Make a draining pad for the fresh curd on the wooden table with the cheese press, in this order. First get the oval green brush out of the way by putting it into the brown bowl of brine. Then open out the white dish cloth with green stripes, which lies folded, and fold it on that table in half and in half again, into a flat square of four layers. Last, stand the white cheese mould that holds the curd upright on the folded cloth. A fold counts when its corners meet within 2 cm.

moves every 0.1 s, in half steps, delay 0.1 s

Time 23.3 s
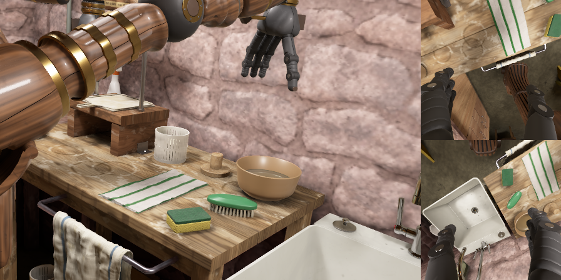C517 R540530489500600500456500590126t500425645i523574647m500574647r477574647e489501427 L429548552500600500544500410126t500576645i523426647m500426647r477426647e345505543

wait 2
L500500497
L502502493496498498500
R499498499 L505504487493498498500
L506504483492496500500
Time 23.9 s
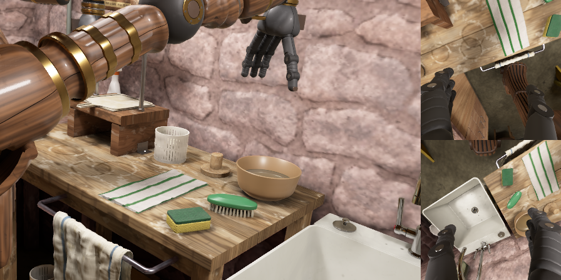C517 R540530489500600500456500590126t500425645i523574647m500574647r477574647e489501427 L430548551501600497545497411126t500576645i523426647m500426647r477426647e345506544

L507506478489496499500
L508506474485494498500
L511506471483492496500
L512506468482492498500
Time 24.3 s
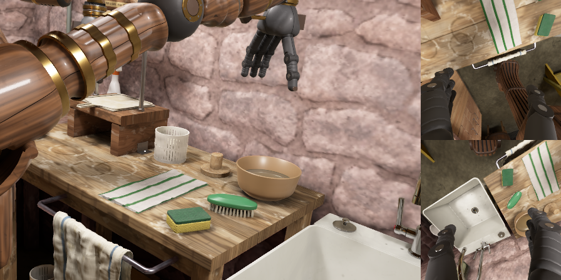C517 R540530489500600500456500590126t500425645i523574647m500574647r477574647e489500427 L432550545503599487549487414126t500576645i523426647m500426647r477426647e346505544

R500500500 L512506462479492500500
L515506457476488500500
L517504453473486500500
L518500451470484500500
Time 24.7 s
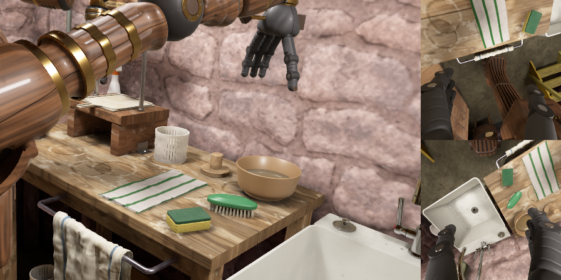C517 R540530489500600500456500590126t500425645i523574647m500574647r477574647e489500427 L435551535504595470556473422126t500576645i523426647m500426647r477426647e348503544

L518498451467482500500
L518496449466482501500
L521492446464480502500
L524486446463478507500
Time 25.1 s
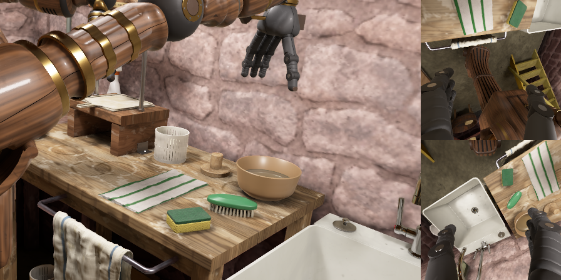C517 R540530489500600500456500590126t500425645i523574647m500574647r477574647e489500427 L440550523509585447567456440126t500576645i523426647m500426647r477426647e349505545

L527482446461476508500
L531478448457472509500
L532474452454472512500
L533470459454472515500
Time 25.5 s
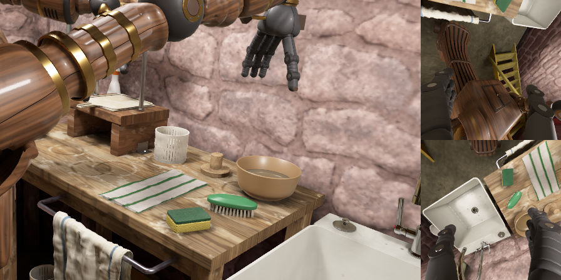C517 R540530489500600500456500590126t500425645i523574647m500574647r477574647e489501427 L446545511516565426580447471126t500576645i523426647m500426647r477426647e352503545

L537468464454470518500
L540464467452468519500
L542462475451466523500
L546462485448466526500
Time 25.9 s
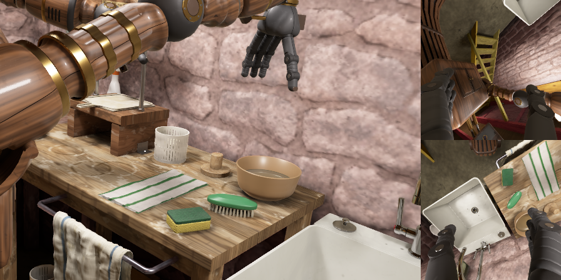C517 R540530489500600500456500590126t500425645i523574647m500574647r477574647e489501427 L456537504528538412590457510126t500576645i523426647m500426647r477426647e354503546

L548466494446466527500
L551468503446466530500
L553470511446466533500
L553476517446468535500
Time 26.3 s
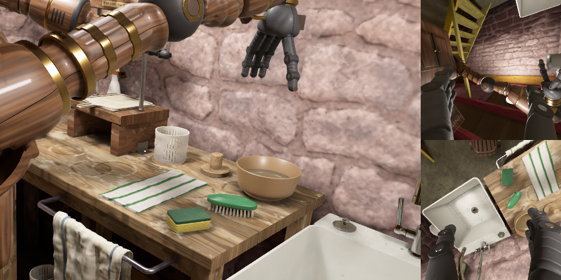C517 R540530490500600500455500590126t500425645i523574647m500574647r477574647e489500427 L467529505546510412589491546126t500576645i523426647m500426647r477426647e357503548

R499498499 L553482523444470537500
L552488528443472538500
R501500499 L551496530441474539500
L547502531441476539500
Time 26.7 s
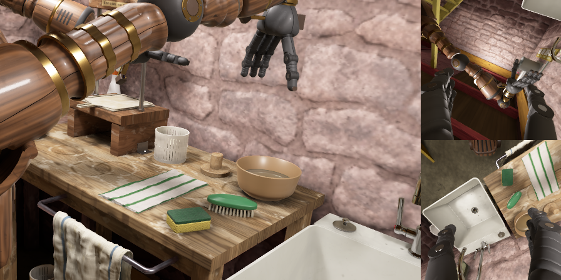C517 R540530489500600500456500590126t500425645i523574647m500574647r477574647e489501427 L479526511564490424573539556126t500576645i523426647m500426647r477426647e362502548

L540506529443480538500
R497498500 L534510526444484537500
L533514521444486534500
L532516517443488533500
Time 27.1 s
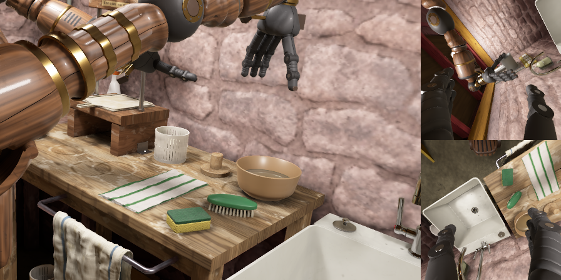C517 R540530489500600500456500590126t500425645i523574647m500574647r477574647e489501427 L488528517577481440549579538126t500576645i523426647m500426647r477426647e367499549

L529518514445490531500
L526520511448492529500
L525522510449492524500
L524524508451492523500
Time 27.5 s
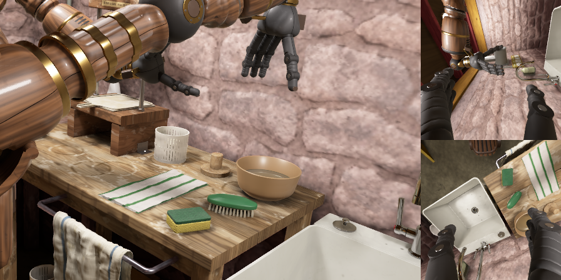C517 R540530489500600500456500590126t500425645i523574647m500574647r477574647e489501427 L495533520586477454528596503126t500576645i523426647m500426647r477426647e376495548

L522526507451490523500
L521528508454488520500
L519530509458488519500
L518534511459488518500
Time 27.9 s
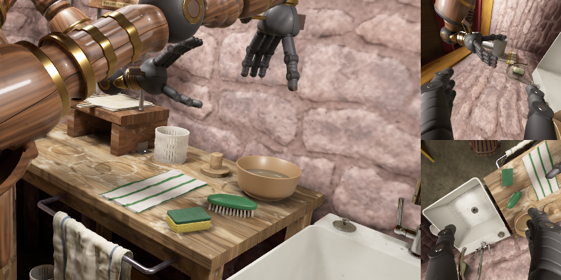C517 R540530489500600500456500590126t500425645i523574647m500574647r477574647e489501427 L500539523593478470513594470126t500576645i523426647m500426647r477426647e386491546

L516538512461486516500
L514540512464486517500
L511540512468486515500
L506540513470484514500
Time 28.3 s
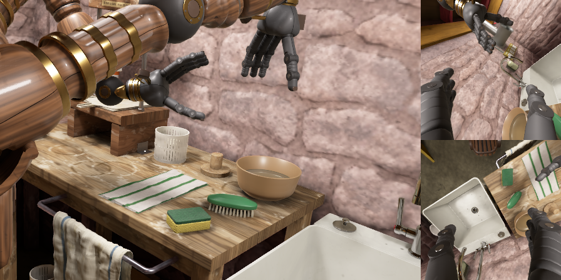C517 R540530489500600500456500590126t500425645i523574647m500574647r477574647e489501427 L503548526597483485506583445126t500576645i523426647m500426647r477426647e396489544

L504540513471484513500
L502540511475484512500
L502540511478484512500
L499538511480484510500
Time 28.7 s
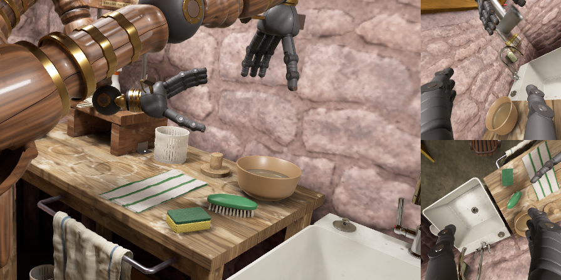C517 R540530489500600500456500590126t500425645i523574647m500574647r477574647e489501427 L504558529600491500507571430126t500576645i523426647m500426647r477426647e405489542

L497534508481486509500
L494532508485488508500
L494528508488488508500
L495524507490488507500
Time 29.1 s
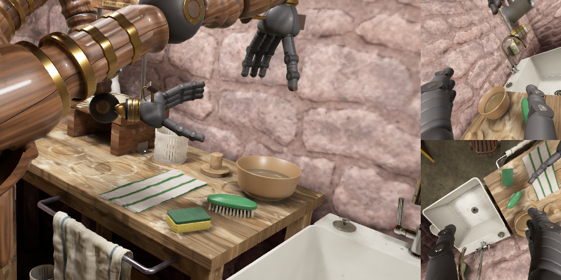C517 R540530489500600500456500590126t500425645i523574647m500574647r477574647e489501427 L503565532599498511510563423126t500576645i523426647m500426647r477426647e411489540

L495522507490490507500
L496520504491492505500
L494514503494494503500
L496510501497496503500
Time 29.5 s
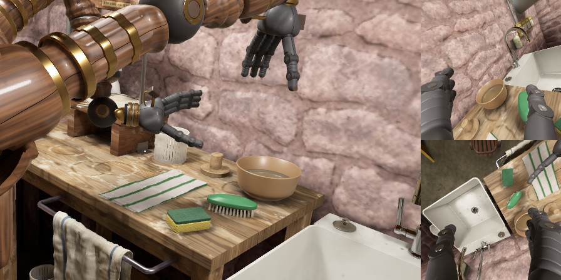C517 R540530489500600500456500590126t500425645i523574647m500574647r477574647e489501427 L502570533599502517513558420126t500576645i523426647m500426647r477426647e415490539

L497506503497496503500
L499502501
hold
hold
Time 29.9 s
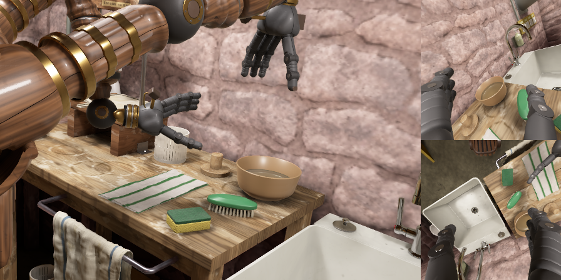C517 R540530489500600500456500590126t500425645i523574647m500574647r477574647e489501427 L502571533598503519513557419126t500576645i523426647m500426647r477426647e416489539

hold
hold
R500492500e499488499 L499492499e500494500
R499478499e499474499 L499480499e500480500
R499462499e500468500 L499464499e500466500
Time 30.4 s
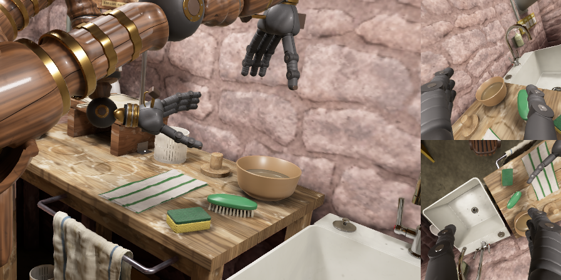C517 R540528489500600500456500590126t500425645i523574647m500574647r477574647e489499427 L502569533598503519513557419126t500576645i523426647m500426647r477426647e416487539

R499452499e504466502 L499452499e494456500
R500444500e503458500 L500444500e489450499
R500450500e500456500 L500450500e494452500
R500454500e500456500 L500454500e500456500
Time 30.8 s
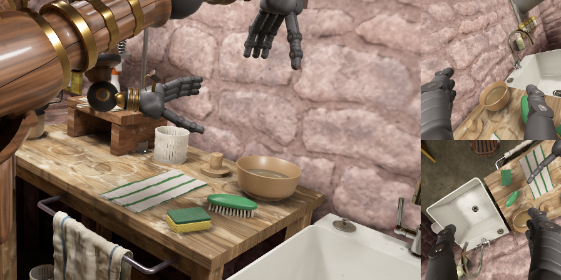C517 R540516489501600501456500590126t500425645i523574647m500574647r477574647e489490427 L502558533598503518513557419126t500576645i523426647m500426647r477426647e414477539

R501456501e500456500 L500456500e500458500
R501458501e500458500 L500458500e503458500
R500468500e497452500 L499468499e511466501
R500482500e497468500 L499484499e511482501
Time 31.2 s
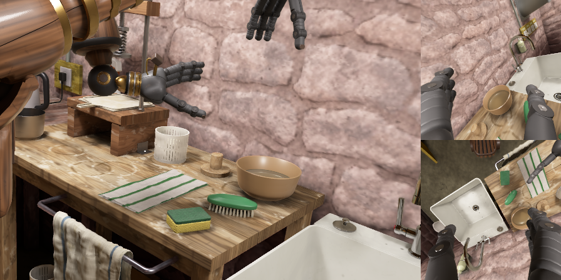C517 R540508489500600500456500590126t500425645i523574647m500574647r477574647e489479427 L502549533598503519513557419126t500576645i523426647m500426647r477426647e416468539

R500494500e499490499 L500496500
Re500502500
hold
hold
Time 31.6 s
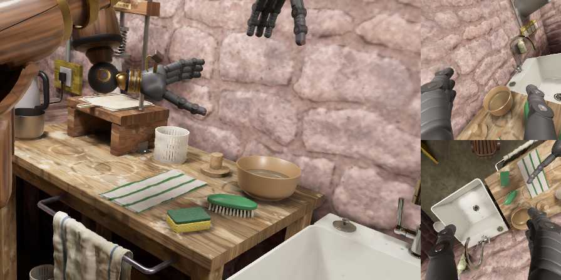C517 R540507490500600500456500590126t500425645i523574647m500574647r477574647e489478427 L502549533598503519513557419126t500576645i523426647m500426647r477426647e416467539

hold
hold
hold
L500498500
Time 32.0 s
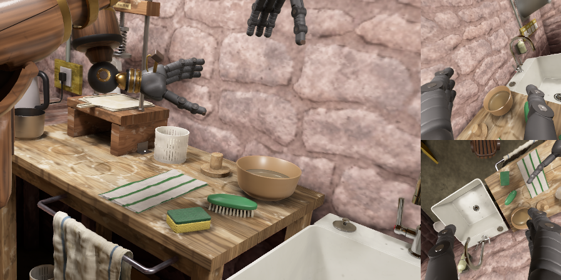C517 R540507489500600500456500590126t500425645i523574647m500574647r477574647e489478427 L502548533598503519513557419126t500576645i523426647m500426647r477426647e416467539

L500496503500502500500
L500494503
L498494504497502500500
L498494504497504500500
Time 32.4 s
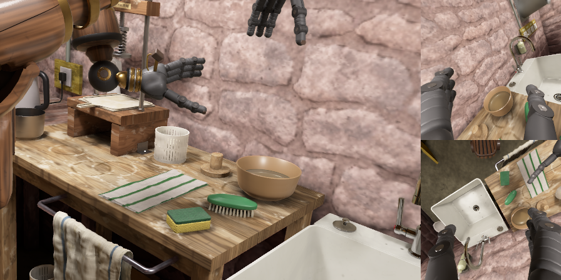C517 R540507490500600500456500590126t500425645i523574647m500574647r477574647e489478427 L502548534598504517512556418126t500576645i523426647m500426647r477426647e414467540

L497492503499504501500
R496496498e500502500 L496490504499504501500
L497492506499506501500
L498492510499506501500
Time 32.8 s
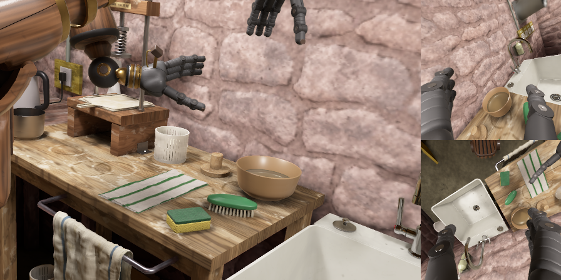C517 R540507489500600500456500590126t500425645i523574647m500574647r477574647e489479427 L501546535599505513509556417126t500576645i523426647m500426647r477426647e407468543

R503502503 L499492511499506501500
L498492510499506501500
Re496494498 L495490507499506501500
L493488507499508501500
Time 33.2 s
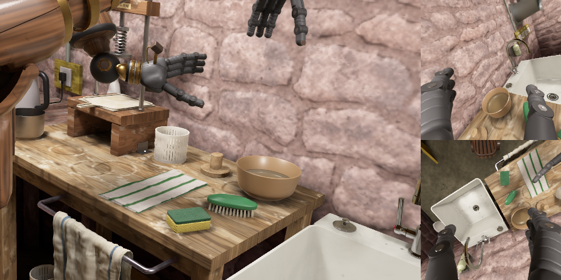C517 R540508490500600500456500590126t500425645i523574647m500574647r477574647e489479427 L501545537599506509504555416126t500576645i523426647m500426647r477426647e397470546

L493488507500508503500
L491492508501508501500
L492492510501508501500
L491494511503508503500
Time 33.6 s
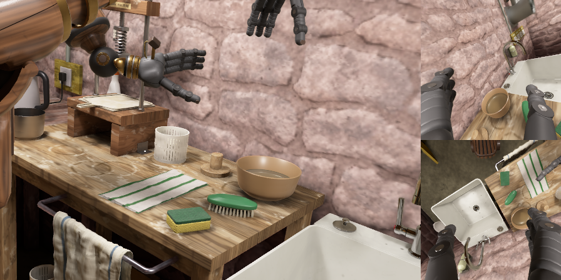C517 R540507489500600500456500590126t500425645i523574647m500574647r477574647e489477427 L499543539600507503499555417126t500576645i523426647m500426647r477426647e385474549

L489494512503508503500
L488496511503508503500
L487498512504508504500
L485500513504506504500
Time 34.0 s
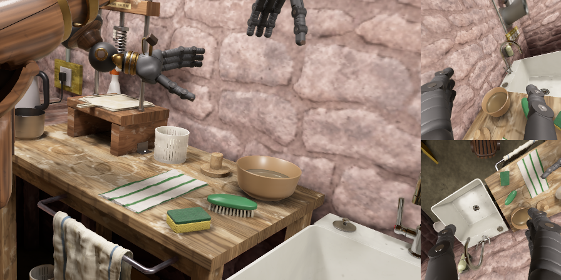C517 R540507489500600500456500590126t500425645i523574647m500574647r477574647e489477426 L497542542599510497492557418126t500576645i523426647m500426647r477426647e372483552

L487504515507506505500
L487508515507506505500
L488510516507504507500
L488512516507504507500
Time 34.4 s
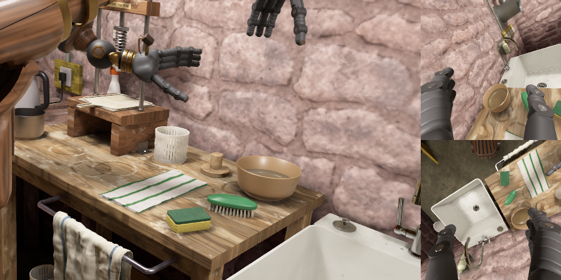C517 R540507489500600500456500590126t500425645i523574647m500574647r477574647e489477426 L494544545599515494486561422126t500576645i523426647m500426647r477426647e361495553

L486516518508504506500
L488520519510502508500
L489524521508500509500e468576494
L492528521507500510500e471584489
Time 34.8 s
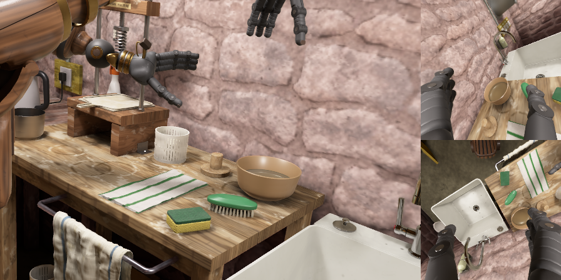C517 R540507489500600500456500590126t500425645i523574647m500574647r477574647e489477426 L491549549598521493481564426126t500576645i523426647m500426647r477426647e353511552

L493530519508498512500e479584489
L495532521508498512500
L497534524508496512500
L499536523505494512500
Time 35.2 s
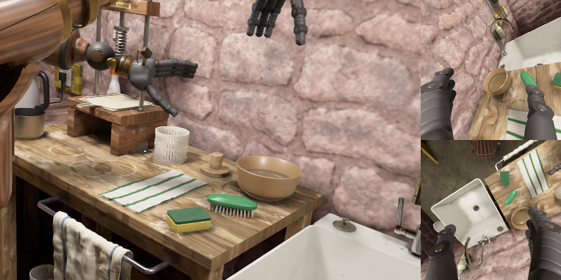C517 R540507489500600500456500590126t500425645i523574647m500574647r477574647e489477427 L490557554595530497477567429126t500576645i523426647m500426647r477426647e349530549

L500538521504492513500
L503540521504492513500
R499498499 L507540520501492513500
L509538519501490513500
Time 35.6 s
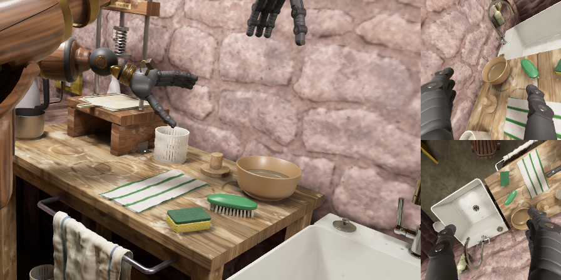C517 R540507490500600500455500590126t500425645i523574647m500574647r477574647e489477427 L491566559592539503474566429126t500576645i523426647m500426647r477426647e352549544

L513538515498488513500
L518540514495486512500
L519540512494486514500
L521536508492486512500
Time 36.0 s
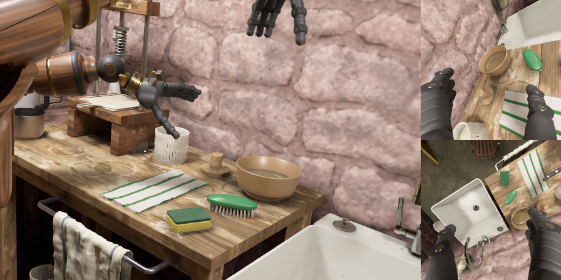C517 R540507489500600500456500590126t500425645i523574647m500574647r477574647e489478427 L494575563587548510475561425126t500576645i523426647m500426647r477426647e362565537

L521534505491484511500
L521534500489484512500
L521534497489484512500
L524530494489486512500
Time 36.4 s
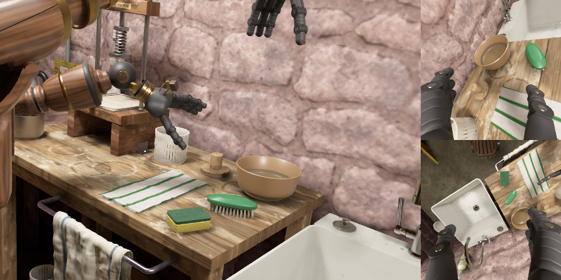C517 R540507489500600500456500590126t500425645i523574647m500574647r477574647e489478427 L499583563581557516479552417126t500576645i523426647m500426647r477426647e374578530

L526528487488486514500
L529526482487486512500
L528522477487486512500
L528518475487488512500
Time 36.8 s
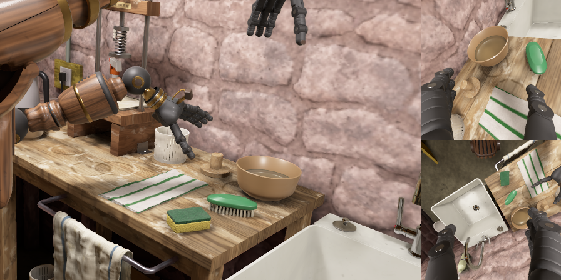C517 R540507489500600500456500590126t500425645i523574647m500574647r477574647e489478427 L505589560573566518484542411126t500576645i523426647m500426647r477426647e389585521

L528516472487490512500
L527514467488490514500
L526510466488490514500
L525506462488490511500
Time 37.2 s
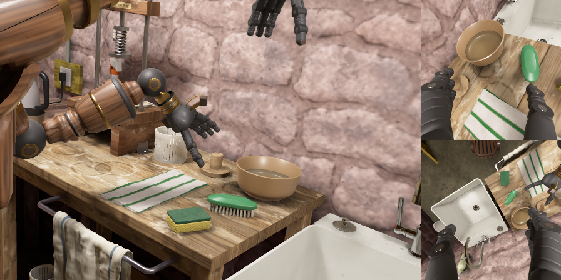C517 R540508489500600500456500590126t500425645i523574647m500574647r477574647e489478427 L512593553565574516487531406126t500576645i523426647m500426647r477426647e403588513

L523502460488490511500
R497498500 L522500461489492512500
R501502501 L521500467491494511500
L521500467490494509500
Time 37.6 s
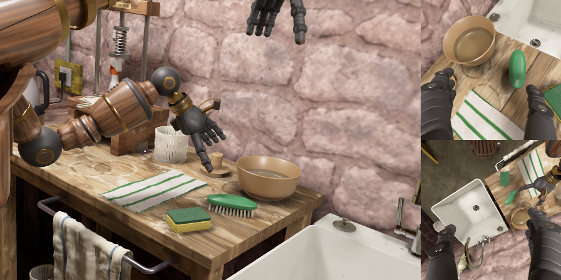C517 R540507489500600500456500590126t500425645i523574647m500574647r477574647e489479427 L516594544558580513491523403126t500576645i523426647m500426647r477426647e415589505

L519498464490494509500
L515494462492496510500
L513492464494496508500
L513492467493496507500
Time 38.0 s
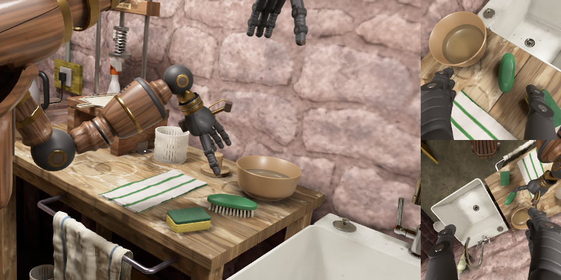C517 R540507489500600500456500590126t500425645i523574647m500574647r477574647e489479427 L520593537552585510494516401126t500576645i523426647m500426647r477426647e424588498

L513494469493498507500
L511494474495498507500
L508494476497498506500
L505492479496498504500
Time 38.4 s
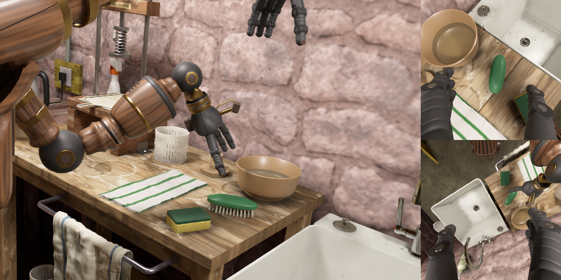C517 R540507489500600500456500590126t500425645i523574647m500574647r477574647e488477426 L523592531547588507495511401126t500576645i523426647m500426647r477426647e430586494

L504492483496498504500
R500498500 L502496487
L503498492499500501500
L502498496499500501500
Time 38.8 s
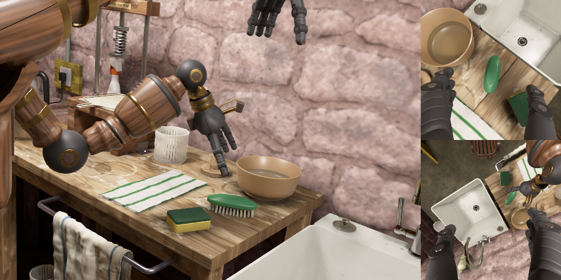C517 R540507489500600500456500590126t500425645i523574647m500574647r477574647e489478427 L523591528546589506496509400126t500576645i523426647m500426647r477426647e432585492

L500498497
hold
hold
R496498498 L497498500
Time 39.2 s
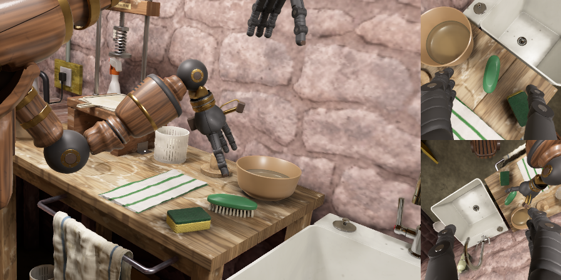C517 R540507490500600500455500590126t500425645i523574647m500574647r477574647e489478427 L523591527545589506496508400126t500576645i523426647m500426647r477426647e432585492

R501500499 L501500499t500497500i500503500m500503500r500503500
L504506499t500488500i500512500m500512500r500512500
R501500499 L506512500499502501500t500488500i500512500m500512500r500512500
L504516502t500490500i500511500m500511500r500511500
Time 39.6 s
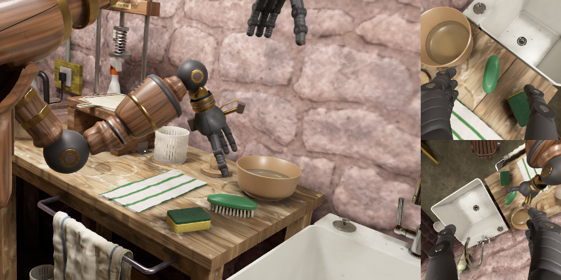C517 R540508489500600500456500590126t500425645i523574647m500574647r477574647e489478427 L524592527545589505495508400113t500567645i523436647m500436647r477436647e432585492

L504516502499504501500t500493500i500511500m500511500r500511500
L503516500t500494500i500511500m500511500r500511500
L503514503497502500500t500494500i500511500m500511500r500511500
L504516502497502500500t500493500i500511500m500511500r500511500
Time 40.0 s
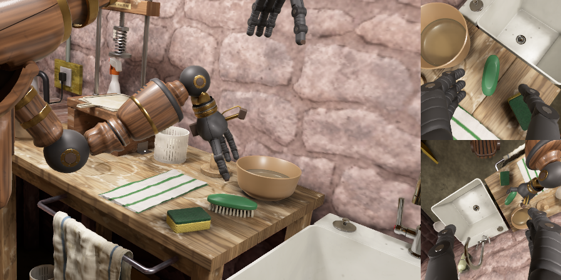C517 R540507489500600500456500590126t500425645i523574647m500574647r477574647e489477427 L525596528544590503493506400093t500559646i523448647m500448647r477448647e432585493

L504516502499504501500t500492499i500511500m500511500r500511500
L506516500499504501500t500492499i500504500m500504500r500504500
L504514502497502500500t500491500i500504500m500504500r500504500
L504514502497502500500t500490500
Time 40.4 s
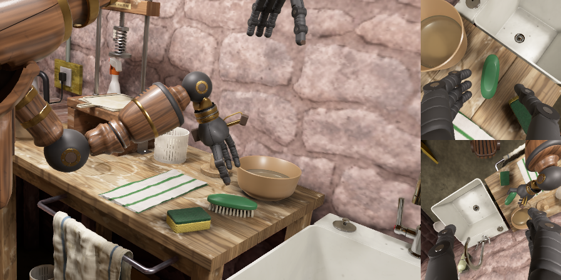C517 R540507489500600500456500590126t500425645i523574647m500574647r477574647e489477427 L526600528544590500490505401076t500551645i523457647m500457647r477457647e432585493

L504516502499504501500t500499500
L504516502499504501500t500495500i500505500m500505500r500505500
L504516502499502501500i500501500m500501500r500501500
R497498497 L504514499499502501500
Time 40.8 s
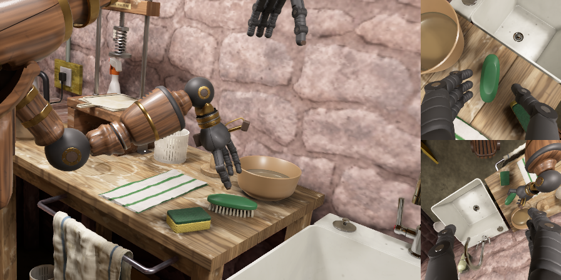C517 R540508489500600500456500590126t500425645i523574647m500574647r477574647e488476426 L528604528542590497488503401068t500546645i523460647m500460647r477460647e432585494

L504512499497504500500i500500499m500500499r500500499
L506516503t500498500i500499500m500499500r500499500
L505518506499502501500
R500500503 L506518503497502503500i500499500m500499500r500499500
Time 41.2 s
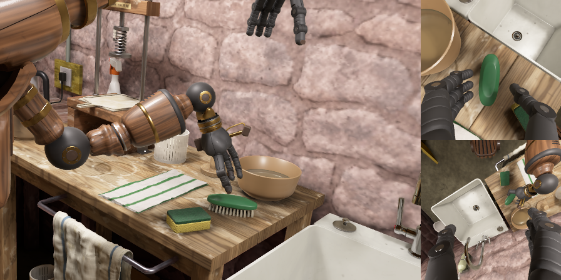C517 R540507489500600500456500590126t500425645i523574647m500574647r477574647e489479427 L529608529542591495486501401066t500544645i523459647m500459647r477459647e432584495

L504514499497504500500
L501508499
L499502499500500500500
R500498497 L500498497
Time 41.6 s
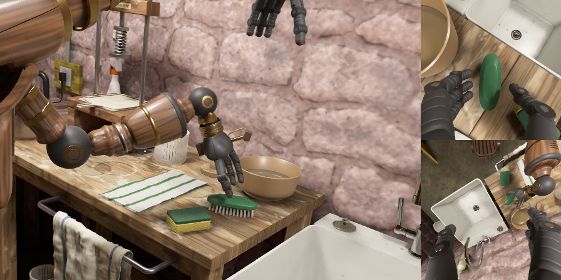C517 R540507489500600500456500590126t500425645i523574647m500574647r477574647e489479427 L529610529542591493484500401066t500543645i523459647m500459647r477459647e432584496

L500498497
hold
hold
hold
hold
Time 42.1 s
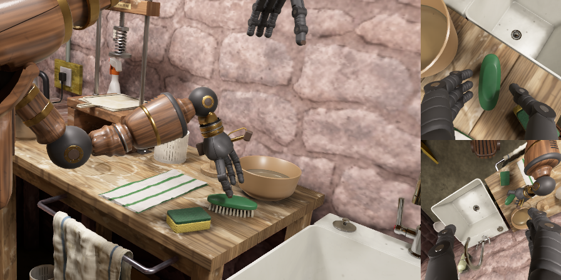C517 R540507489500600500456500590126t500425645i523574647m500574647r477574647e489478427 L530610529542591493484500401066t500543645i523459647m500459647r477459647e433584495

L497498500
hold
hold
R497498500 L499498499
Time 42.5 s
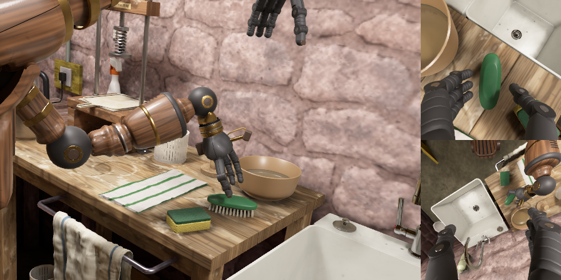C517 R540507490500600500455500590126t500425645i523574647m500574647r477574647e489478427 L529609529541591494485500401066t500543645i523459647m500459647r477459647e432584496

R501500499
L506506497
R501500499 L509518498
L509528498
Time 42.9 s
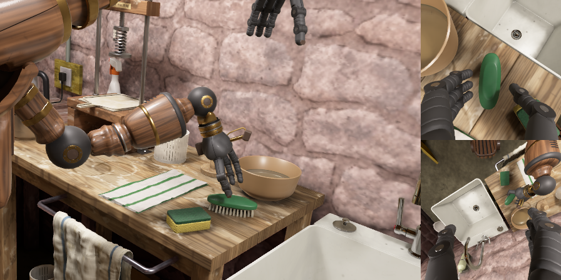C517 R540507489500600500456500590126t500425645i523574647m500574647r477574647e489478427 L530611528541591493484500401066t500543645i523459647m500459647r477459647e433584495

L509532498
L507534499500502500500
L506532500
L506524500
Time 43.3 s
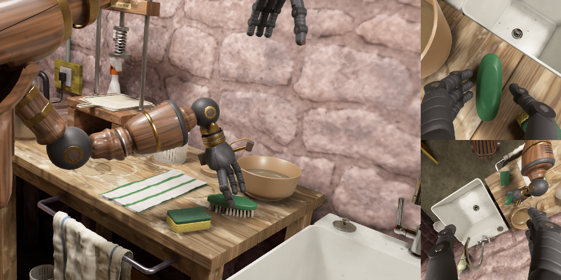C517 R540507489500600500456500590126t500425645i523574647m500574647r477574647e489478427 L532618528541591493483500401066t500543645i523459647m500459647r477459647e433584494

hold
hold
L500498500
hold
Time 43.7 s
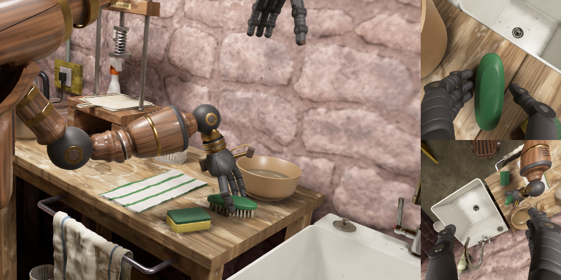C517 R540507490500600500456500590126t500425645i523574647m500574647r477574647e489478427 L533620528541591493483500401066t500543645i523459647m500459647r477459647e433584494

hold
Lt500493500i500508500m500508500r500508500
L497498500t500488500i500512500m500512500r500512500
R500500503 L499500501i500512500m500512500r500512500
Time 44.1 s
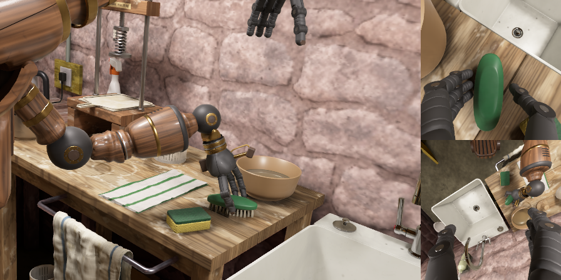C517 R540507489500600500456500590126t500425645i523574647m500574647r477574647e489478427 L533620528541591493483500401061t500541645i523462647m500462647r477462647e433584494

L500502503t500488499i500512500m500499500r500512500
Lt500498499i500501500m500501500r500501500
Lt500492498i500501499m500504499r500501499
Lt500486496i500505498m500509498r500503498
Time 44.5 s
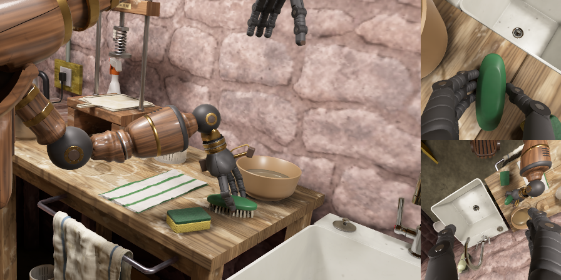C517 R540507490500600500456500590126t500425645i523574647m500574647r477574647e489479427 L533620528541591493483500401049t500534645i523470647m500467647r477472647e433584494

Lt500484496i500508498m500509498r500505498
R501498499e497492497 Lt500483496i500510498m500511498r500507499
Re497492497 L500498497t500484496r500507499
hold
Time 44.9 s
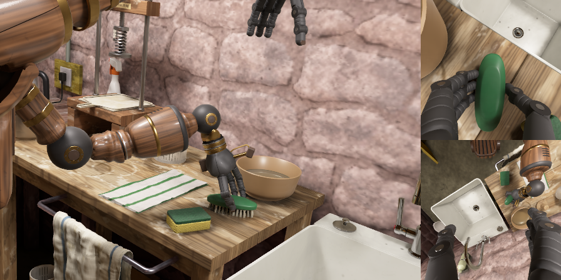C517 R540507490500600500455500590126t500425645i523574647m500574647r477574647e489478427 L533620528541591493483500401046t500532645i523470646m500468646r477472646e433584494

hold
R499498499 L500490500
R501500499 L503472497
L504456499
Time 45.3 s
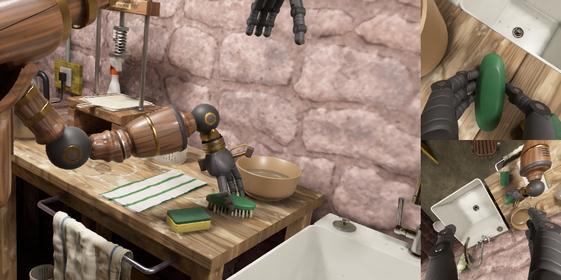C517 R540507490500600500456500590126t500425645i523574647m500574647r477574647e489478427 L532619528541591493483500401046t500532645i523470646m500468646r477472646e433583494

L501452499
R497498497 L497460500
L497478500
hold
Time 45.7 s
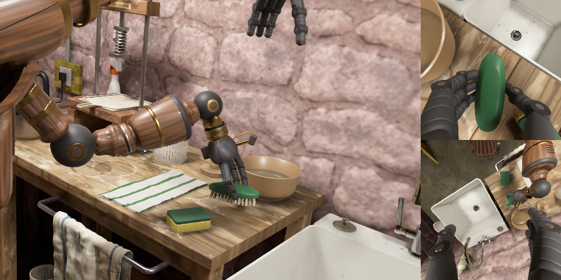C517 R540507489500600500456500590126t500425645i523574647m500574647r477574647e488476426 L533610528542591493483500401046t500532645i523470646m500468646r477472646e435582495

Re506516503 L499500501
hold
R500500500
hold
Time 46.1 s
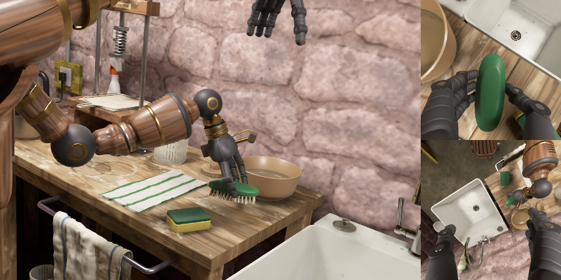C517 R540507489500600500456500590126t500425645i523574647m500574647r477574647e489479427 L533610528541591493483500401046t500532645i523470646m500468646r477472646e435582495

hold
Re490480495 L504476504500492497500
L508450512502482496500
R497496497 L516430523502474493500
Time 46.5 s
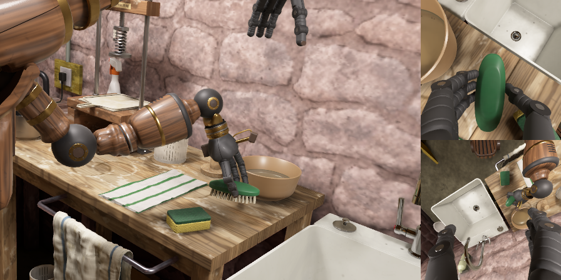C517 R540507489500600500456500590126t500425645i523574647m500574647r477574647e489478426 L534607529543590495487500401046t500532645i523470646m500468646r477472646e436581495

R500502500 L525426537502468490500
L534440553502466490500
L542462562502466490500
L550480570502466490500
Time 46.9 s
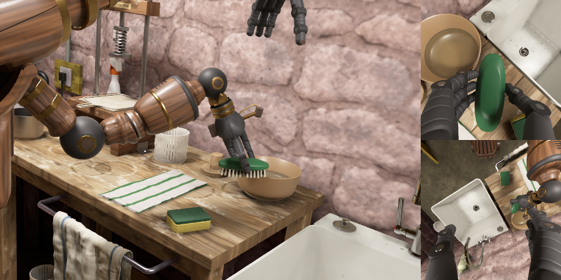C517 R540507489500600500456500590126t500425645i523574647m500574647r477574647e489479427 L540593538548587507512502401046t500532645i523470646m500468646r477472646e442575499

R497498500 L554492578502468490500
L557498581502468490500
L557504578502468490500
R501500499 L548514565503472492500
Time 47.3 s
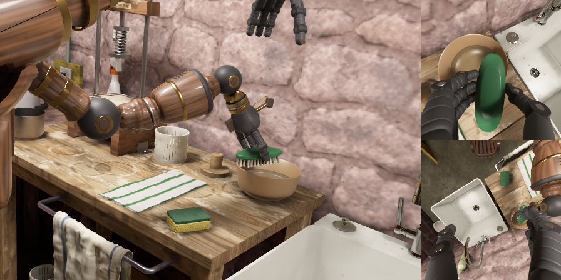C517 R540507489500600500456500590126t500425645i523574647m500574647r477574647e489479427 L552592556551584520536501407046t500532645i523470646m500468646r477472646e450561506

Re499494499 L536526548505476493500
L523538531503486494500
L511546515
R496496498 L501554507
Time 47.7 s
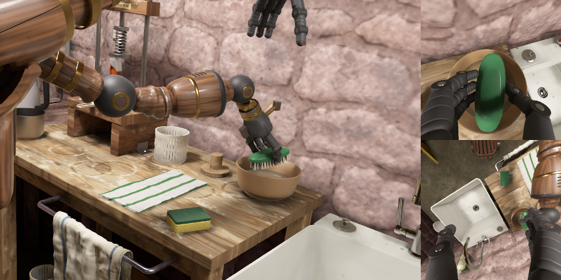C517 R540507490500600500455500589126t500425645i523574647m500574647r477574647e489478427 L559599566551581529549500413046t500532645i523470646m500468646r477472646e455552508

R500500497 L503554500
L503552497
Re503502500 L503544497t500488498i500507499m500508499r500505499
L499524499t500496500i500502500m500503500r500502500
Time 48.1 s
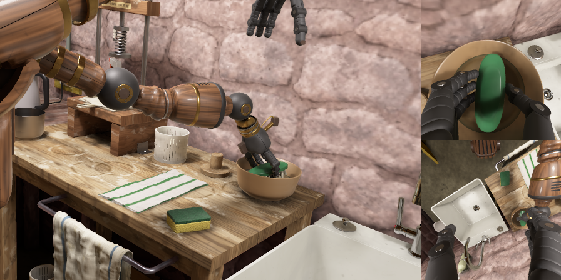C517 R540508489500600500456500590126t500425645i523574647m500574647r477574647e488477426 L560611567551581529549500413046t500532645i523470646m500468646r477472646e457547509

L497506500t500501500i500499500m500499500r500499500
Lt500502500i500498500m500498500r500498500
R497498503 L497498503t500503500i500497500m500496500r500496500
Lt500504500i500495500m500496500r500495500
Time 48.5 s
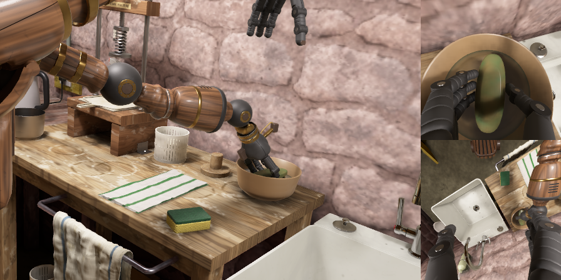C517 R540507489500600500456500590126t500425645i523574647m500574647r477574647e489477427 L560612567551581529549500413050t500534645i523469647m500466647r477471646e457547509

Lt500508500i500491500m500492500r500489500
Lm500495500
hold
R496496496 Lm500499500
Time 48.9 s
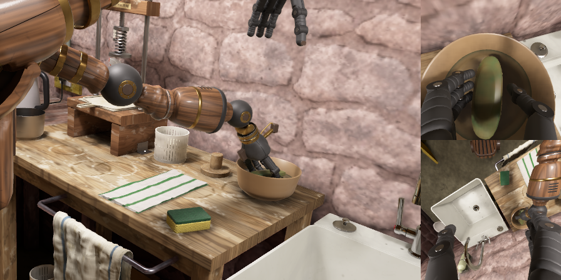C517 R540508489500600500456500590126t500425645i523574647m500574647r477574647e489478426 L560613567551581529549500413063t500541645i523461647m500460647r477462646e457547509

L499498499r500498500
R500500503 L500500500
hold
L500500503
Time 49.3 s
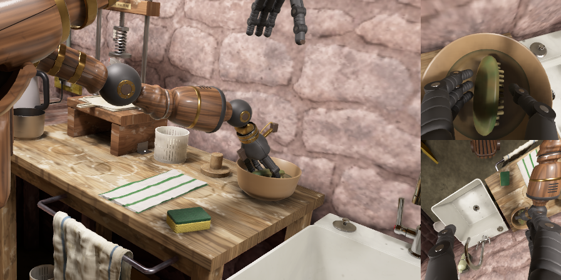C517 R540507489500600500456500590126t500425645i523574647m500574647r477574647e489479427 L560613567551581529549500413065t500542645i523460647m500460647r477459646e457548509

hold
hold
R499498499
R501500499e499494499 L500500497
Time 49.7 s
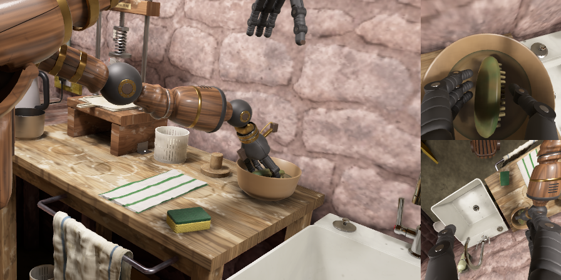C517 R540507489500600500456500590126t500425645i523574647m500574647r477574647e489479427 L560612567551581529549500413065t500542645i523460647m500460647r477459646e457547509

R501500499e499492499
Re499498499
hold
hold
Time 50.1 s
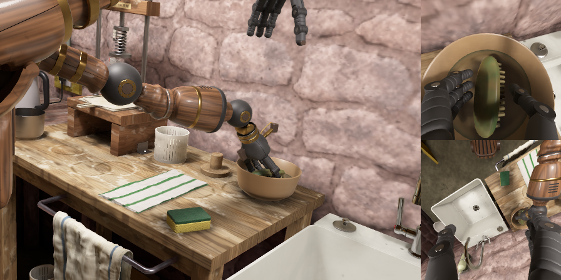C517 R540507489500600500456500590126t500425645i523574647m500574647r477574647e489478427 L560613567551581529549500413065t500542645i523460647m500460647r477459646e457547509

hold
hold
R499498499 L500496497
R501500499 L506496495
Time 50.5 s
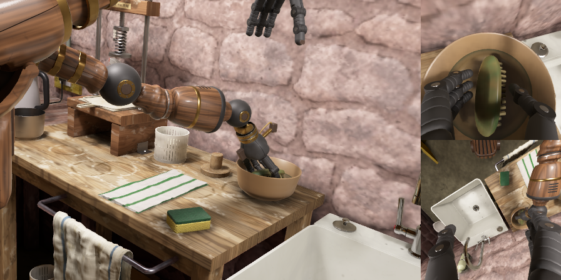C517 R539507490500600500455500590126t500425645i523574647m500574647r477574647e489478427 L559613567551581529549500413065t500542645i523460647m500460647r477459646e456547509

L506500495
R501500499 L503500497
L499500499
hold
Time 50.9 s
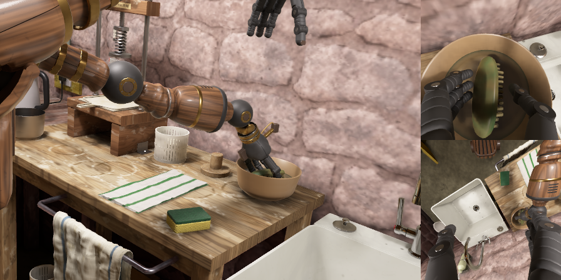C517 R540507489500600500456500590126t500425645i523574647m500574647r477574647e489478427 L561613566551581529549500413065t500542645i523460647m500460647r477459646e458545509

Re496490498
L496500501
hold
L500494500
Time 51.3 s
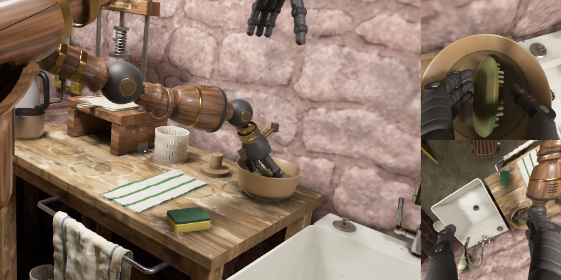C517 R540507490500600500456500590126t500425645i523574647m500574647r477574647e489477426 L560613566551581529549500413065t500542645i523460647m500460647r477459646e457547509

R499498499e504510502 L497472497
Re504514502 L493454495
R499500501e500508500 L487434495
R499500501e499502501 L486410496
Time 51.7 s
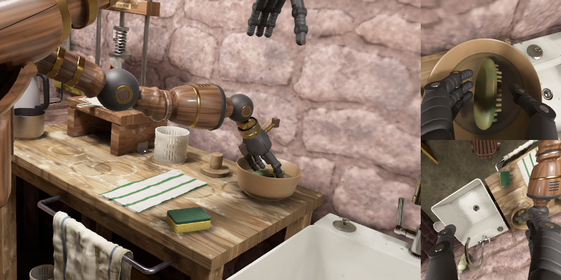C517 R540507489500600500456500590126t500425645i523574647m500574647r477574647e489478427 L560605565551581529549500413065t500542645i523460647m500460647r477459646e454554507

L487412495
L490426495
L493456495
L499482499
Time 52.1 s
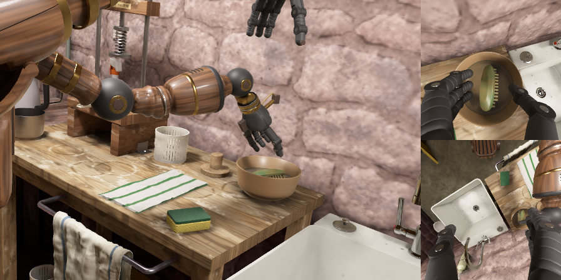C517 R540507489500600500456500590126t500425645i523574647m500574647r477574647e489478427 L557588565551581529549500413065t500542645i523460647m500460647r477459646e453556507

R500498500e500504500 L501496499
R500500500
L501500499
L497498500
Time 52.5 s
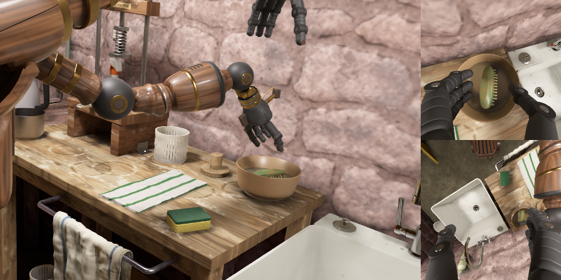C517 R540508490500600500456500590126t500425645i523574647m500574647r477574647e489478427 L557588565551581529549500413065t500542645i523460647m500460647r477459646e453556507

R496494498 L497494497
R499484499e504498502 L499484499e501484499
R503472497e499466499 L504470499e501466499
R504458499e500458497 L504460499e503456500
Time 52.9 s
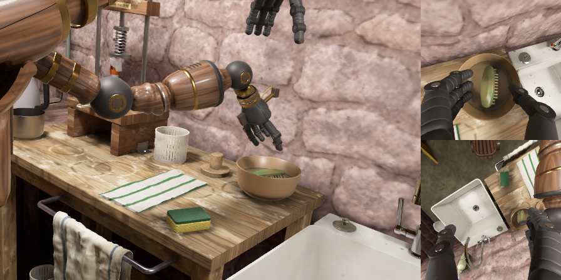C517 R540505490500600500456500590126t500425645i523574647m500574647r477574647e489474427 L557585565551581529549500413065t500542645i523460647m500460647r477459646e453552507

R500458497e500458500 L500460497e501458499
R499468499e499464499 L497466497e500466500
R497482500e497480500 L497484500
Re497496500
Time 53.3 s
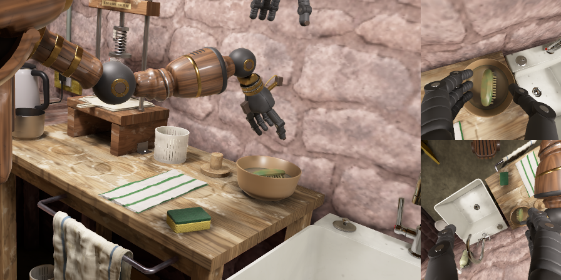C517 R540497489500600500456500590126t500425645i523574647m500574647r477574647e489467427 L557577564551581529549500413065t500542645i523460647m500460647r477459646e453545507

R500502503 L498502504
R500500503
L499498499
Li500499500
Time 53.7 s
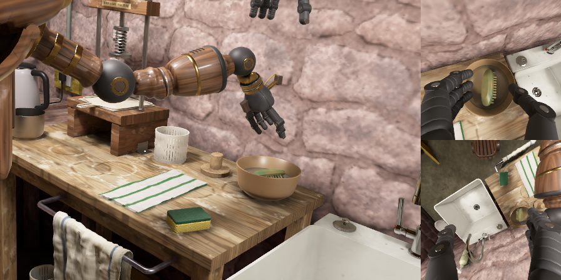C517 R540498490500600500456500590126t500425645i523574647m500574647r477574647e489468427 L557578565551581529549500413065t500542645i523460647m500460647r477459646e453546507

Re493484495 Lt500505501i500492501m500495501r500493501
Re500498500 Lt500515503i500477500m500485502r500475500
R497498500e504510502 Lt500525502i500457494m500475501r500453492
Lt500528499i500449485m500472499r500450484
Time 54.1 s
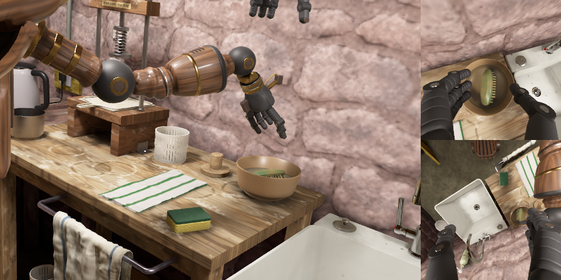C517 R540497489500600500456500590126t500425645i523574647m500574647r477574647e489468427 L557577564551581529549500413082t500550647i523446648m500451648r477445648e453545507

Lt500520498i500465486m500480498r500463483
Lr500480488
Lt500506498i500494495
Lr500497497
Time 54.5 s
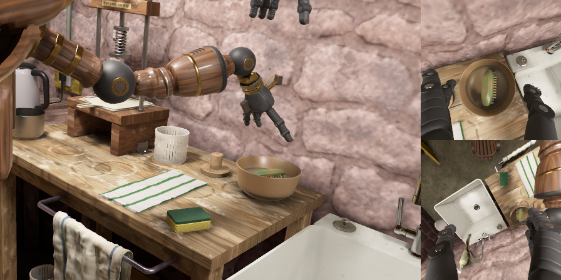C517 R540498490500600500455500590126t500425645i523574647m500574647r477574647e489468427 L557578565551581529549500413126t500573646i523406636m500427647r477399630e453546507

R499498499 Lt500499499i500492493m500503500
R501500499 L494500497500510506500t500489500m500511500
L486500496501522513500t500488500i500495495m500511500r500499499
L473498497502534520500t500489499m500510499
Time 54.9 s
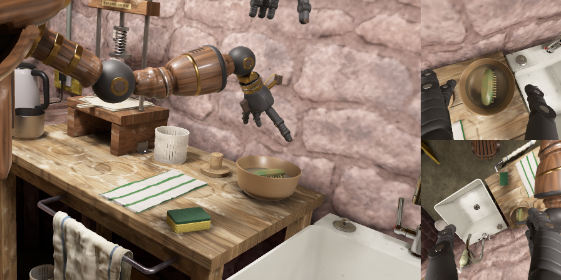C517 R540498490500600500455500590126t500425645i523574647m500574647r477574647e489467427 L556578565550583527545502410117t500568646i523402633m500434647r477398629e453545509

R496496498 L465498497501544528500t500492499m500510499
R499498499 L463498495503550533500t500494500m500511500
L464502492503554533500t500495500m500512500
L462504494502554536500t500494500m500512500
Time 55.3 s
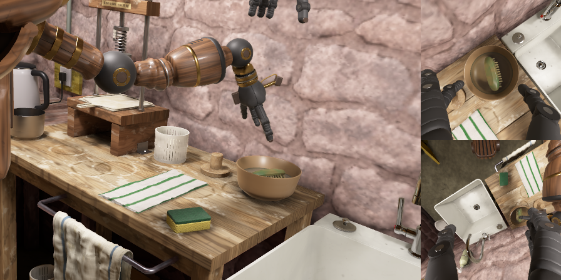C517 R540497489500600500456500590126t500425645i523574647m500574647r477574647e489467427 L548578563538592513510510401095t500559645i523402633m500446647r477398629e454538513

L461502495502554536500t500493500m500504500
L458500495502556536500t500492500m500505500
L456502494501556534500t500491500
R497498500 L456502494503556527500t500497500m500501500
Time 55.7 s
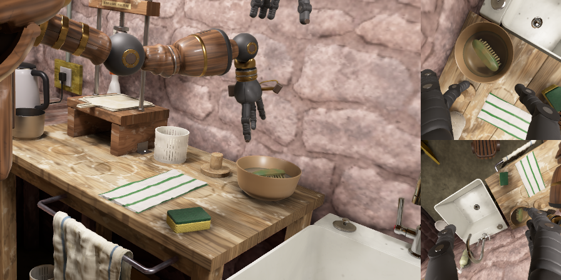C517 R540497489500600500456500590126t500425645i523574647m500574647r477574647e489467426 L539579562515599503466508406080t500552645i523402633m500454647r477398629e458525515

L458504495506558519500t500499500i500496497m500507500r500501501
L459508494507558510500i500496496m500501500r500500501
L461506495506554503500t500496500i500496496
L458508495504556499500
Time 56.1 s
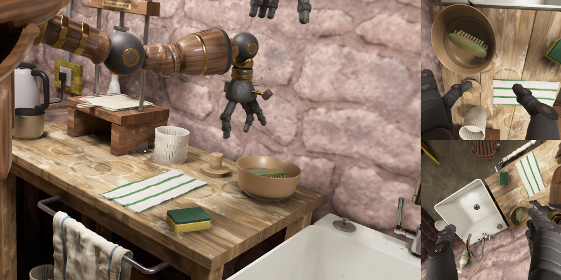C517 R540497489500600500456500590126t500425645i523574647m500574647r477574647e489467427 L530580561505600503428506431073t500550645i523399631m500458647r477397629e454537514

L456508494504560499500t500498500i500499499m500503500
L457510491504564499500t500494500i500503503m500512499r500503502
L455512489504566499500t500500499i500499500m500502500r500500499
R497496497e504510502 L455512492504564499500t500498500m500496500r500499499
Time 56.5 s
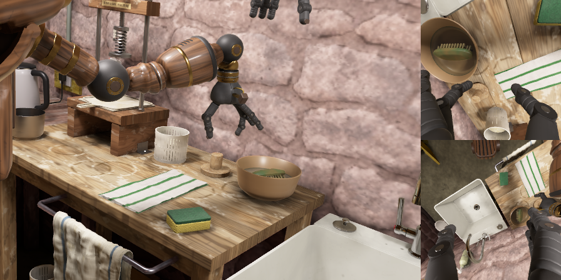C517 R540498489500600500456500590126t500425645i523574647m500574647r477574647e488466426 L521583559508600504405509471064t500545645i523399630m500463646r477399631e445551514

R499498501e506516503 L455512495504564499500
Re501506501 L459514497507564499500
L459516497507564499500
L459516494507564499500
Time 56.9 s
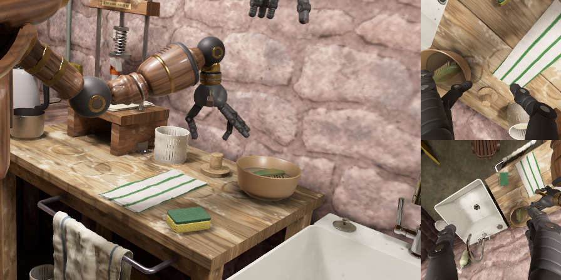C517 R540497489500600500456500590126t500425645i523574647m500574647r477574647e489468427 L511586558511599504403510521069t500545645i523399630m500457647r477397629e435561514

L461516492508564500500
L461516490510564499500
Re500500500 L461516492509564498500i500498498
L462518494507564499500
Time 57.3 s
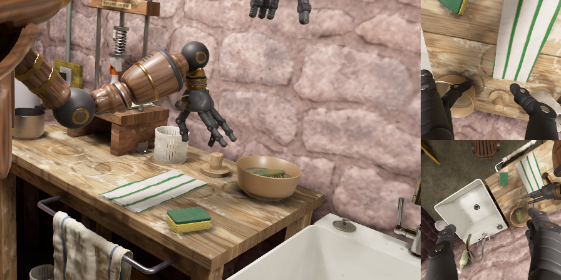C517 R540497489500600500456500590126t500425645i523574647m500574647r477574647e489468427 L503589556515599505425508565070t500544645i523399630m500457647r477397629e425568515

L464520493507564499500
R499496501 L464520492508564500500
R500498497e500500500 L466520493508566503500
Re499492499 L469522493508566506500
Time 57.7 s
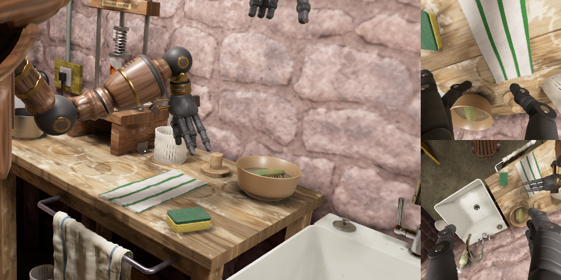C517 R539497490500600500456500590126t500425645i523574647m500574647r477574647e489468427 L494594555517599503465503594070t500544645i523399631m500457647r477397629e415573516

L469524493507564507500
L466524493507564507500
L466522493507564505500
L468524494507562505500
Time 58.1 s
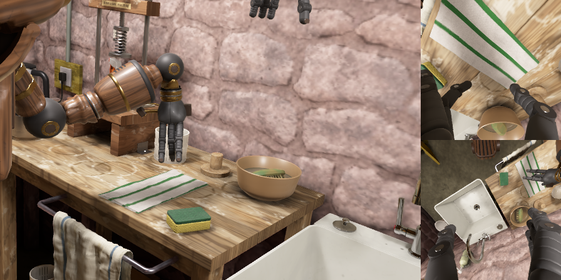C517 R540497489500600500456500590126t500425645i523574647m500574647r477574647e488467426 L487599553513599501514497599070t500544645i523399631m500457647r477397629e408575516

R499498501 L468522497508558506500
L475518496507550505500
L482514495504538504500
L489508497503524503500
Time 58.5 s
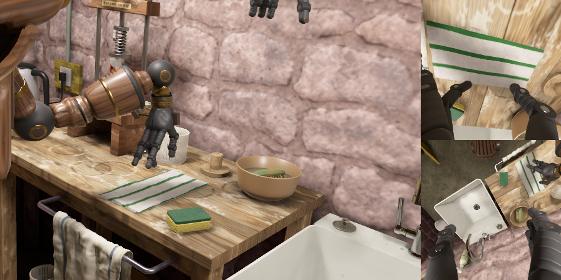C517 R540497490500600500456500590126t500425645i523574647m500574647r477574647e489469427 L481604553510599501553494585070t500544645i523399631m500457647r477397629e403577515

R497500497e490478495
R496498498e499496499 L496498498
R496496498e506510503
R500502503
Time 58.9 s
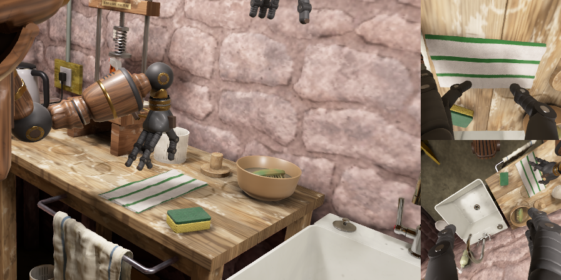C517 R540497489500600500456500590126t500425645i523574647m500574647r477574647e489468427 L480605552509600502559493580070t500544645i523399631m500457647r477397629e403577515

hold
R501500501 L500500503
L497498500
hold
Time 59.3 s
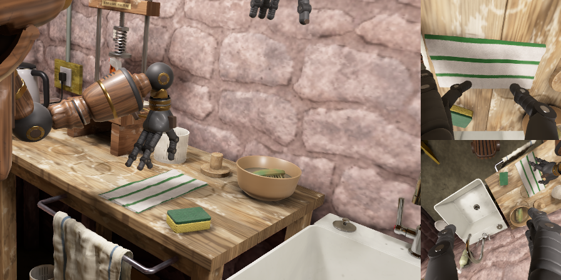C517 R540498490500600500456500590126t500425645i523574647m500574647r477574647e489469427 L480605553509600501559494581070t500544645i523399631m500457647r477397629e403577515

L497508497499500501500
L499530499500500506500
R503500500 L497550500498500510500
L496562501498502513500
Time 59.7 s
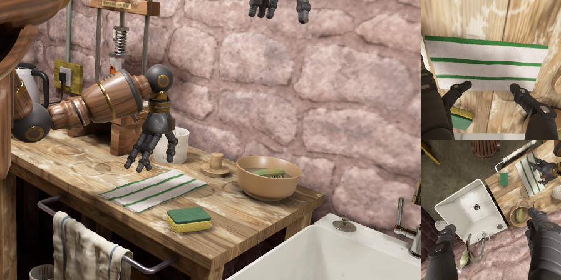C517 R540497489500600500456500590126t500425645i523574647m500574647r477574647e489468427 L479609552506600501559496581070t500544645i523399631m500457647r477397629e404578513

L496558501499500511500
L496542498
L496530498
Re496486496 L499528499
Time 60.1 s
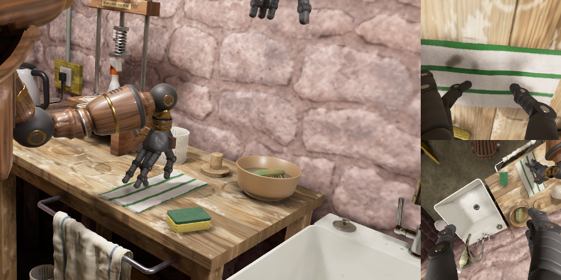C517 R540497490500600500455500590126t500425645i523574647m500574647r477574647e489469427 L478621553500600500559500581070t500544645i523399631m500457647r477397629e405579510

L503522500
hold
L501502499
L499502499m500501500
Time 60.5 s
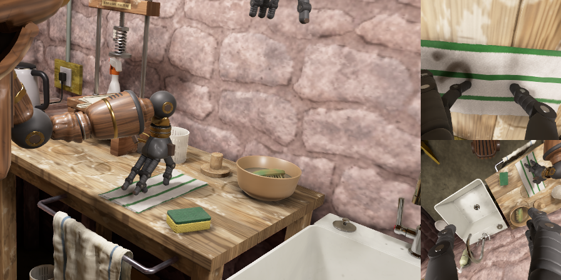C517 R540497489500600500456500590126t500425645i523574647m500574647r477574647e489467427 L478624553500600500559500581070t500544645i523399631m500456646r477397629e405579510

Lt500500499
L504502496500502500500
R499500501e501508501 L516502488
L524500481500504500500t500501500
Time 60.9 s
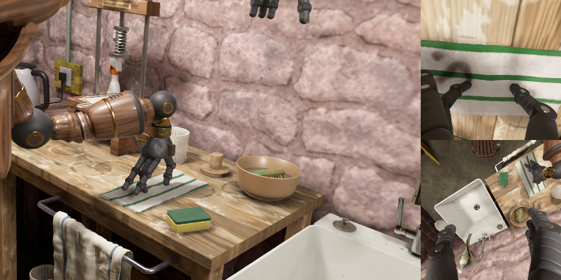C517 R540497489500600500456500590126t500425645i523574647m500574647r477574647e489468427 L479624552500600500560500580070t500544645i523399631m500457646r477397629e407580509

L527496479
L523484484500504500500m500500501
L512470492
L514464501501500499500t500491500i500498498m500509500
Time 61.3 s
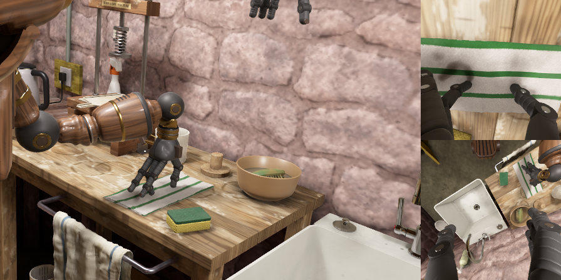C517 R540498489500600500456500590126t500425645i523574647m500574647r477574647e489468427 L485622548499600500562501578070t500545645i523399631m500457647r477397629e412579507

L526468511t500488500m500512500
L537474517t500488500m500512500
L550480522t500488500m500512500
R500500500 L557484527t500488500m500512500
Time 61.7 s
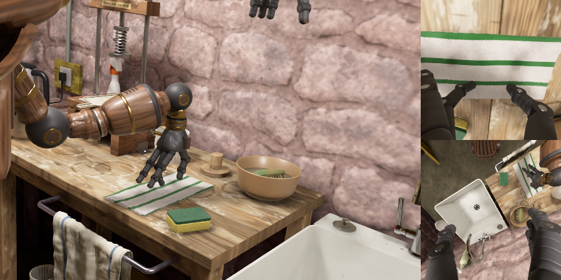C517 R540497489500600500456500590126t500425645i523574647m500574647r477574647e489469427 L491616551500600500562500578049t500535645i523400631m500468647r477397629e421574509

L559486530t500488500m500513500
L558484528t500488500m500507500
L555482528t500495500m500506500
R496498498 L553484525t500495500m500504500
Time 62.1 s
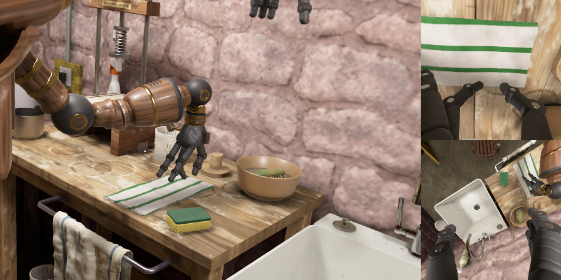C517 R540498490500600500456500590126t500425645i523574647m500574647r477574647e489469427 L504613557499600500562500578024t500522645i523400631m500480647r477397629e434564512

L549486521t500498500i500498498m500504499
L533488513t500494498i500500499m500510496r500503503
R500498497 L515492505t500498500i500498498m500504499r500500501
Lt500494498i500499499m500509497r500503503
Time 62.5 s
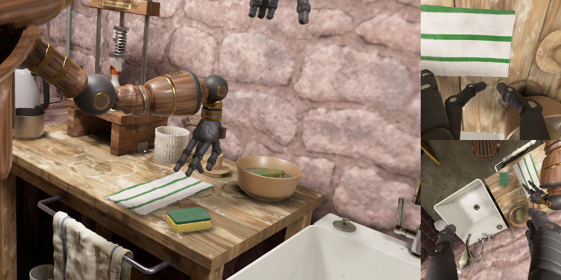C517 R540497490500600500455500589126t500425645i523574647m500574647r477574647e489468427 L513610562500600500562500579013t500518644i523401633m500487645r477398630e442554514

Lt500499500i500496496m500499501r500499499
Lt500500501m500495502
L501500499
L501504499
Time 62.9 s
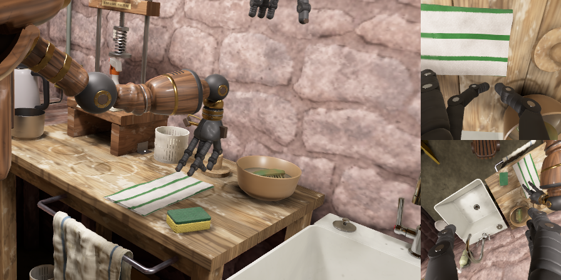C517 R540497490500600500456500590126t500425645i523574647m500574647r477574647e489468427 L513610562500600500562500578012t500517644i523402633m500487646r477399631e442554514

Re496490498 L500522506
L499540511i500496496
Re501506501 L501548516
L501546513
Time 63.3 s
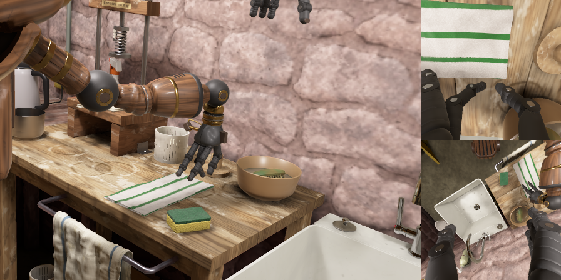C517 R540497489500600500456500590126t500425645i523574647m500574647r477574647e489468427 L514616563500600500562500578015t500517645i523402633m500484647r477399631e444551515

L500540508i500493494
L500530503
L499516499i500496496
Lt500501500
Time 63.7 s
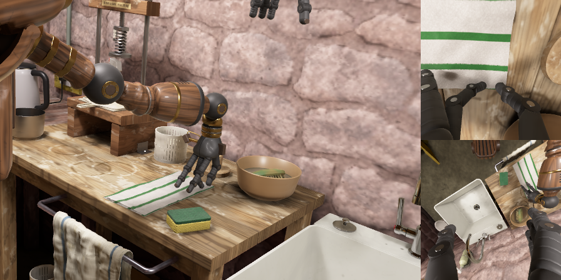C517 R540497490500600500456500590126t500425645i523574647m500574647r477574647e489468427 L514624565500600500562500578014t500516645i523398629m500484647r477399631e446548516

Re493482495 Lt500496500m500504500
Re500500500 L497506497m500505500
R501500501e504512502 L499506499
Re501508501 Lt500496500m500505500
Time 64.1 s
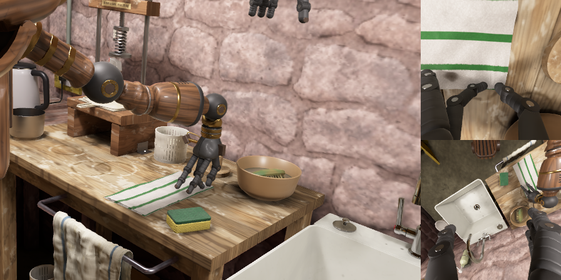C517 R539497489500600500456500590126t500425645i523574647m500574647r477574647e489468427 L514624564500600501562499578009t500514645i523402633m500488646r477399631e446548515

R501500501 L499506501t500496500m500505500
Lt500496500
Lt500496500m500505500
Lt500496500m500505500
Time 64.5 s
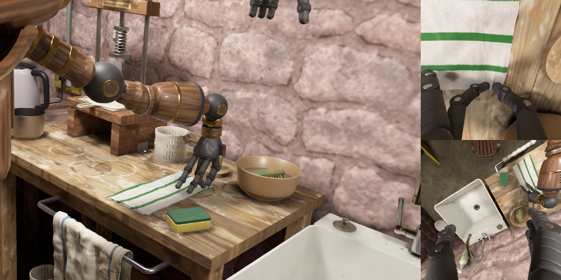C517 R540497489500600500456500590126t500425645i523574647m500574647r477574647e489468427 L514624565500600501562499578002t500511645i523402633m500491647r477399631e446548516

R501500501 Lt500496500m500505500
R503500500 L500506497t500495500m500501500
L500508497t500498499m500504498
Lt500495498i500498498m500508497r500501500
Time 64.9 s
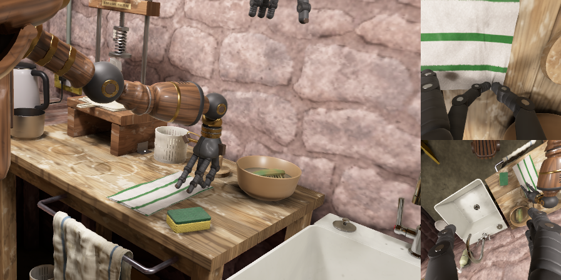C517 R540497489500600500456500590126t500425645i523574647m500574647r477574647e489469427 L514624565500600501562499578000t500509646i523402633m500492648r477399631e446548516

Li500499500r500502502
Li500501500r500503503
L496506498
R500500500 L496496498i500503502r500501501
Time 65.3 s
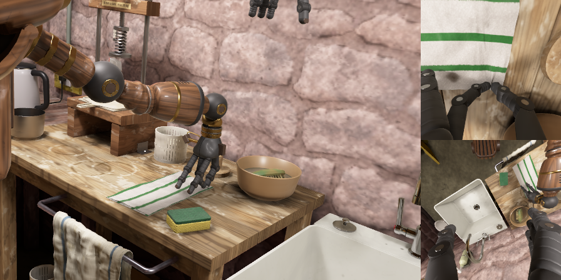C517 R540497489500600500455500590126t500425645i523574647m500574647r477574647e489468427 L514624565500600501562499579000t500509645i523403634m500492647r477402634e445548516

R501500501 L494482503i500505504r500501501
L484464509i500504503
L474454516i500504503
L469456517
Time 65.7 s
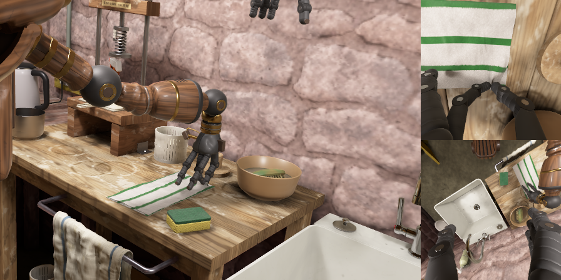C517 R540497489500600500456500590126t500425645i523574647m500574647r477574647e489467427 L512619566500600500562500578000t500509645i523407637m500492647r477403634e441553516

L474462516
L482478510
Re503508503 L493494504
hold
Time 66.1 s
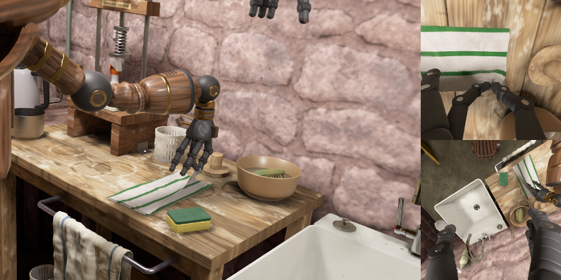C517 R540497490500600500456500590126t500425645i523574647m500574647r477574647e489468427 L507612569500600500562500578000t500509645i523409638m500492647r477404635e438555518

hold
L499496499
R496496498
R499500501
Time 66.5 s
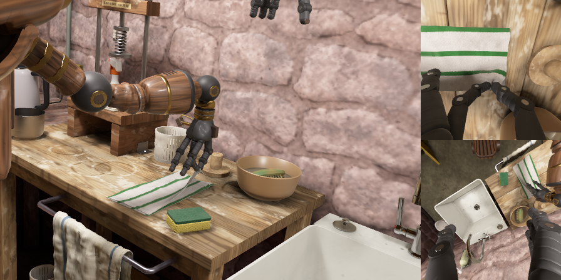C517 R540497489500600500456500590126t500425645i523574647m500574647r477574647e489469427 L507612569500600500562500578000t500509645i523409638m500492647r477404635e438555518

L500500503
hold
hold
hold
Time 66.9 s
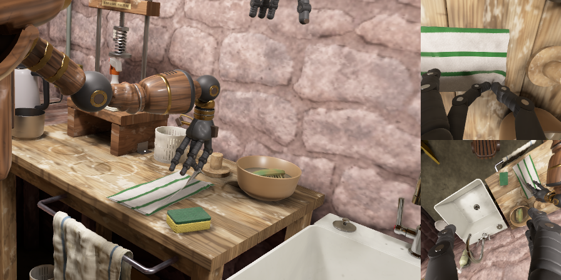C517 R540498490500600500456500590126t500425645i523574647m500574647r477574647e489469427 L507612569500600500562500578000t500509645i523409638m500492647r477404635e438555518

hold
L500500497
hold
hold
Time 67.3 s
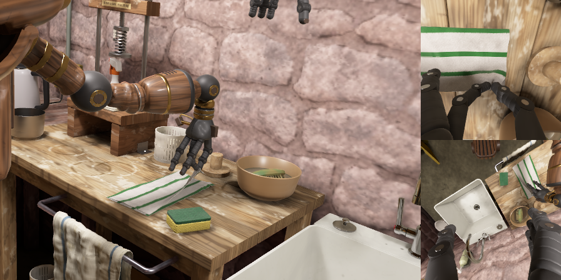C517 R540497489500600500456500590126t500425645i523574647m500574647r477574647e489468427 L507612569500600500562500578000t500509645i523409638m500492647r477404635e438555518

hold
R497496500 L499496499
hold
R500500497e497488497
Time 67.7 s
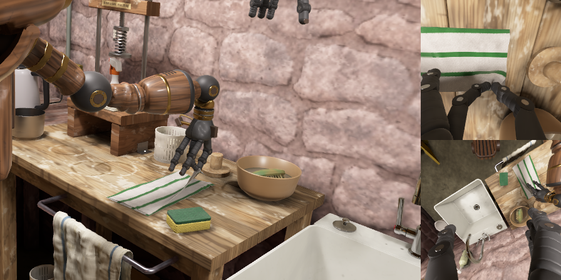C517 R540497490500600500455500590126t500425645i523574647m500574647r477574647e489469427 L507612569500600500562500578000t500509645i523409638m500492647r477404635e438555518

R503502497
hold
hold
L481486512
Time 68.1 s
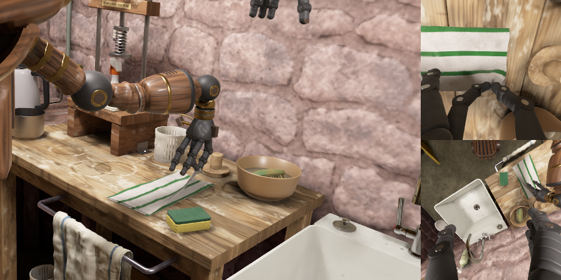C517 R540497489500600500456500590126t500425645i523574647m500574647r477574647e489467427 L508612569500600500562500578000t500509645i523409638m500492647r477404635e438555518

L460472525500498500500
R497498500 L446460535500496500500
L436456542500494500500
R499498501 L430460545500494500500
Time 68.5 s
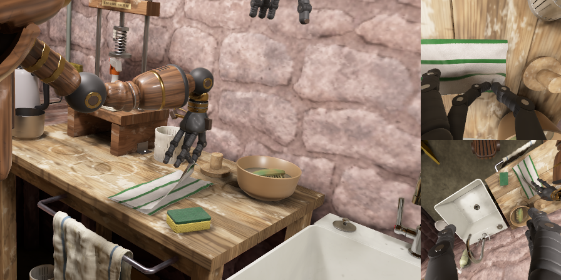C517 R540497489500600500456500590126t500425645i523574647m500574647r477574647e489467427 L499606575500600501561499580000t500509645i523409638m500492647r477404635e430557523

L428472546499496501500
L428492549499496501500
R497498497e493482495 L425510549500494500500
Re500496500 L427528545500494500500
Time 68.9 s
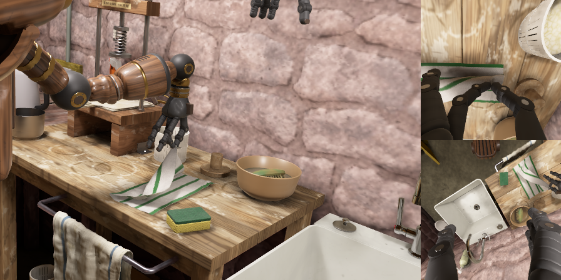C517 R540498489500600500456500590126t500425645i523574647m500574647r477574647e488467426 L483602585500600500558500582000t500509645i523409638m500492647r477404635e417558531

L433540545500494500500
L446544538500494500500
L457540531
L463538525500498500500
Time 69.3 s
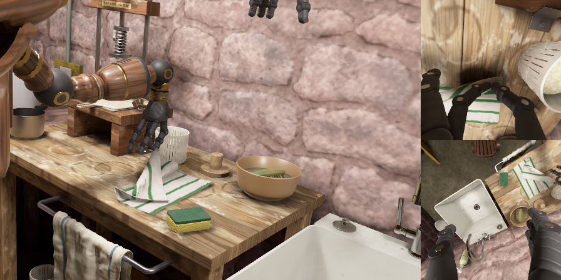C517 R540497490500600500456500590126t500425645i523574647m500574647r477574647e489468427 L470610595500600500554500584000t500509645i523409638m500492647r477404635e408559534

L465538521
Re500500500 L468534518500498500500
L472530514
L485520508500498500500
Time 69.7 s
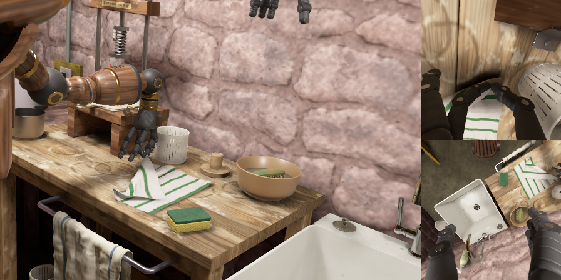C517 R540497489500600500456500590126t500425645i523574647m500574647r477574647e489468427 L462619599500600500553500585000t500509645i523409638m500492647r477404635e405559535

hold
R499500499 L500498500
hold
hold
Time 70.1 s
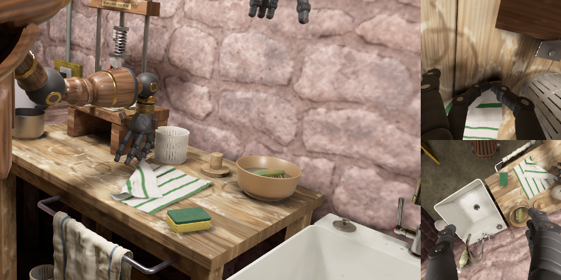C517 R540497490500600500455500590126t500425645i523574647m500574647r477574647e489468427 L460620600500600500552500585000t500509645i523409638m500492647r477404635e405559535

hold
hold
Lt500499499i500497498m500504498r500499499
R500498497 Lt500504499i500492494m500497499r500496496
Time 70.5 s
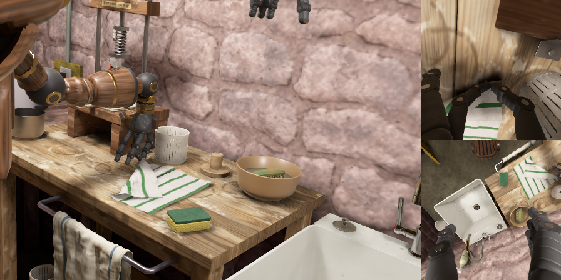C517 R540497490500600500456500590126t500425645i523574647m500574647r477574647e489468427 L461620600500600500552500585000t500510645i523409638m500492647r477404635e405559535

Lt500508499i500489492m500492499
R499498499 Lt500508500i500491493m500491500r500492493
Lt500506500m500493500
Lt500503500m500497500
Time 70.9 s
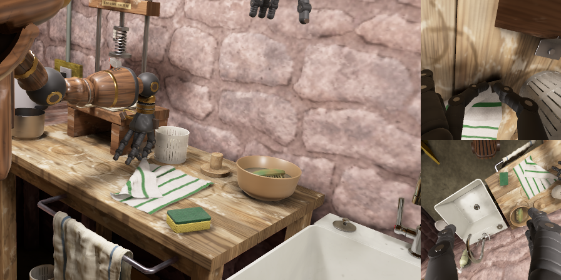C517 R540497489500600500456500590126t500425645i523574647m500574647r477574647e489468427 L461620600500600500552500585012t500516645i523398630m500486647r477401633e405559535

Lr500498498
hold
hold
L497496500r500498498
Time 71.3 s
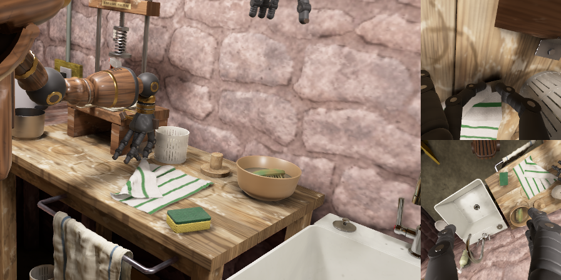C517 R540497490500600500456500590126t500425645i523574647m500574647r477574647e489468427 L461620600500600500552500585016t500518645i523397629m500484647r477399631e405559536

L493482501
R497498497 L486466502
L489462494501492499500
R499500501 L500466479500486497500
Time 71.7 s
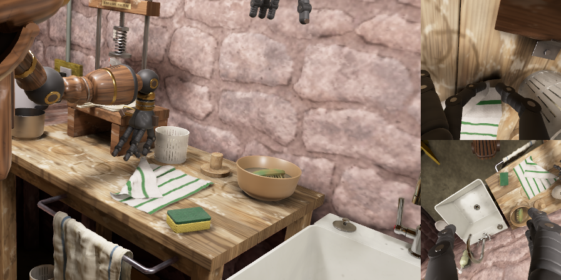C517 R540497489500600500456500590126t500425645i523574647m500574647r477574647e489468426 L459616600500600500551500586016t500518645i523397629m500484647r477400631e401559536

L513476461497478497500
R501500501 L525484445497470497500
L527486435497466497500
L529486433499466496500
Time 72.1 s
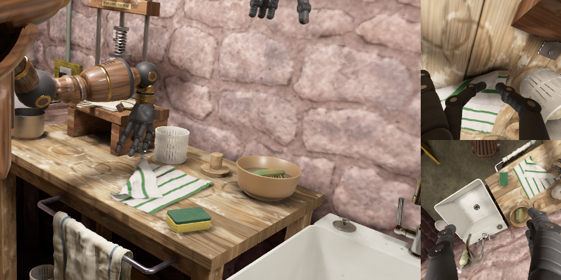C517 R540498490500600500456500590126t500425645i523574647m500574647r477574647e489469427 L463611591502600500534499594016t500518645i523397629m500484647r477400631e398563534

L529488433497468494500
R500498497 L529488433496468496500
L530486435496468496500
L530488435499468496500
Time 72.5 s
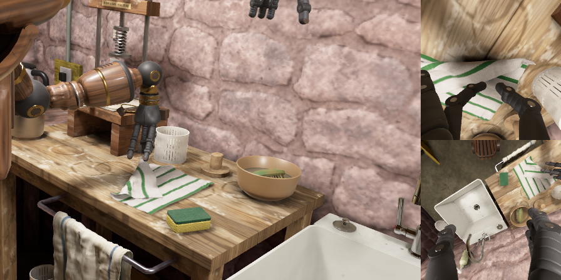C517 R540497489500600500456500590126t500425645i523574647m500574647r477574647e489467427 L470608576506600499509500600016t500518645i523397629m500484647r477400631e397568528

L529488436499466496500
L527486435496466496500
L527484435497468494500
R497496500 L526488436499468496500
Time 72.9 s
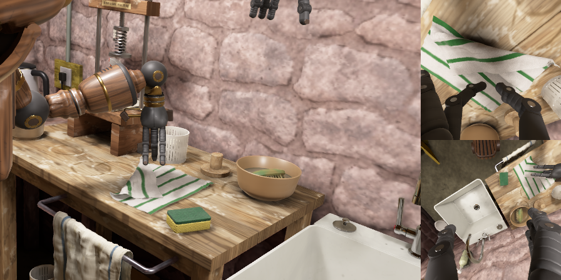C517 R540497489500600500455500590126t500425645i523574647m500574647r477574647e488466426 L476605562510600500483501599016t500518645i523397629m500484647r477400631e399574521

R500498500 L527490443497470497500
R503502500 L525490453497476497500
L516494472499488499500
hold
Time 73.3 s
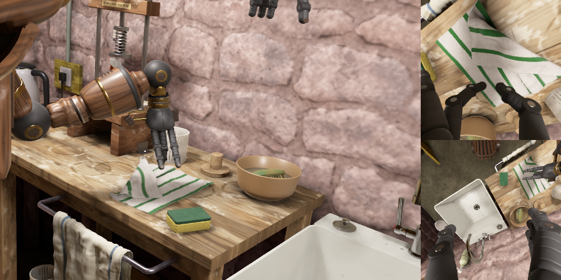C517 R540497489500600500456500590126t500425645i523574647m500574647r477574647e489467427 L481603550512599501464503593016t500518645i523397629m500484647r477399631e403578514

R497498500
hold
R499498501
hold
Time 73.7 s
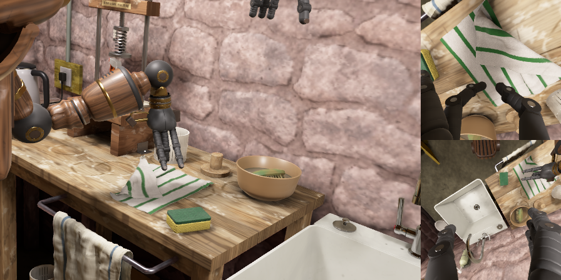C517 R540497489500600500456500590126t500425645i523574647m500574647r477574647e489468427 L482603550512599501464503593016t500518645i523397629m500484647r477399631e403578514

L499500501
L497502503
Re492482494
Re499496499
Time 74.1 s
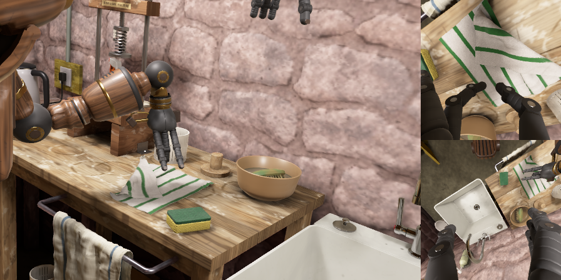C517 R540498489500600500456500590126t500425645i523574647m500574647r477574647e489467426 L482604550512599501464503593016t500518645i523397629m500484647r477399631e403577515

R497498500e501512501 L497498500
hold
R503500500 L503508497
L499524493500502506500
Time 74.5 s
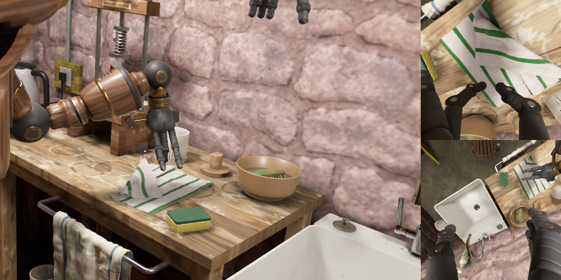C517 R540497489500600500456500590126t500425645i523574647m500574647r477574647e489469427 L481604550512599501464503593016t500518645i523397629m500484647r477399631e402578515

L492546483499506511500
L493564474499510514500
L494568473499512514500
L497556481501508510500
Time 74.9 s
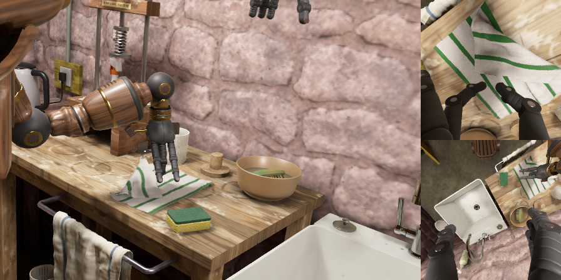C517 R540497489500600500456500590126t500425645i523574647m500574647r477574647e489468427 L480615546504600500469501595016t500518645i523397629m500484647r477399631e405581507

L498540491500504506500
L497532497
Re506510503 L497524500
hold
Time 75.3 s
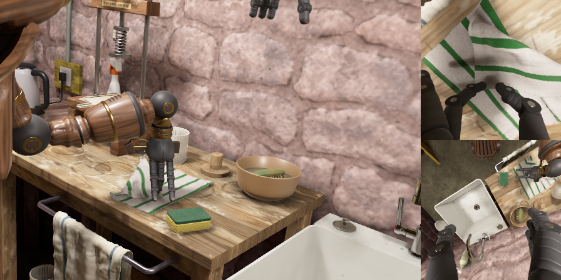C517 R540497489500600500456500590126t500425645i523574647m500574647r477574647e489468427 L479624545500600500472500596016t500518645i523397629m500484646r477399631e405582505

R500500500 Lt500498500m500502500r500498498
Lt500496500m500504500
L500506500
Lt500496500m500504500
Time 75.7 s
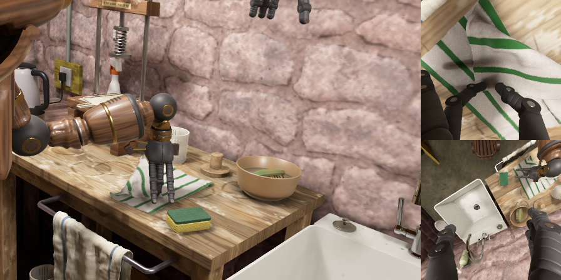C517 R540497489500600500455500590126t500425645i523574647m500574647r477574647e489468427 L479624545500600500471500596012t500516644i523397629m500486646r477400632e405582505

L499506499500500500500t500496501m500504501
Re499494499 L500506497m500504501
Lt500496500m500504500
L501506499t500495500m500505500
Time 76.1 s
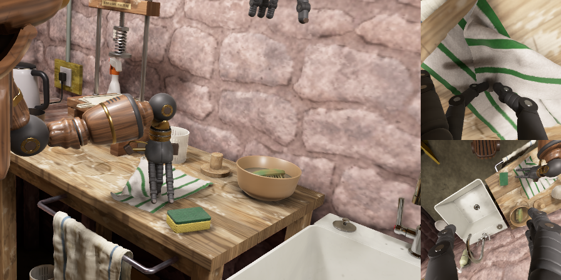C517 R540497489500600500456500590126t500425645i523574647m500574647r477574647e489468427 L479624545500600501472499596004t500513645i523397629m500490647r477400632e405582504

Lt500495500m500505500
Lt500495500m500505500
Lt500495500m500505500
Lt500498499m500503499
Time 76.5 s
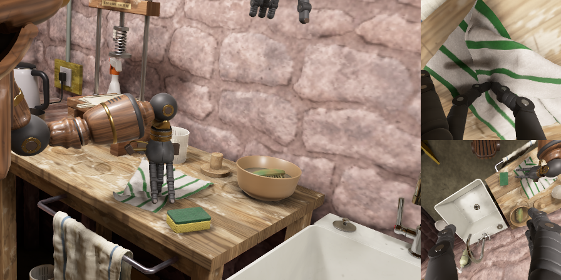C517 R540497489500600500456500590126t500425645i523574647m500574647r477574647e489468427 L480624545500600501472499596000t500509646i523397629m500494647r477400632e406582504

Lt500495498i500502502m500507497r500499499
L497508500i500504503m500508497r500501501
L497506500i500505504r500502502
Re501506501 L497496500i500504503m500507497
L494484500i500506504r500502501
L483468502500500497500i500506504
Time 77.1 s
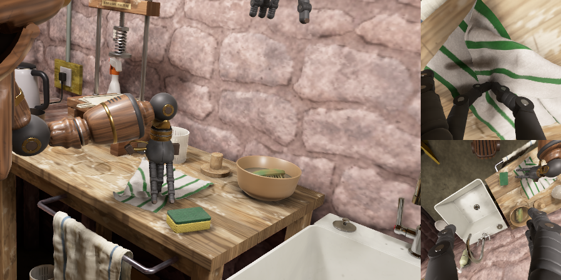C517 R540498489500600500456500590126t500425645i523574647m500574647r477574647e489468426 L480623545500600500472500596000t500508645i523403633m500495647r477402634e405582505

L469454507500500494500i500505504r500501501
L461454508500500494500i500503502r500504503
L466460510499500496500
L478478506r500502501
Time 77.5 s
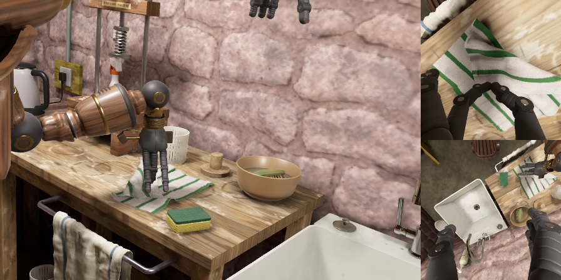C517 R540497489500600500456500590126t500425645i523574647m500574647r477574647e489469427 L473614546503600501472500596000t500508645i523408637m500494647r477405636e396581511

L494492503500500500500r500501501
Lr500502501
Lr500502501
L499498499r500500499
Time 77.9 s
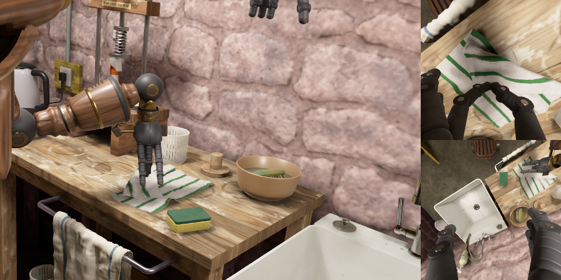C517 R540497490500600500455500590126t500425645i523574647m500574647r477574647e489469427 L472612547504600500472501596000t500508645i523409638m500494647r477408638e395581512

Re499492499 L486490502500508500500r500501500
L466480507500516500500m500506497
R496496498 L448470512500524500500t500497498r500501501
L440466514501532501500
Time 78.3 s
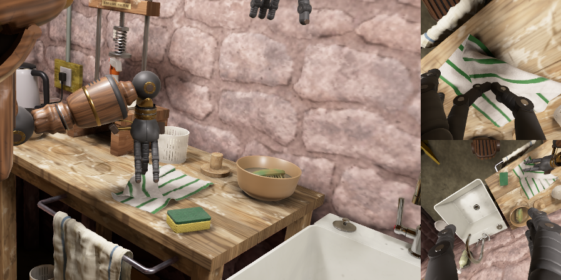C517 R540497490500600500455500589126t500425645i523574647m500574647r477574647e489468427 L466610548504600500479500598000t500508645i523409638m500494647r477409638e388578517

L440472514500534503500m500505497
L441480515500534503500m500505498
L440494517500534503500
R499500499 L438508515500534503500t500497499
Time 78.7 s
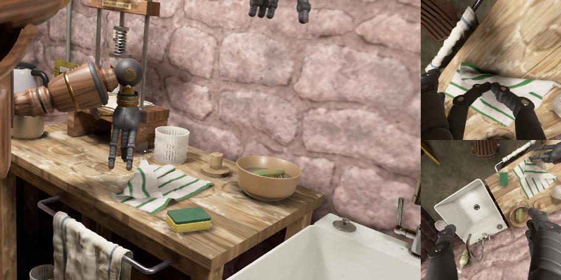C517 R540497489500600500456500590126t500425645i523574647m500574647r477574647e489469427 L453604551502600500506499600000t500508645i523409638m500494647r477409638e371569527

L438518515500532503500m500505498
L440528514500532503500t500498499
Re503510503 L444532513500530503500
Re500500500 L451532512500526500500
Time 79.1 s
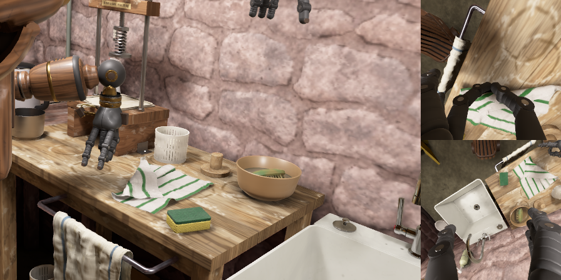C517 R540497489500600500456500590126t500425645i523574647m500574647r477574647e489468427 L440609555500600500531500595000t500508645i523409638m500494647r477409638e356558533

L457532509500522500500
L458536511500520500500
R499500501 L461536511500518500500m500504498
Re500496500 L467534508500516500500
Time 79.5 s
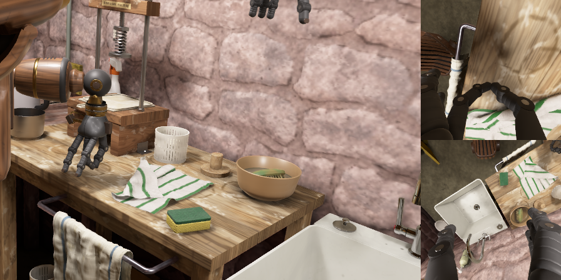C517 R540497489500600500456500590126t500425645i523574647m500574647r477574647e489469427 L430617557500600500546500589000t500509645i523409638m500494647r477409638e347549536

L480522505500510500500
hold
hold
L500498500
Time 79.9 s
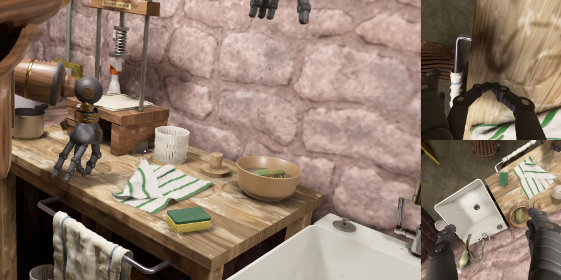C517 R540497489500600500455500590126t500425645i523574647m500574647r477574647e489468427 L427621558500600500552500586000t500509645i523409638m500494647r477409638e345548535

R500498500e499504499
R500498500
R497500500e497496500
R497498497e499496499 L500498500
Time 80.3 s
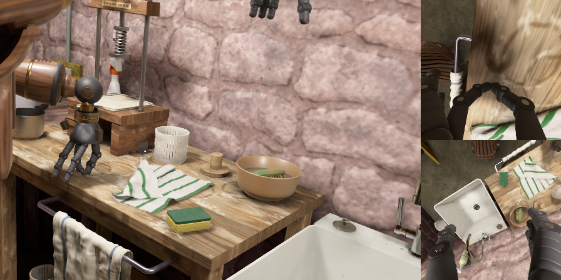C517 R540497490500600500455500589126t500425645i523574647m500574647r477574647e489468427 L426621558500600500552500586000t500509645i523409638m500494647r477409638e345547535

hold
Lt500498498
hold
L503500500t500499499m500503499r500499499
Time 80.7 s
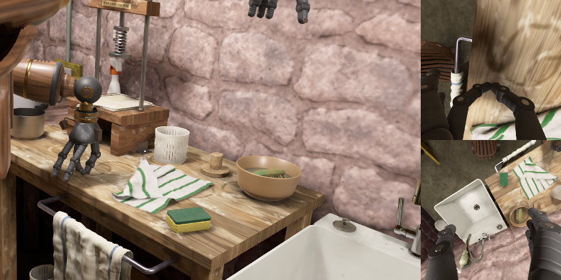C517 R540497489500600500456500590126t500425645i523574647m500574647r477574647e489468427 L426621558500600500552500586000t500509644i523409638m500494647r477409638e345548535

Lt500503500i500496497m500497500r500495497
Re497490497 Lt500509500i500492494m500490500r500490493
Lt500511500i500489492m500487500r500490492
Re501506501 Lr500493494
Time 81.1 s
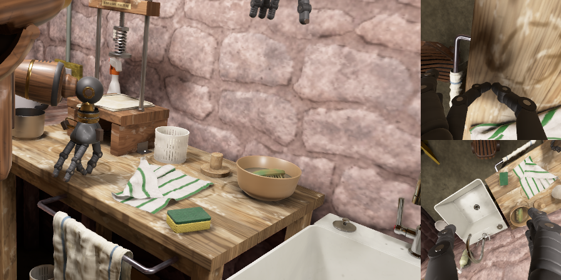C517 R540497490500600500456500590126t500425645i523574647m500574647r477574647e489467427 L427621558500600500552500586005t500513644i523404634m500490646r477402634e345548535

R499500499e499496499 Lt500505501m500495501
R499500499e501504501 L500498500m500499500r500496496
Re504508502 Lt500500501
R499500501 L496492501500500503500t500499500
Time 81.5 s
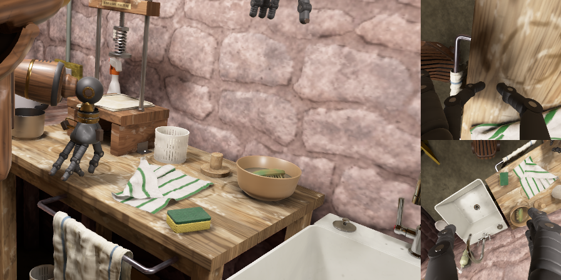C517 R540497489500600500456500590126t500425645i523574647m500574647r477574647e489468427 L427621558500600500552500586020t500520645i523397629m500482647r477400631e346548535

L491476505500500506500m500501500r500498498
Re500502500 L498462510500500508500t500503500m500496500
L524458511
L556464511m500497500
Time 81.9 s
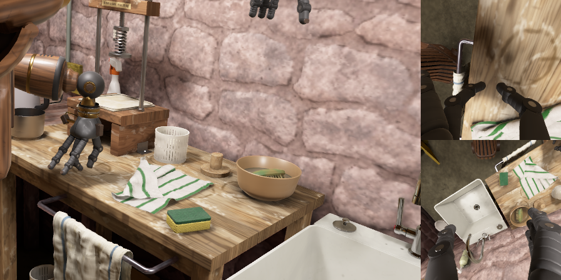C517 R540497489500600500456500590126t500425645i523574647m500574647r477574647e489468427 L427615560495600500552502586021t500520645i523397629m500481647r477401632e348547538

L584472510501500499500
Re503504500 L602476508502500496500
L607478508503500494500
L607478508502500493500
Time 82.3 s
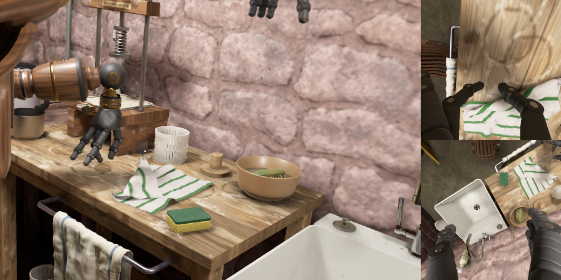C517 R540497489500600500456500590126t500425645i523574647m500574647r477574647e489468427 L446609562498600500552501585025t500522645i523397629m500480647r477401632e372567530

R499498499 L604476508502500493500
L602476508502500493500
R496498498 L602476508502500493500
R501500499 L602480508503500494500
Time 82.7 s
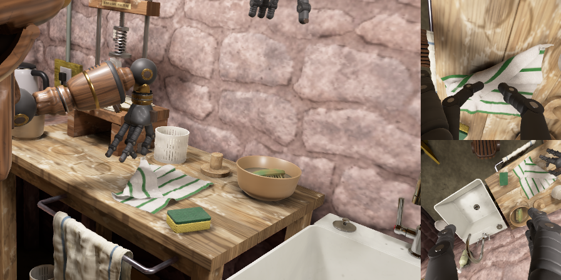C517 R539497489500600500456500590126t500425645i523574647m500574647r477574647e489468427 L469604564502600500552499586025t500522645i523397629m500480647r477401632e399572524

L589484509502500496500
L563486505502502496500
Re499492499 L528492501
hold
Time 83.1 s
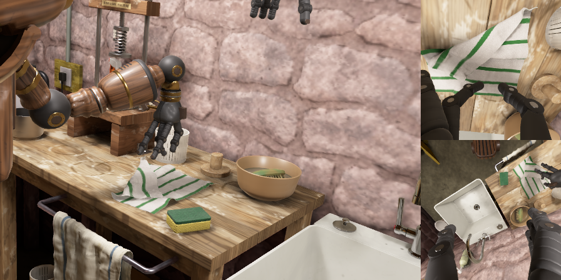C517 R541498489500600500456500590126t500425645i523574647m500574647r477574647e489468427 L486601566505600501553497585025t500522645i523397629m500480647r477401632e414569521

hold
L494498503
hold
L500500500
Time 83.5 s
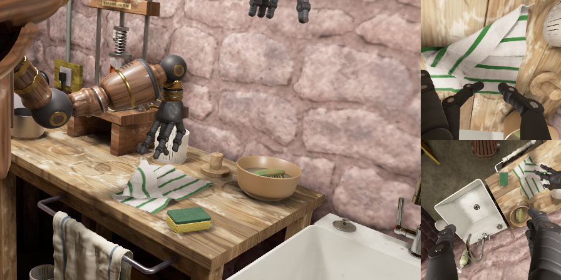C517 R540497489500600500456500590126t500425645i523574647m500574647r477574647e488467426 L486601566506600501552496585025t500522645i523397629m500480647r477401632e414569521

R499498499e504512502
L497498497
L497500500
Re496496498
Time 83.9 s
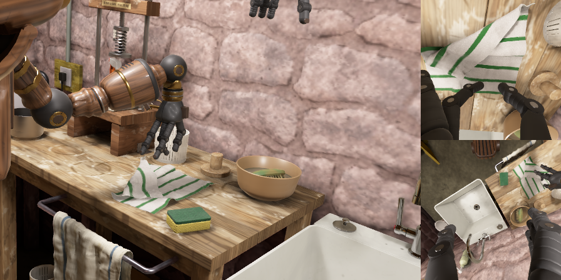C517 R540497489500600500456500590126t500425645i523574647m500574647r477574647e489469427 L486601565506600501552496585025t500522645i523397629m500480647r477401632e414569521

hold
hold
L499498499
hold
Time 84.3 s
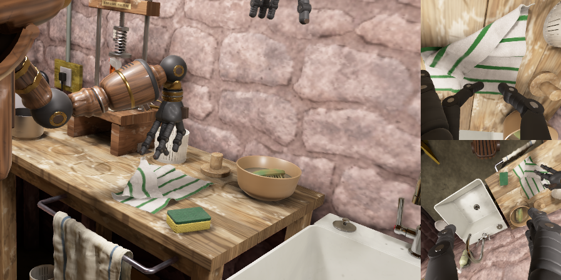C517 R540497490500600500455500590126t500425645i523574647m500574647r477574647e489468427 L486601566506600501552496585025t500522645i523397629m500480647r477401632e413569522

L500498497
L500498497
Re500504500
hold
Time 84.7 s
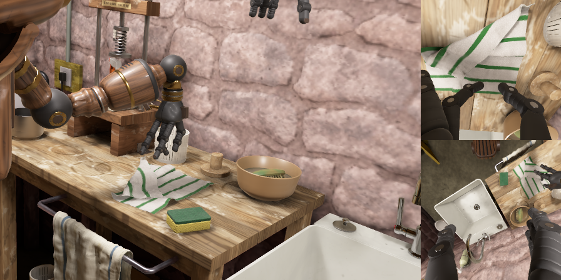C517 R540497489500600500456500590126t500425645i523574647m500574647r477574647e489468427 L486601566506600501552496585025t500522645i523397629m500480647r477401632e413569521

hold
R500498500 L498506491500488500500t500497500m500503500
L494514481499478501500t500496499m500505499
Re494484497 L488520475499472501500t500497500m500502500
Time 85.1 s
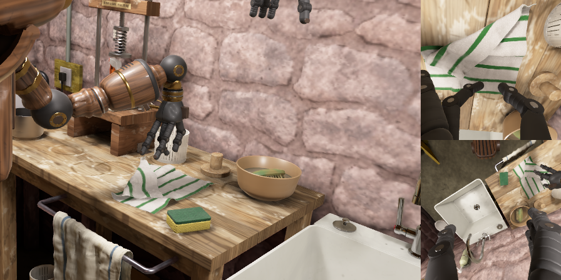C517 R540497490500600500456500590126t500425645i523574647m500574647r477574647e489469427 L485602564505600502547496588023t500521645i523397629m500481647r477401632e412571520

Re499494499 L489520473499468501500t500495499i500501501m500507498
L492522470499466501500t500499500i500501500m500499500r500496496
L497524470500466503500
L497526473498468504500t500501500i500499499m500497501
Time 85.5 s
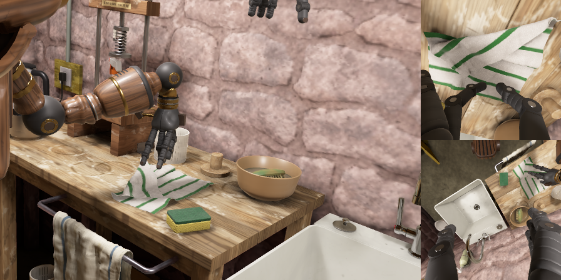C517 R540497489500600500456500590126t500425645i523574647m500574647r477574647e489469427 L483607558504600502524497597016t500518645i523399631m500484646r477401632e410575515

L494524473497468503500i500496496
L489522473499466501500i500496496
L487522471499466501500i500496496
L489522473499468501500
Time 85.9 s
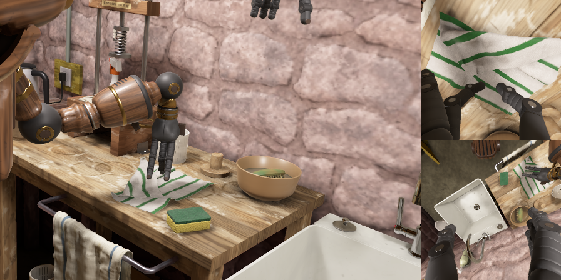C517 R540497489500600500456500590126t500425645i523574647m500574647r477574647e489469427 L482612552501600501498499600019t500519645i523400632m500482646r477401632e408578511

L490524474499468501500i500496496
L493522477499470501500
L493516480499476501500
L496508487499486501500
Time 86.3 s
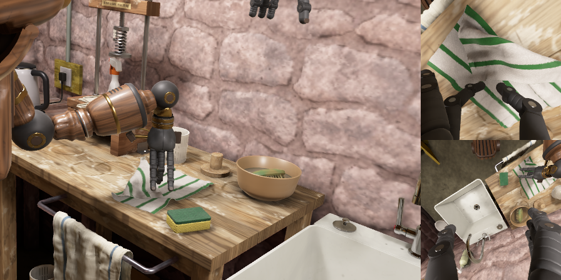C517 R540497489500600500456500590126t500425645i523574647m500574647r477574647e489468427 L480617547500600500475500597019t500519645i523400632m500482646r477401632e406581507

R496498498
Re501506501
hold
hold
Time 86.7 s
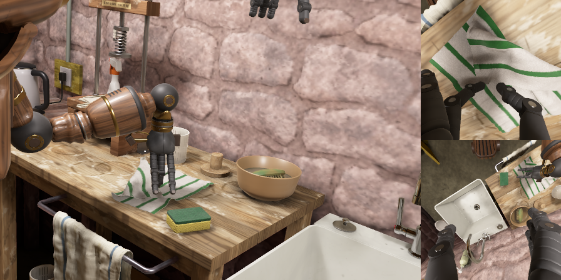C517 R540497489500600500456500590126t500425645i523574647m500574647r477574647e489468427 L479618546500600500471500596019t500519645i523401632m500482646r477401632e406581507

L500500500
hold
L499506499
L499520499
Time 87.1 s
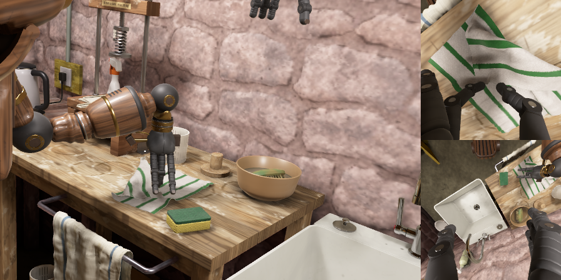C517 R540498489500600500456500590126t500425645i523574647m500574647r477574647e489468427 L480618546500600500471500596019t500519645i523401632m500482646r477401632e406581507

L500528497
L501530499
Re501506501 L500522500
L500510500
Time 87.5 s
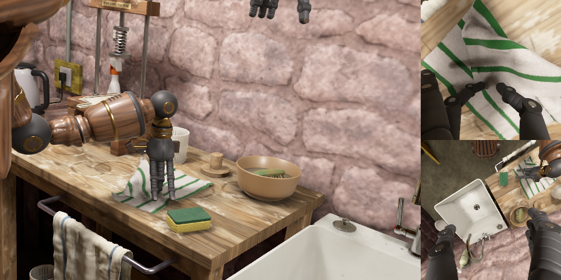C517 R540497489500600500456500590126t500425645i523574647m500574647r477574647e489468427 L480624546500600500471500596019t500519645i523401632m500482646r477401632e406582505

Lt500497500i500497497m500503500r500496497
Lm500504500
Lt500496501
Re496490498 Lt500496501m500504501
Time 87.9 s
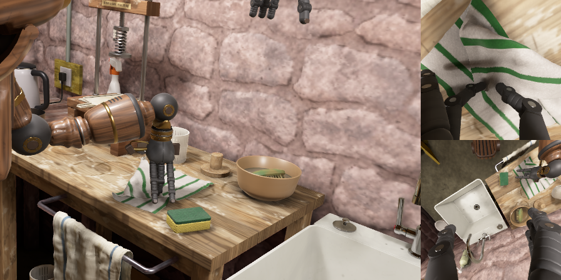C517 R540497489500600500455500590126t500425645i523574647m500574647r477574647e489468427 L480624546500600500471500596014t500517644i523401632m500485646r477398630e406582505

R497498500 L497504500t500496501
R500498500 L499504499t500495500m500504500
Lt500495500m500505500
L501506499t500495500m500505500
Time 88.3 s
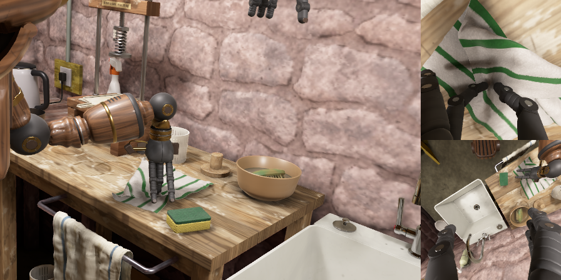C517 R539497489500600500456500590126t500425645i523574647m500574647r477574647e489468427 L479624546500600500471500596007t500513645i523401633m500488647r477397629e406582505

R503500500 Lt500495500m500505500
Lt500495500m500505500
Lt500497500m500505500
R497500503 L497506500t500500499m500503500
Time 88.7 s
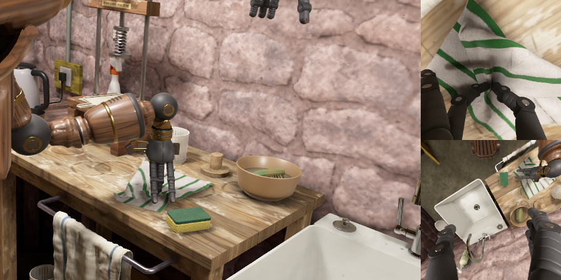C517 R540497489500600500456500590126t500425645i523574647m500574647r477574647e489469427 L480624546500600500471500596000t500510646i523401633m500492647r477397629e406582505

Lt500495498i500497498m500507497r500502502
R500500503 Lt500494498i500499500r500504504
Li500501501r500505504
Li500503502r500504504
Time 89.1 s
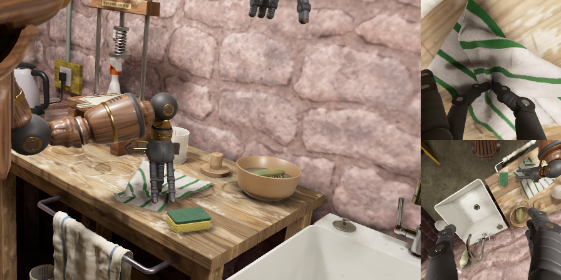C517 R540497489500600500456500590126t500425645i523574647m500574647r477574647e489468427 L480624546500600500471500596000t500510645i523400632m500492647r477400631e406582505

L497504500i500503502r500503503
L497494500r500505503
L493480501500500500500i500504503r500503502
R499498499 L480464505500500497500i500505504r500501500
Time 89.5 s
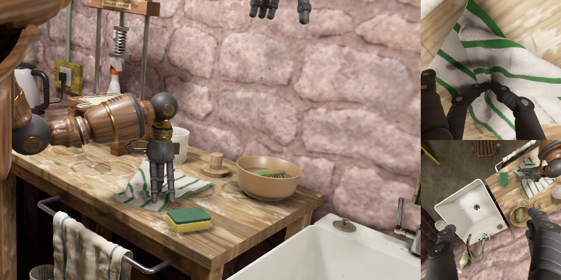C517 R540497489500600500456500590126t500425645i523574647m500574647r477574647e489468426 L480623546500600500471500596000t500509646i523404634m500492647r477406636e405582506

R497500500 L466454507500500494500
L463456507500500494500
R499498501 L469462507500500494500i500501500
L483478505i500499499
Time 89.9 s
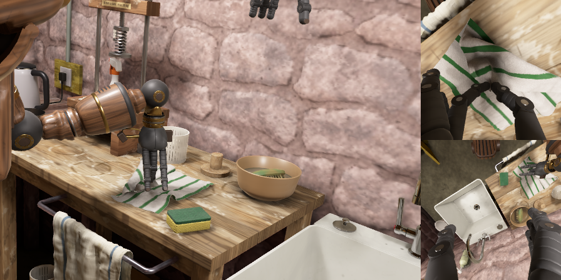C517 R540497489500600500456500590126t500425645i523574647m500574647r477574647e489468427 L473614547504600501471500596000t500509646i523408638m500492647r477409639e396581512

Li500500499
L501500499i500501500
hold
hold
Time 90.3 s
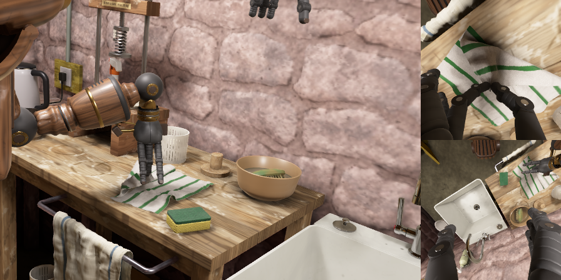C517 R540497489500600500456500590126t500425645i523574647m500574647r477574647e489469427 L472612548504600501471501596000t500509646i523409638m500492647r477409639e395580513

hold
hold
L500500500
L497500500
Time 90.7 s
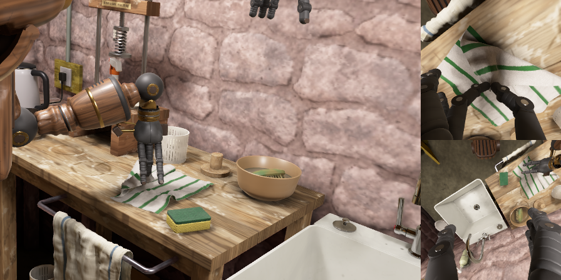C517 R540498490500600500455500590126t500425645i523574647m500574647r477574647e489468427 L471612548504600500471501596000t500509646i523410638m500492647r477409639e395580512

R499498499
R501498499
Re499500499
hold
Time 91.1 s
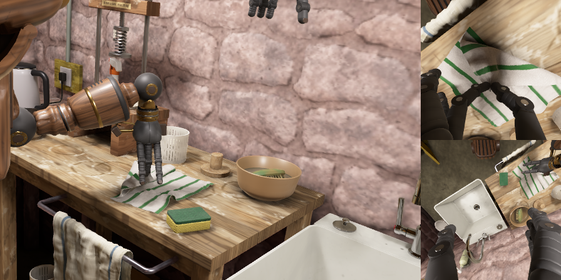C517 R540497489500600500456500590126t500425645i523574647m500574647r477574647e489468427 L471612548504600500471501596000t500509646i523410638m500492647r477409639e395580512

hold
hold
hold
hold
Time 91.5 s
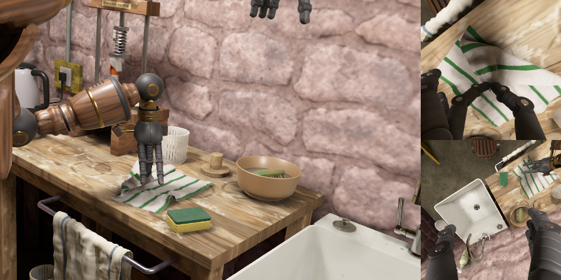C517 R540497489500600500456500590126t500425645i523574647m500574647r477574647e489468427 L472612548504600500472501596000t500509646i523410638m500492647r477409639e395580512

hold
hold
hold
L496498498
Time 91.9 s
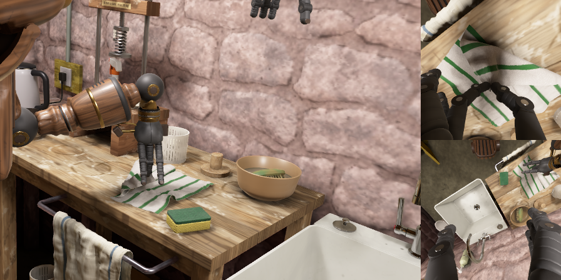C517 R541497489500600500456500590126t500425645i523574647m500574647r477574647e489468426 L472613548504600500472501596000t500509646i523410638m500492647r477409639e395580512

R496498501 L486492502500504500500
R499500501 L471484507500514500500
L456476508501522501500
L443466509500528503500
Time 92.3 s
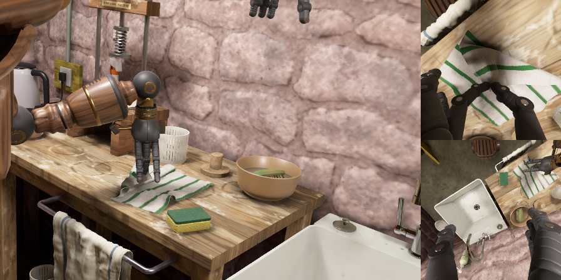C517 R540497489500600500456500590126t500425645i523574647m500574647r477574647e489469427 L468610548504600501478500598000t500509646i523410638m500492647r477409639e389578516

L436468510500532503500
L434476511500534503500
L439490510499534501500
R501500499 L440504511500534503500
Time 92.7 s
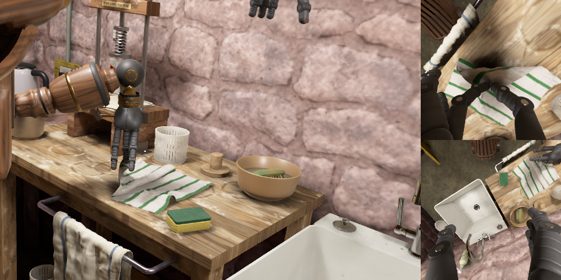C517 R540497489500600500456500590126t500425645i523574647m500574647r477574647e489468427 L454604551502600500503500600000t500509646i523410638m500492647r477409639e372570527

L440516511500532503500
Re504508502 L443526511500532503500
L447530510500530503500
L451532509500528503500
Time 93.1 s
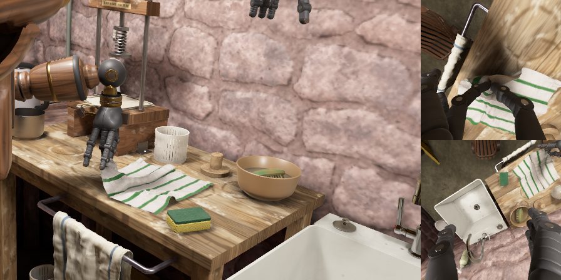C517 R540497489500600500456500590126t500425645i523574647m500574647r477574647e489468427 L441609553500600500528500596000t500509646i523410638m500492647r477409639e356559533

R500498500 L456534508500524500500
R497498500e497494500 L456536508500520500500
R496498498e501502501 L460534506500518500500
R499498499 L466532507500516500500
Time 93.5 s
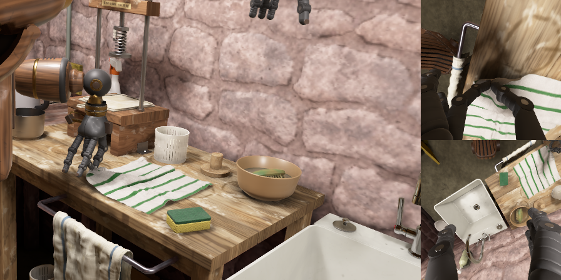C517 R540497490500600500455500590126t500425645i523574647m500574647r477574647e489468427 L430617555500600500544500590000t500509646i523410638m500492647r477409639e347550535

R504502499 L480526505500512500500
hold
hold
hold
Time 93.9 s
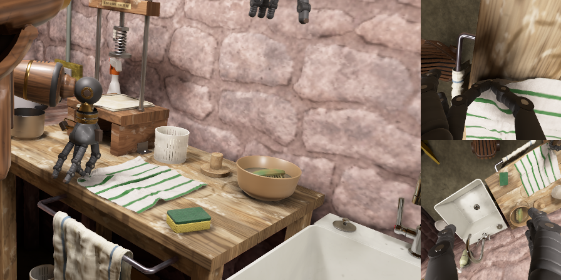C517 R540497490500600500456500590126t500425645i523574647m500574647r477574647e489469427 L427621556500600500551500586000t500509646i523410638m500492647r477409639e345549535

hold
hold
Li500499500r500496497
L497500500t500499499i500496498m500504498
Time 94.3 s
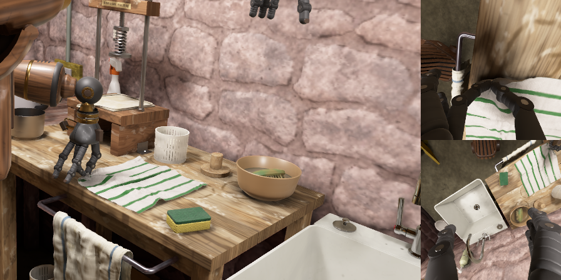C517 R540497489500600500456500590126t500425645i523574647m500574647r477574647e489469427 L427621556500600500551500586000t500509646i523410638m500492647r477409639e345549535

Lt500504499i500492494m500497499r500490492
Lt500508499i500490492m500493499r500491493
R499498499 Lt500509500i500491493m500492500
Lt500506500i500495496
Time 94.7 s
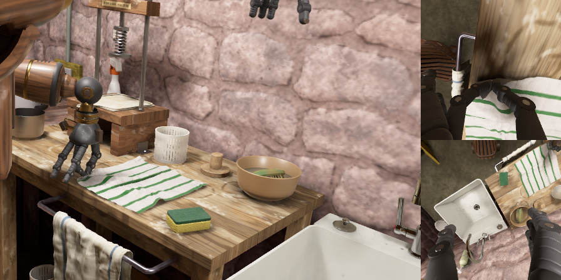C517 R540497490500600500456500590126t500425645i523574647m500574647r477574647e489469427 L427621556500600500550500586007t500513645i523401632m500488646r477403634e345548535

Li500498498r500496496
Lm500499500r500497497
Lr500497497
Lr500497498
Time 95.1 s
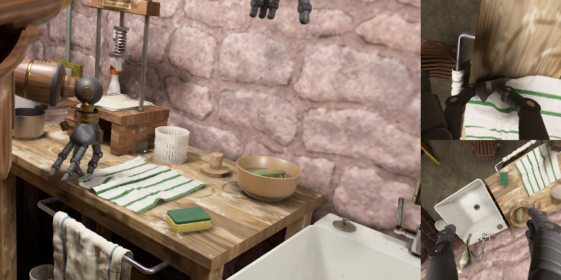C517 R540497489500600500456500590126t500425645i523574647m500574647r477574647e489469427 L427621556500600500551500586015t500517645i523398629m500484647r477401632e345548535

R499500501 L499496501
L493482504500500506500r500497497
L491466508500500508500t500504500m500496500
L512458511501500507500t500505500
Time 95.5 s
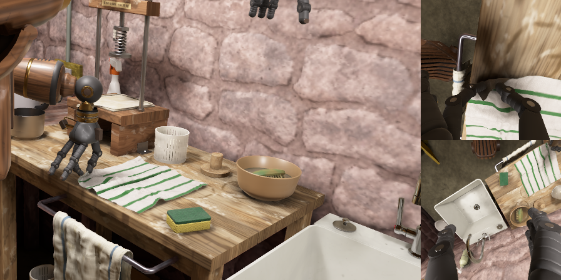C517 R540497489500600500456500590126t500425645i523574647m500574647r477574647e489469427 L426618557497600500550501586016t500517645i523398629m500484647r477398630e345544538

L539458510m500496500
L569466508500502497500
L592472506502502493500
L602472505500500492500
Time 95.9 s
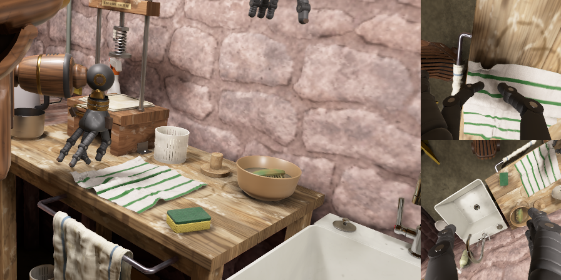C517 R540497489500600500456500590126t500425645i523574647m500574647r477574647e489467427 L437610559497600500551501586024t500522645i523397629m500480647r477397629e360560533

R503500500 L602472505500500492500
L600474506503502492500
L599474505503502492500
Re493486495 L596472505502500490500
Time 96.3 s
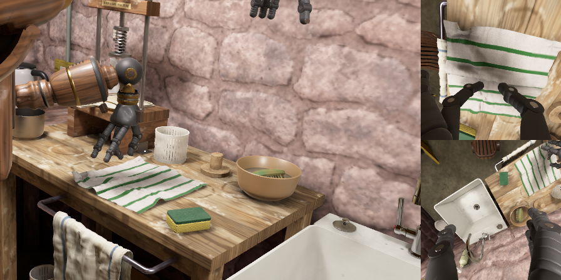C517 R540498490500600500455500590126t500425645i523574647m500574647r477574647e489469427 L460604561503600501552498586025t500522645i523397629m500480647r477397629e385571526

Re499494499 L593472505502500490500
R497496497 L585476504502500490500
R501502499 L571482504502502493500
L540490502
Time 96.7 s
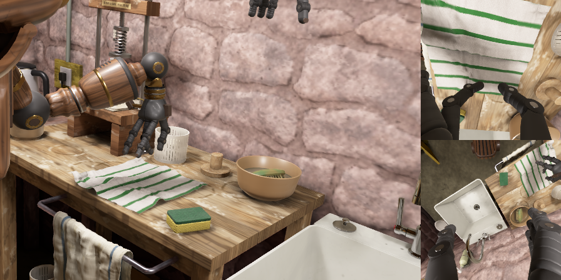C517 R540497489500600500456500590126t500425645i523574647m500574647r477574647e489467427 L479599562510599501552494585025t500522645i523397629m500480647r477397629e405571522

L511498501501500499500
hold
hold
hold
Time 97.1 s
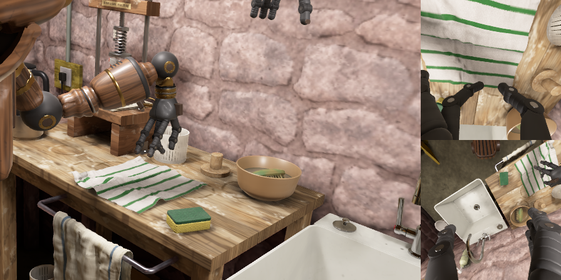C517 R540497489500600500456500590126t500425645i523574647m500574647r477574647e489467427 L483598562511599502552493585025t500522645i523397629m500480647r477397629e407571522

Re501508501 L497498500
R500500500
hold
R497496500 L508508500
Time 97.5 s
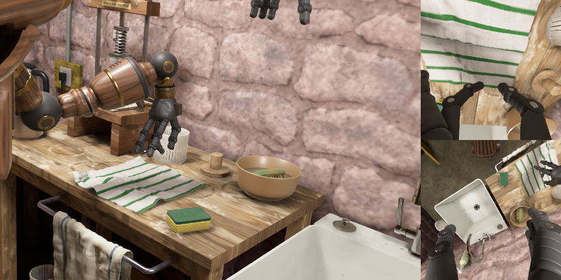C517 R540497489500600500456500590126t500425645i523574647m500574647r477574647e489469427 L483598562511599502552493585025t500522645i523397629m500480647r477397629e406572522

R496498501e499496501 L527526506500500503500
L549542509498502507500
R503502500 L568556509500504508500
L575560508500504508500
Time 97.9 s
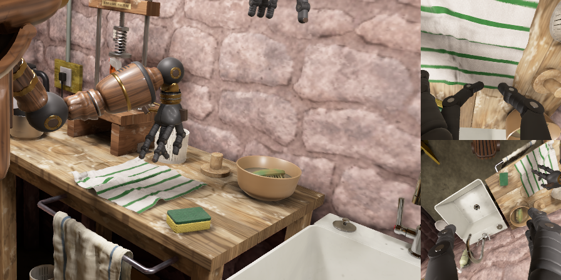C517 R540497489500600500456500590126t500425645i523574647m500574647r477574647e489468427 L490605563507600501553496585025t500522645i523397629m500480647r477397629e419570518

L570558506500504508500
L562552506501504507500
L549544504503504506500
R497496500 L534538502
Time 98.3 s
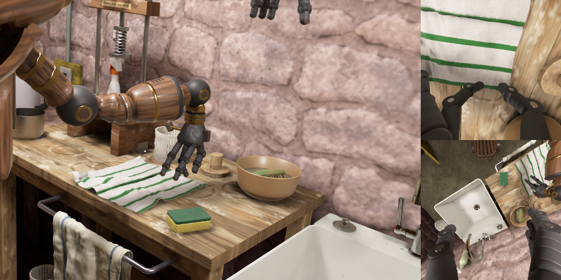C517 R540498489500600500456500590126t500425645i523574647m500574647r477574647e488466426 L505618565501600500556500583025t500522645i523397629m500480647r477397629e436560515

R500498500 L517534501501500501500
R497500500 L501528501500500500500
R496498498 L497514500
R497496497 L497506497t500499500m500501500
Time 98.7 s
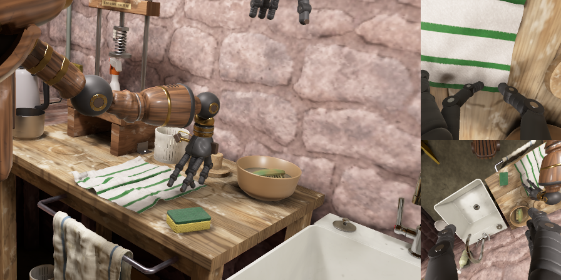C517 R540497490500600500455500590126t500425645i523574647m500574647r477574647e489468427 L508624565500600500556500583024t500522645i523397629m500480647r477397629e439557515

R503500497 L500506497t500496500m500505500
hold
Lt500496500m500505500
Lt500496500m500504500
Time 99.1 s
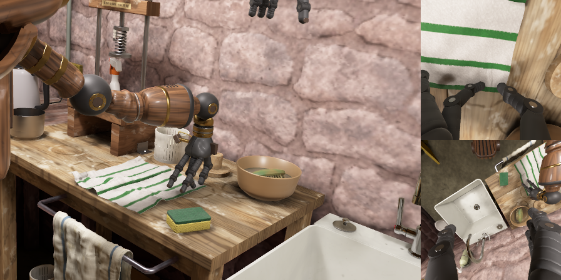C517 R540497489500600500456500590126t500425645i523574647m500574647r477574647e489468427 L508624565500600500556500583018t500519644i523397629m500484646r477397629e439557515

Lt500496500m500504500
L494504497t500497501m500504501
L494504500t500497501m500504501
R501500501 Lt500496500m500504500
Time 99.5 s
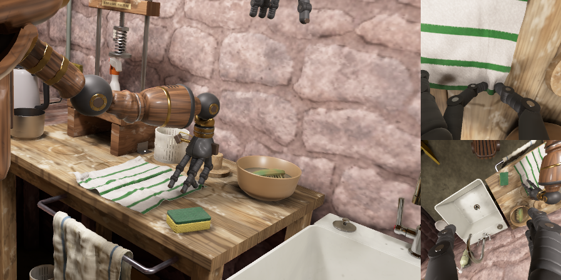C517 R540497489500600500456500590126t500425645i523574647m500574647r477574647e489469427 L508624564500600500557500582009t500515645i523397629m500488647r477397629e439557515

R501500501 Lt500495500m500505500
R500500503 L496506501t500495500m500505500
Lm500505500
Lt500496500m500505500
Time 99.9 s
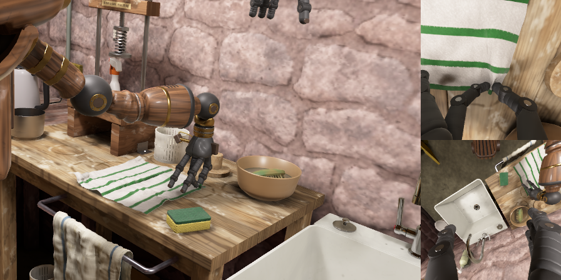C517 R540497489500600500456500590126t500425645i523574647m500574647r477574647e489469427 L508624565500600500556500583000t500511645i523397629m500493647r477397629e439557515

R501500499 L499506499t500495500m500506500
Lt500499500m500503499
R501500501 Lt500495498i500502502m500508497r500503503
Li500503503r500506505
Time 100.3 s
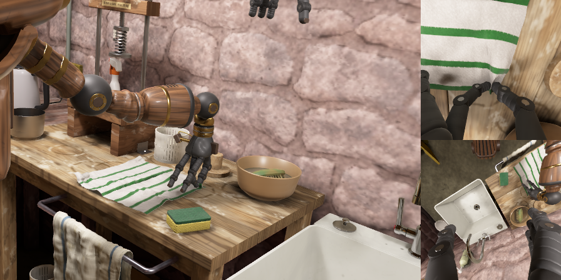C517 R540497489500600500456500590126t500425645i523574647m500574647r477574647e489469427 L508624565500600500556500583000t500510646i523398629m500493648r477397629e439557515

Li500504504
Li500506505r500505504
L497500500i500506505r500506504
L496488501i500506504r500506504
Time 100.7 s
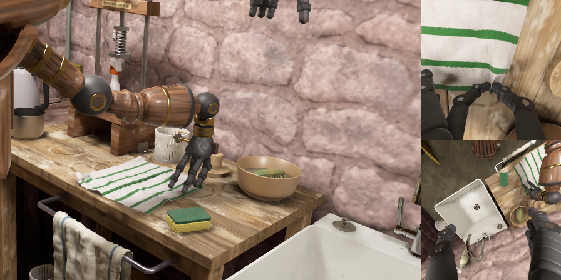C517 R540497489500600500456500590126t500425645i523574647m500574647r477574647e489469427 L508624565500600500556500583000t500510645i523402633m500493648r477403634e439557515

L488470508i500505503
L477454516i500504502
L469452520i500502502
L471458518i500501501
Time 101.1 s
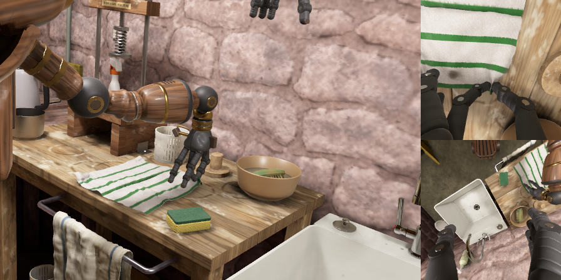C517 R540497489500600500456500590126t500425645i523574647m500574647r477574647e489469427 L505617567500600500556500583000t500510645i523409637m500493648r477409637e435559517

L480472513
L494488505
hold
hold
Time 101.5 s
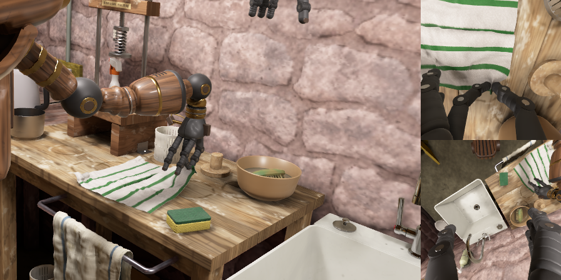C517 R540497489500600500456500590126t500425645i523574647m500574647r477574647e489469427 L501612570500600500556500583000t500510645i523409638m500493648r477409638e433559519

hold
hold
L482486510
L468472524500498500500
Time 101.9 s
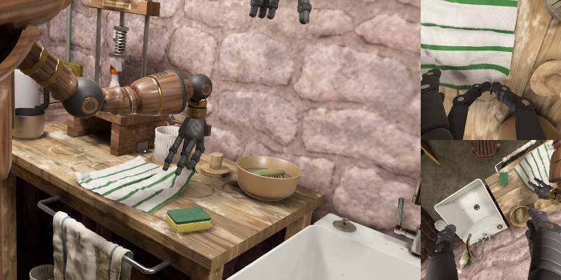C517 R540497489500600500456500590126t500425645i523574647m500574647r477574647e489469427 L501612570500600500556500583000t500510645i523409638m500493648r477409638e432560519

L454460536
L446456541500496500500
L437460546
L434470549500496500500
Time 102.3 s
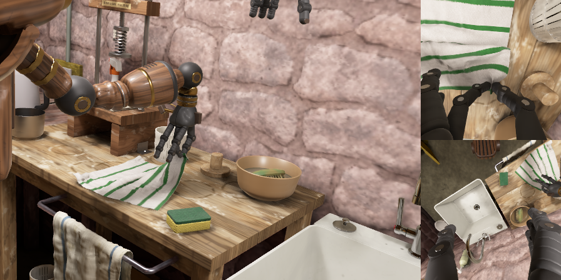C517 R540497489500600500456500590126t500425645i523574647m500574647r477574647e489469427 L491603578500600500554500584000t500510645i523409638m500493648r477409638e423560526

L434492549500496500500
L435514551499496501500
L437532549499496501500
L443538544500496500500
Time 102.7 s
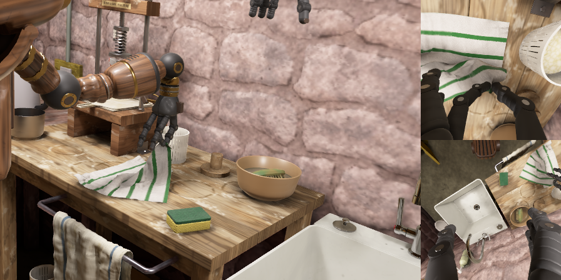C517 R540497489500600500456500590126t500425645i523574647m500574647r477574647e489469427 L476603589500600500552500585000t500510645i523409638m500493648r477409638e412558533

L451540536
L460538528501498499500
L465538524
L469538523501498501500
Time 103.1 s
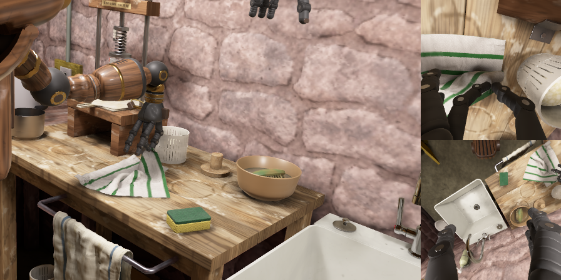C517 R540497489500600500456500590126t500425645i523574647m500574647r477574647e489469427 L466613597500600500550500586000t500510645i523409638m500493648r477409638e406559535

L473534521
L478530517500498500500
L487518509
hold
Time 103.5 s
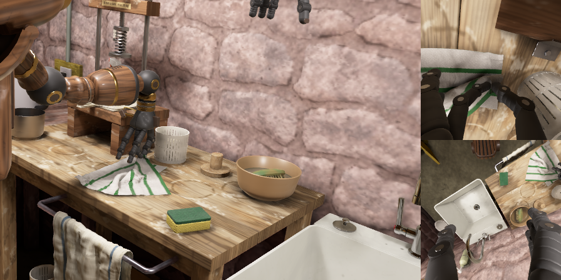C517 R540497489500600500456500590126t500425645i523574647m500574647r477574647e489469427 L460620601500600500549500587000t500510645i523409638m500493648r477409638e405558536

hold
L499498499
hold
hold
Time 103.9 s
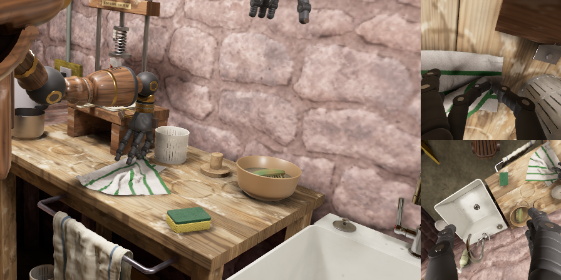C517 R540497489500600500456500590126t500425645i523574647m500574647r477574647e489469427 L460620601500600500549500587000t500510645i523409638m500493648r477409638e405558536

L500500500
hold
L501498499
hold
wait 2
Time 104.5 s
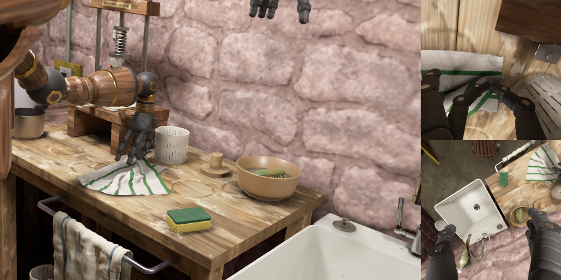C517 R540497489500600500456500590126t500425645i523574647m500574647r477574647e489469427 L460620601500600500549500587000t500510645i523409638m500493648r477409638e405558536

Lt500496498i500499499m500507497r500499500
Lt500502499i500494496m500499498r500495497
Lt500508500i500490493m500491499r500491493
Lt500509499i500490492m500489499r500491492
Lt500509500i500493494m500489500r500493494
Lt500505500m500494500
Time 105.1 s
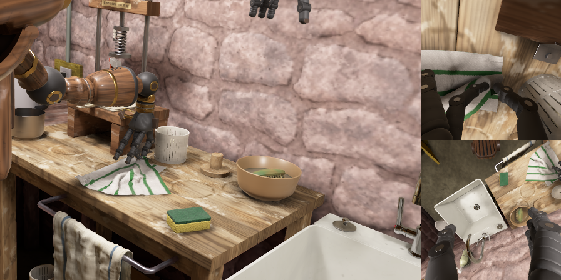C517 R540497489500600500456500590126t500425645i523574647m500574647r477574647e489469427 L460620601500600500549500587013t500517645i523400631m500485646r477400631e405558536

Li500496496
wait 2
Li500498498
L497490503
L491474508
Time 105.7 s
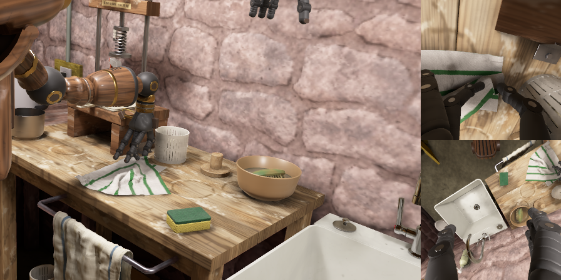C517 R540497489500600500456500590126t500425645i523574647m500574647r477574647e489469427 L460620601500600500549500587021t500520645i523400632m500481646r477397629e405558536

L491464502500496500500t500502500m500498500
L499464490499490499500
L509470471500482497500
L521478451500472497500
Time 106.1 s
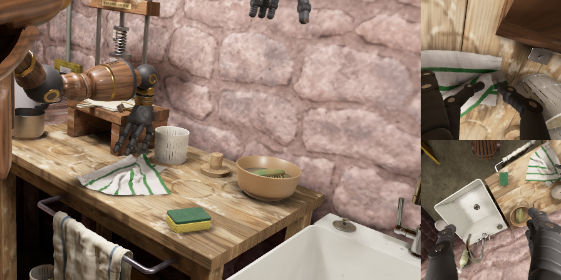C517 R540497489500600500456500590126t500425645i523574647m500574647r477574647e489469427 L460613601500600500544500590023t500521645i523401632m500480646r477397629e401559537

L531486439499468496500
L533488438497468497500
L533488438497468497500
L533488438499466496500
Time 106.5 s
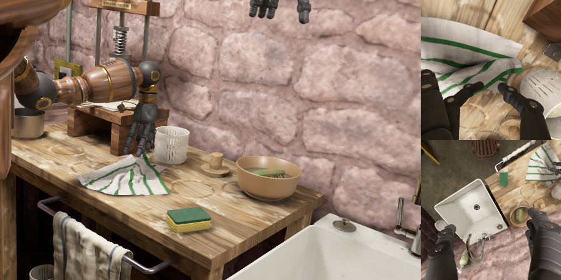C517 R540497489500600500456500590126t500425645i523574647m500574647r477574647e489469427 L466609588503600500521499598024t500522645i523401632m500480646r477397629e400564532

L530488438497466494500
L530486438497468494500
L532486436497468497500
L533488438497468497500
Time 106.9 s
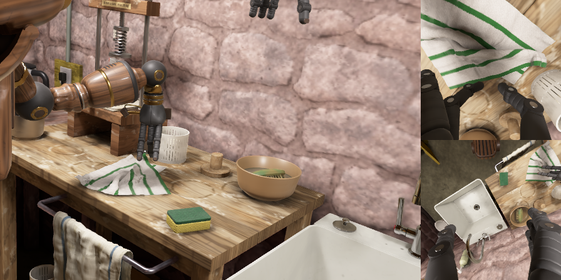C517 R540497489500600500456500590126t500425645i523574647m500574647r477574647e489469427 L473607574507600500496500600024t500522645i523401632m500480646r477397629e401569526

L533488438497468497500
L533488438499466496500
L528488442499468496500
L525490447497474497500
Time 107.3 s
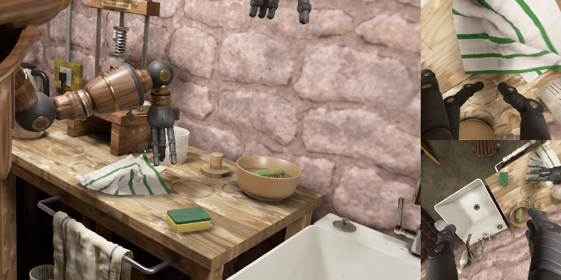C517 R540497489500600500456500590126t500425645i523574647m500574647r477574647e489469427 L481604560509600501471501596024t500522645i523401632m500480646r477397629e405574519

L519492464499482499500
L508496485
L500498497500498500500
L499500501
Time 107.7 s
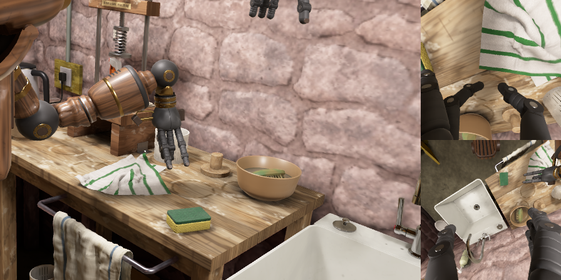C517 R540497489500600500456500590126t500425645i523574647m500574647r477574647e489469427 L484603554510599502460502592024t500522645i523401632m500480646r477397629e407576515

hold
L499510499499500501500
L500530497498502504500
L499552496500504508500
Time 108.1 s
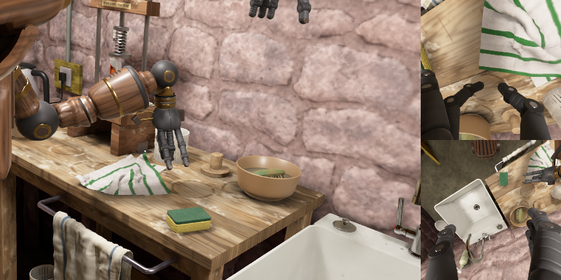C517 R540497489500600500456500590126t500425645i523574647m500574647r477574647e489469427 L484605554509600501460502592024t500522645i523401632m500480646r477397629e408576515

L499570496499504514500
L499570496498504513500
L499552496498502507500
L499538499500502503500
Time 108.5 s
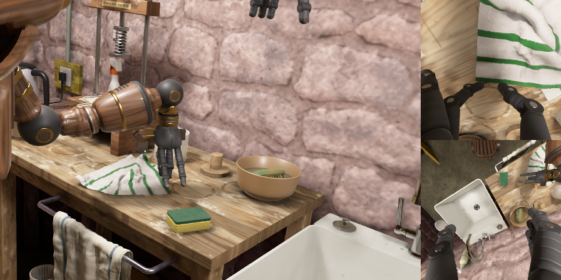C517 R540497489500600500456500590126t500425645i523574647m500574647r477574647e489469427 L484619553501600500463501593024t500522645i523401632m500480646r477397629e411578510

L499530499
L499520499
L499508499
hold
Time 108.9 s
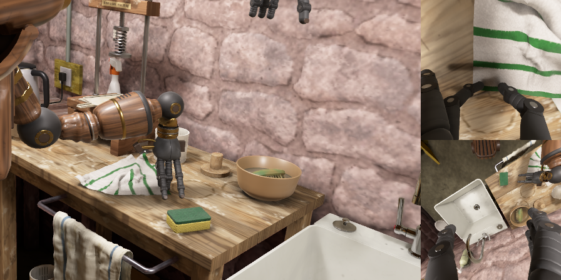C517 R540497489500600500456500590126t500425645i523574647m500574647r477574647e489469427 L483624553500600500463500593024t500522645i523401632m500480646r477397629e411578509

hold
Lt500496500m500504500
Lt500495500
Lm500504500
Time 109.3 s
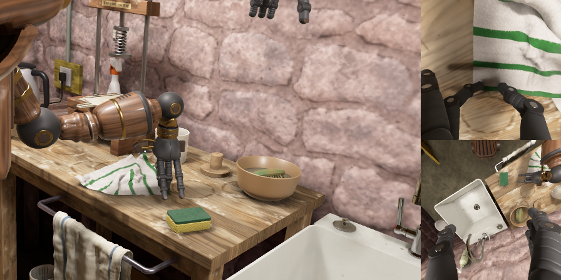C517 R540497489500600500456500590126t500425645i523574647m500574647r477574647e489469427 L483624553500600500463500593022t500521645i523401632m500481646r477397629e411578509

Lt500495500m500504500
Lt500496500m500504500
Lt500496500m500504500
Lt500496500m500504500
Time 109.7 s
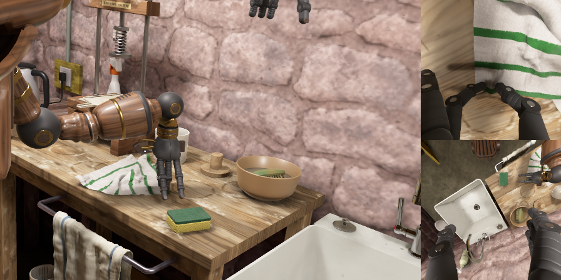C517 R540497489500600500456500590126t500425645i523574647m500574647r477574647e489469427 L483624553500600500463500593013t500516645i523401632m500485646r477397629e411578509

Lt500496500m500504500
Lt500496500m500504500
Lt500496500m500504500
Lt500496501m500504501
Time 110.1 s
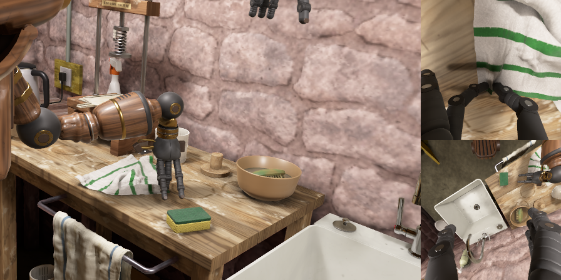C517 R540497489500600500456500590126t500425645i523574647m500574647r477574647e489469427 L483624553500600500463500593004t500512644i523401632m500490646r477397629e410578509

Lm500504501
Lt500496500m500504500
Lt500495500m500506500
Lt500499499m500507499
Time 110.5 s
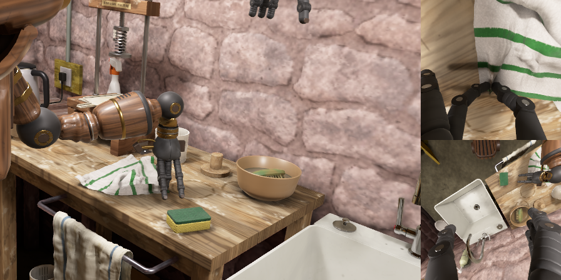C517 R540497489500600500456500590126t500425645i523574647m500574647r477574647e489469427 L483624553500600500464500593000t500510646i523401632m500493648r477397629e411578509

Lt500496498m500506497r500501501
Lt500494497i500500499m500508496r500505504
Li500501501r500506505
L499504501t500494498i500501501m500508497r500506505
L497494500r500505504
L493480501i500501500r500506504
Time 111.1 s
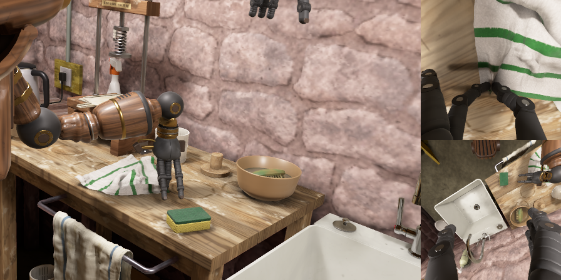C517 R540497489500600500456500590126t500425645i523574647m500574647r477574647e489469427 L483624553500600500463500593000t500510645i523403634m500493647r477403634e410578509

L482462500
L467454500501500499500r500503502
L463454501500500497500i500505503
Re494486497 L465460500500500497500r500501501
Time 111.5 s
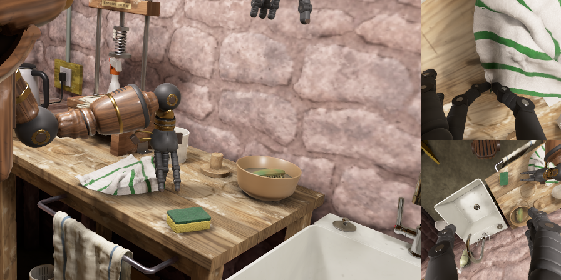C517 R540498490500600500456500590126t500425645i523574647m500574647r477574647e489469427 L479616553501600500463500593000t500510645i523405635m500492647r477408637e404578513

R496496498 L480476499i500504503
L494494500
R507504499 L506500500
hold
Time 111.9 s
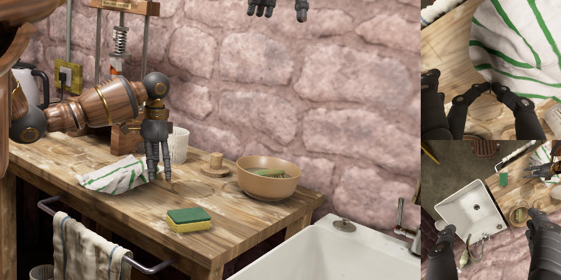C517 R539497489500600500456500590126t500425645i523574647m500574647r477574647e489468427 L474612553502600501463500593000t500510645i523409638m500492647r477409638e401578514

hold
hold
L496498498
L496500498
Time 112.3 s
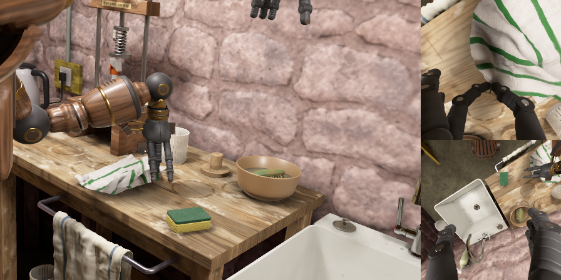C517 R540497489500600500456500590126t500425645i523574647m500574647r477574647e489468427 L475612553502600501464500593000t500510645i523409638m500492647r477409638e402578514

R500500500
hold
L497498500
L480488502500508500500
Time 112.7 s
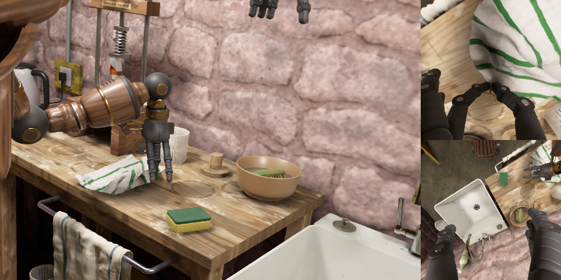C517 R540497489500600500456500590126t500425645i523574647m500574647r477574647e489467427 L475612553502600501463500593000t500510645i523409638m500492647r477409638e401578514

L459478502499518499500
L440468503500526497500
L426464502501530499500
L423472502500532500500
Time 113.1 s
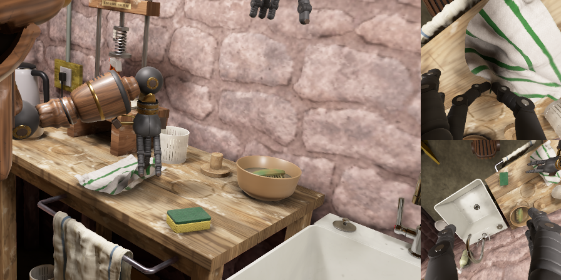C517 R540497489500600500456500590126t500425645i523574647m500574647r477574647e489467427 L465607553503600501478500598000t500510645i523409638m500492647r477409638e386575521

L426484502500532500500
L429498502499532501500
L429512502498532504500
L431522501498532504500
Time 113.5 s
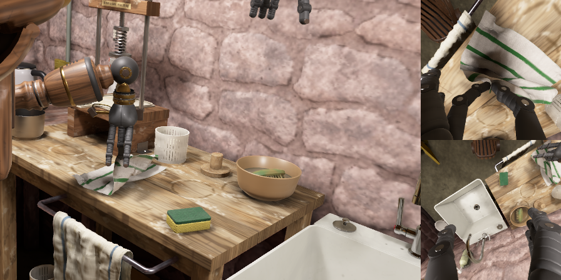C517 R540498489500600500456500590126t500425645i523574647m500574647r477574647e489467426 L449605554502600500503500600000t500510645i523409638m500492647r477409638e366565530

L433530501500532503500
L443534503500528503500
L452532503500522503500
R501500499 L456534502500518500500
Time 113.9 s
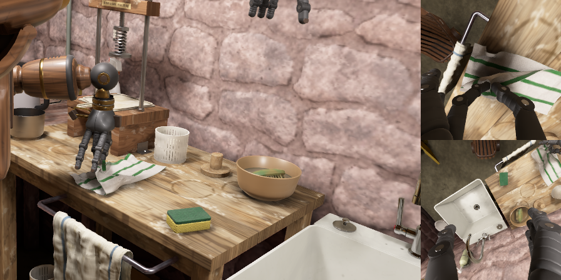C517 R540497489500600500456500590126t500425645i523574647m500574647r477574647e489469427 L435612554500600500525500597000t500510645i523409638m500492647r477409638e351553535

L459534499500518500500
L463532501500516500500
L469530501500514500500
L482518500
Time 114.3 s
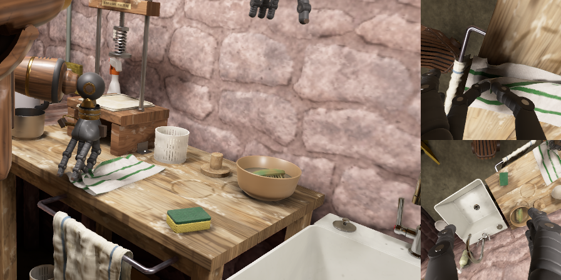C517 R540497489500600500456500590126t500425645i523574647m500574647r477574647e489469427 L427619555500600500538500593000t500510645i523409638m500492647r477409638e344546536

hold
hold
hold
hold
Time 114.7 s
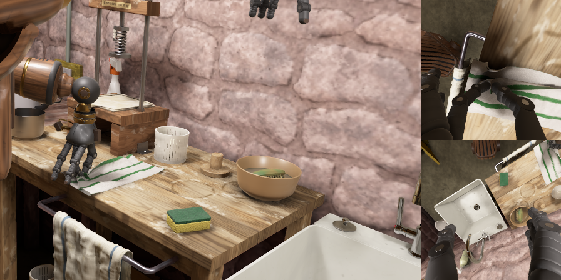C517 R540497489500600500456500590126t500425645i523574647m500574647r477574647e489468427 L425621555500600500539500592000t500510645i523409638m500492647r477409638e343545536

Lm500508497
Lt500498499i500497498m500503498r500497498
Lt500505499i500492494m500495499r500492494
Lt500510499i500489492m500490499r500489492
Lt500511500i500491493m500489500r500491493
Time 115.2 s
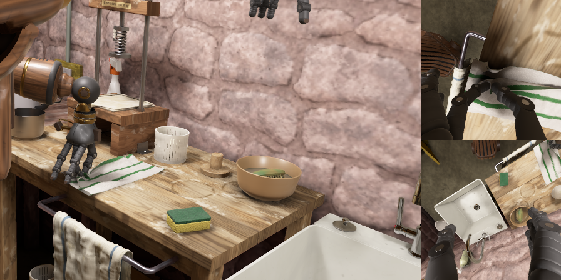C517 R540497489500600500456500590126t500425645i523574647m500574647r477574647e489468427 L425621555500600500539500592003t500511645i523405635m500491647r477405635e343545536

Lt500508500m500492500
Lt500504500
Li500498498m500499500
hold
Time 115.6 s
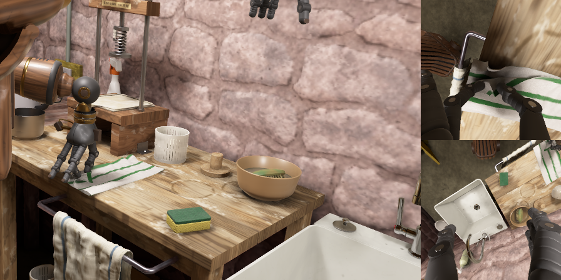C517 R540497489500600500456500590126t500425645i523574647m500574647r477574647e489468427 L425621555500600500539500592021t500520645i523399631m500482646r477398630e344545536

hold
L500496500
R497498497 L491480502500500506500
L486466505499500511500
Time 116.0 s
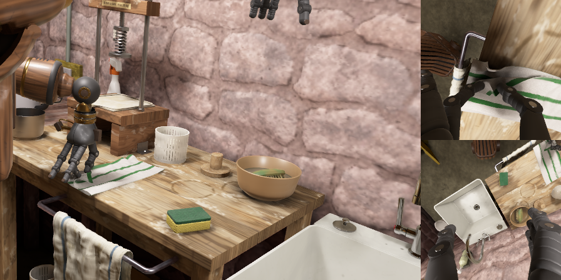C517 R540497490500600500455500590126t500425645i523574647m500574647r477574647e488467426 L425620555499600500539500592021t500520645i523399631m500481647r477398630e343544537

L495464507499494511500
L505468506501486510500
L510476505501476504500
L510482502503468500500
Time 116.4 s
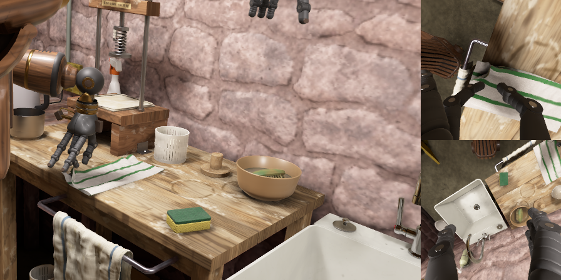C517 R540498489500600500456500590126t500425645i523574647m500574647r477574647e489468427 L424613556491600500532503595021t500520645i523399631m500481647r477398630e346543539

L507484502501464499500
R494496500 L507484502501464499500
L510486502503466497500
L515486502503466497500
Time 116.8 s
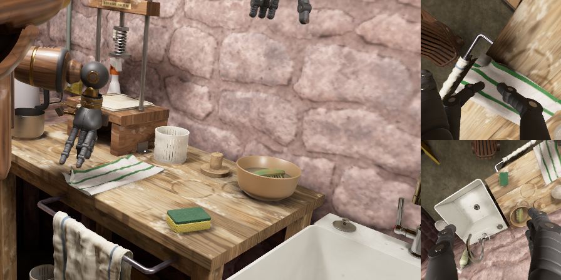C517 R540497489500600500456500590126t500425645i523574647m500574647r477574647e489469427 L426609557492600499506501600021t500520645i523399631m500481647r477398630e347542540

L518486502501464499500
L517486501500464497500
L514486501500466497500
L513486502501466499500
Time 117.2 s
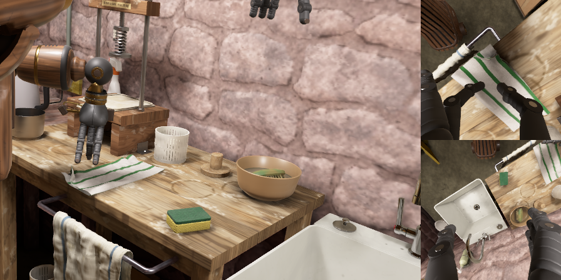C517 R540497489500600500456500590126t500425645i523574647m500574647r477574647e489469427 L430606557495600499478500598021t500520645i523399631m500481647r477398630e350544540

L514486501501466499500
Re496492498 L514486501503466497500
L515486502503466497500
L515486502501466499500
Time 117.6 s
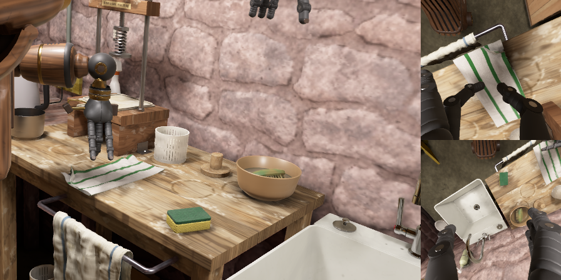C517 R540497489500600500456500590126t500425645i523574647m500574647r477574647e489468427 L433603558497600499453499588021t500520645i523399631m500481647r477398630e352546540

L514486501501464499500
L514486501501464499500
L515486502500466497500
L515486502503466497500
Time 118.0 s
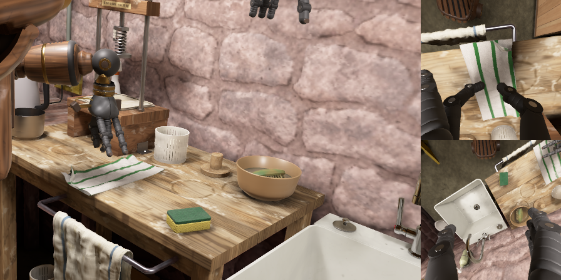C517 R540497490500600500456500590126t500425645i523574647m500574647r477574647e489469427 L437600558498600499431499572021t500520645i523399631m500481647r477398630e355549539

L511486501503468497500
L510488499501474499500
R497498500 L506492500500484500500
L501498501
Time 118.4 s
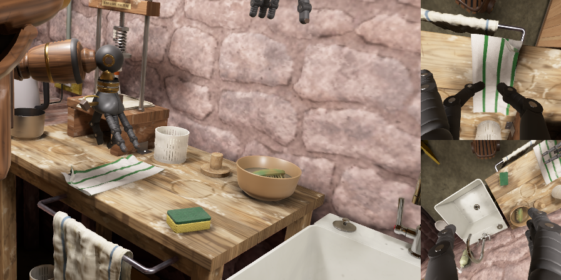C517 R540497489500600500456500590126t500425645i523574647m500574647r477574647e489469427 L440598558499600500417499556021t500520645i523399631m500481647r477398630e358551539

hold
hold
R499500499 L484516501
L470534503
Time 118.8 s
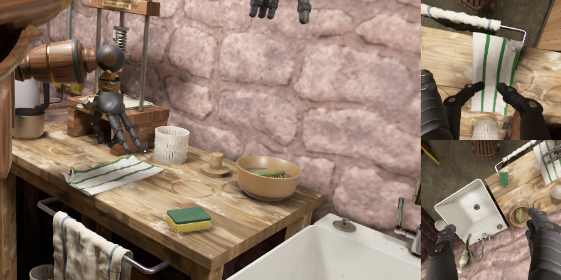C517 R540497490500600500455500590126t500425645i523574647m500574647r477574647e489469427 L440598559499600500416500555021t500520645i523399631m500481647r477398630e356550539

R499498499 L457554506
L447566510500498500500
L447564507
L455556501500498500500
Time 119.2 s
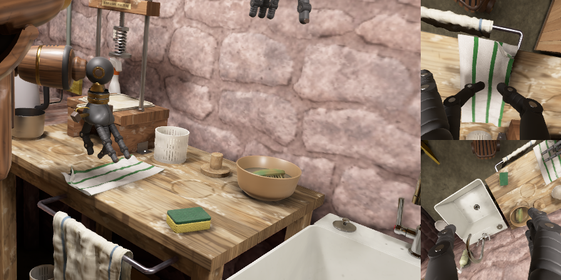C517 R540497489500600500456500590126t500425645i523574647m500574647r477574647e489469427 L429611560499600500416499554021t500520645i523399631m500481647r477398630e346541540

L465546491
L473534482
L479524476
L480516475500500503500
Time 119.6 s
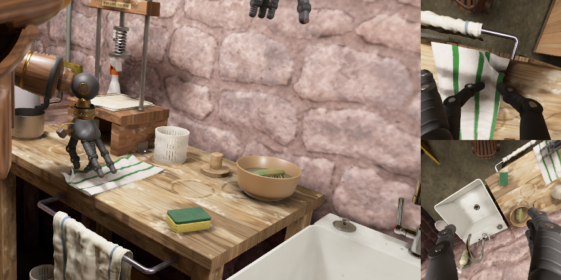C517 R540497489500600500456500590126t500425645i523574647m500574647r477574647e489468427 L422620558499600500416499554021t500520645i523399631m500481647r477398630e342538539

L481510476500500506500
L483508478501500507500
L484510479
L487508485
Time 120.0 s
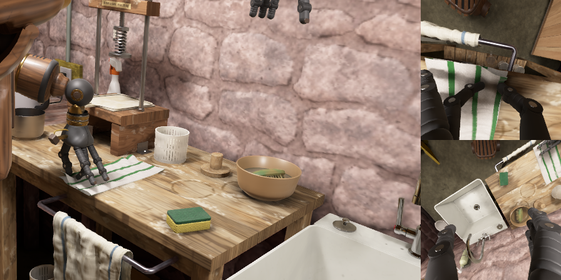C517 R540497490500600500456500590126t500425645i523574647m500574647r477574647e489468427 L418623553495600501416496553021t500520645i523399631m500481647r477398630e340539538

L496486493501500504500
R499498499 L506464500500500508500
L525452507500496506500
R506502500 L540446512501490501500
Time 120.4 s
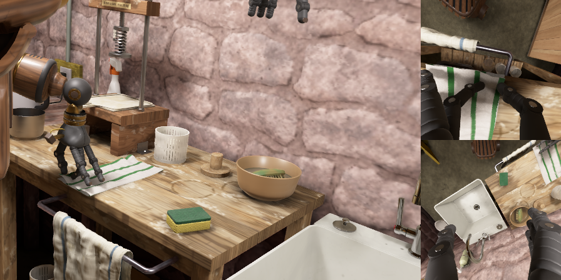C517 R539497489500600500456500590126t500425645i523574647m500574647r477574647e489468427 L418619552492600501415492553021t500520645i523399631m500481647r477398630e342538539

L554442516500482494500
L560440519501476489500
L550450517501478489500
L535464512500484492500
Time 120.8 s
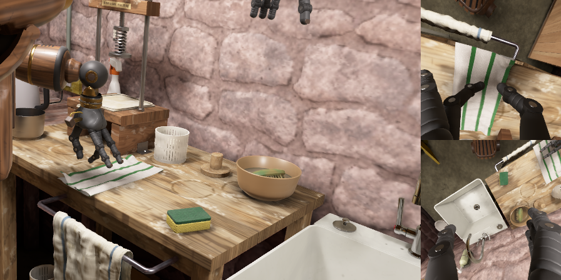C517 R540497489500600500456500590126t500425645i523574647m500574647r477574647e489469427 L430606556497600500409497540021t500520645i523399631m500481647r477398630e348542541

L517480507500490494500
L506494503
hold
hold
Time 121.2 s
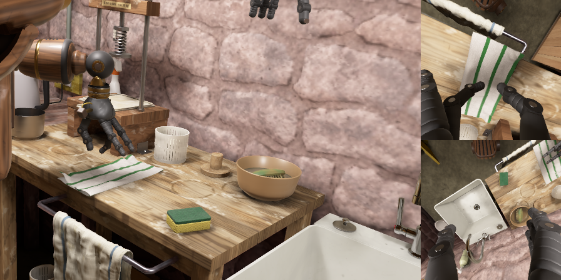C517 R540497490500600500456500590126t500425645i523574647m500574647r477574647e489469427 L434603557500600500406500534021t500520645i523399631m500481647r477398630e350542541

R499498499 L497520497
L497544494
L497564494
L497572494
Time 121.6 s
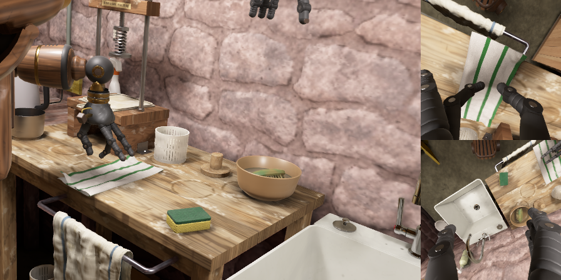C517 R540497489500600500456500590126t500425645i523574647m500574647r477574647e489468427 L434609556500600500406500534021t500520645i523399631m500481647r477398630e350551536

L499560496
L500542497
L499532499
L499526499
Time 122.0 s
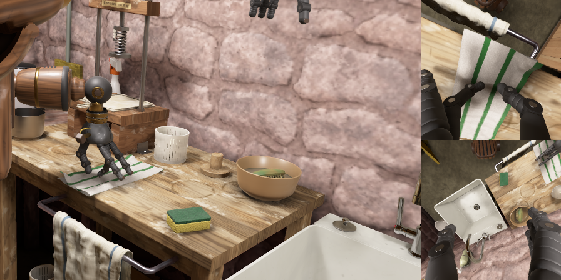C517 R540497489500600500456500590126t500425645i523574647m500574647r477574647e489468427 L433622556500600500406500534021t500520645i523399631m500481647r477398630e352560529

L500514500
L500504500
hold
hold
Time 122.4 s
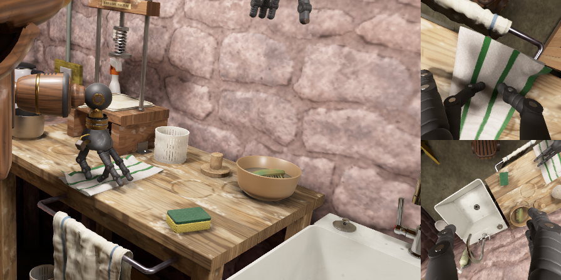C517 R540497489500600500456500590126t500425645i523574647m500574647r477574647e489467426 L434624556500600500406500535020t500520645i523399631m500483646r477398630e352562528

Re501510501 Lm500498501
R500500503
Re500502500
hold
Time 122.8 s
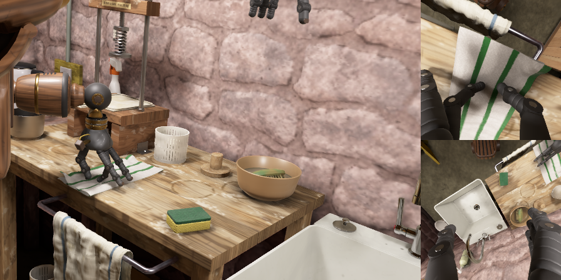C517 R540497489500600500456500590126t500425645i523574647m500574647r477574647e489468427 L433624556500600500406500535020t500520645i523399631m500482646r477398630e352561528

hold
L489500485
L483492472t500500501
Re501504501 L487472477
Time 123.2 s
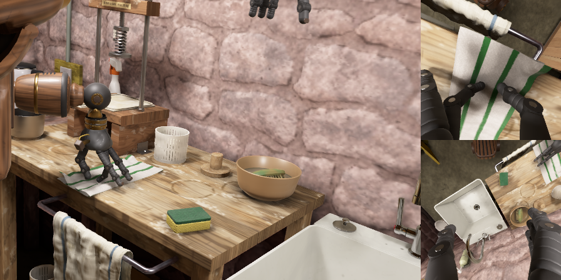C517 R540497489500600500456500590126t500425645i523574647m500574647r477574647e489467427 L432624554500600500406500534021t500520645i523399631m500482647r477398630e349559529

R499500499 L495456491499496501500
L503456500499484501500
L508464506500474500500t500500499m500501500
L511470506500470500500
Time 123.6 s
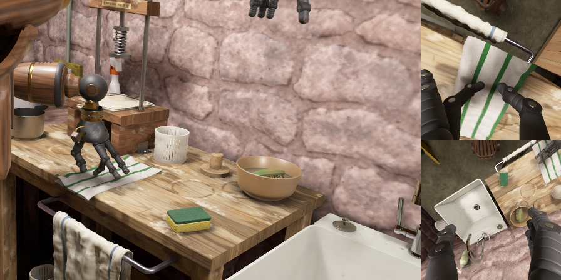C517 R540497489500600500456500590126t500425645i523574647m500574647r477574647e489469427 L431616552499600500404499527022t500520646i523399631m500481647r477398630e348552534

L511468506500468500500
L508468506500466500500
L508468506500468500500
Re494486497 L507472505500472500500
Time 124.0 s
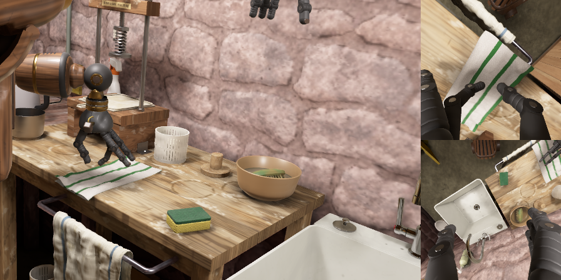C517 R540498490500600500456500590126t500425645i523574647m500574647r477574647e489469427 L434609554499600500400499502021t500520645i523399631m500482647r477398630e350549537

R496496498 L506478503500478500500
R499496499 L503488503500488500500
R504502499 L504496502
L506500500
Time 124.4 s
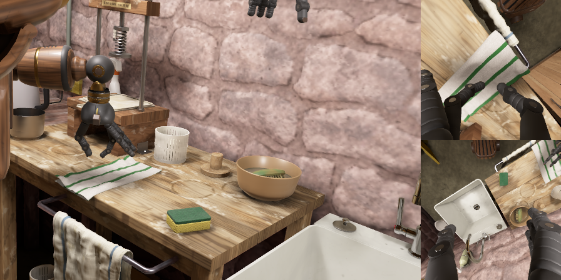C517 R539497489500600500456500590126t500425645i523574647m500574647r477574647e489469427 L434605554499600500401499488021t500520645i523399631m500482647r477398630e351549538

hold
R499498499
Re496490498
hold
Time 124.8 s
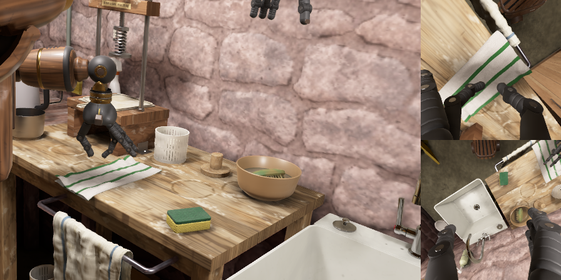C517 R540497489500600500456500590126t500425645i523574647m500574647r477574647e489468427 L435605554499600500401499488021t500520645i523399631m500482647r477398630e351549538

hold
Li500498498m500499500
Lt500508503i500502501m500492502r500504503
Lt500526506i500511508m500474505r500513509
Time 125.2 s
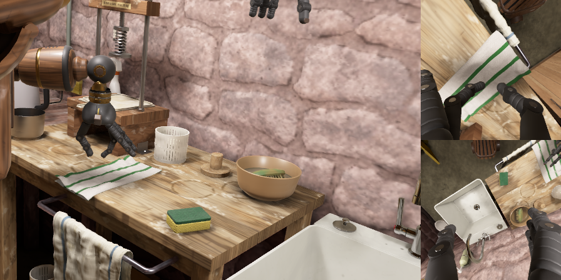C517 R540497489500600500456500590126t500425645i523574647m500574647r477574647e489468427 L435605554499600500401499488021t500520645i523399631m500481647r477398630e351549538

Lt500541504i500515511m500458503r500522514
Lt500546498i500518510m500458498r500523513
R496498498 Li500512506m500469495r500517509
R499500501e500504503 Li500506502m500481495
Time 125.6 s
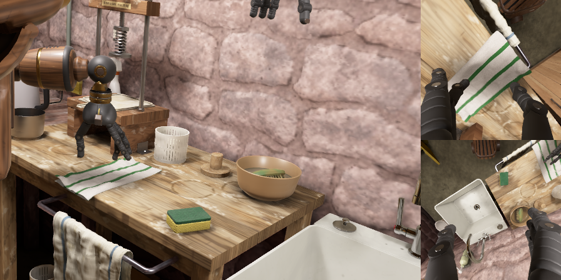C517 R540497489500600500456500590126t500425645i523574647m500574647r477574647e489467426 L435605554499600500401499489102t500559649i523420645m500440650r477420644e351548538

Lt500511497i500500499
R500502503 Li500497497
Li500496497
L497498497501498499500t500497499i500503498m500504500r500505500
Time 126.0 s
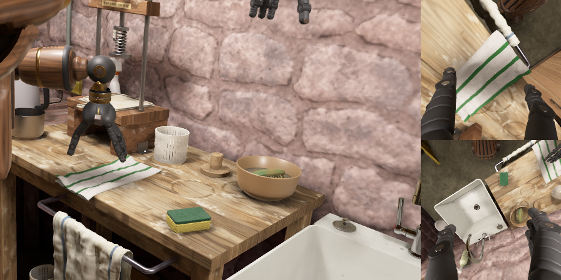C517 R540498490500600500456500590126t500425645i523574647m500574647r477574647e489469427 L435605555499600500401499488126t500574646i523427649m500427647r477426646e351548538

L496500493506492495500t500489500i500511498m500512500r500512500
R500498497 L495500488512486492500m500512500r500512500
L492500485515482492500t500490499i500505497m500511499r500511499
L491500484517480492500t500493499i500507498m500511499r500511499
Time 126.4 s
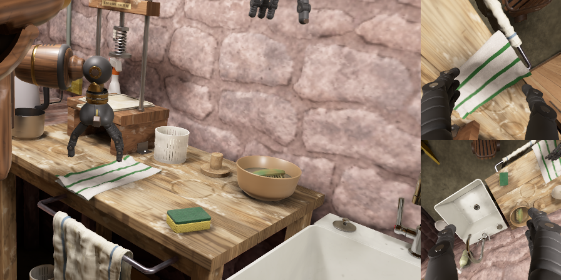C517 R540497489500600500456500590126t500425645i523574647m500574647r477574647e489468427 L434605553503600507402504481109t500565646i523438648m500438647r477438647e347541540

L492502483517478492500t500494499i500510499m500512500r500512500
L490502482519478491500t500494500i500511500m500513500r500513500
R496496498 L490500482520478490500t500493500i500512500m500513500r500513500
L490500482519480488500t500492500i500512500m500512500r500512500
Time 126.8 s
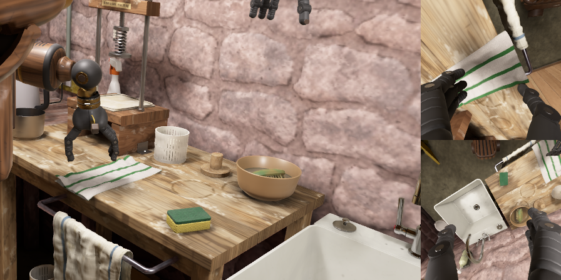C517 R540497490500600500455500589126t500425645i523574647m500574647r477574647e489468427 L432606550507597522407514466088t500558645i523448647m500452646r477452646e342539539

R503502497 L492502483516480485500t500491500i500512500m500510500r500511500
L495504486515478484500t500491500i500510500m500505500r500505500
L494506484514478482500t500490500i500505500m500504500r500504500
L490504482512480481500t500490500i500504500
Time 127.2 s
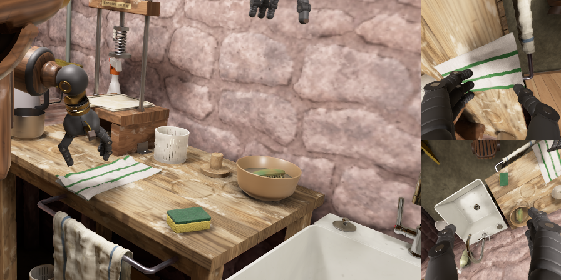C517 R540498489500600500456500590126t500425645i523574647m500574647r477574647e489467427 L431607547513593535416530454069t500549645i523462647m500462646r477462646e338540536

L485504484514480482500t500490500
L485506484516478485500t500499500i500503500m500503500r500503500
R499498501 L482510484516484482500t500498500i500501500m500501500r500501500
L482510484517492480500t500497500i500501500m500501500r500501500
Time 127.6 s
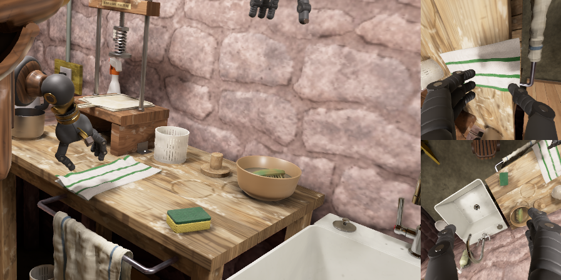C517 R540497489500600500456500590126t500425645i523574647m500574647r477574647e489468427 L428608543519586548430546446059t500541645i523464647m500465646r477465646e331548525

L484512482517496477500t500492499i500503500m500503500r500503500
L483512481517496474500t500499500i500501500m500501500r500501500
L478512482517496474500t500498500i500499500m500499500r500499500
R497496497e499496499 L478514482517498474500
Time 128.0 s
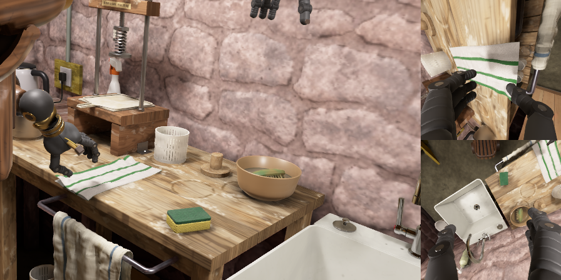C517 R540497489500600500456500590126t500425645i523574647m500574647r477574647e489469427 L425610540532574559442564451053t500537645i523466647m500466646r477466646e321550511

R499500499e497494500 L480516483517498474500i500499500
L481516485517496474500
L481516485517496474500
L482516484518498475500
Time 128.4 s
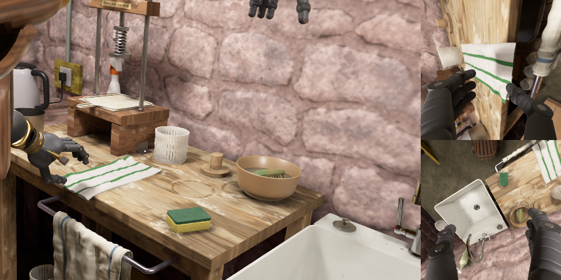C517 R540497489500600500456500590126t500425645i523574647m500574647r477574647e489468427 L421614536543559568457580458054t500537645i523465647m500465646r477465646e313554488

R500498500 L484518485518498475500
L485520487515498475500
R501500499 L491528490509500483500
L495536494505502490500
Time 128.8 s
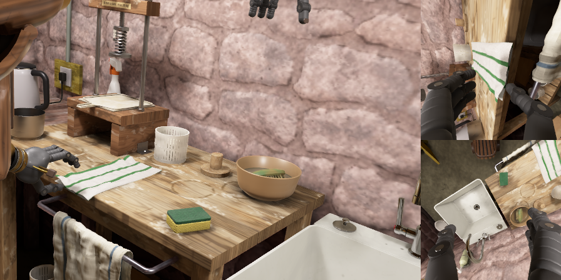C517 R540497489500600500456500590126t500425645i523574647m500574647r477574647e489469427 L417618533551542575473591468054t500537645i523465647m500465646r477465646e313557470

L496538498502504493500
L497534500500504494500
L500520500
hold
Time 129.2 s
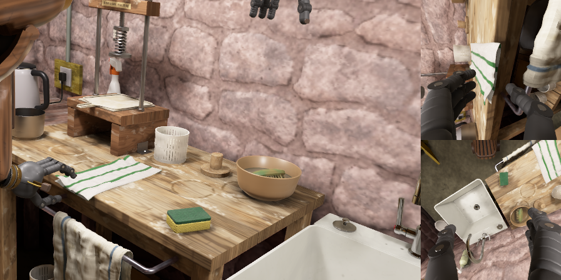C517 R540497489500600500456500590126t500425645i523574647m500574647r477574647e489469427 L417626533555538574477592470054t500537645i523465647m500465646r477465646e315559467

hold
hold
Re493484498
Re497494500
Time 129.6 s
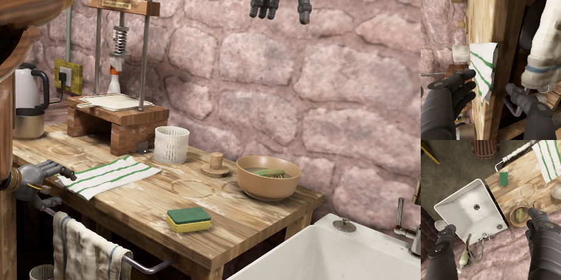C517 R540498490500600500455500590126t500425645i523574647m500574647r477574647e489468427 L417626533555538575477592469054t500537645i523465647m500465646r477465646e314559467

R499496499 L500500500
R503502500
L504500504
L509502513
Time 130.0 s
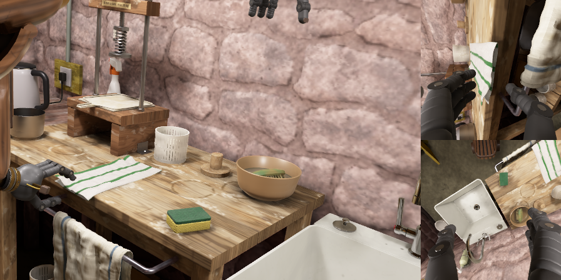C517 R540497489500600500456500590126t500425645i523574647m500574647r477574647e489469427 L417626533555538574477592469054t500537645i523465647m500465646r477465646e315560467

L513504520501500499500
L514506522
L513504520
L516504521
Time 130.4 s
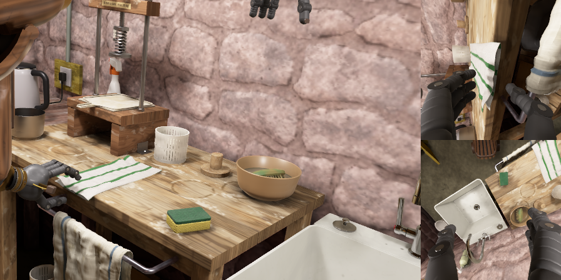C517 R540497489500600500456500590126t500425645i523574647m500574647r477574647e489469427 L420627537555537575478593470054t500537645i523465647m500465646r477465646e317562472

L512504516
hold
hold
Lt500496500i500504500m500504500r500504500
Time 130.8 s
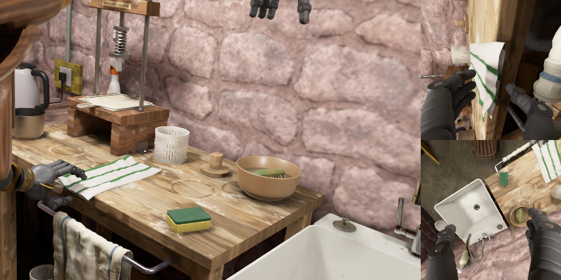C517 R540497489500600500456500590126t500425645i523574647m500574647r477574647e489468427 L422628540555537575478593470054t500537645i523465647m500465646r477465646e318564473

Lt500495500i500505500m500505500r500505500
Lt500495500i500505500
Lt500495500i500505500m500505500r500505500
Lt500495500i500505500m500505500r500505500
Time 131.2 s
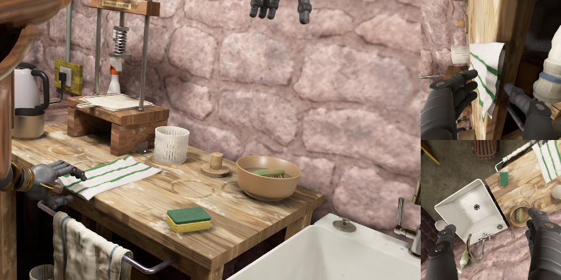C517 R540497489500600500456500590126t500425645i523574647m500574647r477574647e489468427 L422628540555537574478593470046t500533645i523469647m500469646r477469646e319564474

R499500501 Lt500495500i500505500m500505500r500505500
Lt500494500i500505500m500505500r500505500
Lt500494500i500505500m500505500r500505500
Lt500494500i500505500m500505500r500505500
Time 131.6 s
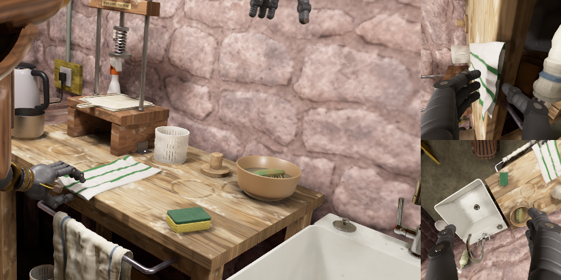C517 R540497489500600500456500590126t500425645i523574647m500574647r477574647e489468427 L422628540555537575478593470035t500528645i523475647m500475646r477474646e318564474

R499498499 Lt500494500i500505500m500505500r500505500
Lt500494500i500505500m500505500r500505500
R501500499 L501500499t500494500i500505500m500505500r500505500
Lt500494500i500505500m500505500r500505500
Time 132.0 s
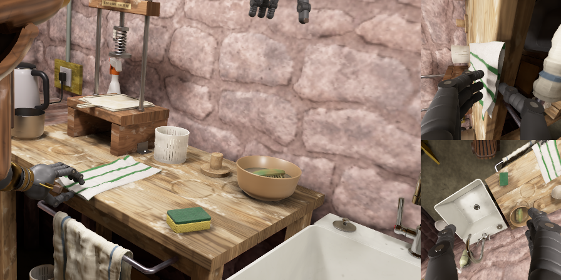C517 R540497489500600500456500590126t500425645i523574647m500574647r477574647e489468427 L422628540555537575478593470023t500521645i523480647m500480646r477480646e319564473

Lt500494500i500505500m500505500r500505500
L500498500t500494500i500505500m500505500r500505500
Lt500494500i500505500m500505500r500505500
Lt500494500i500505500m500505500r500505500
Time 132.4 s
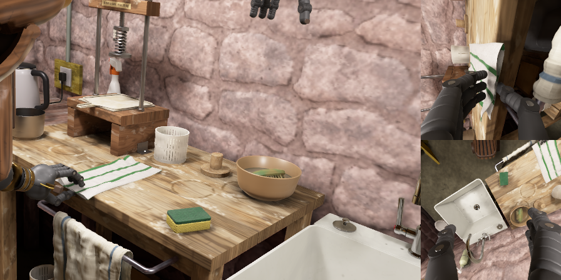C517 R540498490500600500455500590126t500425645i523574647m500574647r477574647e489468427 L422628540555537575478593470011t500515645i523486647m500486647r477486646e318564473

Lt500494500i500505500m500505500r500505500
R501498499 L501500499t500494500i500505500m500505500r500505500
R504500499 Lt500494500i500505500m500505500r500505500
L503500500t500494500i500505500m500505500r500505500
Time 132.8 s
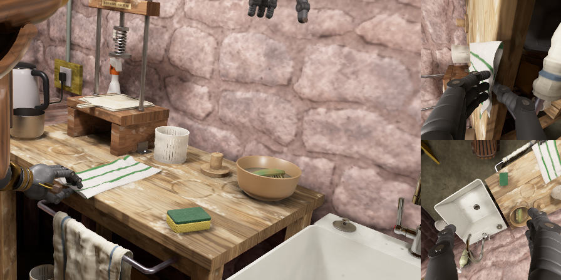C517 R540497489500600500456500590126t500425645i523574647m500574647r477574647e489468427 L422628540555537575478593470001t500509645i523491647m500490647r477491647e318564473

Lt500493499i500506500m500507499r500505500
Lt500497499i500506500m500503499r500505500
Li500506499r500506499
Lt500492497i500503498m500506498r500502499
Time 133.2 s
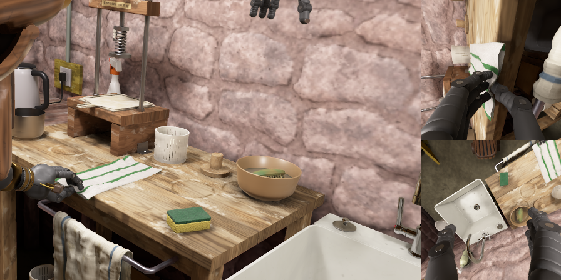C517 R540497489500600500456500590126t500425645i523574647m500574647r477574647e489468427 L422627540555537575478593470000t500508647i523495648m500490648r477496647e319564473

Lt500489495i500505497m500508497r500502498
Lt500487494i500506497m500510497r500503498
Lm500510496
R496498501
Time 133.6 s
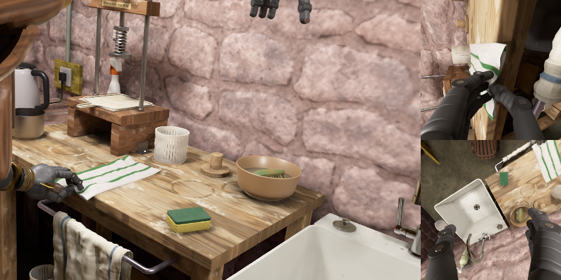C517 R541497489500600500456500590126t500425645i523574647m500574647r477574647e489468427 L422627540555537574478593470000t500506646i523496647m500489649r477497646e319564473

Li500505498
R498500504
hold
R501502501
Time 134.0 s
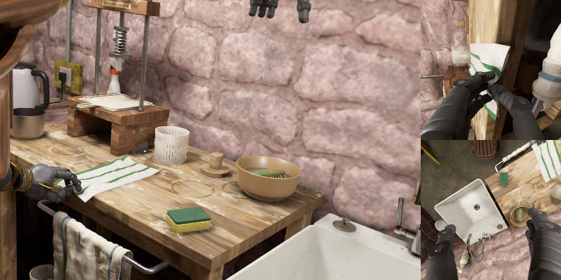C517 R540497489500600500456500590126t500425645i523574647m500574647r477574647e489469427 L422627539555537575478593470000t500506646i523499646m500489648r477499645e318564473

hold
hold
hold
hold
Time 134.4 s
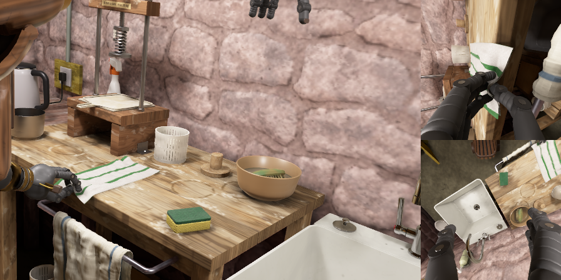C517 R540497489500600500455500590126t500425645i523574647m500574647r477574647e489469427 L422627540555537575478593470000t500506646i523500645m500489648r477500645e318564473

R501500499 L503500500
hold
hold
hold
L504484507493498507500
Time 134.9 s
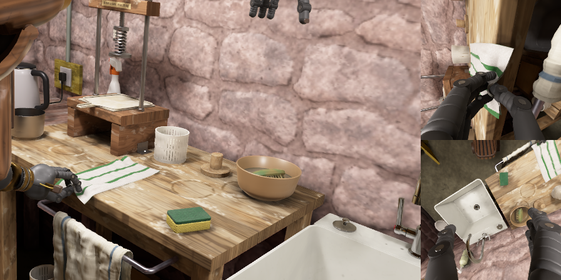C517 R540497489500600500456500590126t500425645i523574647m500574647r477574647e490469427 L422627540555537575478593470000t500506646i523500645m500489648r477500645e319564473

Re494484497 L508468515485496513500
R497498500 L512458519481494517500
L519454524479494519500
L526456525478496523500
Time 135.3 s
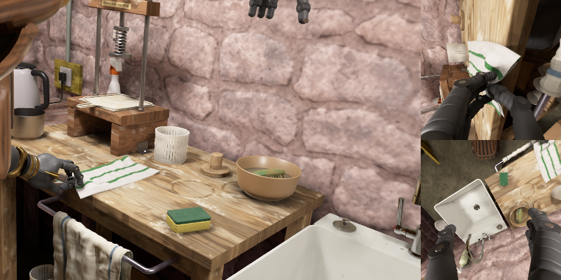C517 R539497489500600500455500590126t500425645i523574647m500574647r477574647e489468427 L423621543548551571470586459000t500505646i523501645m500489648r477500645e317559490

L530460530476498524500
L529462533475498523500
L525462534475496523500
L524464535476496524500
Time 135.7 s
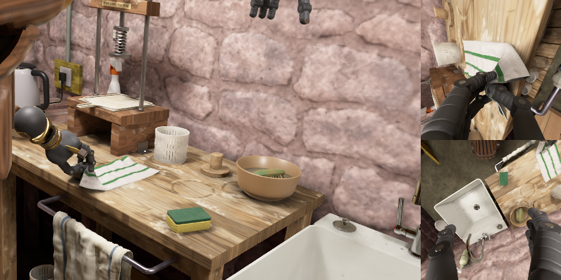C517 R540497489500600500456500590126t500425645i523574647m500574647r477574647e489469427 L430612549537570561457571444000t500505645i523501645m500488649r477500645e327547522

L524466538476496524500
L525472539473496521500
L526480538474498518500
L526486538471498516500
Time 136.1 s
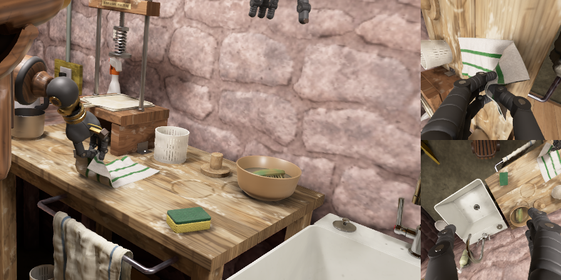C517 R540497490500600500456500590126t500425645i523574647m500574647r477574647e489468427 L435606558522586547448551432000t500505645i523501645m500488649r477500645e340538538

L526490538470498514500
L528494540470500514500
L528498540470500514500
L528500540471500513500
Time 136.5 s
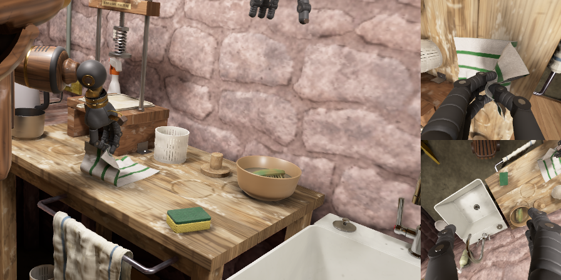C517 R540497490500600500456500590126t500425645i523574647m500574647r477574647e489468427 L441604567511596526444527422000t500505645i523501645m500488649r477500645e352550537

L529502538471500513500
L529506541471500513500
L529510544474500513500
R499498499 L532520547480500513500
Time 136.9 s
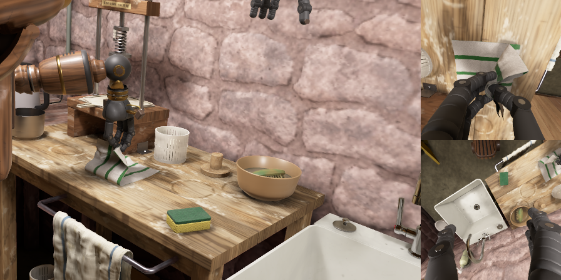C517 R540497489500600500456500590126t500425645i523574647m500574647r477574647e489468427 L447605575501600503442503419000t500504645i523501645m500488649r477500645e374562535

R500500500 L536532551482500513500
L536536551484500512500
L530536545488498511500
L524534538492498510500
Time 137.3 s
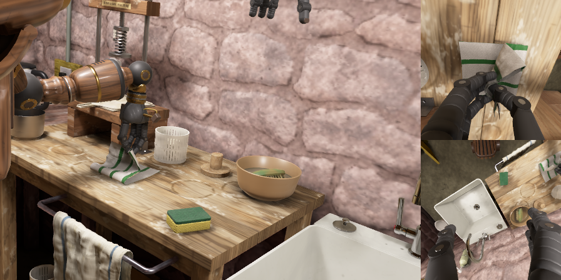C517 R540497490500600500456500590126t500425645i523574647m500574647r477574647e489469427 L455612585492599487442485420000t500504645i523501645m500488649r477500645e399561535

R496498498e496492498 L518532532495500507500
R497498497e497492497 L516530529497500506500
R497498497e499498499 L514528525497500506500
L510522518498500504500
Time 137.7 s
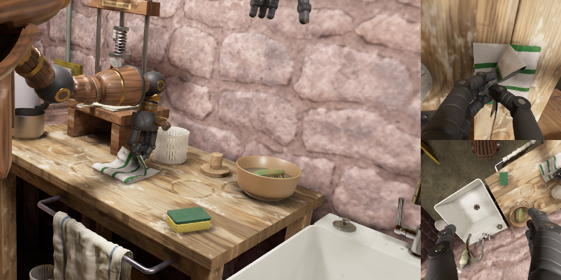C517 R540497489500600500456500590126t500425645i523574647m500574647r477574647e489468427 L459619592487597481444477421000t500504645i523501645m500488649r477500645e416552536

L505512509
L498504504500500500500
hold
L497498500
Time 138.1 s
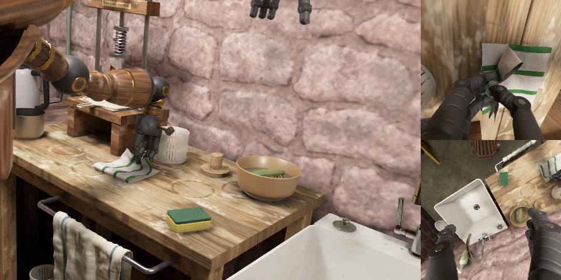C517 R540497489500600500456500590126t500425645i523574647m500574647r477574647e489468427 L461622594486597480444475421000t500504645i523501645m500488649r477500645e419549537

hold
hold
Lt500492496i500498500m500510496r500499500
Lt500502498i500491501m500503497r500491501
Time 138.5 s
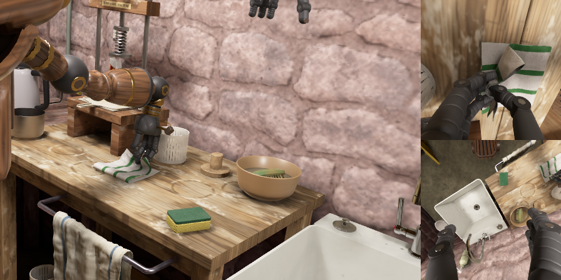C517 R540497489500600500456500590126t500425645i523574647m500574647r477574647e489468427 L460622594486597480444476421000t500504645i523501645m500488649r477500645e419550537

Lt500514500i500482502m500494498r500482502
Lt500519500i500479502m500490498r500482501
Lt500519500m500489499r500485501
Lt500511500m500493500
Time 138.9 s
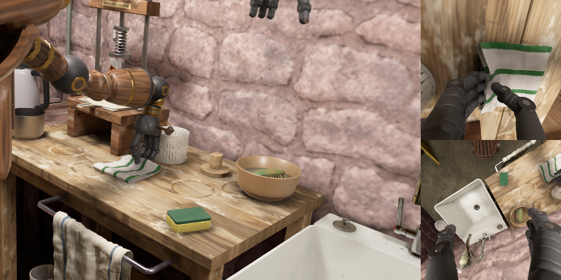C517 R540497489500600500456500590126t500425645i523574647m500574647r477574647e489468427 L460622594486597480444476421016t500516645i523484647m500482646r477484646e419550537

hold
R497498500
L499496499
R501500499e499496499 L501498499
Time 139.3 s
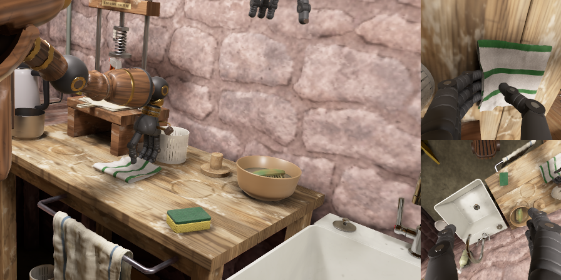C517 R539497490500600500456500590126t500425645i523574647m500574647r477574647e489469427 L460621594486597480444476421028t500524645i523478647m500478646r477478647e419550537

Re497492497
hold
R499498499 L503496503501500499500
L508490515504500499500
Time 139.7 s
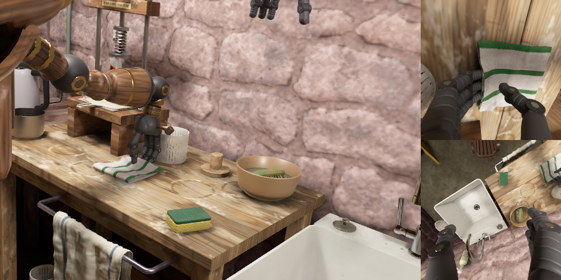C517 R540498489500600500456500590126t500425645i523574647m500574647r477574647e489468427 L461621594486597480444476421028t500524645i523478647m500478646r477478647e419549537

L507482520509500495500
L508468515513500491500
L503460506513502491500t500507500i500492500m500492500r500492500
L499454499512508489500t500516500i500484500m500484500r500484500
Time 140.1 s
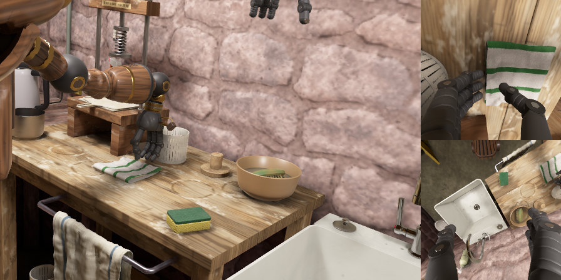C517 R540497489500600500456500590126t500425645i523574647m500574647r477574647e489467427 L463616597490599488442484420028t500524645i523478647m500478646r477478647e414553537

L493454490509518489500t500523500i500477500m500477500r500477500
L491454484506526492500t500528500i500473500m500474500r500473500
L492456483506530495500t500528500i500473500m500472500r500473500
L490456482504532496500t500530499i500472499m500474500r500471499
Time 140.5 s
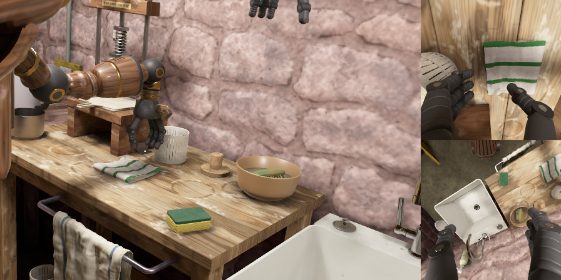C517 R540497489500600500456500590126t500425645i523574647m500574647r477574647e489467427 L462606595496600496430494429077t500547646i523452648m500452647r477452647e403558537

L490456482503530494500t500522500i500483500m500479500r500482500
L491460484503526494500i500489500r500490500
L494472487503520497500i500494499m500494499r500494499
L496488496501510499500t500505499
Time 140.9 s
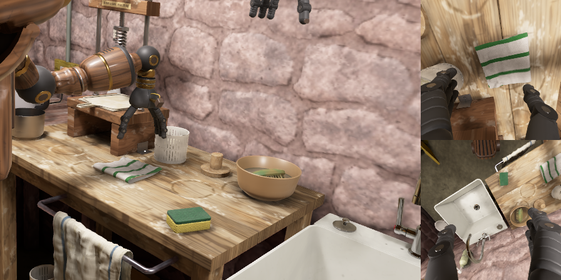C517 R540497489500600500456500590126t500425645i523574647m500574647r477574647e489467427 L460597592499600500416499446126t500572646i523429647m500427647r477429647e396559538

Lt500503499
L500500500
hold
L504496504500504500500
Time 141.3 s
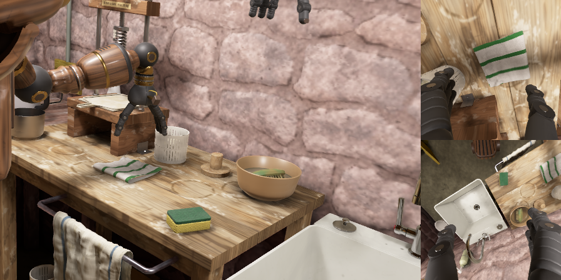C517 R540497489500600500456500590126t500425645i523574647m500574647r477574647e489467427 L460597591500600500415500448126t500575645i523427646m500426646r477426646e395558538

L512492516500514500500
L521488529500524500500
L528486537500530500500
L531484540500534500500
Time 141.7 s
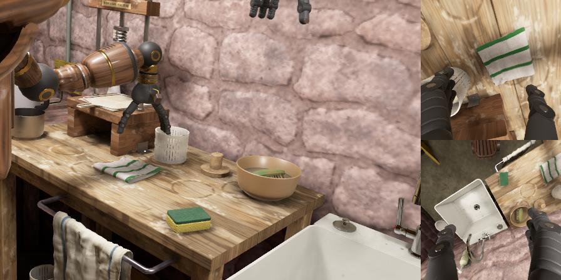C517 R540497489500600500456500590126t500425645i523574647m500574647r477574647e488467426 L463595596500600500408500460126t500575645i523426646m500426646r477426646e404555539

L531484543500534500500
L530486545501534499500
L531488543503534500500
L528490540506534500500
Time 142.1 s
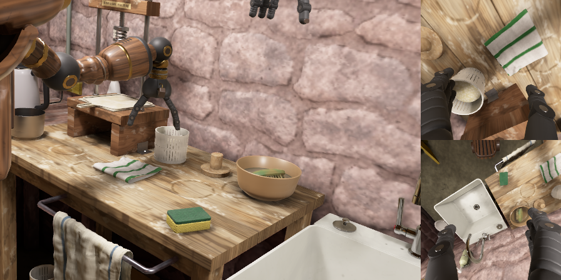C517 R540497490500600500456500590126t500425645i523574647m500574647r477574647e489469427 L470592606500600500401500485126t500575645i523426646m500426646r477426646e417545541

L527494535509534498500
L527498532513534496500
L527502532514532495500
L528504534514532495500
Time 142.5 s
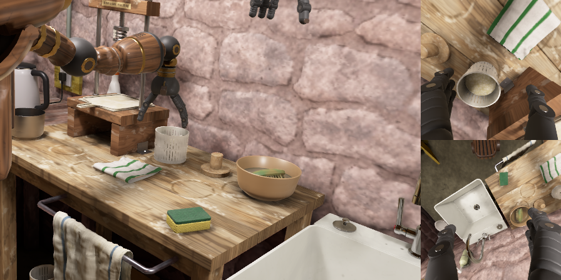C517 R540497489500600500456500590126t500425645i523574647m500574647r477574647e489469427 L476591614502600506401501511126t500575645i523426646m500426646r477426646e425536541

L525504537514532495500
L522504534514530495500
L520504528512526495500
L510502520509518495500
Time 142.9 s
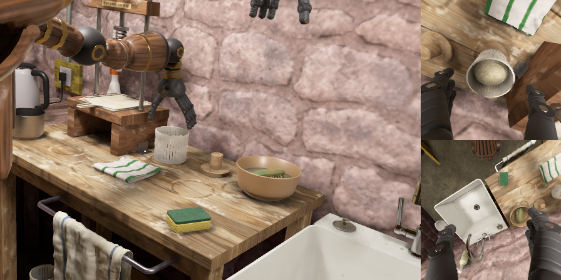C517 R540498490500600500455500590126t500425645i523574647m500574647r477574647e488467427 L482593622508599515406503534126t500575645i523426646m500426646r477426646e429527542

L505498509506508497500
L504498502
hold
hold
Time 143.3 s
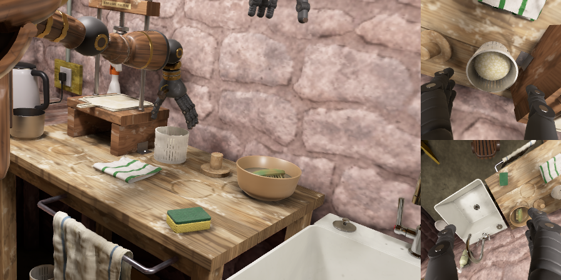C517 R540497489500600500456500590126t500425645i523574647m500574647r477574647e489467427 L483593623511598517408503540126t500575645i523426646m500426646r477426646e430525542

L501518501504500496500
L500534500510500493500
L496542498509500495500
R496498501 L494542500506500495500
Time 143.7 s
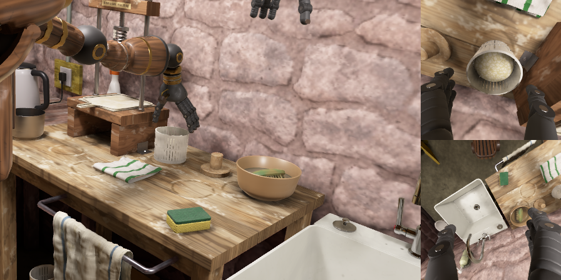C517 R540497489500600500456500590126t500425645i523574647m500574647r477574647e489467427 L484598624513597522408503540126t500575645i523426646m500426646r477426646e427535541

L494540500
L499534499
L501520499
L501508499
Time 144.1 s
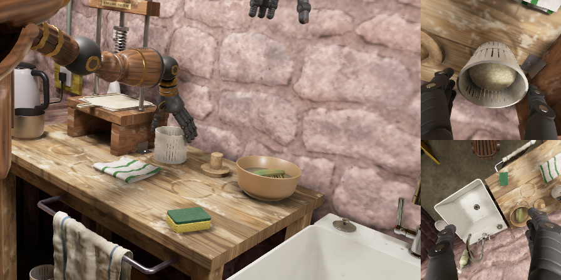C517 R540497490500600500456500590126t500425645i523574647m500574647r477574647e489468427 L483606624515596523409504540126t500575645i523426646m500426646r477426646e427537540

hold
hold
hold
R499498499
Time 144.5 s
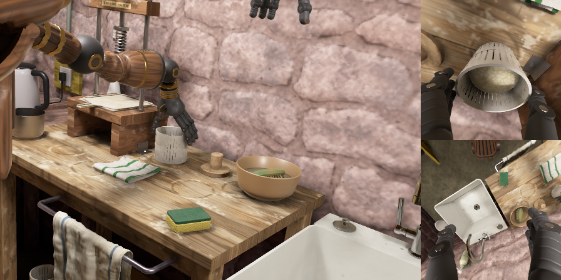C517 R540497489500600500456500590126t500425645i523574647m500574647r477574647e489468426 L484607623515596523409504540126t500576645i523426646m500426646r477426646e427536540

hold
R500500503 Lt500493500i500507500m500507500r500507500
Lt500487500i500513500m500513500r500513500
Lt500488500i500512500m500512500r500512500
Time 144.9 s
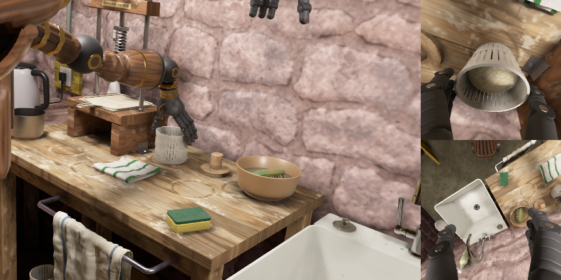C517 R540497489500600500456500590126t500425645i523574647m500574647r477574647e489469427 L483607624515596523408504540124t500572645i523430647m500430647r477430647e427536540

Lt500490500i500511500m500511500r500511500
Lt500500501i500512500m500499500r500512500
Lt500499501i500501500m500504501r500501500
Lt500490503i500502501m500507502r500501501
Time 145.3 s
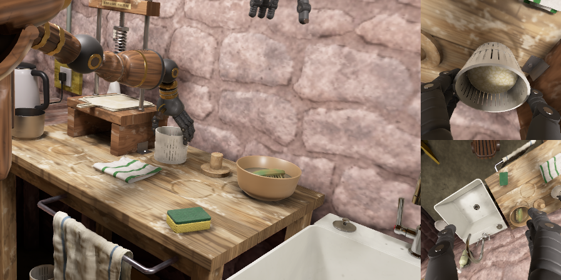C517 R540497490500600500455500590126t500425645i523574647m500574647r477574647e489469427 L483607624515596523408504540113t500568645i523442646m500437646r477443646e427536540

Lt500481504i500504502m500510502r500503502
Li500506502
Lt500482502i500511501m500514501r500510501
Li500512501
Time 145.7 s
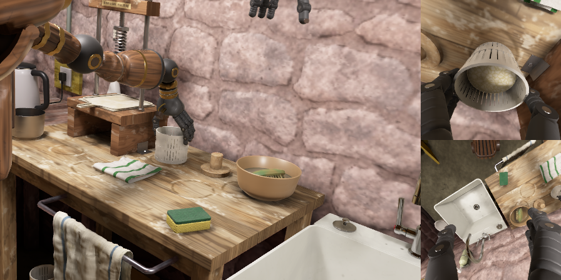C517 R540497490500600500455500589126t500425645i523574647m500574647r477574647e489469427 L483607624515596523408505540109t500563646i523439647m500436646r477440647e427536540

R499498496 L500498497m500516502
hold
Re496492496 L503496497
hold
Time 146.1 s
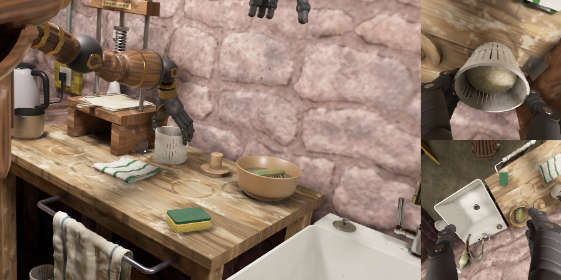C517 R540497490500600500456500590126t500425645i523574647m500574647r477574647e489468427 L483607624515596523408505540109t500564645i523441647m500437646r477442647e427536540

hold
L501490499
L500474500
L499456499
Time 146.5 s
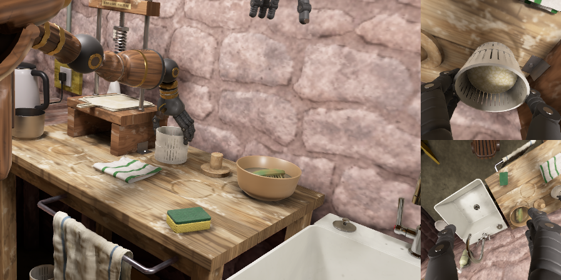C517 R540498490500600500456500590126t500425645i523574647m500574647r477574647e489468427 L484605624515596523409504540109t500564645i523441647m500437646r477442647e427537540

L496448498
L494452497
L496470498
hold
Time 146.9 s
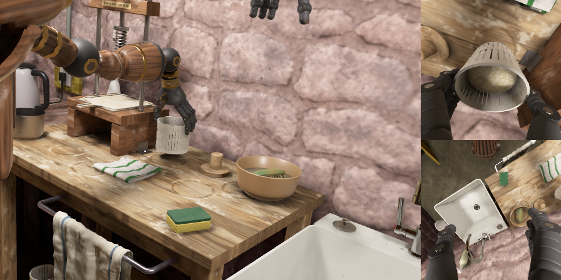C517 R540498489500600500456500590126t500425645i523574647m500574647r477574647e489468427 L484597623515596523409504540109t500564645i523441647m500437646r477442647e424539540

R499498496 L499494499
R499500499 L496494501
R499500501e501510501
hold
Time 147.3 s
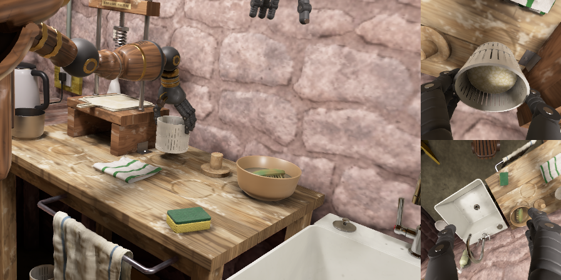C517 R540497490500600500456500590126t500425645i523574647m500574647r477574647e489468427 L483597624515596523408504540109t500564645i523441647m500437646r477442647e424539540

hold
L500494497
hold
R499496496
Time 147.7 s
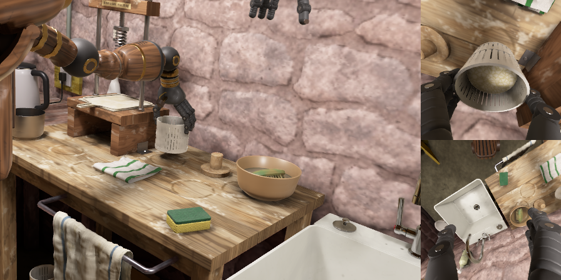C517 R540498490500600500456500590126t500425645i523574647m500574647r477574647e489468427 L483597624515596523408504540109t500564645i523441647m500437646r477442647e424539540

hold
hold
hold
hold
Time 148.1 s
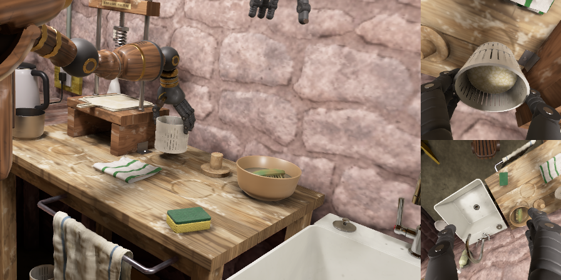C517 R540497490500600500455500589126t500425645i523574647m500574647r477574647e489468427 L482597624515596523408504540109t500564645i523441647m500437646r477442647e424539540

L507492496
L512492495
L507492493
hold
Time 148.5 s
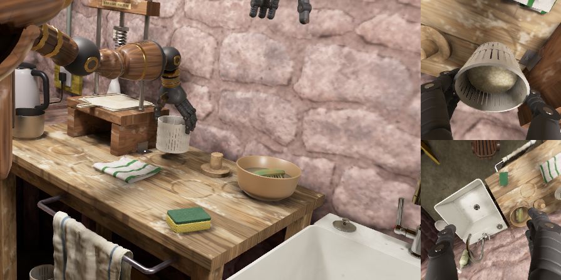C517 R541498490500600500456500590126t500425645i523574647m500574647r477574647e489468427 L484597623515596523409504540109t500564645i523441647m500437646r477442647e425538540

hold
hold
L484494485
L472494469
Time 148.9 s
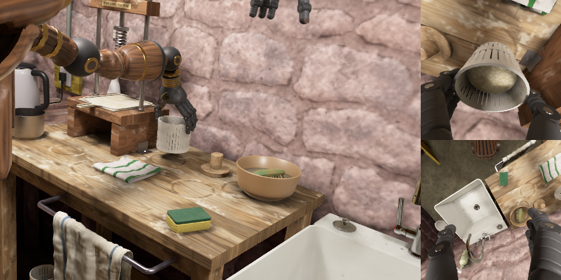C517 R540497490500600500456500590126t500425645i523574647m500574647r477574647e489468427 L483597622515596523408504540109t500564645i523441647m500437646r477442647e423541540

L463494456
L459490446
L452492438
L450492432
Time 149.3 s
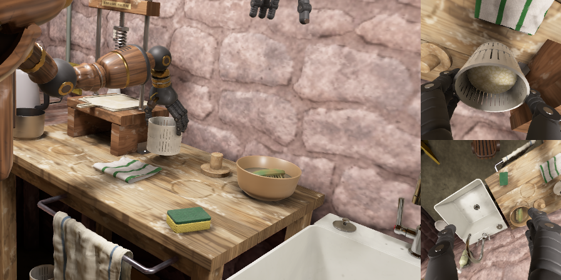C517 R540497490500600500456500590126t500425645i523574647m500574647r477574647e489468427 L475597611515596524408504540109t500564645i523441647m500437646r477442647e406556538

L446490428
L445490428
R499500499 L444494429
L444496432
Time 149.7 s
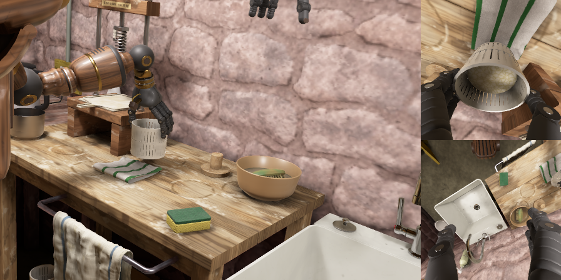C517 R540497489500600500456500590126t500425645i523574647m500574647r477574647e489469427 L463596595515596524408504540109t500564645i523441647m500437646r477442647e384561537

L448496434
R499498499 L459500446
L469508460
L483518478
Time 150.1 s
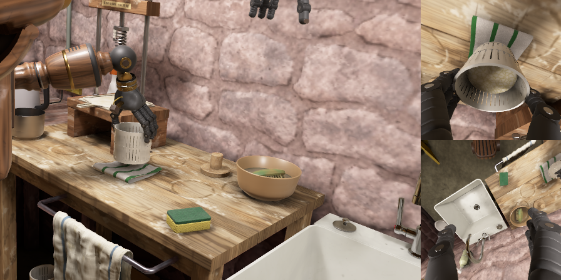C517 R540497490500600500456500590126t500425645i523574647m500574647r477574647e489469427 L454597584515596524408504540109t500564645i523441647m500437646r477442647e367557537

L495524491
L501526499
L500524500
L499512499
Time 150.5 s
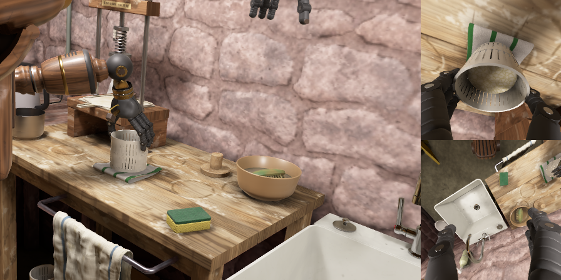C517 R540498490500600500456500590126t500425645i523574647m500574647r477574647e489468427 L453604583515596523408504540109t500564645i523441647m500437646r477442647e367560535

R496496496
R495494494
L497492497
L500494497
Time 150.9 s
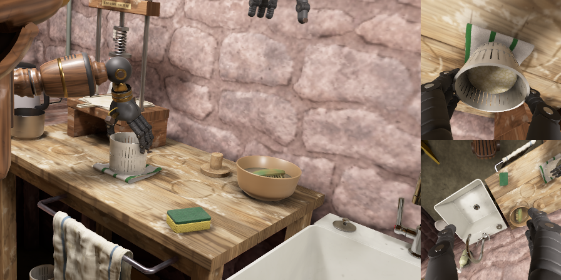C517 R539497490500600500456500590126t500425645i523574647m500574647r477574647e489467427 L452604583515596524408504540109t500564645i523441647m500437646r477442647e366560535

hold
L501498499
R499498496 L499504499t500487502i500508501m500511502r500506501
Lt500496501i500503500m500504501r500502500
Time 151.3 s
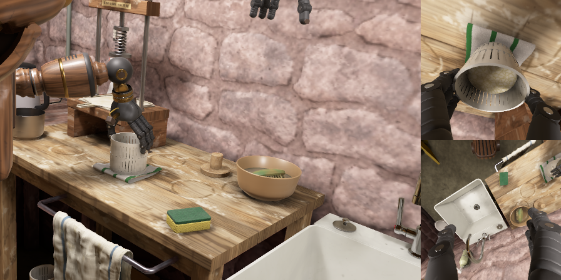C517 R540498490500600500456500590126t500425645i523574647m500574647r477574647e489467426 L453605583515596523408504540109t500564645i523441647m500437646r477442647e367561534

Lt500501500i500499500m500499500r500499500
R497498500 Lt500502500i500498500m500498500r500498500
Lt500503500i500497500m500497500r500497500
Lt500504500i500496500m500496500r500496500
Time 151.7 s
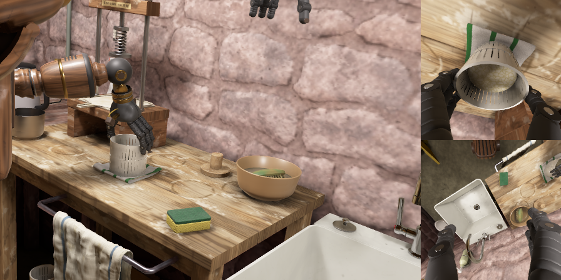C517 R540497490500600500456500590126t500425645i523574647m500574647r477574647e489467427 L453605583515596524408504540115t500567645i523438647m500434646r477439647e367561535

Lt500510500i500489500m500491500r500489500
R497498497 Lt500509500i500489500m500493500r500489500
Lr500491500
R499500501 Lt500501500
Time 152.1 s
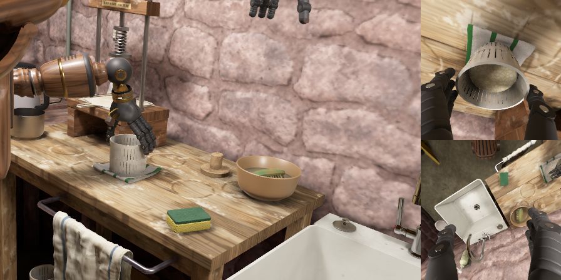C517 R540497489500600500456500590126t500425645i523574647m500574647r477574647e489467426 L453605582515596524409504540126t500577645i523426647m500426646r477427647e366560535

Lt500499500r500499500
Lt500498500
hold
R499498499
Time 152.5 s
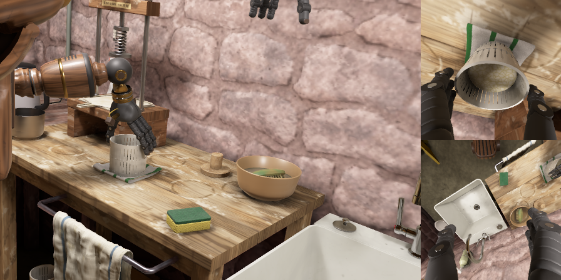C517 R540497490500600500455500590126t500425645i523574647m500574647r477574647e489467427 L453605583515596523408504540126t500575645i523426647m500426646r477426647e366560535

hold
R500498497
R501498499
hold
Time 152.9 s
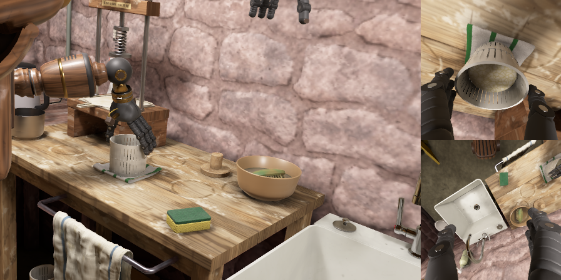C517 R540497489500600500456500590126t500425645i523574647m500574647r477574647e489468427 L453605583515596524408504540126t500575645i523426647m500426646r477426647e367560535

L500496500
L499478499
R497496497 L499460499
R500500497 L501446499
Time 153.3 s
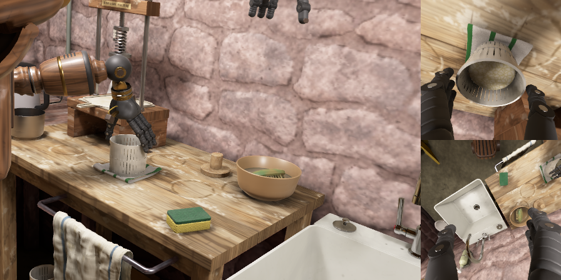C517 R540497489500600500456500590126t500425645i523574647m500574647r477574647e489468427 L452601583515596524408504540126t500575645i523426647m500426646r477426647e366558536

L502440496499500501500
R503500500 L497432494491500502500
R500498500 L493426493483502505500
L490422492480502507500
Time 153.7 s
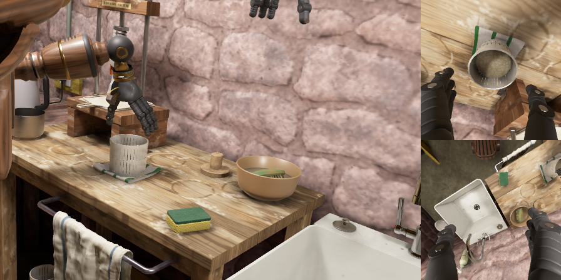C517 R540497489500600500456500590126t500425645i523574647m500574647r477574647e489467427 L452586581513598517409505540126t500575645i523426647m500426646r477426647e367551542

L488422489478500506500
L488432489480500505500
L490446492484500506500
L496470496
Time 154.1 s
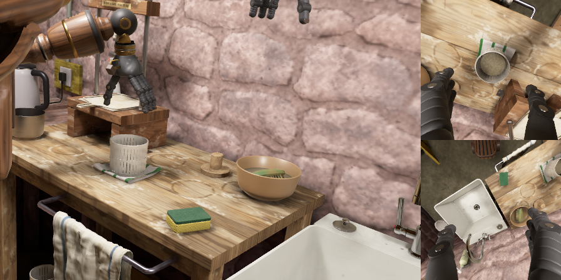C517 R540497489500600500456500590126t500425645i523574647m500574647r477574647e489467427 L450571579509600503408507540126t500575645i523426647m500426646r477426647e371545547

L499490496
R499498499e506516503 L497498497
R496498501 L496500501499500499500
hold
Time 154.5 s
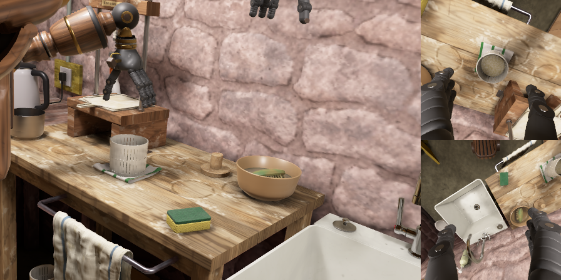C517 R540497489500600500456500590126t500425645i523574647m500574647r477574647e489468426 L450570578509600502409507540126t500575645i523426647m500426646r477426647e372544547

hold
hold
L499498499
R500498497
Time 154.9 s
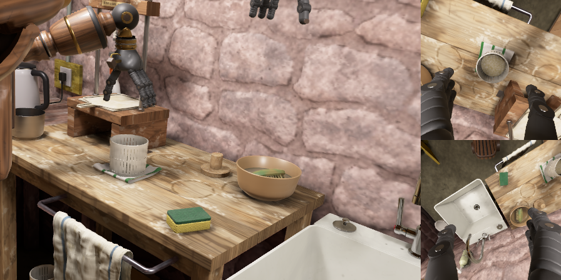C517 R540498490500600500455500590126t500425645i523574647m500574647r477574647e489467427 L450570579509600501408507540126t500575645i523426647m500426646r477426647e371544547

L497498497
L501498499
R500498500
R503500500
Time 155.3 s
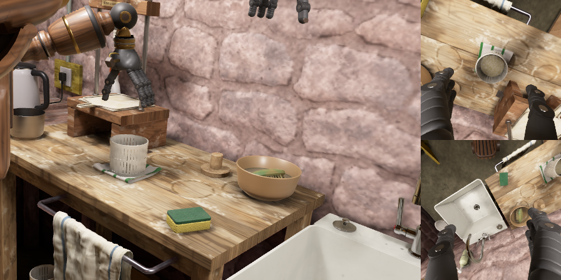C517 R540497489500600500456500590126t500425645i523574647m500574647r477574647e489468427 L450570579509600502409507540126t500575645i523426647m500426646r477426647e372544547

hold
hold
L499498499
hold
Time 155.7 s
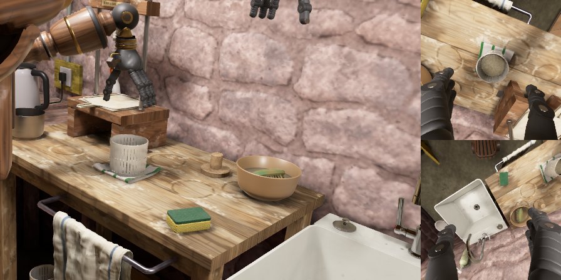C517 R540497489500600500456500590126t500425645i523574647m500574647r477574647e489468427 L450570579509600502409507540126t500575645i523426647m500426646r477426647e372545547

L497500500
hold
hold
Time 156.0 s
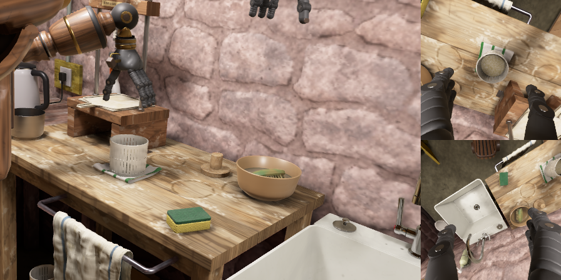C517 R540497489500600500456500590126t500425645i523574647m500574647r477574647e489468427 L450570579509600502409507540126t500575645i523426647m500426646r477426647e372544547

hold
L499498499
done
